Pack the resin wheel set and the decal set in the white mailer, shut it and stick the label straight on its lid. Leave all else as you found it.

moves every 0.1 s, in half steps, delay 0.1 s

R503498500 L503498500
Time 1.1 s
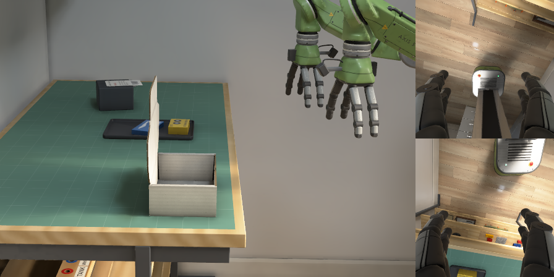C517 R569614721500600500525500403126t518426647i518574647m482574647r482426647e641576707 L580604618500600500475500597126t518574647i518426647m482426647r482574647e652569611

R501492499 L503494500
R501482499e500482500 L501482499e500484500
R503472500e500472500 L501470499e500472500
R503470500e500472500 L503470500e500472500
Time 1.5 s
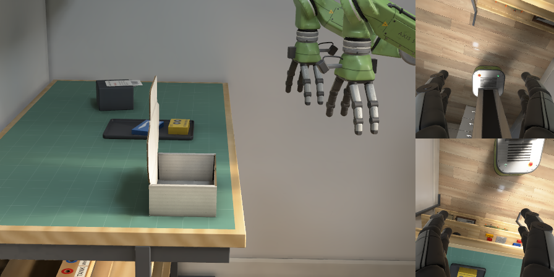C517 R569611721500600500525500403126t518426647i518574647m482574647r482426647e641573707 L580600618500600500475500597126t518574647i518426647m482426647r482574647e652565611

Re500486500 L504484499e500486500
hold
R501498499 L501500499
hold
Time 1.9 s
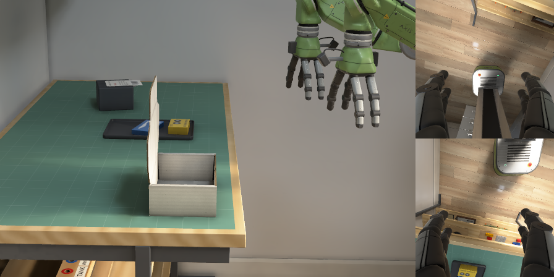C517 R569609721500600500525500403126t518426647i518574647m482574647r482426647e641571707 L581598618500600500475500597126t518574647i518426647m482426647r482574647e652563611

hold
L503498500
B503500497
B509500492
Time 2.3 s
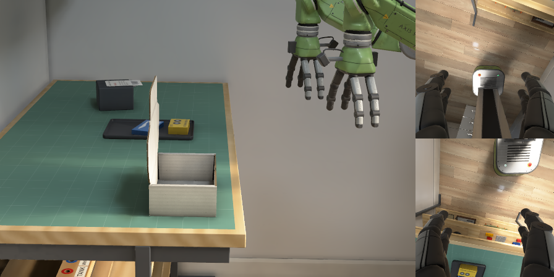C517 R569609721500600500524500403126t518426647i518574647m482574647r482426647e640571707 L580598618500600500475500597126t518574647i518426647m482426647r482574647e652563611

B518500484
B526499477
B533498471
B539498466
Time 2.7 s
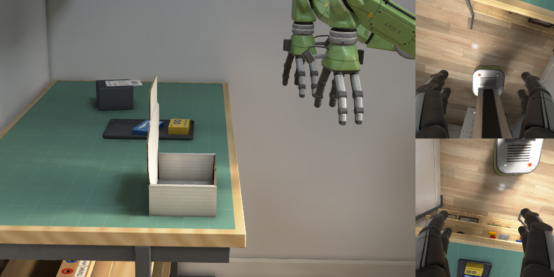C517 R564608727500600500518500402126t518426647i518574647m482574647r482426647e633571708 L568598623500600500482500598126t518574647i518426647m482426647r482574647e638563611

B545498460
B549498456
B552497453
B555496450
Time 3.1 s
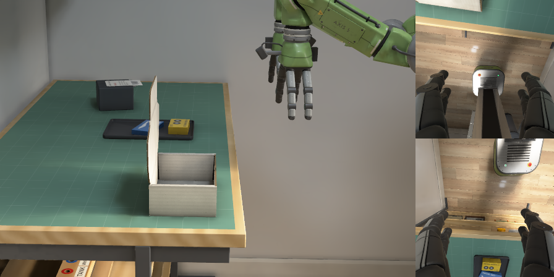C517 R552609739500600500505500400126t518426647i518574647m482574647r482426647e619571711 L543598635500600500495500600126t518574647i518426647m482426647r482574647e612563614

B557496449
B557497449
B556497450
B555497451
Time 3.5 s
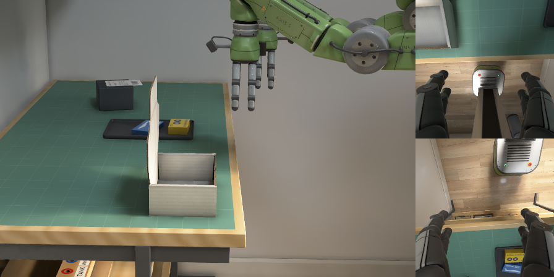C517 R541609755500600500490500401126t518426647i518574647m482574647r482426647e603571717 L516598654500600500510500599126t518574647i518426647m482426647r482574647e581563623

B552497454
B547497458
B542498462
B536498467
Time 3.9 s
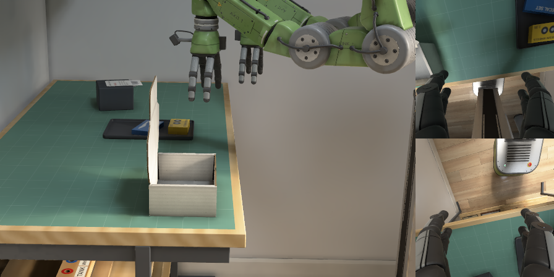C517 R533609770500600500477500403126t518426647i518574647m482574647r482426647e591571723 L496598673500600500523500597126t518574647i518426647m482426647r482574647e556563633

R506498497 B529499473
B522499480
B515500487
hold
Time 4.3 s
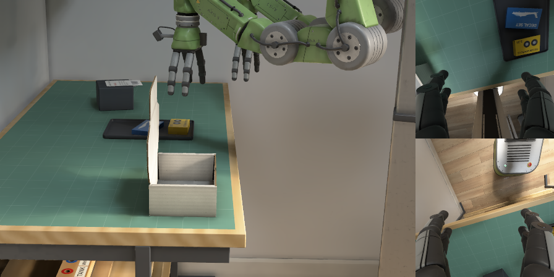C517 R531609777500600500471500404126t518426647i518574647m482574647r482426647e585571727 L487598684500600500529500596126t518574647i518426647m482426647r482574647e545563640

hold
hold
hold
hold
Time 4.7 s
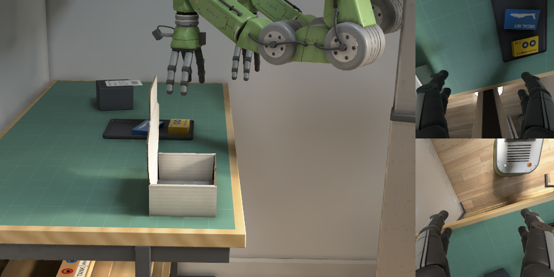C517 R532608777500600500470500404126t518426647i518574647m482574647r482426647e585571727 L488598683500600500529500596126t518574647i518426647m482426647r482574647e545563640

hold
hold
hold
hold
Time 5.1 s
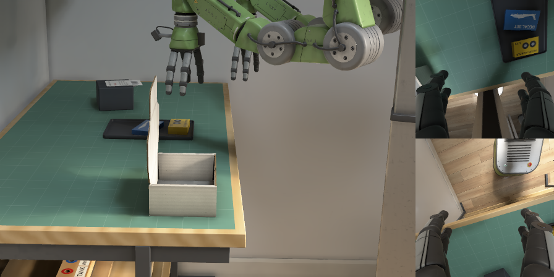C517 R531609777500600500470500404126t518426647i518574647m482574647r482426647e585571727 L487598683500600500529500596126t518574647i518426647m482426647r482574647e544563640

R472504466500496500500t500502500i500499500m500499500r500501500 L486508491503474497500t500498500i500502500m500502500r500498500
R440512433500492500500t500507500i500493500m500493500r500507500 L466520488503450494500t500493500i500507500m500507500r500493500
R425516420500488500500t500512500i500488500m500488500r500512500 L456524487504442493500t500488500i500512500m500512500r500488500
R423518421500488500500t500511500i500489500m500489500r500511500 L456524487504440493500t500489500i500511500m500511500r500489500e470510501
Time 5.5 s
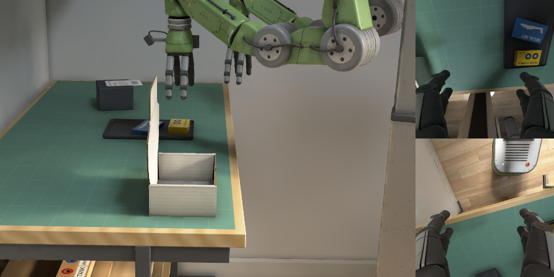C517 R521611766501600500476500403117t518433647i518567647m482567647r482433647e582573726 L481602682504600502500498600118t518567647i518433647m482433647r482567647e539566641

R426516421500490503500t500503501i500496501m500496501r500504501e470506492 L459524484504440493500t500491500i500511500m500511500r500489500e473504498
R429514421500490503500t500513503i500478503m500478503r500522503e486496494 L463522485504440493500t500494500i500511500m500511500r500489500e472508497
R431512420499490501500t500498499i500498499m500498499r500502499e485492496 L465520487506440494500t500495500i500511500m500511500r500489500e472508497
R428514420499490501500t500499498e479492495 L462522487506440494500t500495500i500511500m500511500r500489500e473506495
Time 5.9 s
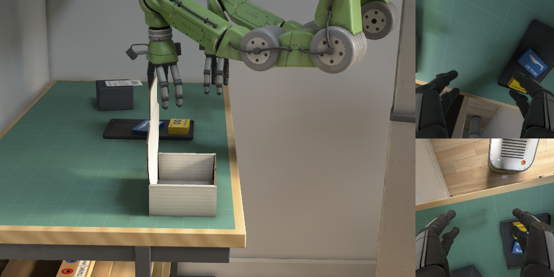C517 R505615749500600500483500401091t518444649i518551649m482551649r482449649e575573724 L472607679508599508456496590094t518557647i518447647m482447647r482553647e533567640

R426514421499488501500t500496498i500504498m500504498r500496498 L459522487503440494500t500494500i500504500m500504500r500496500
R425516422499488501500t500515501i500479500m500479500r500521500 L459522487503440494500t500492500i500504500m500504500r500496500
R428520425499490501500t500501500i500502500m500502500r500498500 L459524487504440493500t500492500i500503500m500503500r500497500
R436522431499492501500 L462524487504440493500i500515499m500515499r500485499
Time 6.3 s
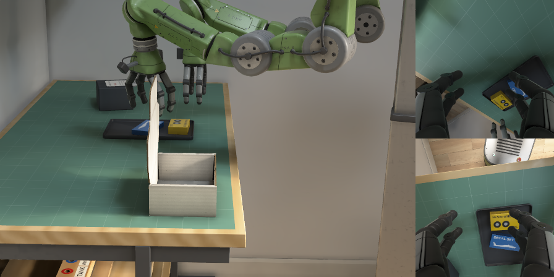C517 R489619733501600500491500400082t518448648i518546648m482546648r482454648e563572722 L463612677508599514421498561079t518548647i518453647m482453647r482547647e527571639

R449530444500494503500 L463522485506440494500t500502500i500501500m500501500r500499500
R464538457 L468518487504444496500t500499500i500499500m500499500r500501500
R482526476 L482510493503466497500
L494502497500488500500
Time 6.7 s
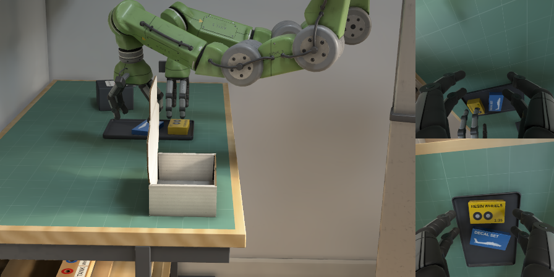C517 R480626723501600500494501400102t518440647i518559647m482559647r482441647e556575719 L455616674506598520404500528074t518546647i518456647m482456647r482544647e523575638

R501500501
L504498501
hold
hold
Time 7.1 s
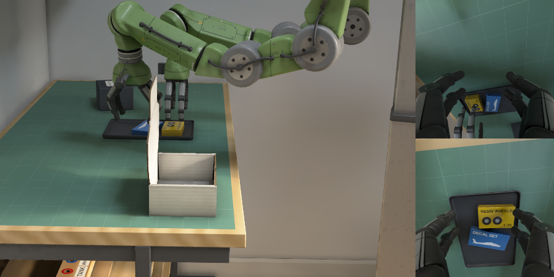C517 R480626723500600500494500400102t518440647i518559647m482559647r482441647e556575719 L455616675505598520404500527074t518545647i518456647m482456647r482545647e523575638

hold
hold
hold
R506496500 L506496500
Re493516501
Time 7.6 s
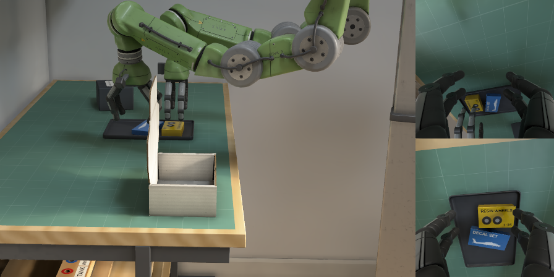C517 R480626723500600500494500400102t518440647i518559647m482559647r482441647e557575719 L455616674505598520404500527074t518545647i518456647m482456647r482545647e523575638

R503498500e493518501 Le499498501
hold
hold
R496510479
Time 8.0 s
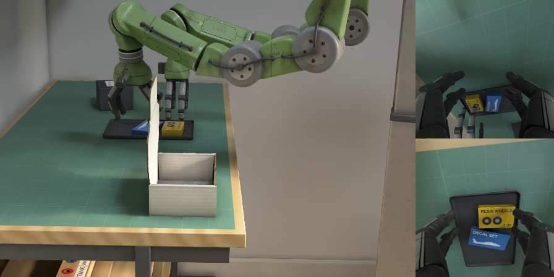C517 R480626723500600500494500400102t518440647i518559647m482559647r482441647e556577719 L456616675505598520404500527074t518545647i518456647m482456647r482545647e523575638

R494524459
R494530462e492502489
R498532475e496504493 Le497494500
R500534489
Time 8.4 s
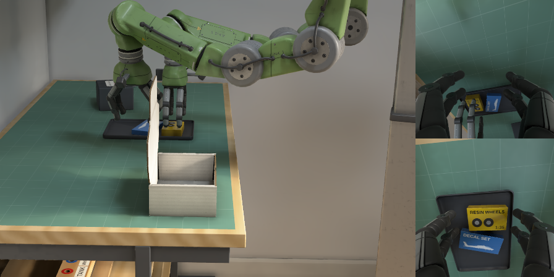C517 R478631717500600500494500400102t518440647i518559647m482559647r482441647e555578717 L456616674505598520404500527074t518545647i518456647m482456647r482545647e523575638

R501530499
R501516501
hold
hold
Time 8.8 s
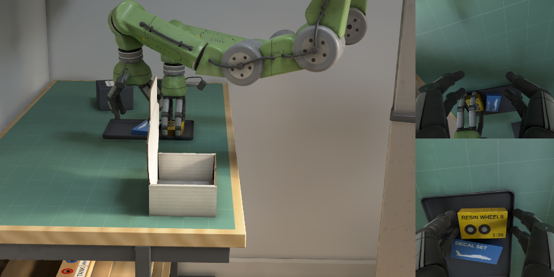C517 R478636716500600500494500400103t518440647i518559647m482560647r482441647e555580717 L456616675505598520404500527074t518545647i518456647m482456647r482545647e523575638

hold
hold
Rt500506500i500496500m500495500r500504500
hold
Ri500496500
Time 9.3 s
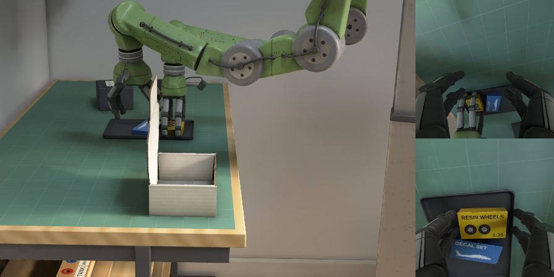C517 R478636716500600500494500400097t518445647i518558647m482558646r482444647e555580717 L456616674505598520404500527074t518545647i518456647m482456647r482545647e523575638

R504502501501500499500i500495500m500495500r500504500
Rt500501500i500495500m500494500r500504500
Rt500501500i500495500r500504500
Rt500502500i500494500m500494500r500504500
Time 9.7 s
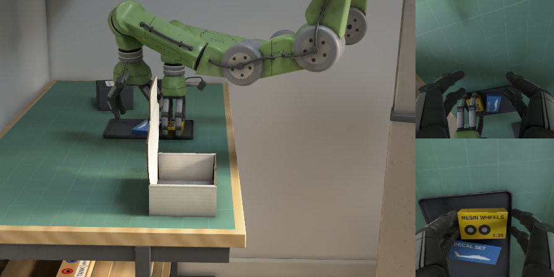C517 R478636716500600500494500400092t518446647i518554646m482555646r482448647e555580717 L456616674505598520404500527074t518545647i518456647m482456647r482545647e523575638

Rt500503500i500494500m500494501r500504500
Rt500503500i500494501m500493501r500504500
Rt500503500i500494501m500494501r500504500
Rt500503500i500494500m500494500r500505500
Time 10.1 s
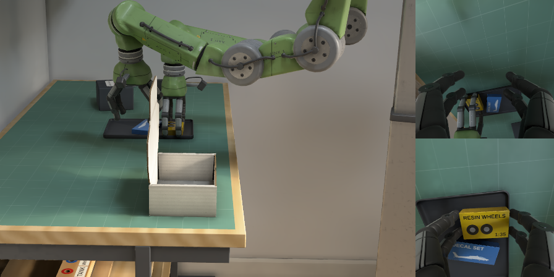C517 R478636716500600500494500400083t518450647i518549647m482551646r482451647e555580717 L456616674505598520404500527074t518545647i518456647m482456647r482545647e523575638

Rt500503500i500500499r500499500
Rt500501500i500497500m500496500r500503500
Rt500505500i500490500m500490500r500510499
Rt500510500i500482500m500482500r500518499
Rt500511500i500481499m500480500r500519499
R503488500
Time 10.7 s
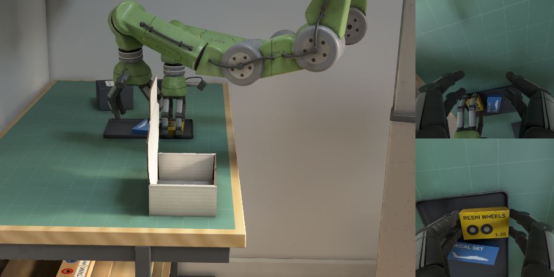C517 R478636716500600500494500400080t518452647i518548647m482549646r482453646e555580717 L456616674505598520404500527074t518545647i518456647m482456647r482545647e523575638

R503464500r500517499
R508440500m500483499
R520430497500502500500t500511500i500484499r500518499
R543434492500506500500 L507500521
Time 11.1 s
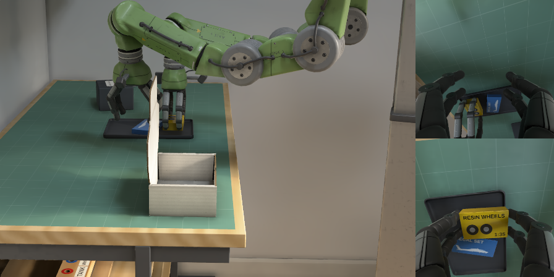C517 R479628716500600500494500400079t518452647i518546647m482548647r482453647e556577717 L456616675505598520404500527074t518545647i518456647m482456647r482545647e523575638

R569442488500510500500 L509506561
R591450487500514497500 L511508589
R599454487500514497500 L514510601
R601456486499514499500 L513510602
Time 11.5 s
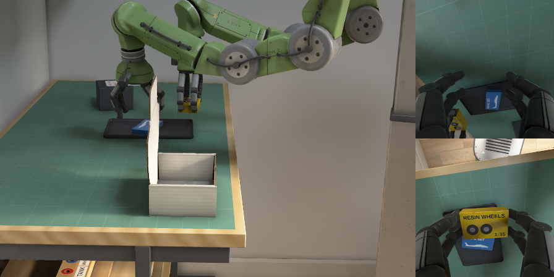C517 R492617713500600500487500401078t518452647i518546647m482548647r482453647e567575716 L457618686506598519404500527074t518545647i518455647m482455647r482545647e522575643

R599458485500516497500 L513512599
R577468487500512497500 L511512595
R537484492 L511516589503500500500
R510496496500502497500 L509526575
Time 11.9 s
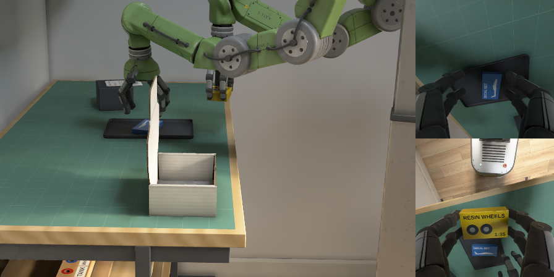C517 R512608711499600500477500403078t518452647i518546647m482548647r482453647e585572716 L459621710506598519404500528074t518545647i518455647m482455647r482545647e518572656

L505538559
L504532538
L504514516
L504502501
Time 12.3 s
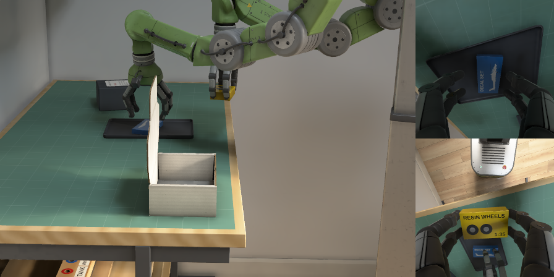C517 R512608711500600500476500403078t518452647i518546647m482548647r482453647e585571716 L460628721506598519404501528074t518545647i518455647m482455647r482545647e517571661

hold
hold
hold
hold
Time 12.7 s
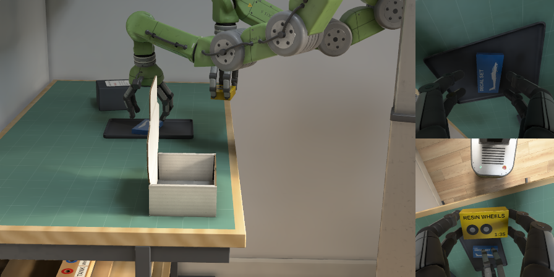C517 R513608710500600500476500403078t518452647i518546647m482548647r482453647e585571716 L461628721506598520404500528074t518545647i518455647m482455647r482545647e518572661

hold
hold
R503500497 L501498496
hold
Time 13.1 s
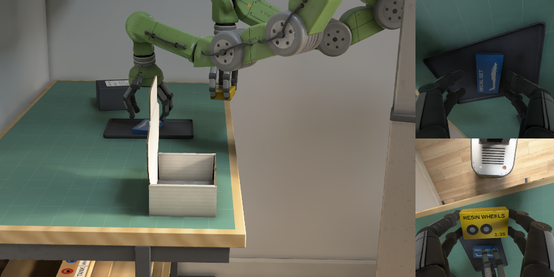C517 R513608710500600500476500403078t518452647i518546647m482548647r482453647e585571716 L460628721506598520404500528074t518545647i518455647m482455647r482545647e518572661

hold
hold
L496518507500498500500
L491536514500496500500
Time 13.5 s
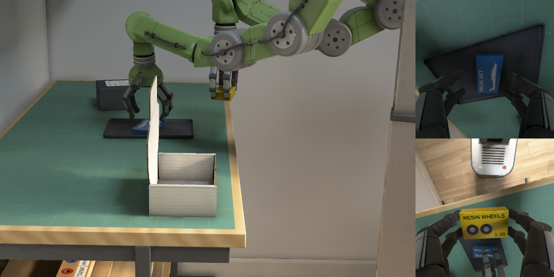C517 R513608710500600500476500403078t518452647i518546647m482548647r482453647e585571716 L460629721506598520404500527074t518545647i518455647m482455647r482545647e517571661

L493540510
L499534501
L503518497
L503504497
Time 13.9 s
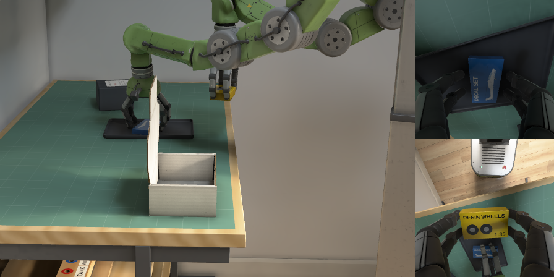C517 R512608710500600500476500403078t518452647i518546647m482548647r482453647e585571716 L459636723506598520403501526074t518545647i518455647m482455647r482545647e516571663

hold
hold
Li500499500
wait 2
Lt500495500i500505500m500505500r500495500
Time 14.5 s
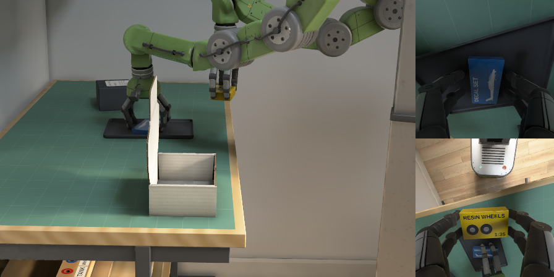C517 R512608710500600500476500403078t518452647i518546647m482548647r482453647e585571716 L459636723506598520403501526074t518545647i518455646m482455647r482545647e516571663

hold
hold
Lt500495500i500505500m500505500r500495500
Lt500495500i500505500m500505500r500495500
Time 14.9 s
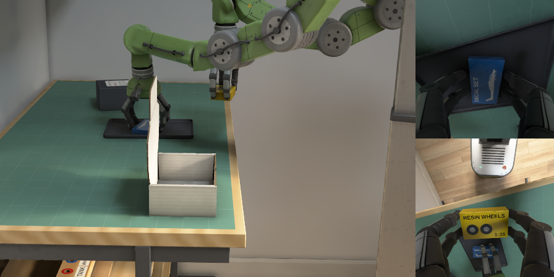C517 R513608710500600500476500403078t518452647i518546647m482548647r482453647e585571716 L459636723506598520403500526066t518541647i518459646m482460647r482540647e516571663

Lt500495500i500505500m500505500r500495500
Lt500495500i500505500m500505500r500495500
Lt500495500i500505500m500505500r500495500
Lt500495500m500505500r500495500
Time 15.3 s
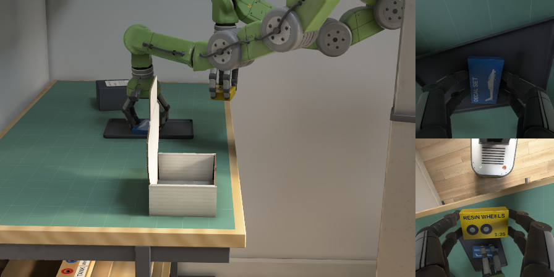C517 R513608710500600500476500403078t518452647i518546647m482548647r482453647e585571716 L459636723506598520403500526056t518536647i518464646m482466647r482534647e516572663

Lt500494500i500505501m500501500r500499500
Lt500499500
Lt500496499i500506500m500507499r500493499
Lt500491498i500512498m500515497r500486497
Lt500487496i500518495m500519495r500481495
L501488499
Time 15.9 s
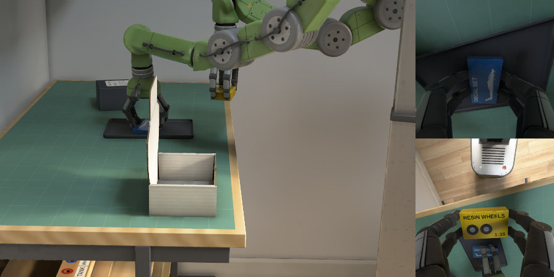C517 R513608710500600500476500403078t518452647i518546647m482548647r482453647e585571716 L459636723506598520403501526051t518533647i518466647m482468646r482532646e516571663

L501462499t500488497i500517496m500517496r500483496
L504444493499496501500i500517496m500512498r500489498
L510432485500490503500
L522444468500480500500
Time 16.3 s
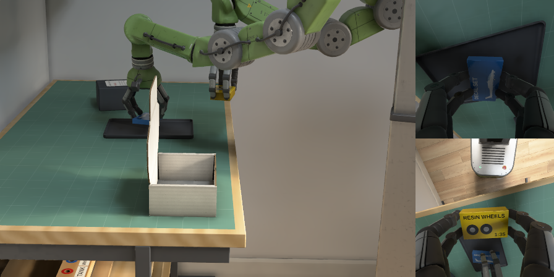C517 R512608710500600500476500403078t518452647i518546647m482548647r482453647e585571716 L459626721504598520403499522050t518533646i518467646m482472646r482528646e518572661

L529462450500470500500
L531478440499464499500
L531486437499464499500
L531488437499464499500
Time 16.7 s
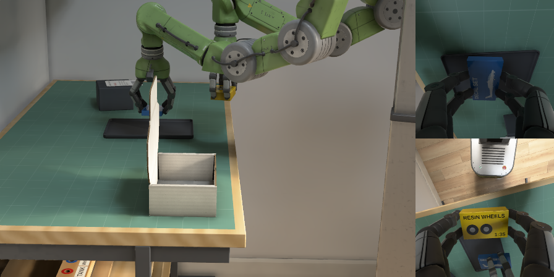C517 R513608710500600500476500403078t518452647i518546647m482548647r482453647e585571716 L465620710499598521400499498050t518533646i518467646m482472646r482528646e526579652

L532488438499462499500
L532488438500462497500
L532488438500464500500
L532488438500464500500
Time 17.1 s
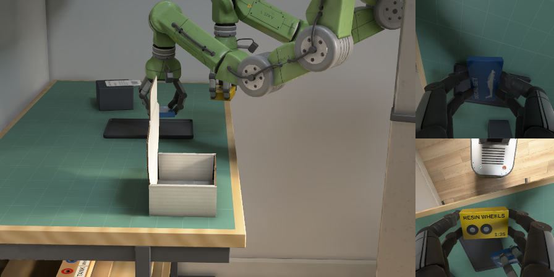C517 R512608710500600500476500403078t518452647i518546647m482548647r482453647e585571716 L472618697493598520404499471050t518533646i518467646m482472646r482528646e536584644

L532488438499462499500
L532488438499462499500
L531490440499464499500
L531490440499462499500
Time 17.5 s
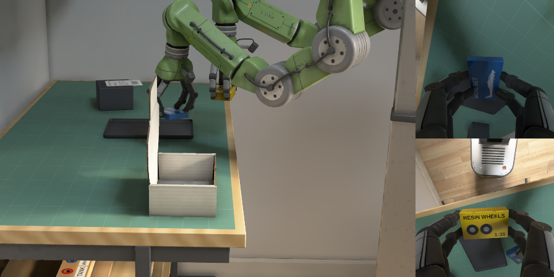C517 R513608710500600500476500403078t518452647i518546647m482548647r482453647e585571716 L478615683488598518416500446050t518533646i518467646m482472646r482528646e545587636

L531488440499462499500
L532488438499464499500
L532490438499464499500
L533488440499462499500e546492472
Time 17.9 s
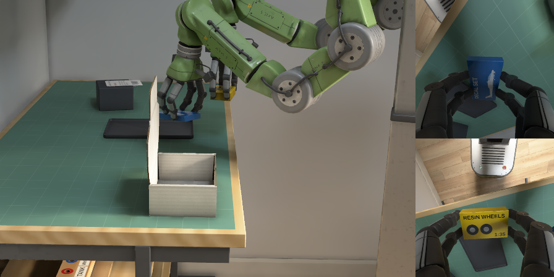C517 R513608710500600500476500403078t518452647i518546647m482548647r482453647e585571716 L485613670484598514434500425050t518533646i518467646m482472646r482528646e554589629

L531488440500462500500e547488474
L531490440500462500500
L531490440499462499500
L532488441499464499500
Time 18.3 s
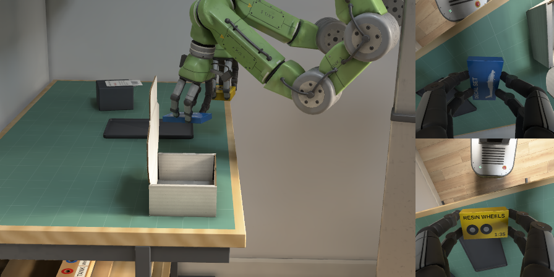C517 R513608710500600500476500403078t518452647i518546647m482548647r482453647e585571716 L491610657481598509458500409050t518533646i518467646m482472646r482528646e564587624

L532488441499464499500
L525490454499472499500
L513496476499486499500
hold
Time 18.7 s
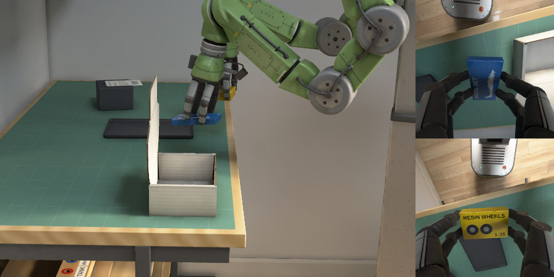C517 R513608710500600500476500403078t518452647i518546647m482548647r482453647e585571716 L496608647480598505477501403050t518533646i518467646m482472646r482528646e571586621

hold
Le514478495
hold
hold
hold
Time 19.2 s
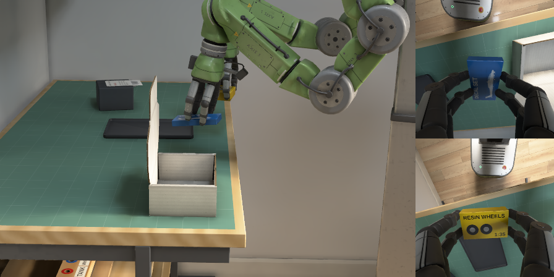C517 R512608710500600500476500403078t518452647i518546647m482548647r482453647e585571716 L496608647480598505477500403050t518533646i518467646m482472646r482528646e571586621

B494503502
B486507506
B483509507
B490506504
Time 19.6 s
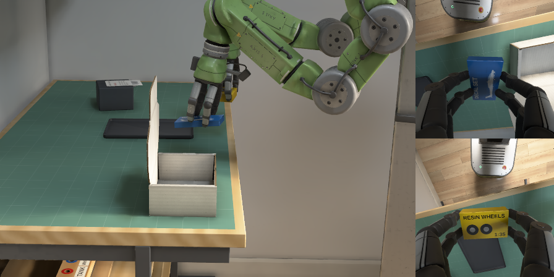C517 R515608706501600500478500403078t518452647i518546647m482548647r482453647e588571713 L499608643480598504478500402050t518533646i518467646m482472646r482528646e575586617

B496507503
B496514507
B493525512
L494502497500500500500i500518496 B490535516
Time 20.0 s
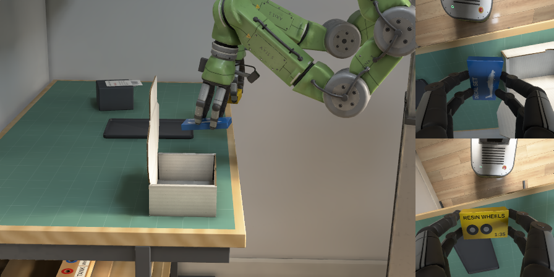C517 R515609699500600499480499402078t518452647i518546647m482548647r482453647e587571706 L501608635480598503480499402050t518533646i518467646m482472646r482528646e576586610

B487544520
B484552524
B483557526
B482559527
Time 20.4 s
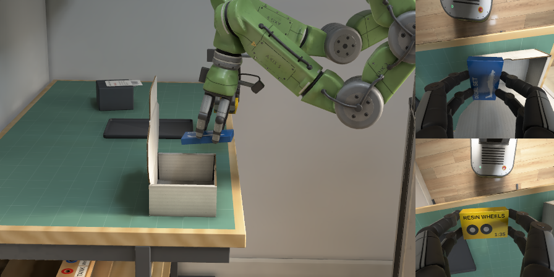C517 R514608668500600500486500401078t518452647i518546647m482548647r482453647e585571682 L504608604480598503487500401050t518533646i518467646m482472646r482528646e581586586

B482558528
B482556527
B484553525
B486547522
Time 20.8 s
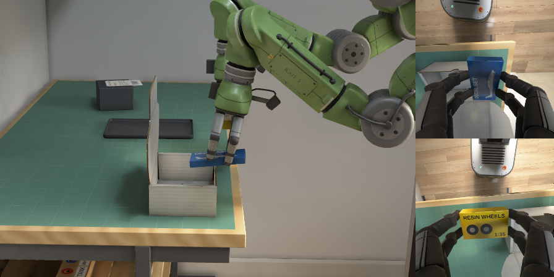C517 R514608635501600500494500400078t518452647i518546647m482548647r482453647e584571654 L509609570480598501495500400050t518533646i518467646m482472646r482528646e587586558

B488540518
B490531514
B494520510
B498509505
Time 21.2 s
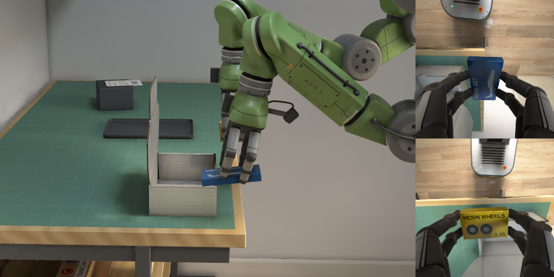C517 R516608615500600501499501400078t518452647i518546647m482548647r482453647e584571639 L514608550479598501499501400050t518533646i518467646m482472646r482528646e592586543

hold
hold
hold
hold
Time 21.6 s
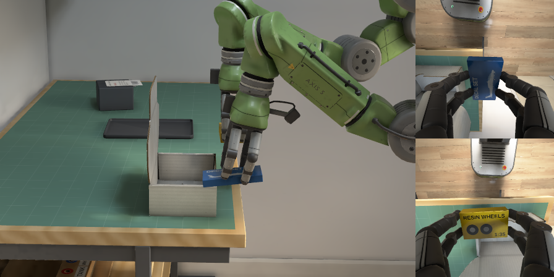C517 R515608616500600500499500400078t518452647i518546647m482548647r482453647e584571638 L513608552480598500500500400050t518533646i518467646m482472646r482528646e592586542

hold
hold
hold
hold
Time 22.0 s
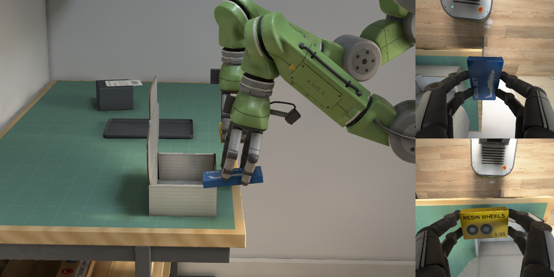C517 R515608615500600500499500400078t518452647i518546647m482548647r482453647e584571638 L514608550480598500500500400050t518533646i518467646m482472646r482528646e592586542

hold
R464504474500502500500
R427508445500504500500
R411510434e410496459
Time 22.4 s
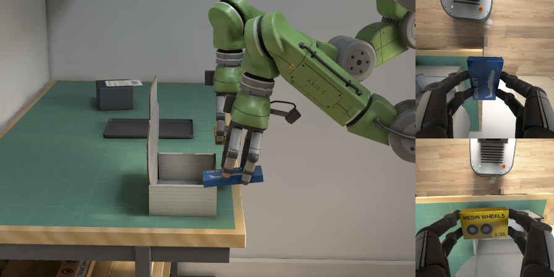C517 R508609610501600500498500400078t518452647i518546647m482548647r482453647e575572634 L514608551479598500500500400050t518533646i518467646m482472646r482528646e592586542

R413514436499504501500e419486462
R429528449e437500469 Le500498500
R448544464
R472558483
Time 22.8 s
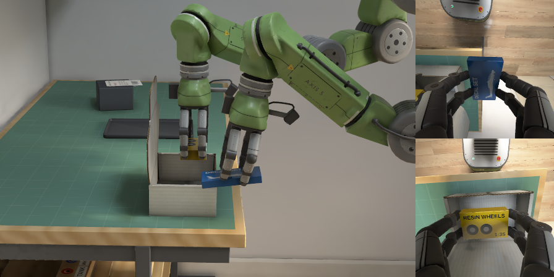C517 R491616599502600501496501400078t518452647i518546647m482548647r482453647e560571627 L513609550480598500500500400050t518533646i518467646m482472646r482528646e592586542

R489566494
R499572501
R501570501
R501558501
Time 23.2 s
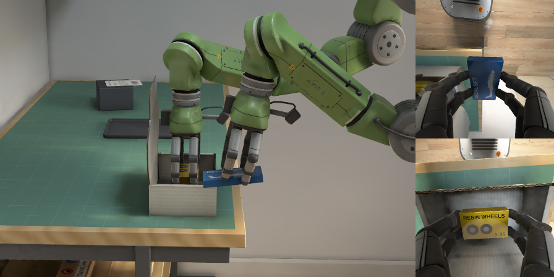C517 R490631598501600500496500400078t518452647i518546647m482548647r482453647e560579627 L513608551480598500500500400050t518533646i518467646m482472646r482528646e592586542

R501540501 Li500518495r500490499
R501520501
R503506500
hold
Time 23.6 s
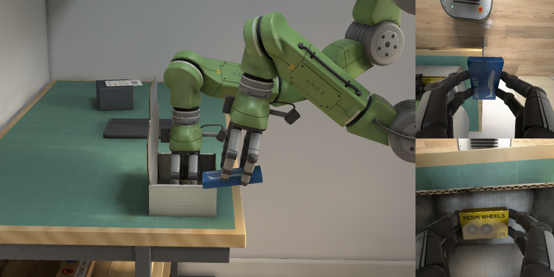C517 R490637598500600500496500400078t518452647i518546647m482548647r482453647e560581627 L513608551480598500500500400050t518533646i518467646m482472646r482528647e592586542

hold
hold
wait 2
R500498503
hold
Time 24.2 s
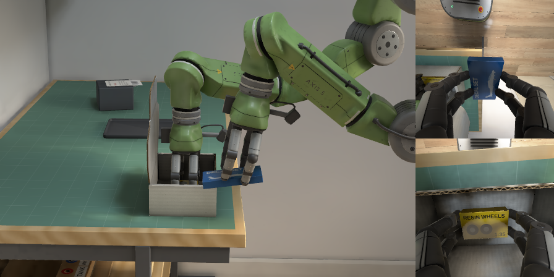C517 R490637598500600500496500400078t518452647i518546647m482548647r482453647e560581628 L513608551480598500500500400050t518533646i518467646m482472646r482528647e592586542

Lt500488498m500510498r500489497
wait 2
Rt500505500i500492500m500492500r500509500
R500498500t500499500i500500501m500500501r500500501
R499498501i500501500m500501500r500499500
R499500501t500499500i500501500m500501500r500499500
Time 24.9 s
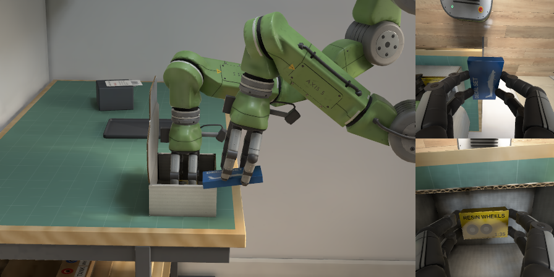C517 R489637598500600500496500400082t518450647i518548647m482550647r482451647e560581627 L513608551480598500500500400050t518533647i518467646m482472646r482528647e592586542

R499500501t500498500i500501500m500501500r500498500
R497492500t500498500i500502500m500502500r500498500
R500462500t500492500i500509500m500508500r500492500
R504430501t500494500i500508500m500506500
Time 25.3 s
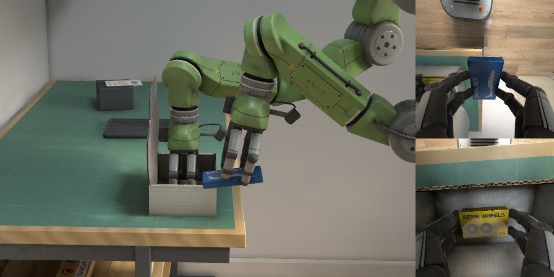C517 R488633598500600500496500400088t518447647i518551647m482552647r482448647e559580627 L513608551480598500500500400050t518533647i518467646m482472646r482528647e592586542

R508416503
R511418506500496500500
R515426521497486500500
R521438541494474500500 L498498507
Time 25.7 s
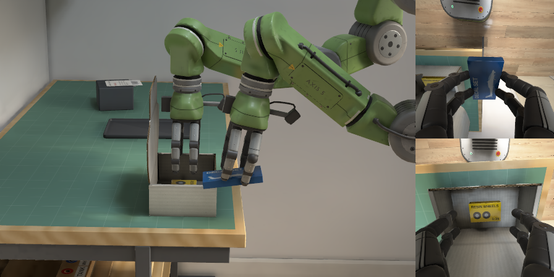C517 R490616600499600499501499400098t518443647i518557647m482556647r482443647e560573628 L513608550480598500500500400050t518533647i518467646m482472646r482528647e592586542

R526454564493460501500 L482500545500500503500e479500501
R528468581493448501500e521486522 L466502583500500506500e463496505
R523478584492440500500 L456504601498500507500e450500515
R513484582492438500500 L455504603500500508500
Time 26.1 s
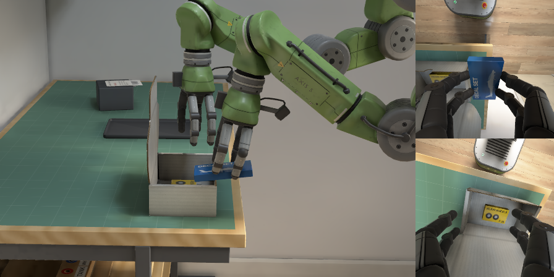C517 R495608615500600492536493407098t518443647i518557647m482556647r482443647e567570636 L507609565477597499500499400050t518533647i518467646m482472646r482528647e585586544

R500488581493436501500 L455502603501500507500
R492492578493434501500 L456504601501500507500
R486494575494432500500e477480522 L455504600501500507500
R482496576496430501500 L458510594501500507500
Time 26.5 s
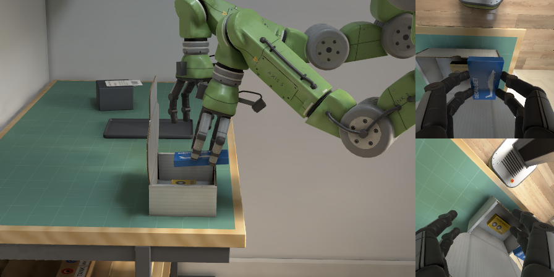C517 R494606632504599487576488436098t518443647i518557647m482556647r482443647e566564641 L497610587472596499500499400050t518533647i518467646m482472646r482528647e572587553

R478494569493432504500 L466532569503502506500
R471488559490436507500 L477552539
R457482539486444511500 L490566515
R442476520480452517500 L496568501
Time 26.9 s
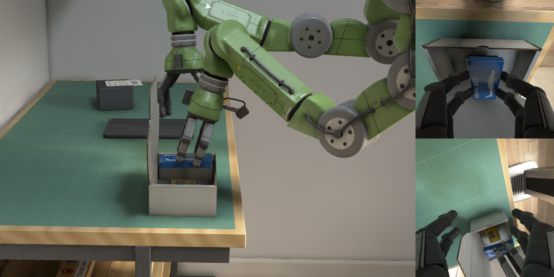C517 R487604645507598481597489479098t518443647i518557647m482556647r482443647e557558646 L491620598471596499499499400050t518533647i518467646m482472646r482528647e568591557

R434470500474464519500 L500558497501500501500
R434470486474476519500 L500542497
R459480487483488514500 L501522499
L503506497
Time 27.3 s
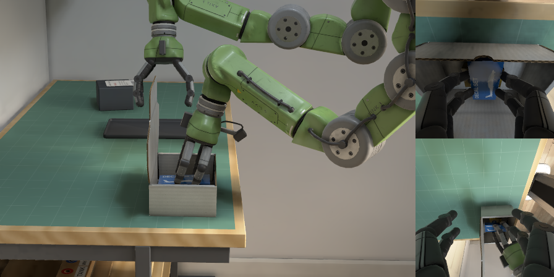C517 R473599644501594466600499500098t518443647i518557647m482556647r482443647e547555651 L490630598470595500500500400050t518533647i518467646m482472646r482528647e570594556

hold
hold
hold
hold
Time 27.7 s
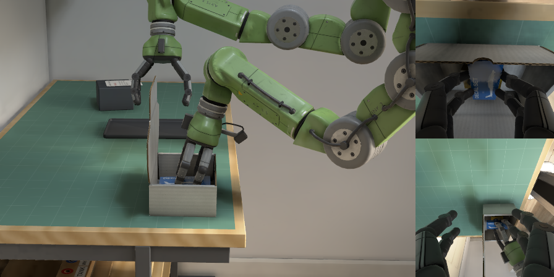C517 R474599644500594466600500500098t518443647i518557647m482556647r482443647e548556651 L491630597470595500499500400050t518533647i518467646m482472646r482528647e570594555

R499500496
R500500494 L499498499
hold
hold
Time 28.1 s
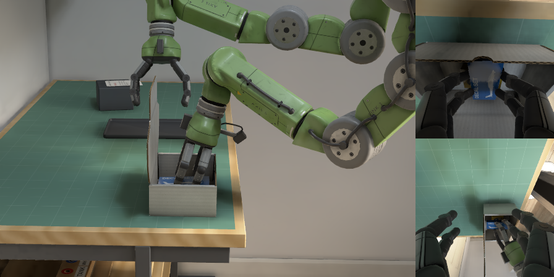C517 R473599643500594466600500500098t518443647i518557647m482556647r482443647e548556650 L490630597470595500499500400050t518533647i518467646m482472646r482528647e570594556

hold
Rt500507500i500496500m500495500r500504500 L501500499t500494499i500509498m500505499r500494498
Rt500512500i500490500m500490500r500510500 L499500499t500499500i500501500m500501500r500499500
Rt500512500i500489500m500489500r500511500 Lt500501500i500499500m500499500r500501500
Ri500489500m500489500r500511500 L499498499t500502500i500499500m500498500r500502500
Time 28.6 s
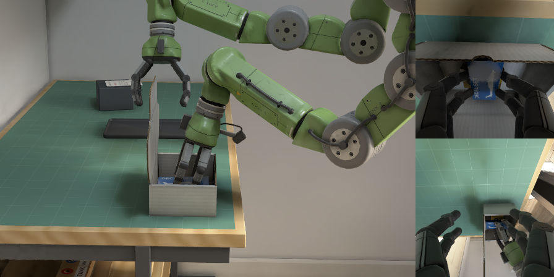C517 R473599643500594466600500500080t518453647i518549647m482548647r482451647e548556650 L490630597470595500499500400053t518535647i518466646m482472646r482528647e569594556

Rt500504500i500489500m500489500r500511500 L499498499t500502500i500499500m500497500r500503500
Rt500503500i500489500m500489500r500511500 L499492499t500502500i500498500m500496500r500504500
Rt500505500i500488500m500488500r500512500 L503462500t500508500i500492500m500488500r500512500
Rt500507500i500488500m500488500r500512500 L507430496500502500500i500491500m500488500r500512500
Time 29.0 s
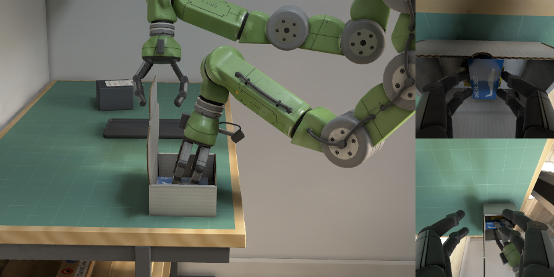C517 R473599643500594466600500500063t518458647i518537647m482536647r482463647e548556651 L489627597470595500499500400059t518538647i518463646m482467646r482533647e568593556

Rt500510500i500488500m500489500r500512500 L513420482500510494500t500504500i500494500
Rt500512500i500494500m500494500r500506500 L516426465502518487500i500498500
Ri500498500m500499500r500502500 L519444445500530480500
Rt500504499i500492498m500492498r500508498 L520462428499542473500
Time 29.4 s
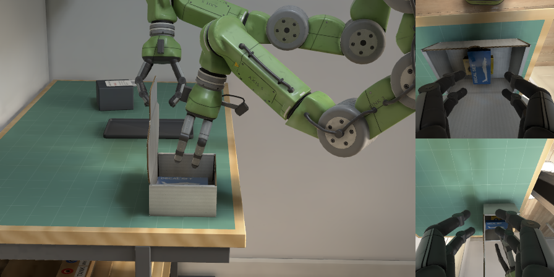C517 R473599643500594465600500500040t518471647i518527647m482527647r482473647e548556651 L492612591478597504486501401069t518542647i518457646m482458646r482542647e566587555

Rt500503500i500498500m500499500r500502500 L517474417500552472500
Rt500504499i500496499m500496499r500504499 L511478411503560475500
Rt500508498i500492498m500492498r500508498 L501484412503564483500
Rt500501500i500501500m500501500r500499500 L494490416502566490500
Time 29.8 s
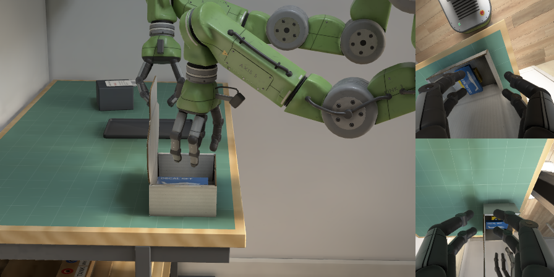C517 R473599643500594465600500500030t518476646i518522646m482522646r482478646e548556651 L495607573498599511446508416069t518542647i518457646m482458646r482542647e565575549

Rt500499501i500503501r500497501 L487494418504570496500
Rm500506501 L481494421506574500500
Rm500503501 L476492426507572504500
L470492434508566506500
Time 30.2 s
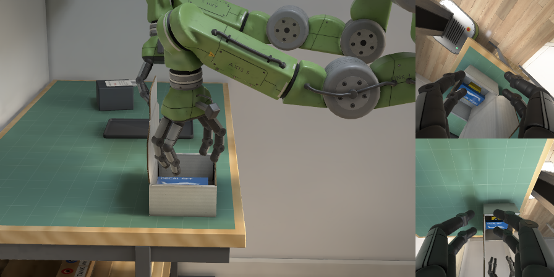C517 R473599643500594466600500500033t518475647i518524647m482524646r482476647e548556651 L491606556506599514411512456069t518542647i518457646m482458646r482542647e561565544

Ri500501500 L456484451515560510500e455480479
L441476471521554516500
L431472495525540520500
L432470513527526522500
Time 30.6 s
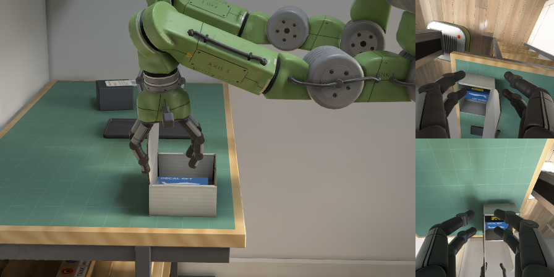C517 R473599643500594466600500500034t518475647i518525647m482525647r482476647e548556651 L478602549504596527400506494069t518542647i518457646m482458646r482542647e550561539

L459480512517512514500
L489492505
L503498503501500501500
L506498503501500501500
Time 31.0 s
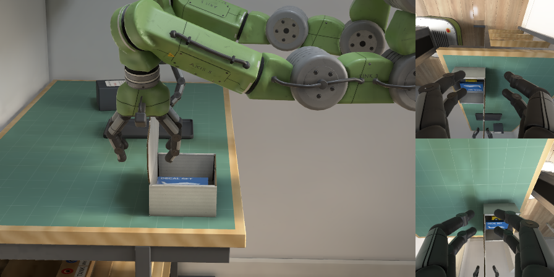C517 R473599643500594466600500500034t518475647i518525647m482525647r482476647e548556650 L472599551500594534400500501069t518542647i518457646m482458646r482542647e546562538

hold
hold
hold
hold
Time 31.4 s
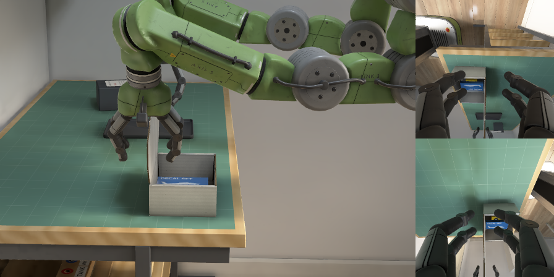C517 R473599643500594466600500500034t518475647i518525647m482525647r482476647e548556651 L472599551500594535400500500069t518542647i518457646m482458646r482542647e547562538

hold
R506498503 L504498501
hold
L504498501
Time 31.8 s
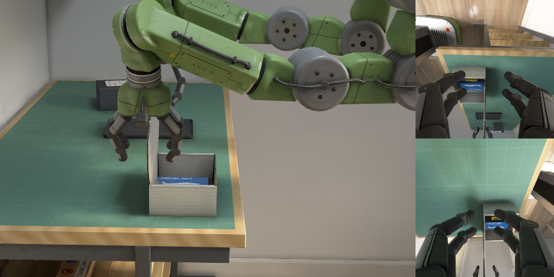C517 R474599644500594466600500500034t518475647i518525647m482525647r482476647e548556651 L473599551500594535400500500069t518542647i518457646m482458646r482542647e547562538

hold
hold
R500506480 L501506521t500497500i500503501m500503501r500497500
R498512460 L501514544t500492500i500509501m500509501r500492500
R499514456501500501500 L501514550t500488500i500512500m500512500r500488500
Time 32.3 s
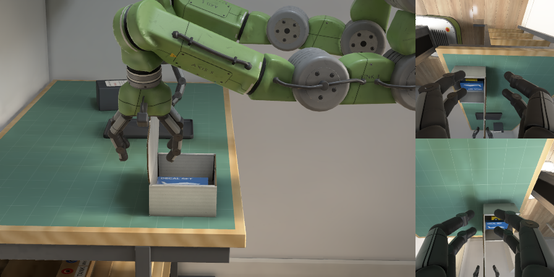C517 R473600641500594466600500500034t518475647i518525647m482525647r482476647e548558649 L473600555500594535400500500067t518541647i518458647m482459647r482541647e547564540

R501510458 L501510544t500488500i500512500m500512500r500488500
R502508459 L502508542500500500500t500493500m500507500r500492500e500502514
R503508463e499502493 L502508540t500495499i500507499m500507499r500494499e498502516
R503504477 L504506524t500497500i500502500m500502500r500498500
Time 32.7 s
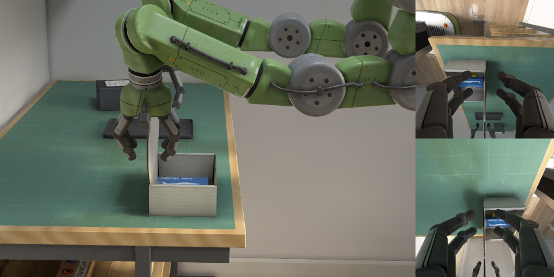C517 R473603632500594466600500500034t518475647i518525647m482525647r482476647e549560645 L472603564500594534400500501042t518528647i518471647m482471647r482529647e547565543

R503502492e496512499 Lt500498499i500502499m500503499r500497499e499502501
L503498500t500494498i500508498m500508498r500491498
Lt500499500i500501500m500501500r500499500
Lt500496499i500506499m500506499r500495499
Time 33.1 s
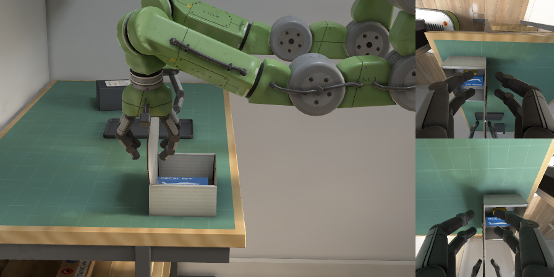C517 R473604630500594466600500500034t518475647i518525647m482525647r482476647e549562645 L473604566500594534400500500031t518524645i518476645m482477646r482523645e547566544

Lt500502501i500498501m500498501r500502501
Lm500498501
hold
Rt500503500i500497500m500497500r500503500 Lt500498501i500501501m500502501r500499501
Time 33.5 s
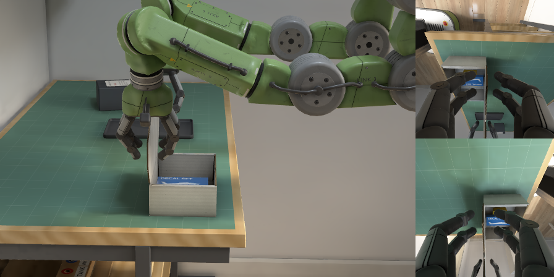C517 R473603630500594466600500500034t518475647i518525647m482525647r482476647e549562645 L473603566500594534400500500033t518525646i518476646m482476647r482524646e547566544

Rt500506500i500495500m500495500r500505500 Lt500496500i500504500m500505500r500496500
Ri500495500m500495500r500505500 Lt500495500i500504500
Rt500506500i500495500m500495500r500505500 Lt500495500i500505500m500506500r500495500
Rt500506500i500495500m500495500r500505500 Lt500495500i500504500m500505500r500495500
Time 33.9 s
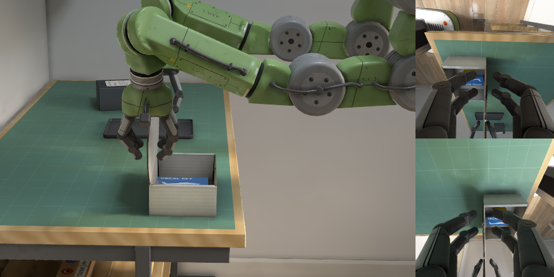C517 R473603630500594466600500500023t518481647i518520647m482520647r482480647e549562645 L473603566500594534400500500024t518520646i518479646m482481647r482520646e547566544

Rt500506500i500495500m500495500r500505500 Lt500495500i500504500m500505500
Rt500506500i500495500m500494500r500505500 Lt500495500i500505500m500506500r500495500
Rt500506500i500495500m500494500r500505500 Lt500495500m500506500r500495500
Rt500506500i500494500m500494500r500505500 Lt500495500i500504500m500506500r500495500
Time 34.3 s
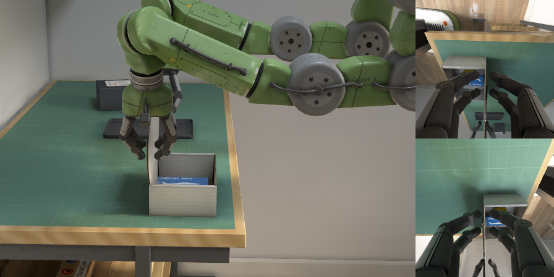C517 R473603630500594466600500500010t518488647i518514647m482514647r482486647e549562645 L473603566500594534400500500013t518513647i518485646m482487647r482515647e547566544

Rt500506500i500494500m500494500r500505500 Lt500495500i500505500m500506500r500495500
Rt500506500i500494500m500494500r500506500 Lt500495500m500506500r500495500
Ri500494500m500494500r500506500 Lt500495500i500505500m500506500r500495500
Rt500502499i500498499m500498499r500503499 Lt500499500i500505500m500502499r500495500
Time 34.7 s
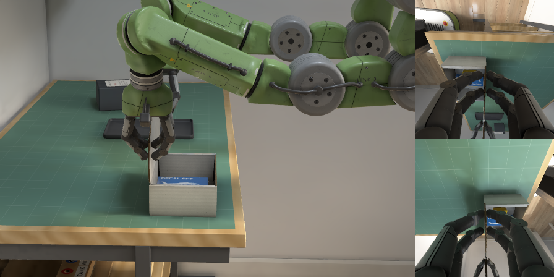C517 R473603630500594466600500500000t518493648i518509648m482509648r482492647e549561645 L473603566500594534400500500003t518508647i518489647m482492648r482510647e547566544

Rt500512494i500484492m500484492r500514493 Lt500501500i500505500m500501499r500495500
Rt500522487i500471482m500471482r500528483 Li500502500r500500499
Rt500528482i500462473m500462473r500536474 Lt500488494i500513493m500517492r500485492
Rm500463474r500535475 Lt500478489i500527484m500531482r500471483
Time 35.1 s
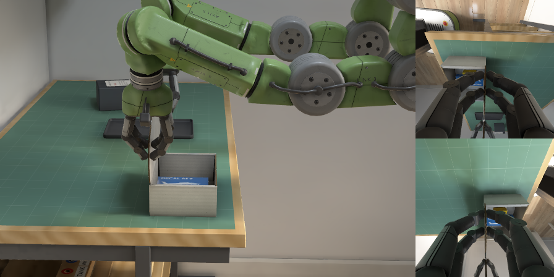C517 R473604629500594466600500500000t518495646i518508646m482507646r482494646e549562645 L473603566500594534400500500000t518508647i518493646m482493647r482508646e547566544

Rt500526483r500534476 Lt500472483i500536475m500540472r500462474
R504496501500504500500 L503498500500496500500i500535475
R510498499500524500500 L510498502500476500500r500464475
R517498497500546500500 L517498503500456500500
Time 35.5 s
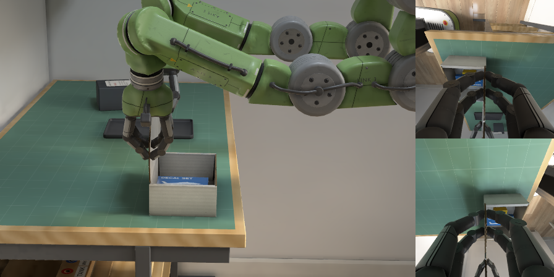C517 R473603629497594466600500492000t518495646i518508646m482507646r482494646e550563645 L473604567498594534400500493000t519506646i518494646m482494646r482507646e549567544

R521498496500554500500 L523498503500446500500
R523498495500556500500 L523498506500444500500
R520500492500556500500 L518498507500444500500
R516500490500556500500 L517500509500444500500
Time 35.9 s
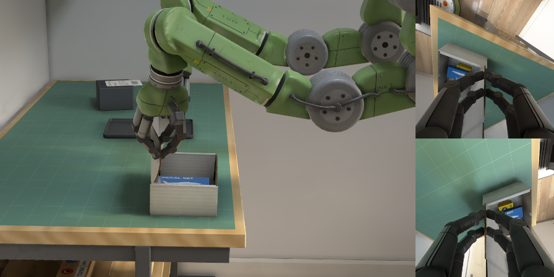C517 R477603629485594470590501457000t519495646i518508646m482507646r482494646e558569644 L476603567486594531409500459000t519506646i518494645m482494646r482507646e556573544

R514500489499556499500 L515500510500444500500
R516500488499556499500 L514500512500444500500
R516500488499558501500 L515500513500444500500
R517500486499558504500 L517500514501444501500
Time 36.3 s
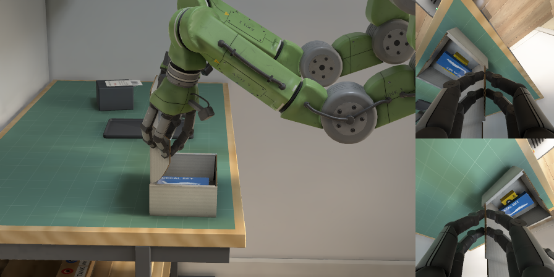C517 R480603626473594479561500421000t519495646i518508646m482507646r482494646e567577641 L479603570473594521438499422000t519506646i518494645m482494646r482507646e565580546

R517500483498556507500 L518500516503444506500
R517502483497554508500 L518502516503444509500
R520504483496554513500 L520504517504444513500
R520508483495552518500 L521508516504448518500
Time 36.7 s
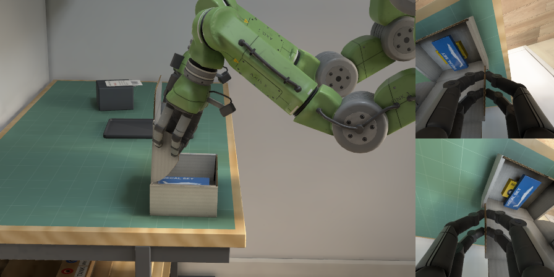C517 R483604623460591492524502403000t518495646i518508646m482507646r482494646e575583639 L483604573460591509475498403000t519506646i518494645m482494646r482507646e572585548

R524512485494548525500 L525512515507454527500
R531518486491542534500 L529518513508458534500
R536524491492530544500 L535524508508468543500
R537530495494520551500 L538528505506480550500
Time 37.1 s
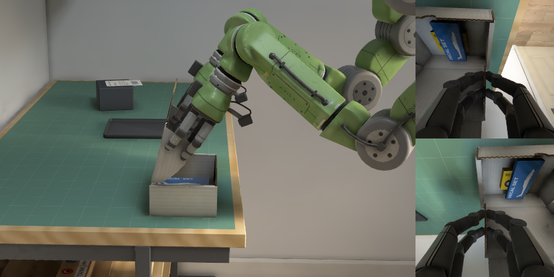C517 R488607620438578503494499400000t518495646i518508646m482507646r482495646e593592641 L488608575438578498505501400000t519506646i518494645m482494646r482506646e587593543

R537536498495510555500 L535534502505490554500
R534542501498504555500 L533540499505496557500
R528546503499502557500 L528544498503498558500
R524546502499500554500m500463474r500532477e567492555 L524544499502500554500e533498454
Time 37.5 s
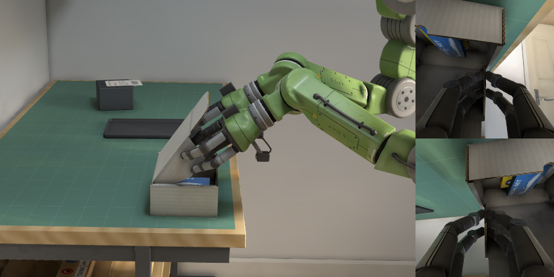C517 R494614620412547505491494401000t518495646i518507646m482507646r482495645e616595653 L494614576412547496508507401000t518506646i518494645m482494647r482506646e605597527

R516532499499498534500 L514530500501502533500i500534476m500539471r500466476e519490462
L506514500e507492485
hold
hold
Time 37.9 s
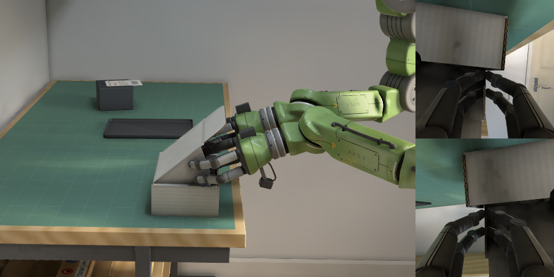C517 R496618620406534504493492401000t518495646i518508646m482507646r482495646e621594658 L496618576406534497506508400000t519506646i518494645m482494646r482506646e608595522

Rt500525484i500465476m500465475r500531479
Rt500513494i500481491m500481491r500516492
R503500500t500499500i500499500m500499500r500501500
Ri500501500m500501500r500499500
R506500500t500499499i500502499m500501499r500499499
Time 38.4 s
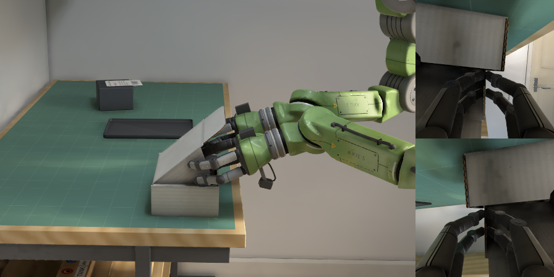C517 R496618620406534504493493401000t518493647i518508647m482508647r482493647e621594658 L496618576406534497506508400000t519506646i518494645m482494646r482506646e608595522

R516496499t500499499i500502499m500501499r500499499
R527490499t500498499i500503499m500502499r500498499
R551480504t500491500i500509501m500509500r500490500
R572470508501500501500t500484499i500514501m500514500r500484500
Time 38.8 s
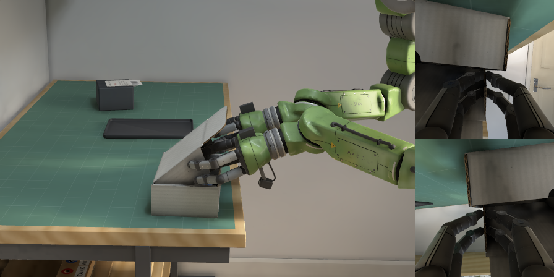C517 R501616620406534504493493401005t518489647i518511645m482510646r482491646e624592663 L496618576406534497506508400000t519506646i518494645m482494646r482506646e608595522

R572462511511496500500t500482499i500513501m500513501r500485501
R558458511525490500500t500491500i500508500m500509500r500491501
R540458506534488501500t500498500e499482548 Le500498500
R524456502541486499500t500502501e492490532
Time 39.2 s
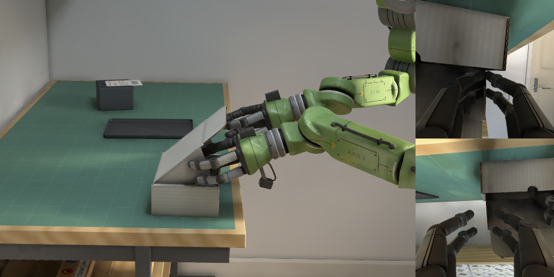C517 R515608622406534504498505400035t518473646i518524647m482524647r482476647e626585677 L496618576406534497506508400000t519506646i518494645m482494646r482506646e608595522

R517448500555482499500e488494525 Li500534477m500539470r500465476
R517438500568476501500e488490522
R516434499574474501500e486488520
R509438494575474500500e484492510
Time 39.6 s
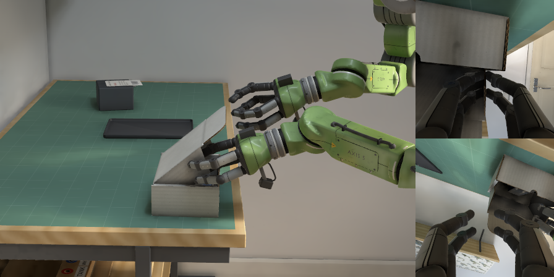C517 R519596622405532503513547412034t518474647i518525646m482525646r482475647e624583682 L496618576406534497506508400000t519506646i518494645m482494646r482506646e608595522

R495450486575474500500e483500488 Le500504500
R481462474575474500500e482514467
R462474461575474500500e474534442
R450486451572474500500
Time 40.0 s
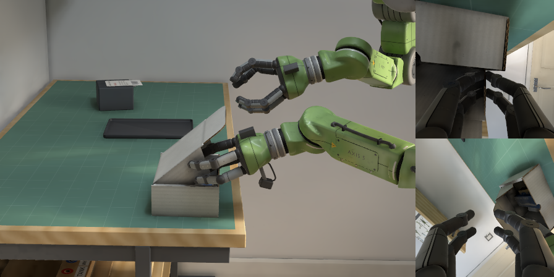C517 R517586619405531502527585454034t518475647i518525646m482525646r482475647e620586675 L496618576406534497506508400000t519506646i518494645m482494646r482507646e608595522

R453496454561478500500
R462506464547482499500
R482526479528488500500
R500540492513494502500
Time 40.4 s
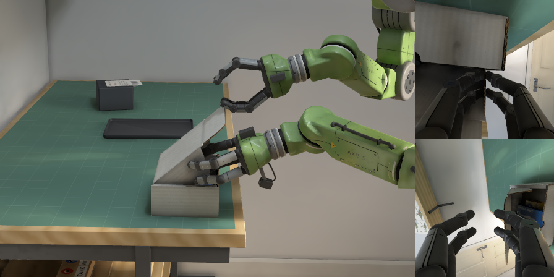C517 R508586610405531501531595496033t518475647i518524646m482525646r482475647e614590666 L496618576406534497506508400000t519506646i518494645m482494646r482506646e608595522

R504532499i500502501m500502501
Ri500504501
Rm500506502
Ri500506502m500507502
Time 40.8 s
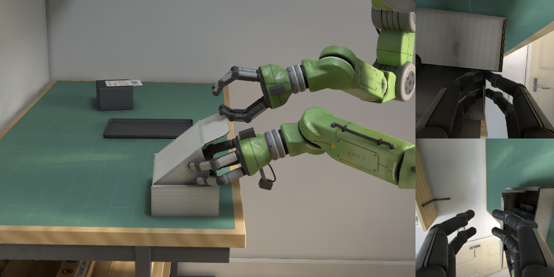C517 R508590609405530500530595500031t518475647i518521646m482520645r482475647e615590667 L496618576406534497506508401000t519506646i518494646m482494646r482507646e608595522

Rm500508502
Ri500507502m500509502
Rm500509502
Ri500506501m500509502
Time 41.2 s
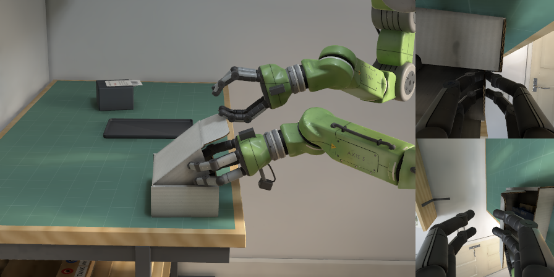C517 R508590609405530500530595500033t518475647i518524647m482522646r482475647e615590667 L496618576406534497507508401000t519506646i518493646m482495646r482507646e608595522

Ri500506501
Rm500508502
Lt500480489i500527484m500532479r500472484
Ri500504500m500507501 L503496503t500493497i500510496m500512495r500490496
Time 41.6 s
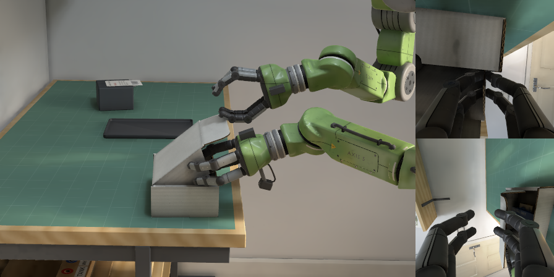C517 R508590609405531500531595500035t518475647i518526647m482525647r482475647e615590667 L496618576406534496507508401000t519506646i518493646m482495646r482507646e608595522

R499506499500502500500 L504496501t500501500i500499500m500499500r500501500
Ri500503500 L504496501t500501500
R499506501i500502500 L507494502t500501499i500499499m500498499r500501499
Ri500501500 L516492502t500501499i500498499m500498499r500501499
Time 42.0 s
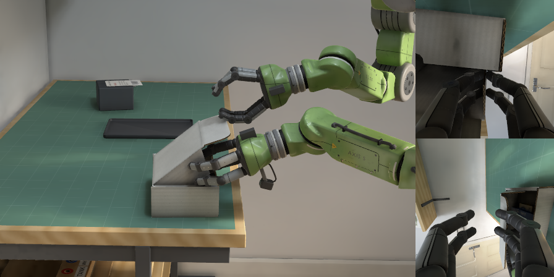C517 R508591609405531501531595500037t518475647i518528647m482527647r482475647e615590666 L496618576406534497506508401001t519509647i518492646m482493647r482510647e608595521

Ri500498500 L528488498t500505499i500494500m500493500r500504499
Ri500497500m500504500 L554480487497502500500t500507500i500493501m500492501r500506500
Rm500503500 L570472471493502498500t500507500
Ri500498500m500502500 L549474441479508490500t500503500m500497500
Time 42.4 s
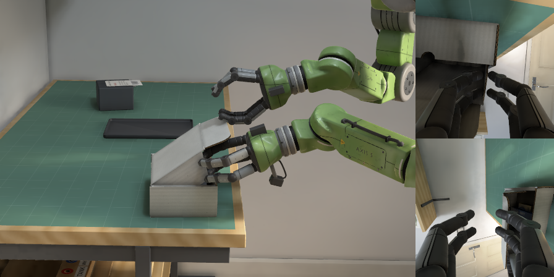C517 R508591609405531501531595500036t518475647i518527647m482528647r482475647e615590667 L503615575406534497506507400011t519514646i518487646m482488647r482513646e609593515

L515480418464514480500
Rm500501501 L487486426458520474500t500499500i500499500
L468488447461526474500m500499500
L455490460461528474500
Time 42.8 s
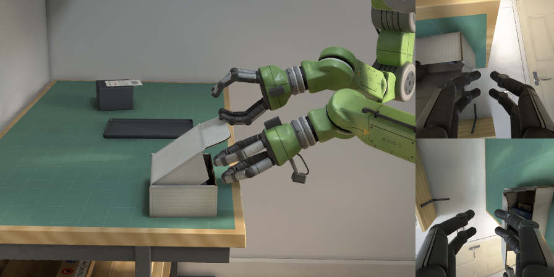C517 R508591609405531501531595500035t518475647i518525647m482527647r482475647e615590667 L507611559412548498492481402016t519517646i518485646m482485647r482516646e627584520

Rm500501500 L440492475461532471500
L424496490462536467500
L412500499462540464500
L401502501458546457500
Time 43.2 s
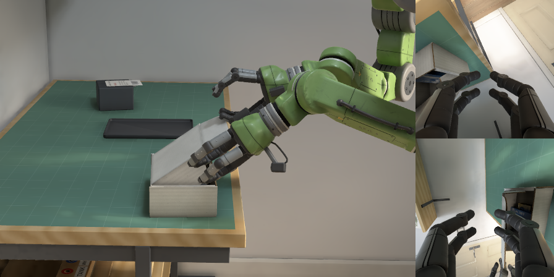C517 R508591609405531501531595500035t518475647i518525647m482525647r482475647e615590667 L494610555425566502463460416016t519516646i518484646m482484647r482516646e609589539

R499500499 L394502511457552453500
L395508532463554453500
L403520555471552453500
L418534582484550454500
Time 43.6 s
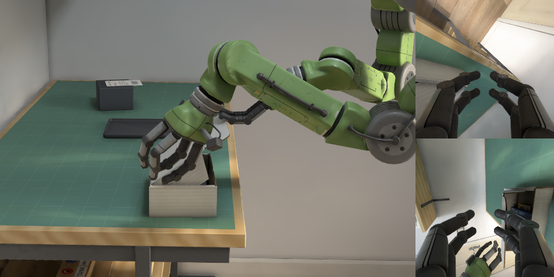C517 R508591609405531501531595500035t518475647i518525647m482525647r482475647e615590667 L474612558448586503427458446016t519516646i518484646m482484647r482516646e578586545

Rm500502500 L436542601495544460500
L447548607501540463500
Rm500502500 L453548604503536466500
L465548598505530470500
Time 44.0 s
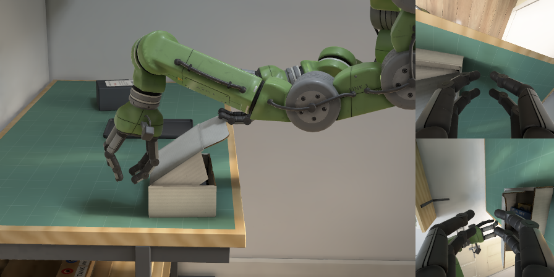C517 R508591609405531501531595500035t518475647i518525647m482525646r482475647e615590667 L458622581483598510403485480016t519516646i518484646m482484647r482516646e539570556

L477552592505524479500
L499558582503514489500
L517558570501506496500
L530544546
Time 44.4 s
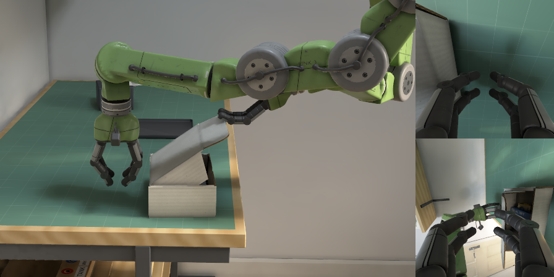C517 R508591609405531501531595500035t518475647i518525647m482524646r482475647e615590667 L454632600500599513400500495016t519516646i518484646m482484647r482516646e527564566

Rm500503501 L534524520
L523508506
hold
L507508499
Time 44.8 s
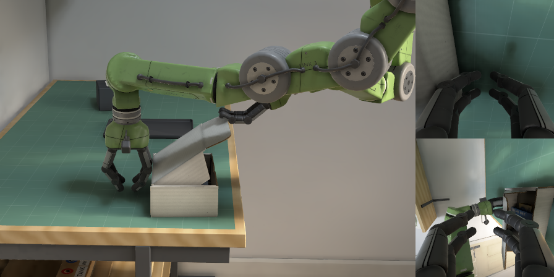C517 R509591609405531501531595500034t518475647i518525647m482524646r482475647e615590667 L458636604499599514400500495014t519516646i518486646m482485647r482516646e530567567

Li500497500
Li500497501
Rm500504502 Lm500498500
Li500496501
hold
R499504499500500503500m500505501
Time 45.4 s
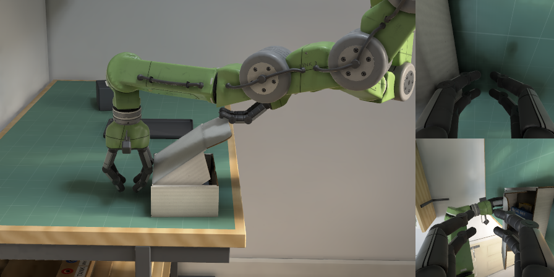C517 R508591609405531501531595500034t518475647i518525647m482524647r482475647e615590667 L458636604500599514400500495016t519516646i518484647m482485646r482516646e530566567

R506516500500498511500
R514530500500496520500 Li500497500m500498500
R514540500500496523500
R507542502501496521500m500505500
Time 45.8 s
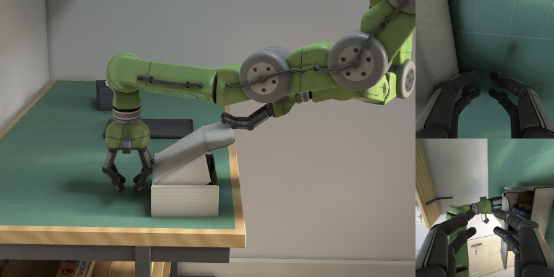C517 R511596609402522498522598500034t518475647i518524647m482524647r482475647e617589673 L458636604499599514400500495016t519516646i518485646m482485646r482516646e530566567

R499542499501498518500i500501500
R494542497500500517500 Lm500497501
R489536497
R483530497 Lm500497501
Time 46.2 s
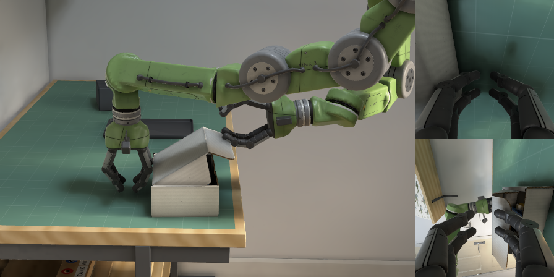C517 R511604610401512497512599500034t518475647i518525647m482527647r482475647e617590674 L458636604500599514400500495016t519516646i518484646m482484647r482516646e530566567

R477522497502500493500m500502501
R473514498503500480500m500501501
R473506498502502470500m500502501
R473502498501502466500
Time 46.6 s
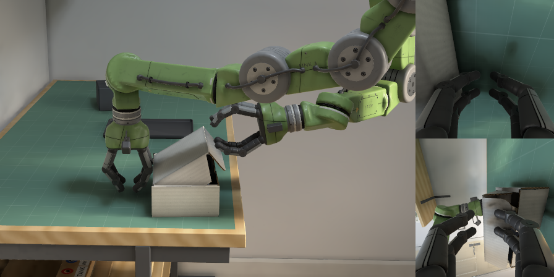C517 R506608610403525498525597501034t518475647i518525647m482524646r482475647e618591668 L458636604500599514400500495017t519516646i518484647m482484647r482516646e530567567

R476502498501500466500
R477502497502500465500m500504502 Lm500498500
R482506498501500463500
R486508497501500463500m500505502
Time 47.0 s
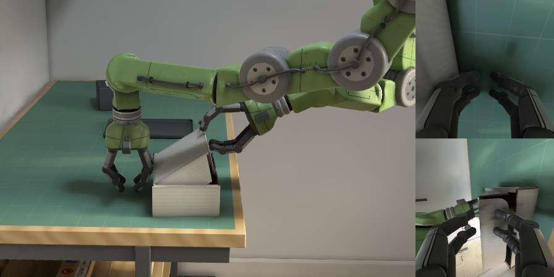C517 R502610609412547498547588501034t518475647i518525647m482524646r482475647e617592661 L458636604500599514400500495017t519516646i518484647m482484647r482516646e530567567

R489512497502500465500
R493516496500500469500
R497518497500500477500 Lm500499500
R501518499502500482500
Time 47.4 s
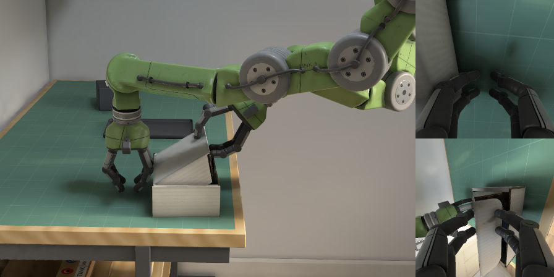C517 R501614609427568498568573502035t518474647i518526647m482528648r482475647e609592651 L458636604500599514400500495018t519516646i518483647m482483647r482516646e530567567

R503516500502500476500t500501499m500499500
R503512500502502470500i500499500m500498500 Li500499500
R503506500501502466500m500497499
R501504499501500463500i500497499m500496499r500503499
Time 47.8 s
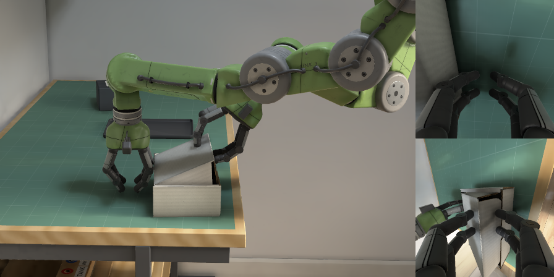C517 R502617609442581499581558502035t518474646i518526647m482528648r482474647e602591646 L458636604500599514400500495018t519516646i518483647m482483647r482516646e530567567

R504504499502500462500t500506499i500491498m500490497r500510498 Li500500501m500499500
R506502500502500462500 Lm500500499
R506504500501500463500i500493498m500492498r500509498 Li500501500m500501500
R507508499501500463500t500504499i500495499m500494499r500509498 Li500502499
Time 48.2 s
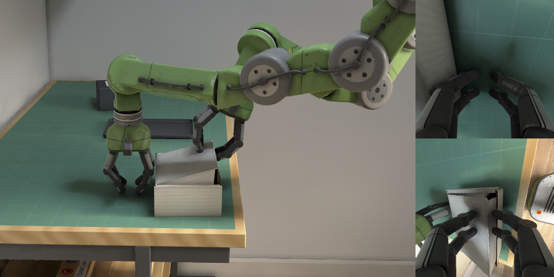C517 R503618609463593499593537503024t518479646i518519645m482520645r482478646e593588641 L459637604499599514400500495018t519516646i518482647m482483646r482516646e530567567

R509514497501500463500r500508498
R510520499502500467500t500495502i500508502m500507502r500496501
R508526500500500477500t500494502m500509502r500493502
R506524500500500489500r500491502
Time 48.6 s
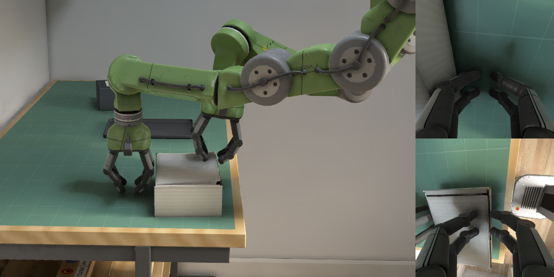C517 R505622609489599500599511503028t518477647i518522646m482522646r482479646e581583636 L459637604499599514400500495017t519516646i518484646m482484647r482516646e531568566

R503514500500500494500t500498500r500492501
R503508500t500498500m500501500r500493501
Rt500498500r500493501
hold
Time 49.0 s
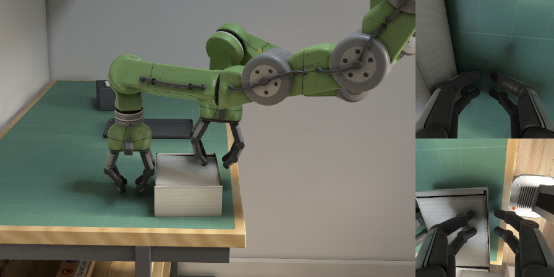C517 R505623609491600500600509503033t518475646i518525647m482525647r482476645e580583636 L459637604499599514400500495017t519516646i518484646m482484647r482516646e531568566

Rr500493502
hold
R499500501503500500500t500501501i500498500m500498500r500497502 L501492499
R490466513506500503500t500504500i500491498m500491498r500506500 L500454500
R474430531510500507500t500516495i500476491m500476491r500522493 L500416497
R450426563520500517500t500526489i500464482m500464482r500538482 L506400483
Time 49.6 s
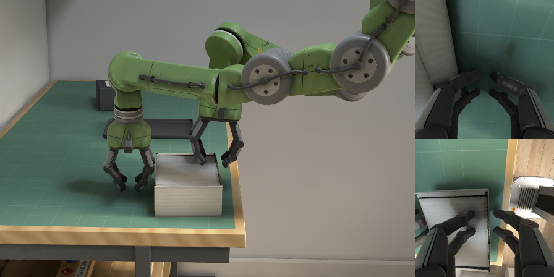C517 R503619611489599502599511503026t518478646i518520646m482520646r482477646e578579635 L458630604499599514400500495017t519516646i518484646m482484647r482516646e531565566

R426446594529500527500t500496501i500507502m500507502r500495501 L512408463499500501500
R415458608535500530500 L517436437497500503500
R409460613538498533500r500484506 L520466411496498504500
R409454613540496533500 L520484397496498507500
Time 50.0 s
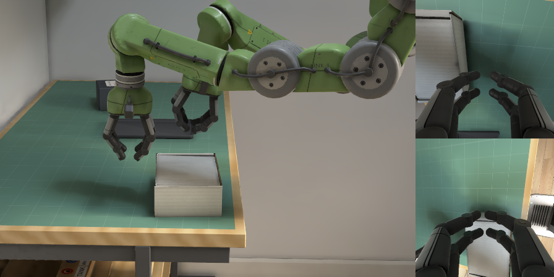C517 R487607632472593523596527507021t518480646i518517645m482518645r482482645e573578636 L461614594496599513400497495017t519516646i518484646m482484647r482516646e536564560

R413444612546496533500 L521490396496498507500
R423430611552494533500 L521492396494498506500
R432418608555490531500 L523492397496498504500
R438412605558490528500 L524490396494500506500
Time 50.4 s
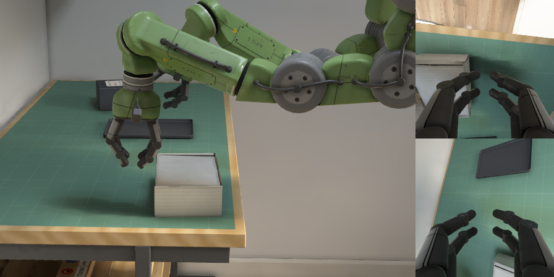C517 R468594657451572549587542524029t518477646i518522646m482523646r482478647e568580638 L464612572491599510401491493017t519516646i518484646m482484647r482516646e545568550

R442412604560490528500 L523490397496498507500
R453410601562490524500 L521492396496498507500
R463410597563490517500 L521492396494498506500e529500467
R467414593565490512500 L521492396494498506500e526496469
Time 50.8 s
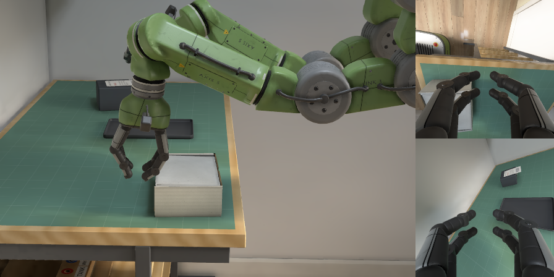C517 R456574681438537569578540548029t518477646i518523646m482523646r482477647e565581641 L469610549485599508401486492017t519516646i518484646m482484647r482516646e553570543

R470420587565490510500 L523492397494498506500e524496474
R473432573564490502500 L523492397496498507500
R475442560562488498500 L521490399496498507500
R475454546564486494500 L521490399496498507500
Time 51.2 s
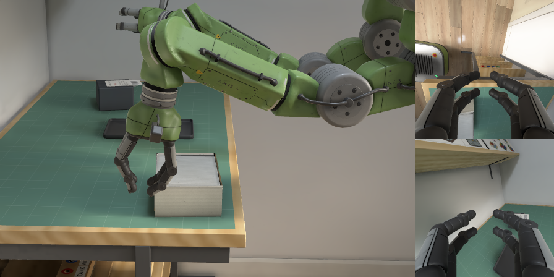C517 R449557698432501574573514567029t518477646i518523646m482523646r482477647e564583645 L473608527480598505402480491017t519516646i518484646m482484647r482516646e559570537

R474462534564484491500 L521492399494498506500
R470474512561480488500 L521490399494498506500
R468484492557476484500 L521490399496498507500
R466498482555474480500 L521490399496498507500
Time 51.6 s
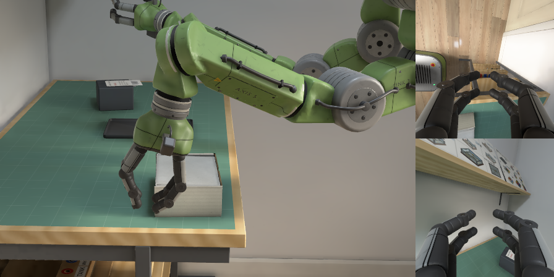C517 R442550704423477559564475573029t518477646i518523646m482523646r482477647e563584649 L477606504475597502403476491017t519516646i518484646m482484647r482516646e561569531

R466512480553474477500 L521490399496498507500
R469540485549472470500 L521492399496498507500
R475568491542472462500 L521490399494498508500
R482584495539472460500 L523490400494498508500
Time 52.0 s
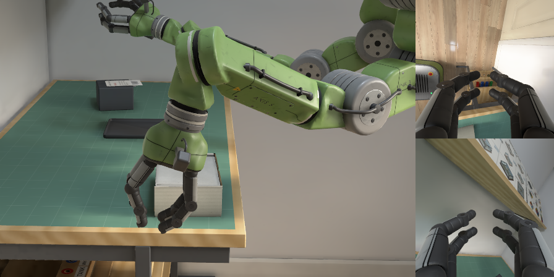C517 R434555700409477534541438567030t518477646i518523646m482523646r482477647e564577653 L481604482470595499405470490017t519516646i518484646m482484647r482516646e560569523

R486590494537470458500 L521490407496498507500
R499594490537466458500 L514494442
R510594485533464460500
R519596485532462461500 L501498501
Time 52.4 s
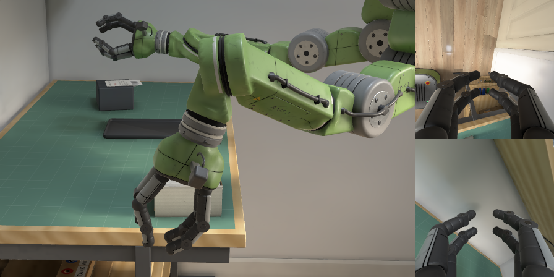C517 R432576697400500508504413550030t518477646i518523646m482523646r482477647e563568658 L484603466466594497406466490017t519516646i518484646m482484647r482516646e560568517

R523592489533462462500
R530586505540462467500
R532574519546462475500
R535570527547464480500
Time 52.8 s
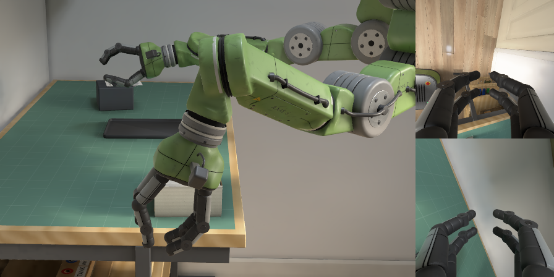C517 R437596696405526485471407520030t518477646i518523646m482523646r482477647e560567665 L484603466466594497406466490017t519516646i518484646m482484647r482516646e560568517

R535564530546466484500e485508534 Le499498499
R524538519528478489500
R510510507
hold
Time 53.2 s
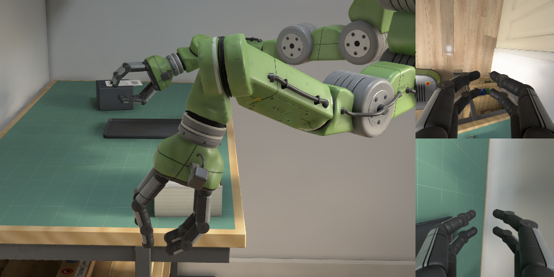C517 R443608700412541475461409489030t518477646i518523646m482523646r482477647e558568669 L484603466466594496406466490017t519516646i518484646m482484647r482516646e560567517

hold
hold
hold
R500498500
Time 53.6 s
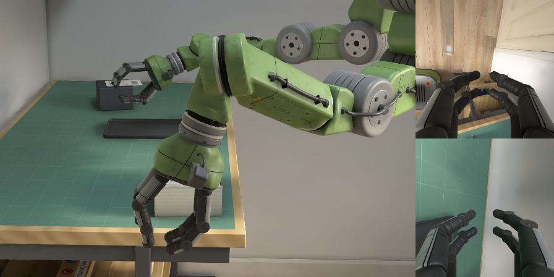C517 R443607700412541475460409489030t518477646i518523646m482523646r482477647e558568669 L484603466466594497406466490017t519516646i518484646m482484647r482516646e560567517

R500498500
hold
hold
B500498500
B500492500
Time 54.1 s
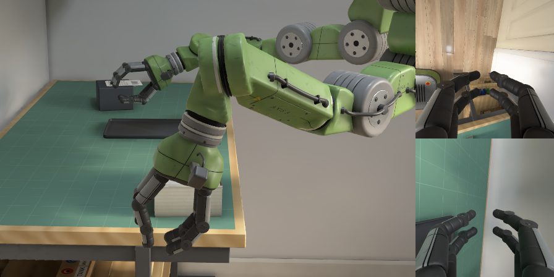C517 R442607700412541475460409489030t518477646i518523646m482523646r482477647e558568670 L484603466466594497406466490017t519516646i518484646m482484647r482516646e560567518

B500482499
B499473498
B499464497
B499456497
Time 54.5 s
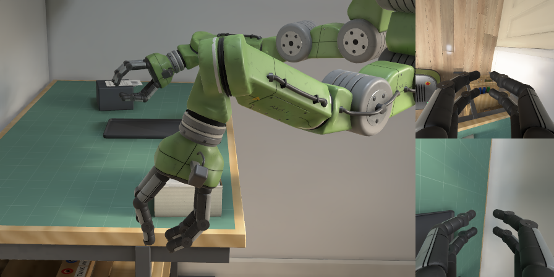C517 R444607709412541476460409489030t518477646i518523646m482523646r482477647e559568681 L484603474466594497406466490017t519516646i518484646m482484647r482516646e561567529

B499450497
B499445497
B499441496
B498438496
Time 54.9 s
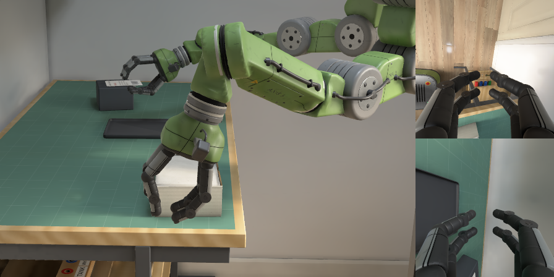C517 R447607734412541477460409490030t518477646i518523646m482523646r482477647e563568705 L485603499466594497406466491017t519516646i518484646m482484647r482516646e562567553

B498437496
B499437496
B499438496
B498441496
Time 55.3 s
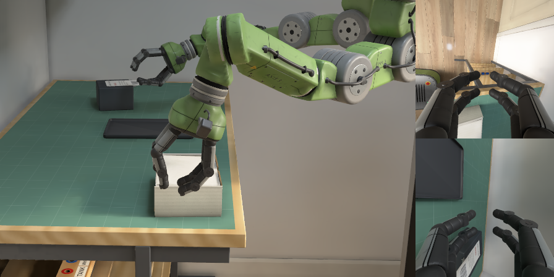C517 R451607763411541478460409491030t518477646i518523646m482523646r482477647e567568733 L487603528466594497406466493017t519516646i518484646m482484647r482516646e564567581

B498445497
B499451497
B500457497
B500465498
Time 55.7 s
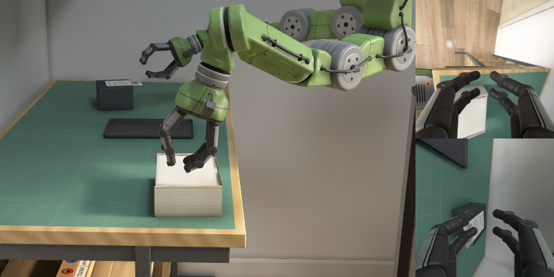C517 R455608788411541478460409491030t518477646i518523646m482523646r482477647e570568755 L488602553466594497406466494017t519516646i518484646m482484647r482516646e566568603

B499473499
B499482499
B500492499
hold
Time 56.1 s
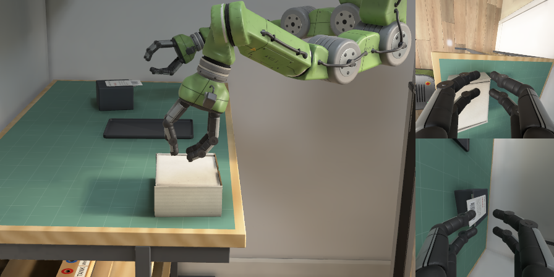C517 R457608800411541479460409491030t518477646i518523646m482523646r482477647e571568763 L489602564466594498406466494017t519516646i518484646m482484647r482516646e567568612

hold
hold
hold
hold
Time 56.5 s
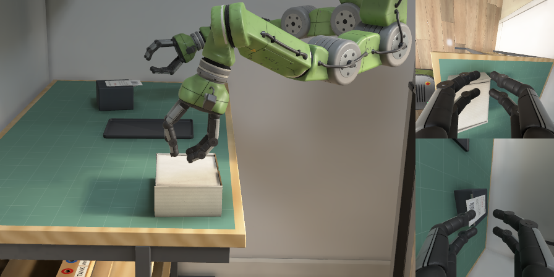C517 R457607798411541479460409491030t518477646i518523646m482523646r482477647e571568763 L489603562466594498406466494017t519516646i518484646m482484647r482516646e567567611

hold
hold
hold
hold
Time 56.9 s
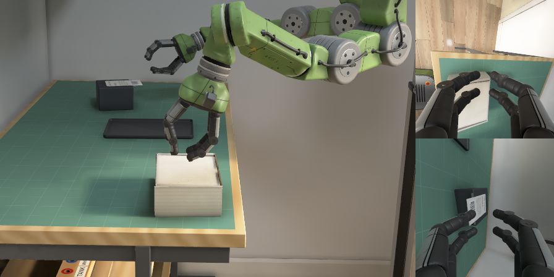C517 R457607799411541479460409491030t518477646i518523646m482523646r482477647e571568763 L489603563466594498406466494017t519516646i518484646m482484647r482516646e567567611

R500526497497500511500
R499556499495500524500
R499568499494500528500
R494560500495500527500
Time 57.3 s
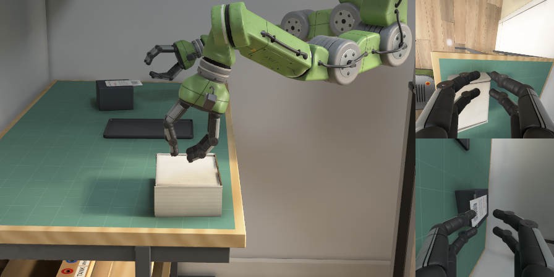C517 R456615798407531478470405493030t518477646i518523646m482523646r482477647e571575765 L489603563466594498406466494017t519516646i518484646m482484647r482516646e567568611

R486546497495500521500
R475528494497502514500
R468512490
R470504490500500500500
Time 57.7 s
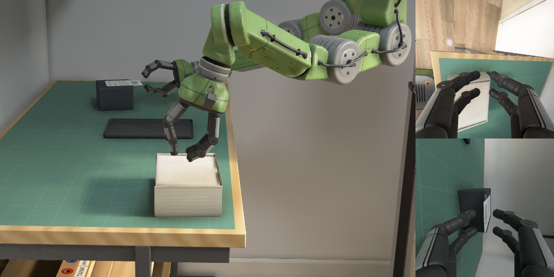C517 R452623798404517478484401496030t518477646i518523646m482523646r482477647e565578768 L489603563466594498406466494017t519516646i518484646m482484647r482516646e567567611

R483498494
hold
hold
hold
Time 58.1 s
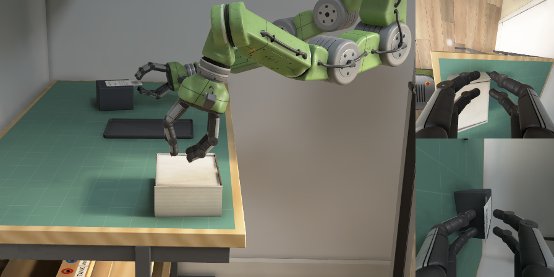C517 R448624797404517477483402496030t518477646i518523646m482523646r482477647e563577768 L489603563466594498406466494017t519516646i518484646m482484647r482516646e567567611

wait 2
R501498499
Rt500502500i500498500m500498500r500503500
Rt500504500i500496500m500496500r500505500
Rt500504500i500496500m500496500r500505500
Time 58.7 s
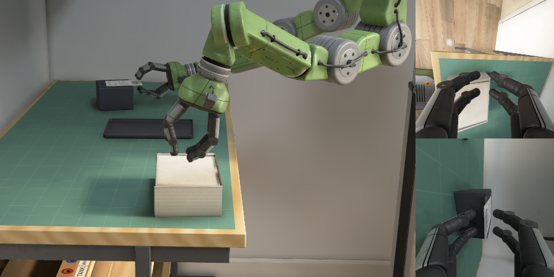C517 R448623797404517477483402496028t518478646i518522646m482522646r482479647e563577768 L489603563466594498406466494017t519516646i518484646m482484647r482516646e567567611

Rt500504500i500496500m500496500r500505500
Rt500504500i500496500m500496500r500505500
Rt500504500i500496500m500496500r500505500
Rt500504500i500496500m500496500r500505500
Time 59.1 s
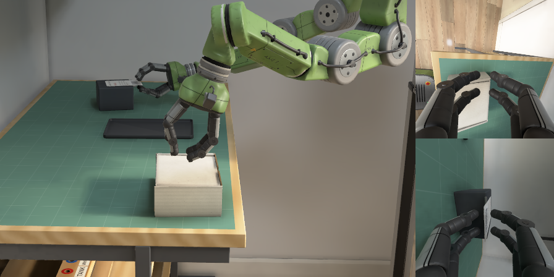C517 R448623797404517477483402496018t518483646i518517646m482517646r482485647e563577768 L489603563466594498406466494017t519516646i518484646m482484647r482516646e567567611

Rt500504500i500496500m500496500r500505500
Rt500504500i500496500m500496500r500505500
Rt500504500i500496500m500496500r500506500
Rt500504500i500496500m500496500r500506500
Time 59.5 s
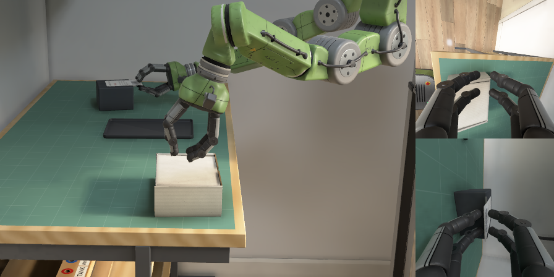C517 R448623797404517477483402496008t518488646i518513646m482513646r482490647e563577768 L489603563466594498406466494017t519516646i518484646m482484647r482516646e567567611

Rt500504500i500496500m500495500
Rt500504500i500496500m500495500
Rt500504500i500495500m500495500
R506496500t500502500i500499500m500499500r500502499
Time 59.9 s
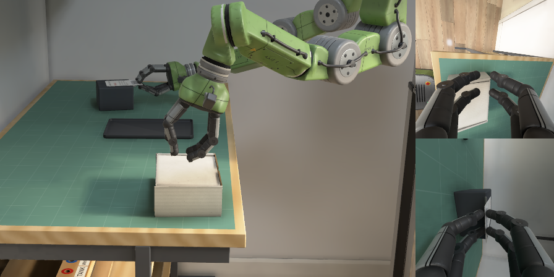C517 R448623797404517477483402496000t518493646i518509647m482509647r482494647e563577768 L489603563466594498406466494017t519516646i518484646m482484647r482516646e567567611

R521488505t500503498i500495497m500494497r500508496
R539476509t500507496i500489494m500488494r500514493
R549456511t500510495i500484492m500483491r500518491
R549438505t500508496m500486493
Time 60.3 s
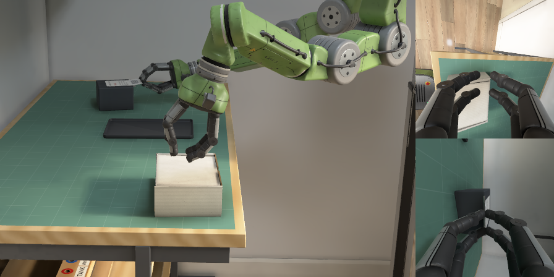C517 R453620798404518478483402496000t518496645i518506645m482506646r482497646e570579765 L489603563466594498406466494017t519516646i518484646m482484647r482516646e567567611

R539432479500494500500m500485493
R528438448500486500500t500509496
R517460420503482500500r500516492
R509484403503478500500i500486493m500484492
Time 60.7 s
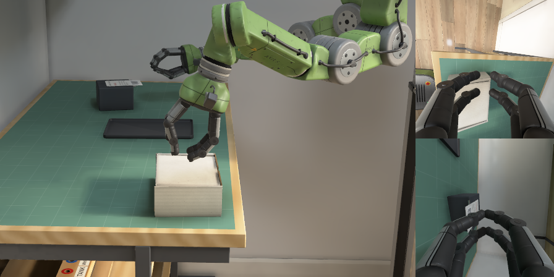C517 R461607791406518472483402494000t518495646i518506645m482507646r482496646e578579758 L489603563466594498406466494017t519516646i518484646m482484647r482516646e567567611

R505496393501476499500
R506498391501476499500t500503499i500494498m500493497r500508497
R507498393503476500500t500500499i500498499m500496498r500504498
R509498394503476500500m500497498r500504498
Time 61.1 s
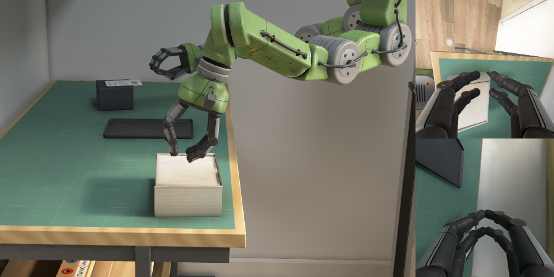C517 R462606768412521458482402489000t518494646i518506646m482507647r482496647e581581751 L489603563466594498406466494017t519516646i518484646m482484647r482516646e567567611

R507498393501476499500t500501499m500496498
R506498394501476499500r500504498
R507498395501476499500
R510500395501476499500
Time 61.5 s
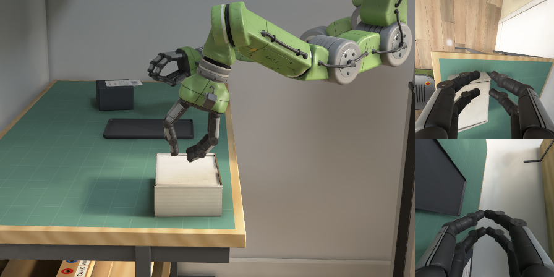C517 R463606744420522444484403485000t518493646i518506645m482508646r482496646e582581745 L489603563466594498406466494017t519516646i518484646m482484647r482516646e567567611

R513498396501476499500
R513498396501476499500m500496498
R516498396501476499500
R516498396501476499500r500503498
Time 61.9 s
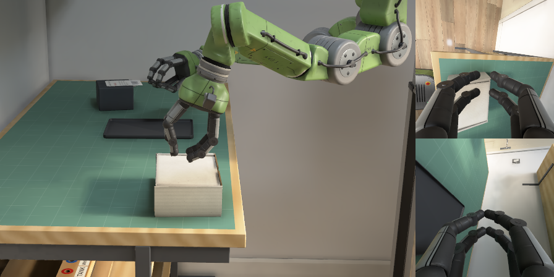C517 R466606720432524431485403480000t518493646i518506645m482508646r482496646e582582741 L489603563466594498406466494017t519516646i518484646m482484647r482516646e567567611

R517498397501478499500
R520498397501478499500t500503499
R523498397501476499500
R524498399501476499500i500497499
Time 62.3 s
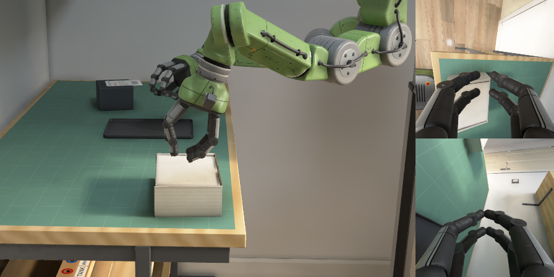C517 R470606697444526421487404477000t518493646i518507645m482508646r482495646e581582737 L489603563466594498406466494017t519516646i518484646m482484647r482516646e567567611

R524500399501478499500
R526498400503478500500
R527498399504478499500
R527498399503478497500
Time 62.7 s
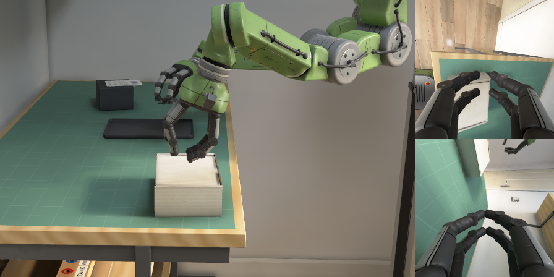C517 R474606677457528414490404473000t518494646i518507646m482508646r482495646e579581733 L489603563466594498406466494017t519516646i518484646m482484647r482516646e567567611

R528496400501478499500
R528498400501478499500
R527498399501478499500
R527498399501478499500
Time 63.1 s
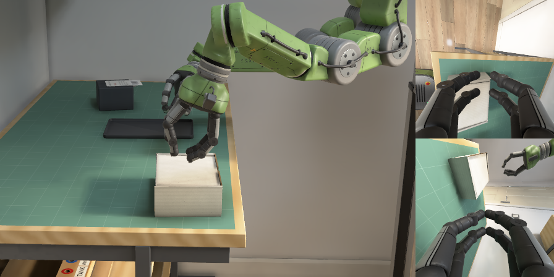C517 R481606651474531409494405470000t518494646i518507646m482508646r482495646e572580725 L489603563466594498406466494017t519516646i518484646m482484647r482516646e567568611

R528496400501478499500
R528496400503478497500
R528498397503478497500
R527498399501478499500
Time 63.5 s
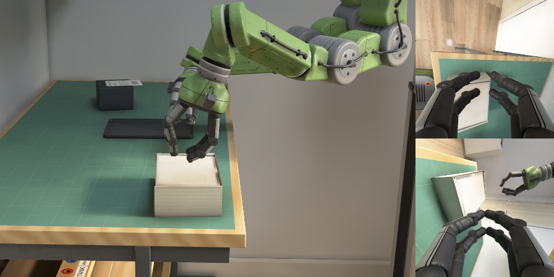C517 R487606631488532406497405468000t518494646i518507646m482508646r482495646e566577718 L489603563466594498406466494017t519516646i518484646m482484647r482516646e567568612

R527498399501478499500
R526496406504480499500e453442437 Le499502499
R518496444503488500500
R507496485
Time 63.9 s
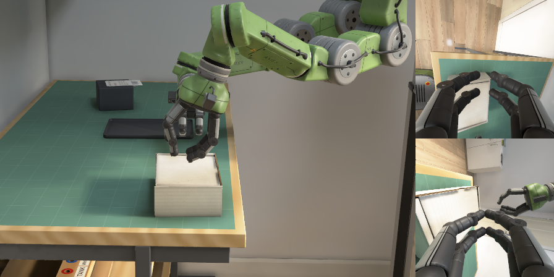C517 R492606609504534406501406466000t518494646i518507646m482508646r482495646e556569705 L489603563466594498406466494017t519516646i518484646m482484647r482516646e567568612

R504500504
hold
hold
hold
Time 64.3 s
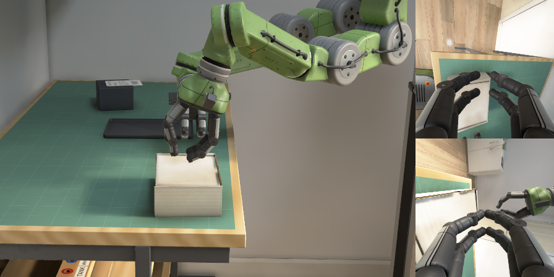C517 R493606606505534406502406466000t518494646i518507646m482508646r482495646e555567704 L489603563466594498406466494017t519516646i518484646m482484647r482516646e567568612

hold
hold
hold
R503498506
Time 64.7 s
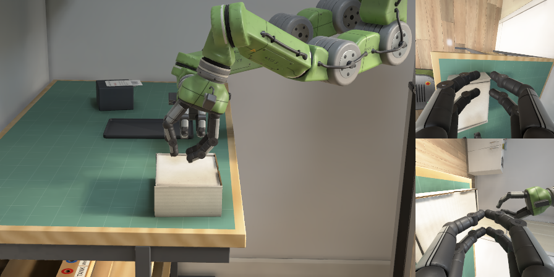C517 R493606606505534406502406466000t518494646i518507646m482508646r482495646e555567704 L489603563466594498406466494017t519516646i518484646m482484647r482516646e567568611

hold
hold
Ri500496499
hold
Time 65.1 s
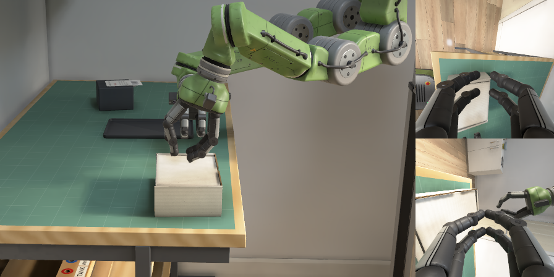C517 R493606607505534406502406466000t518494646i518507646m482508646r482495646e555567704 L489603563466594498406466494017t519516646i518484646m482484647r482516646e567568612

R501498510500502500500m500497499
R492498549499510501500t500498500i500501499m500502499r500497499
R482498590499518501500t500490501i500510501m500511501r500487501
R477498609496520501500t500485501i500516501m500516501r500480501
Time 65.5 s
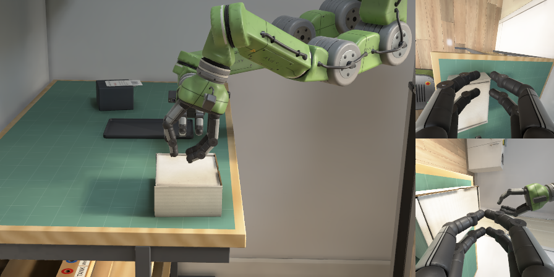C517 R491606616498534406500406466002t518491646i518508646m482511646r482492645e560571710 L489603563466594498406466494017t519516646i518484646m482484647r482516646e567568612

R476498610496522501500t500486501
R476500610497522503500t500492500i500509500r500490500
R476498607497522503500
R474498606496522501500m500501500
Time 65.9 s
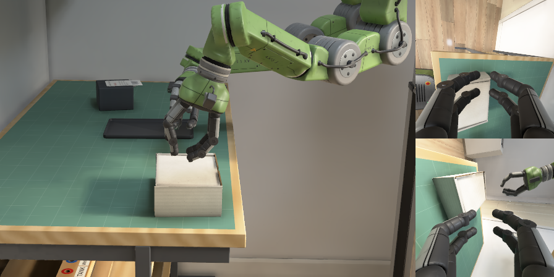C517 R484606640482532407496405468029t518477647i518522647m482524647r482476647e569577722 L489603563466594498406466494017t519516646i518484646m482484647r482516646e567568611

R474500609496522501500
R476500610497522503500m500499500r500501500
R474498609497524503500
R474500609499524501500
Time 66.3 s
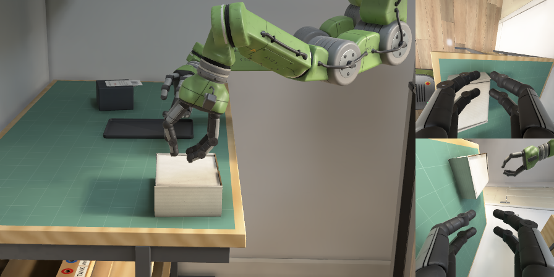C517 R478606664466529411492404471030t518477647i518523647m482524647r482476646e576580730 L489603563466594498406466494017t519516646i518484646m482484647r482516646e567568611

R474500609499522501500
R476500607497522503500
R476500607497522503500
R477500609497524503500
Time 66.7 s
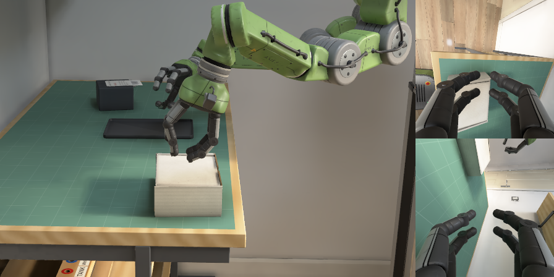C517 R472606687451527417489404475030t518477647i518523647m482524647r482477646e579581735 L489603563466594498406466494017t519516646i518484646m482484647r482516646e567568611

R480502609496524501500
R483502609496524501500
R484502610499522501500
R487504610499522501500
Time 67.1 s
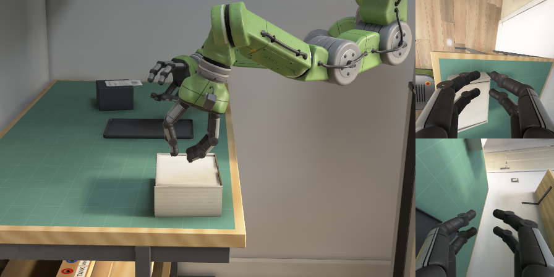C517 R467607711438525426486403479030t518477647i518523647m482524647r482477646e581583740 L489603563466594498406466494017t519516646i518484646m482484647r482516646e567568611

R488506609497524503500
R491506609497524503500
R493506610499524501500
R494506609499524501500
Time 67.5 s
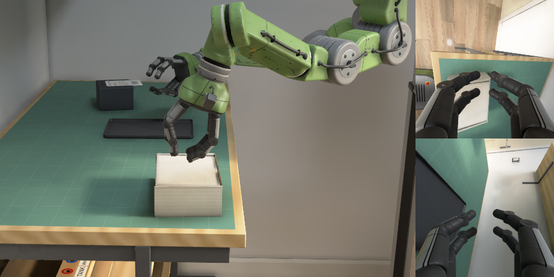C517 R464608735426523437484403483030t518477647i518523647m482524647r482477646e582584745 L489603563466594498406466494017t519516646i518484646m482484647r482516646e567568611

R495508607497524503500
R497508609497524503500
R498508610499524501500
R498508610499524501500
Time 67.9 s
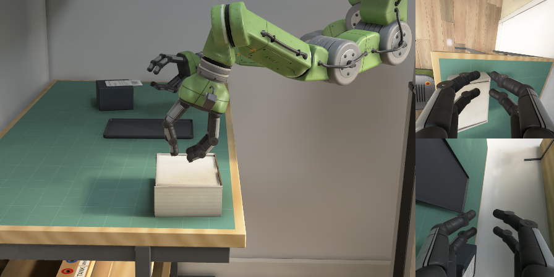C517 R463610760415520451483402488030t518477647i518523647m482524647r482477646e581584750 L489603563466594498406466494017t519516646i518484646m482484647r482516646e567568611

R500508609499524501500
R500508609499524501500
R498510607499524501500
R497512606499524501500
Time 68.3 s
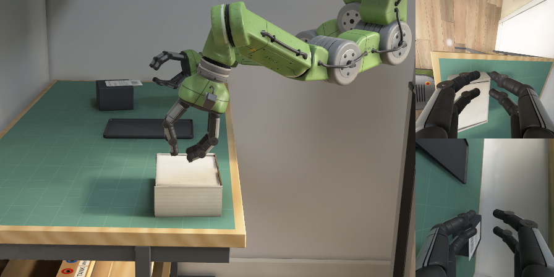C517 R462612784408519466483402492030t518477647i518523647m482524647r482477646e578584757 L489603563466594498406466494017t519516646i518484646m482484647r482516646e567568611

R493518599497524503500
R479534568499518501500
R464548535500510500500
R456544506
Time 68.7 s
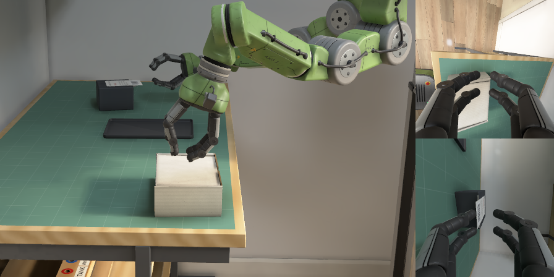C517 R458619800404517477484401496030t518477647i518523647m482524647r482477646e572582766 L489603563466594498406466494017t519516646i518484646m482484647r482516646e567568611

R455530491
R456514487
R463502488
R480498494
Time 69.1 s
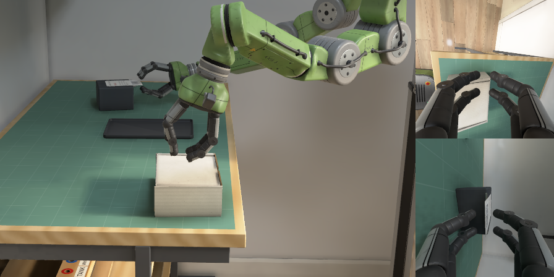C517 R448623798404517477484401496030t518477647i518523647m482524647r482477646e563579769 L489603563466594498406466494017t519516646i518484646m482484647r482516646e567568611

R494498497
hold
hold
hold
hold
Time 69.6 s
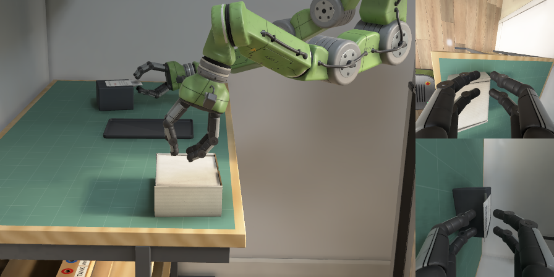C517 R447624798404517478483401496030t518477647i518523647m482524647r482477646e562578769 L489603563466594498406466494017t519516646i518484646m482484647r482516646e567568611

hold
R503498497
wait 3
Rt500505500i500495500m500494500r500505500
hold
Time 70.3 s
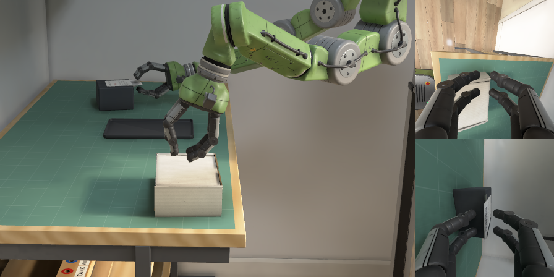C517 R447624798404517478483401496028t518478647i518522647m482523647r482477646e562579769 L489603563466594498406466494017t519516646i518484646m482484647r482516646e567568611

Rt500505500i500495500m500494500
Rt500505500i500495500m500494500r500505500
Rt500505500i500495500m500494500r500505500
Rt500505500i500495500m500494499
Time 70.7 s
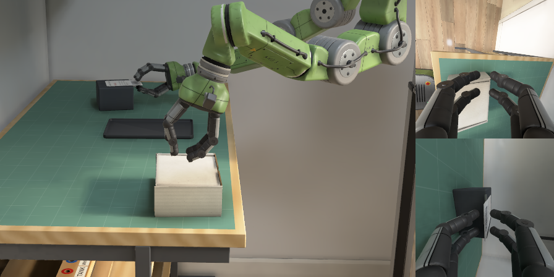C517 R447624798404517478483401496015t518485647i518516647m482515647r482483646e562578769 L489603563466594498406466494017t519516646i518484646m482484647r482516646e567568611

Rt500505500i500495500m500494499r500505500
Rt500505500i500495500m500494500r500505500
Rt500505500i500495500r500505500
Rt500505500i500495500m500495500r500505500
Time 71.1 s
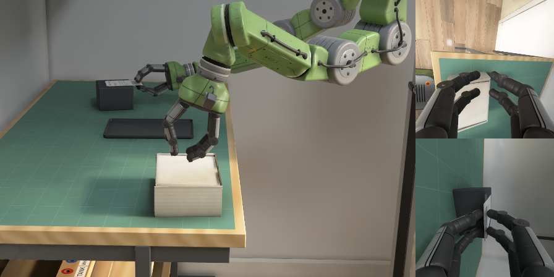C517 R447624798404517478483401496003t518491647i518510647m482509647r482489647e562578769 L489603563466594498406466494017t519516646i518484646m482484647r482516646e567568611

Rt500505500i500495500m500495500r500505500
Ri500495500m500499500r500505500
R511494500t500505498i500493497m500492497r500506498
R527484505t500515492i500478488m500477487r500520489
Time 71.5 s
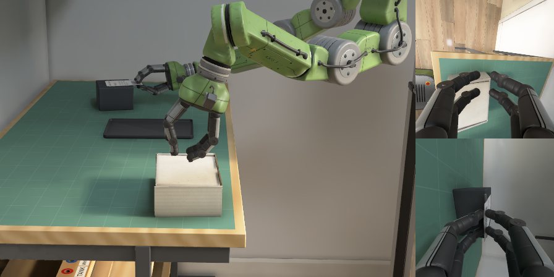C517 R447623798404517478484401496000t518493648i518507648m482507648r482492647e563579769 L489603563466594498406466494017t519516646i518484646m482484647r482516646e567568611

R544474508t500525484i500467477m500465476r500532477
R552458511t500527482i500464474m500463473r500536473
R545440509m500464474r500535474
R535424508m500465475r500534476
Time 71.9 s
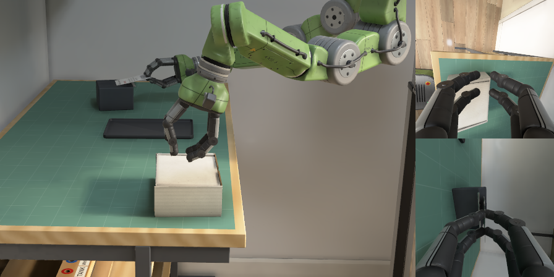C517 R457615800404517478483402496000t518496646i518506646m482504646r482495645e572582764 L489603563466594498406466494017t519516646i518484646m482484647r482516646e567568611

R523434506
R508466500
hold
hold
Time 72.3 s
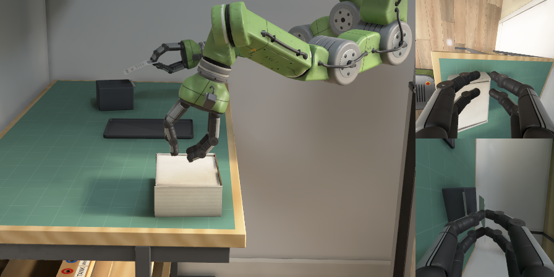C517 R459606800404518478483402496000t518496646i518506646m482504646r482495645e575582763 L489603563466594498406466494017t519516646i518484646m482484647r482516646e567568611

hold
R506498458500492500500
R508498414501482499500
R509498394501478499500
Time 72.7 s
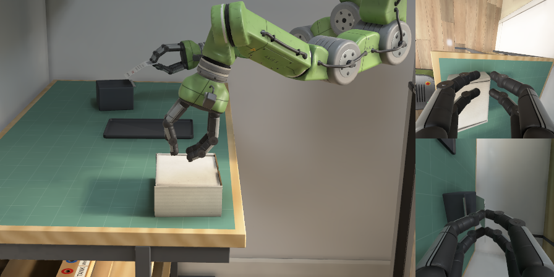C517 R460606791406518472483402494000t518496646i518506646m482504646r482495645e577583759 L489603563466594498406466494017t519516646i518484646m482484647r482516646e567568611

R507496393501476499500
R506498394501476499500
R507498395503478500500
R509500397503478500500
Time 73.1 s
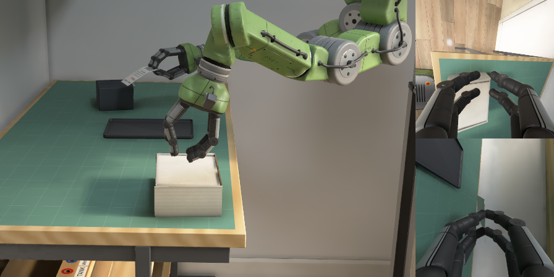C517 R461606768412520457483402490000t518496646i518506646m482504646r482495645e580585752 L489603563466594498406466494017t519516646i518484646m482484647r482516646e567568611

R509498397501476499500
R509498397501476499500
R509498397501476499500
R509498397501476499500e500494480
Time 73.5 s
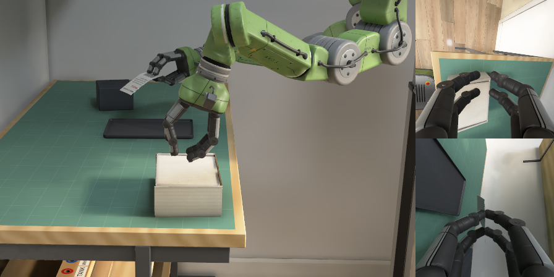C517 R463606744421522443484402485000t518496646i518506646m482504646r482495645e582586746 L489603563466594498406466494017t519516646i518484646m482484647r482516646e567568611

R510498398501478499500
R513498398501478499500
R516500398501476499500
R516498398503476500500
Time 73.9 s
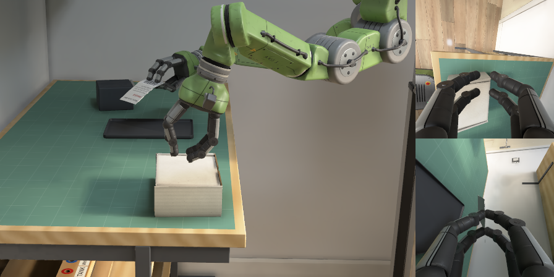C517 R465606721431524431485403481000t518496646i518506646m482504646r482495645e582585742 L489603563466594498406466494017t519516646i518484646m482484647r482516646e567567611

R517498397504478499500
R519496398503478497500
R521496399501478499500
R523498400501478499500
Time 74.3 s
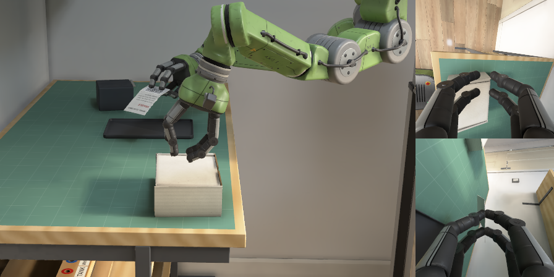C517 R469606698444527422487404476000t518496646i518506646m482504646r482495645e581585737 L489603563466594498406466494017t519516646i518484646m482484647r482516646e567567611

R524498401501478499500
R526498403501478499500
R527498401501478499500
R528498400501478499500
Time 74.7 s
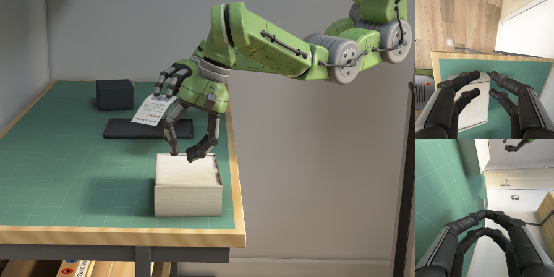C517 R475606676457528414490404473000t518496646i518506646m482504646r482495645e579585733 L489603563466594498406466494017t519516646i518484646m482484647r482516646e567567611

R528498400501478499500
R528500400503478497500
R527498401503478497500
R528498403501478499500m500466476r500533477
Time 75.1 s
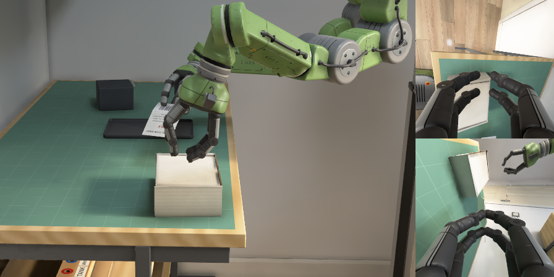C517 R481606653472531409493405470000t518496646i518506646m482504646r482495645e573583727 L489603563466594498406466494017t519516646i518484646m482484647r482516646e567567612

R530498401501478499500
R528496400501478499500
R527498401501478499500
R527498401503478497500
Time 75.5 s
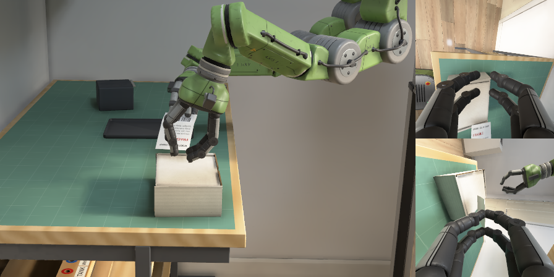C517 R487606631488532406497405468000t518496646i518506646m482504646r482495645e566580718 L489603563466594498406466494017t519516646i518484646m482484647r482516646e567567612

R528496400504480499500
R530496401503480500500
R527498410501480499500e457454441 Le499502499
R516496445501488499500e470466460
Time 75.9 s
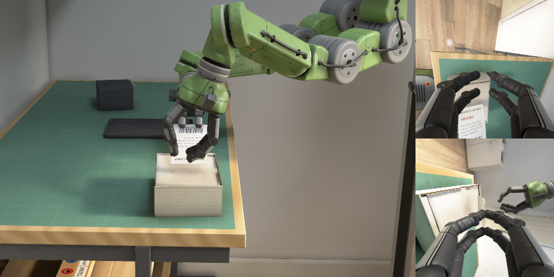C517 R493606609504534406501406466000t518496646i518506646m482504646r482495645e557572706 L489603563466594498406466494017t519516646i518484646m482484647r482516646e567567612

R507496485e489486486
hold
hold
hold
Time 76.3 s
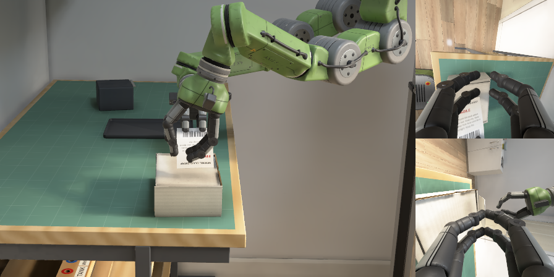C517 R494606607505534406502406466000t518496646i518506646m482504646r482495645e556570704 L489603563466594498406466494017t519516646i518484646m482484647r482516646e567567612

R501498501
hold
hold
hold
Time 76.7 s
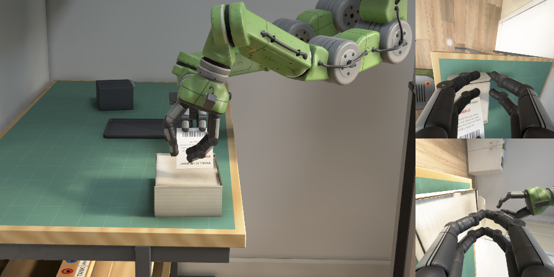C517 R493606607505534406502406466000t518496646i518506646m482504646r482495645e556570704 L489603563466594498406466494017t519516646i518484646m482484647r482516646e567567612

hold
hold
R501498504
R501498504
hold
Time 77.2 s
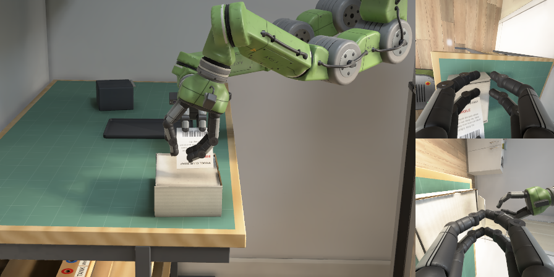C517 R493606607505534406502406466000t518496646i518506646m482504646r482495645e556570704 L489603563466594498406466494017t519516646i518484646m482484647r482516646e567567612

hold
R489508503500498500500 L501506533
R476520504501494501500 L498514564
R480528505504496501500 L497520575499498501500
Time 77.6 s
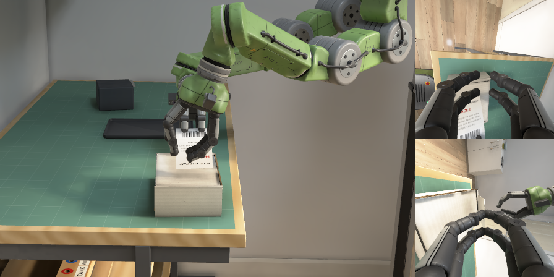C517 R491608607506534406502406466000t518496646i518506646m482504646r482495645e552568703 L489604567466594498406466494017t519516646i518484646m482484647r482516646e569570615

R494530506510498502500 L496522571
R503528506521500502500 L498522564
R504520504528500503500 L499522557
R506518506531500503500 L501524550
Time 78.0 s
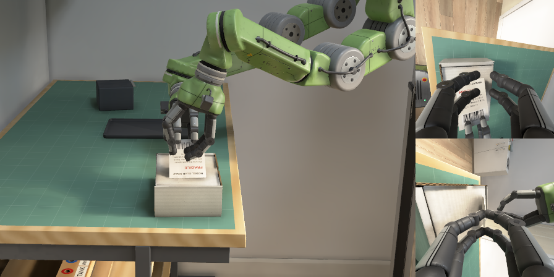C517 R489614608507544411504410456000t518496646i518506646m482504646r482495645e550565701 L487609582466594497406466493017t519516646i518484646m482484647r482516646e573574622

R501514507533500502500 L499524545
R500514508533502502500t500526482i500464474m500466477r500533478 L499524545
R501512507530502502500e499486482 L498522541
R503508506518500502500e499494487 L501514527
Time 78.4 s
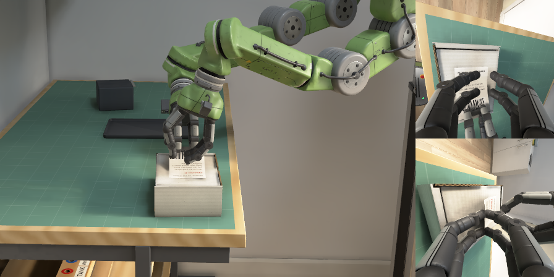C517 R489619609506564423505423436000t518496646i518506646m482504646r482495645e549561698 L487615591466594497406466493017t519516646i518484646m482484647r482516646e576578626

Re497498494 L501502510
R503496503501500501500
hold
R503498500
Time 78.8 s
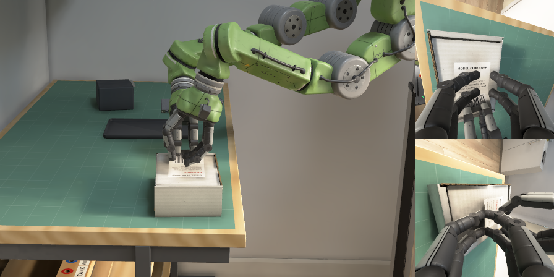C517 R489620610505568427505427432000t518496646i518506646m482504646r482494645e550561697 L487616593466594497406466493017t519516646i518484646m482484647r482516646e576578627

hold
hold
hold
hold
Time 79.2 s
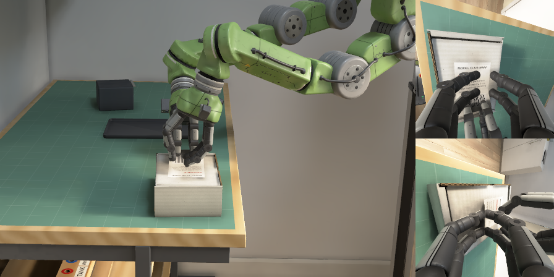C517 R489620610506568427505427432000t518496646i518506646m482504646r482494645e549561697 L487616593466594497406466493017t519516646i518484646m482484647r482516646e576578627

L503498503
hold
L501496504
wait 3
Rt500514493i500480489m500482491r500518491 L503514506
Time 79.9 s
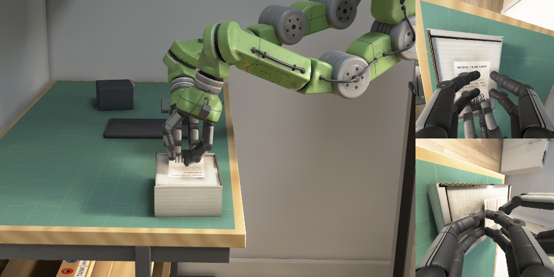C517 R489620610506568427505427432000t518496646i518506646m482504646r482494645e549561697 L487616594466594497406466493017t519516646i518484646m482484647r482516646e576578627

Rt500499500i500499500m500499500r500501500 L503526511
Ri500501500m500501500r500499500 L501526510
Rt500499500i500501500m500501500r500499500 L503520506
Rt500499499i500502499m500502499r500498499 L503516503e503500500
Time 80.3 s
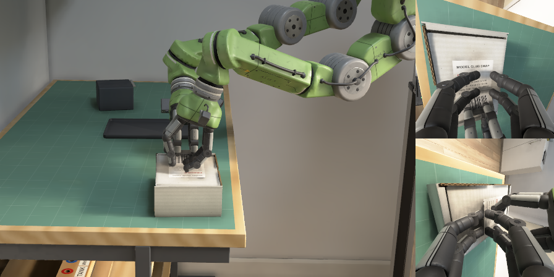C517 R489620610506568427505427432000t518494646i518507646m482506646r482493646e549561697 L486621595466594497406466493016t519516646i518484646m482485646r482516646e577580627

Rt500498499i500503499m500502499r500497499 L504518501e503500500
Rt500493499i500507500m500508500r500492500 L501518501i500498501
Rt500492500r500491501 Lm500496502
Rt500493500i500505501r500491501 Li500495503m500494503
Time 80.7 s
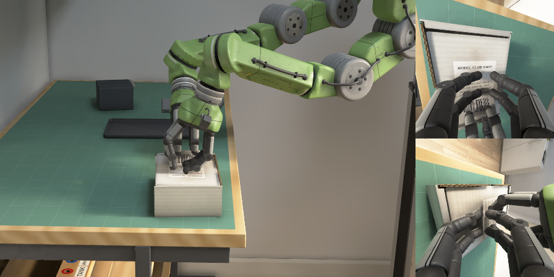C517 R489619610505568427505427432008t518487646i518511646m482511646r482488646e549560697 L487622595465594497406465493013t519516646i518487644m482488644r482516646e577580628

Li500494503
R501500504500502500500r500495501 Li500494504m500493504
R503502506501514499500t500505498i500494498m500494498r500505498 Li500493504m500492504
R503502509501528499500t500513495i500484493m500483493r500517493 Li500492504m500491504
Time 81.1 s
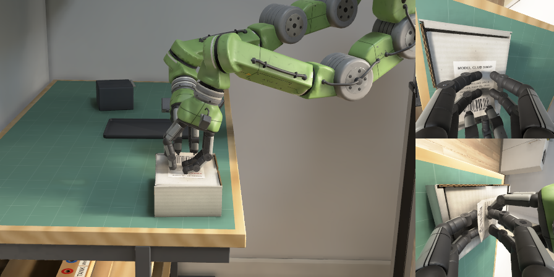C517 R489619610504568427504427432016t518482646i518514646m482515646r482483646e551562697 L487622595465594497406465493013t519516646i518487645m482488645r482516646e577580628

R504500510500534500500t500520491i500474486m500473486r500528486 Li500492504m500491504
R504496513500536500500t501517492i500476487m500476487r500526485 Li500491504m500490504
R503492511500536500500t501509497i500490496m500487494r500514492 Li500490504m500489504
R501492510499534501500t500504499i500498500m500493497r500507496 Li500488505m500488505
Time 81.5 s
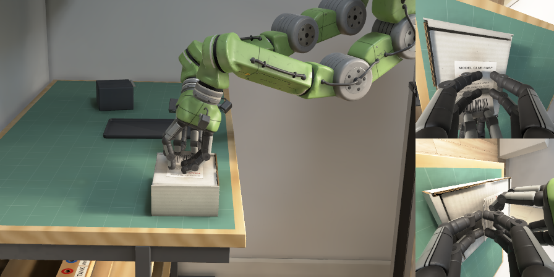C517 R490620611487569429487427432000t518491643i518502641m482505643r482493644e561568701 L486622596465594498407465493012t519516646i518488645m482488645r482516646e577580628

R500492514499528501500t500501501i500503502m500496498r500502498 Li500487505m500487505
R498492516499518501500t500499501i500506503m500499499r500499499 Li500486505m500486505
R497492517499510501500t500498501i500507503m500501500r500497499 Lm500486505
R497492520t500498501m500504501r500497499 Li500485504m500486505
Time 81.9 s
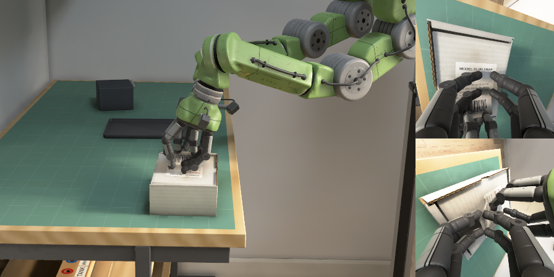C517 R490620612476568431477427436001t519488645i518506644m482505643r482491646e566571703 L486621596465594498407465493013t519516646i518488646m482487646r482516646e577580628

R497492523t500498500i500504501m500505502r500498499 Lm500485505
R497494523t500498500i500503501m500505502r500498499 Li500484504
R495494521i500503501m500504502 Lm500484504
R495494521i500503501m500503501r500498500 Li500485504
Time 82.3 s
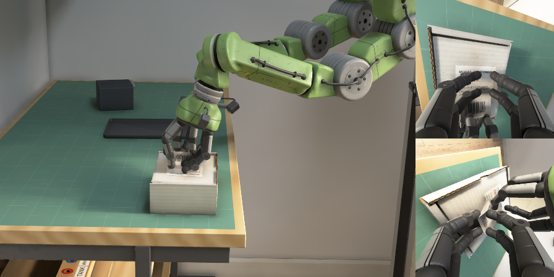C517 R489620615475568431477426437010t519485647i518510645m482510645r482488645e567572705 L486621596465594498407465493015t519516646i518486646m482486646r482516646e577580628

R498494521t499501500i500504501m500504501r500498501 Li500485504m500484504
R498494524r500497502 Li500485504m500484504
R498494530m500503501 Li500485504m500484504
R497494534t498501499 Li500485504
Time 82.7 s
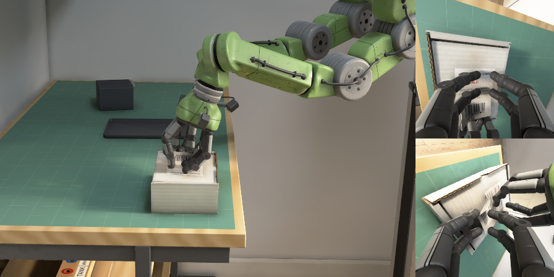C517 R489619618474567431476426437013t519485647i518514646m482514646r482486646e568573707 L486621596465594498407465493016t519516646i518484646m482485646r482516646e577580627

R497496525r500497501
Lm500485504
Rt499501498
Rr500496501
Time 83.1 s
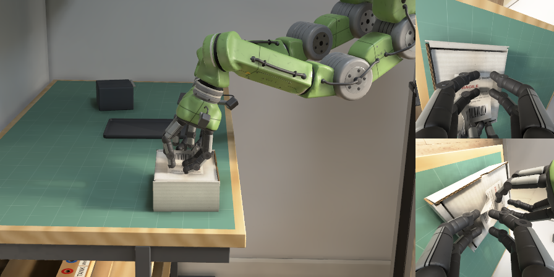C517 R489619621474567431477426437013t518485647i518514646m482515647r482486647e568573708 L486621596465594498407465493017t519516646i518483646m482484646r482516646e577580627

Rt500500499
Rt501499501r500500499
hold
Li500487504
hold
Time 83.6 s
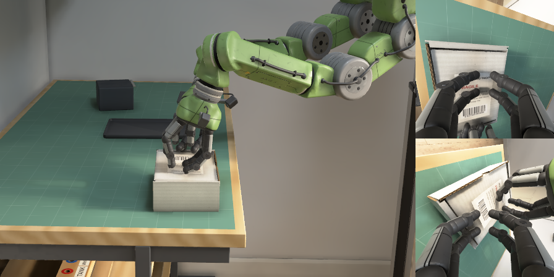C517 R489619622474568431477426436013t519485647i518514646m482515647r482485646e568573708 L486621596465594497407465493017t519516646i518483647m482484647r482516646e577580627

R497502494
hold
R499502496
R500502497r500500501
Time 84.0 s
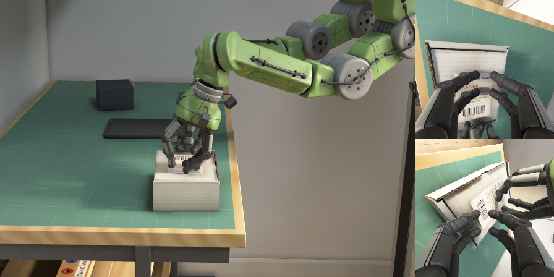C517 R488619621474568431477427436013t519485647i518514646m482515647r482485646e568573707 L486621596465594497407465493017t519516646i518483647m482484647r482516646e577580627

hold
R501502499t500499500i500502500m500501500r500499501 Li500488504
R500490528500502500500t500493500i500507500m500507500r500492500 L503510500501502499500
R497474569501504499500t500488500i500513500m500512500r500484500 L501492507501504499500
R494456592t500486500i500514500m500514500r500484500 L499488537
R496442593503502500500t500491500r500490500 L500494575m500491502
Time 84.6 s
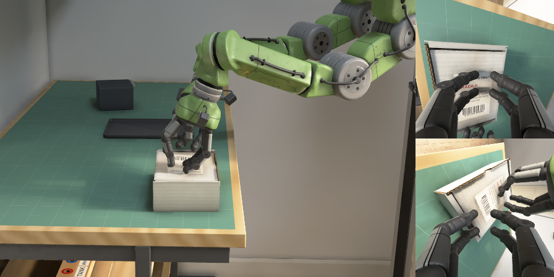C517 R488616630473569432475427436030t519476647i518523646m482522647r482476647e571573714 L486619597466594498406465494023t519516646i518477649m482476649r482516646e577579628

R497434592504500499500 L502508574i500498500m500497501
R499432588504500499500 L502522542i500501499m500501500
R498452561 L501526518i500503499m500502500
R498480524 L501524507i500503499m500502500
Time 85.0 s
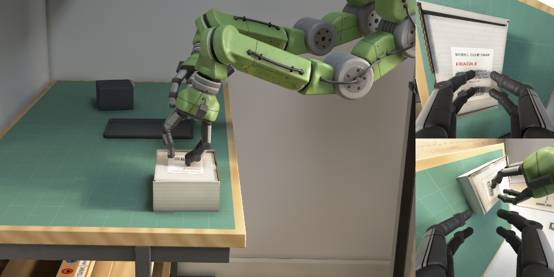C517 R487602649473570434474429435044t519470647i518530646m482530647r482469647e574570720 L486620608465594498406465495023t519516646i518478648m482478648r482516646e579580631

L499510504i500501500m500500501
R496500499 L497494506i500501500m500499501
L496486515500500500500m500499501
L498482530i500502499m500501499
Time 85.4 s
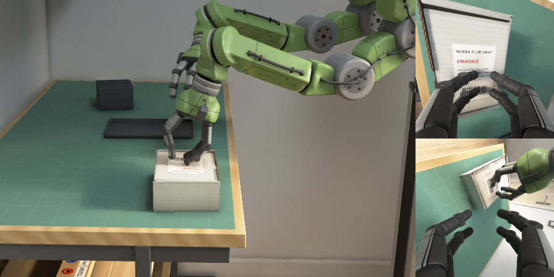C517 R486602650473570434474429434044t519470647i518530646m482530647r482469647e574570721 L485620609466594498406466495020t519516646i518481648m482480648r482516646e579580631

R506496503500500500500 L504498527i500503499m500503498
L507524516
L504528507m500502499
L501514501
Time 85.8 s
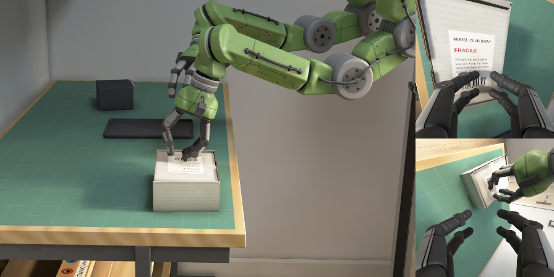C517 R487601651473571434474429434044t519470647i518530646m482530647r482469647e574570721 L485621613466594498406466495016t519516646i518485646m482485646r482516646e580581632

hold
Li500497502m500498502
Lm500497502
Li500496502
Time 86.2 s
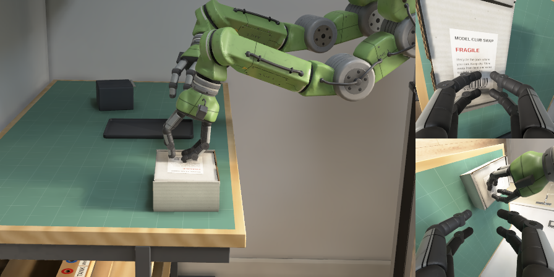C517 R487601651473571434474429434044t519470647i518530646m482530647r482469647e574570721 L485621614466594498406466495014t519516646i518486645m482486645r482516646e580581632

Li500496503m500496503
R500500503 Li500495503m500495503
hold
Li500494503m500494503
hold
Li500493502m500493502
L501504499t500504500i500488502m500489502r500504500
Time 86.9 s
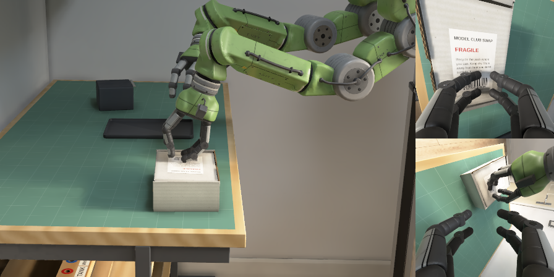C517 R487601651473571434474429434044t519470647i518530646m482530647r482469647e574570721 L485621614465594498406465495015t519516646i518486646m482486646r482516646e580581632

R500498500 L500476494t500509500i500481502m500481502r500510500
L502448482t500513500i500474501m500474501r500514500
L504436452i500485499m500485499r500511500
L508440428t500506500i500498499m500498499
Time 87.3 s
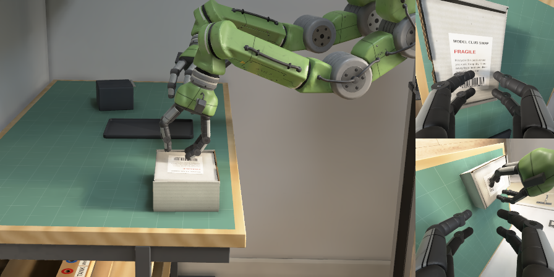C517 R486601651474571434474429434044t519470647i518530646m482530647r482469647e574570721 L485616612466594498406466495039t519525646i518470648m482470648r482524647e578579631

L510446412i500505499m500505499
L507450407
L506452405
R501500501e499502499 L504452407e471460459
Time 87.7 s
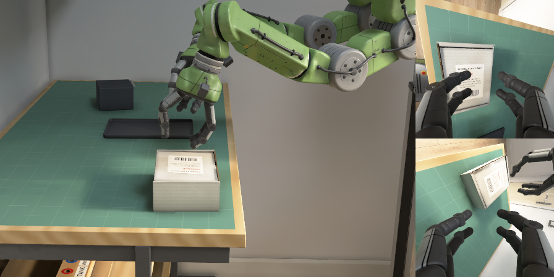C517 R487601651473571434474429434044t519470647i518530646m482530647r482469647e574570721 L486603591466594499406466495046t519530646i518468647m482468647r482530647e571572623

Re497504500 L506452408i500501500e485476476
L508456420
L506476455
hold
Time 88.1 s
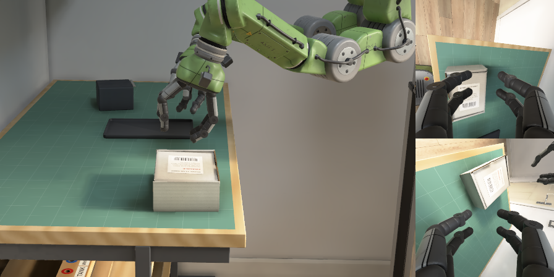C517 R486601651474571434474429434044t519470647i518530646m482530647r482469647e574571721 L487594572466594499406466495045t519531646i518469647m482469647r482530647e566565615

L503498503
hold
hold
hold
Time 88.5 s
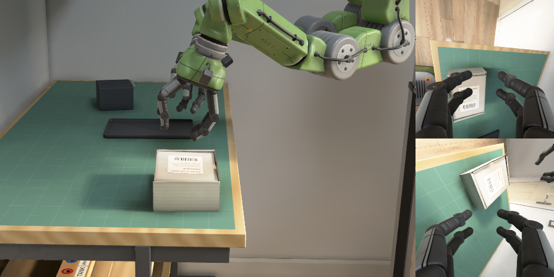C517 R486601651474571434474429434044t519470647i518530646m482530647r482469647e574571721 L487594572466594498406466495045t519531646i518469647m482469647r482530647e566565615

hold
hold
hold
hold
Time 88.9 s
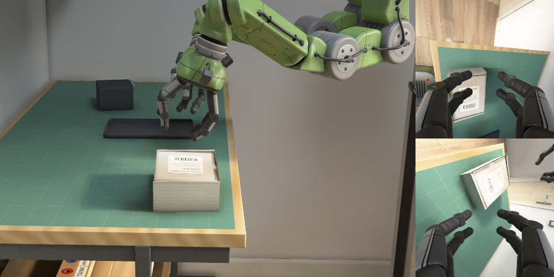C517 R486601651474571434474429434044t519470647i518530646m482530647r482469647e574571721 L487594572466594498406466495045t519531646i518469647m482469647r482530647e566566615

hold
hold
hold
hold
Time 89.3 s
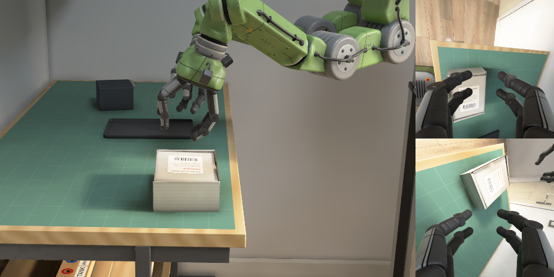C517 R486601651474571434474429434044t519470647i518530646m482530647r482469647e574571721 L487594572466594498406466495045t519531646i518469647m482469647r482530647e566566615

hold
hold
hold
hold
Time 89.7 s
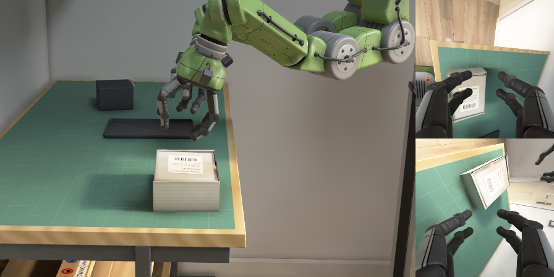C517 R486601651474571434474429434044t519470647i518530646m482530647r482469647e574571721 L487594572466594498406466495045t519531646i518469647m482469647r482530647e566566615

done
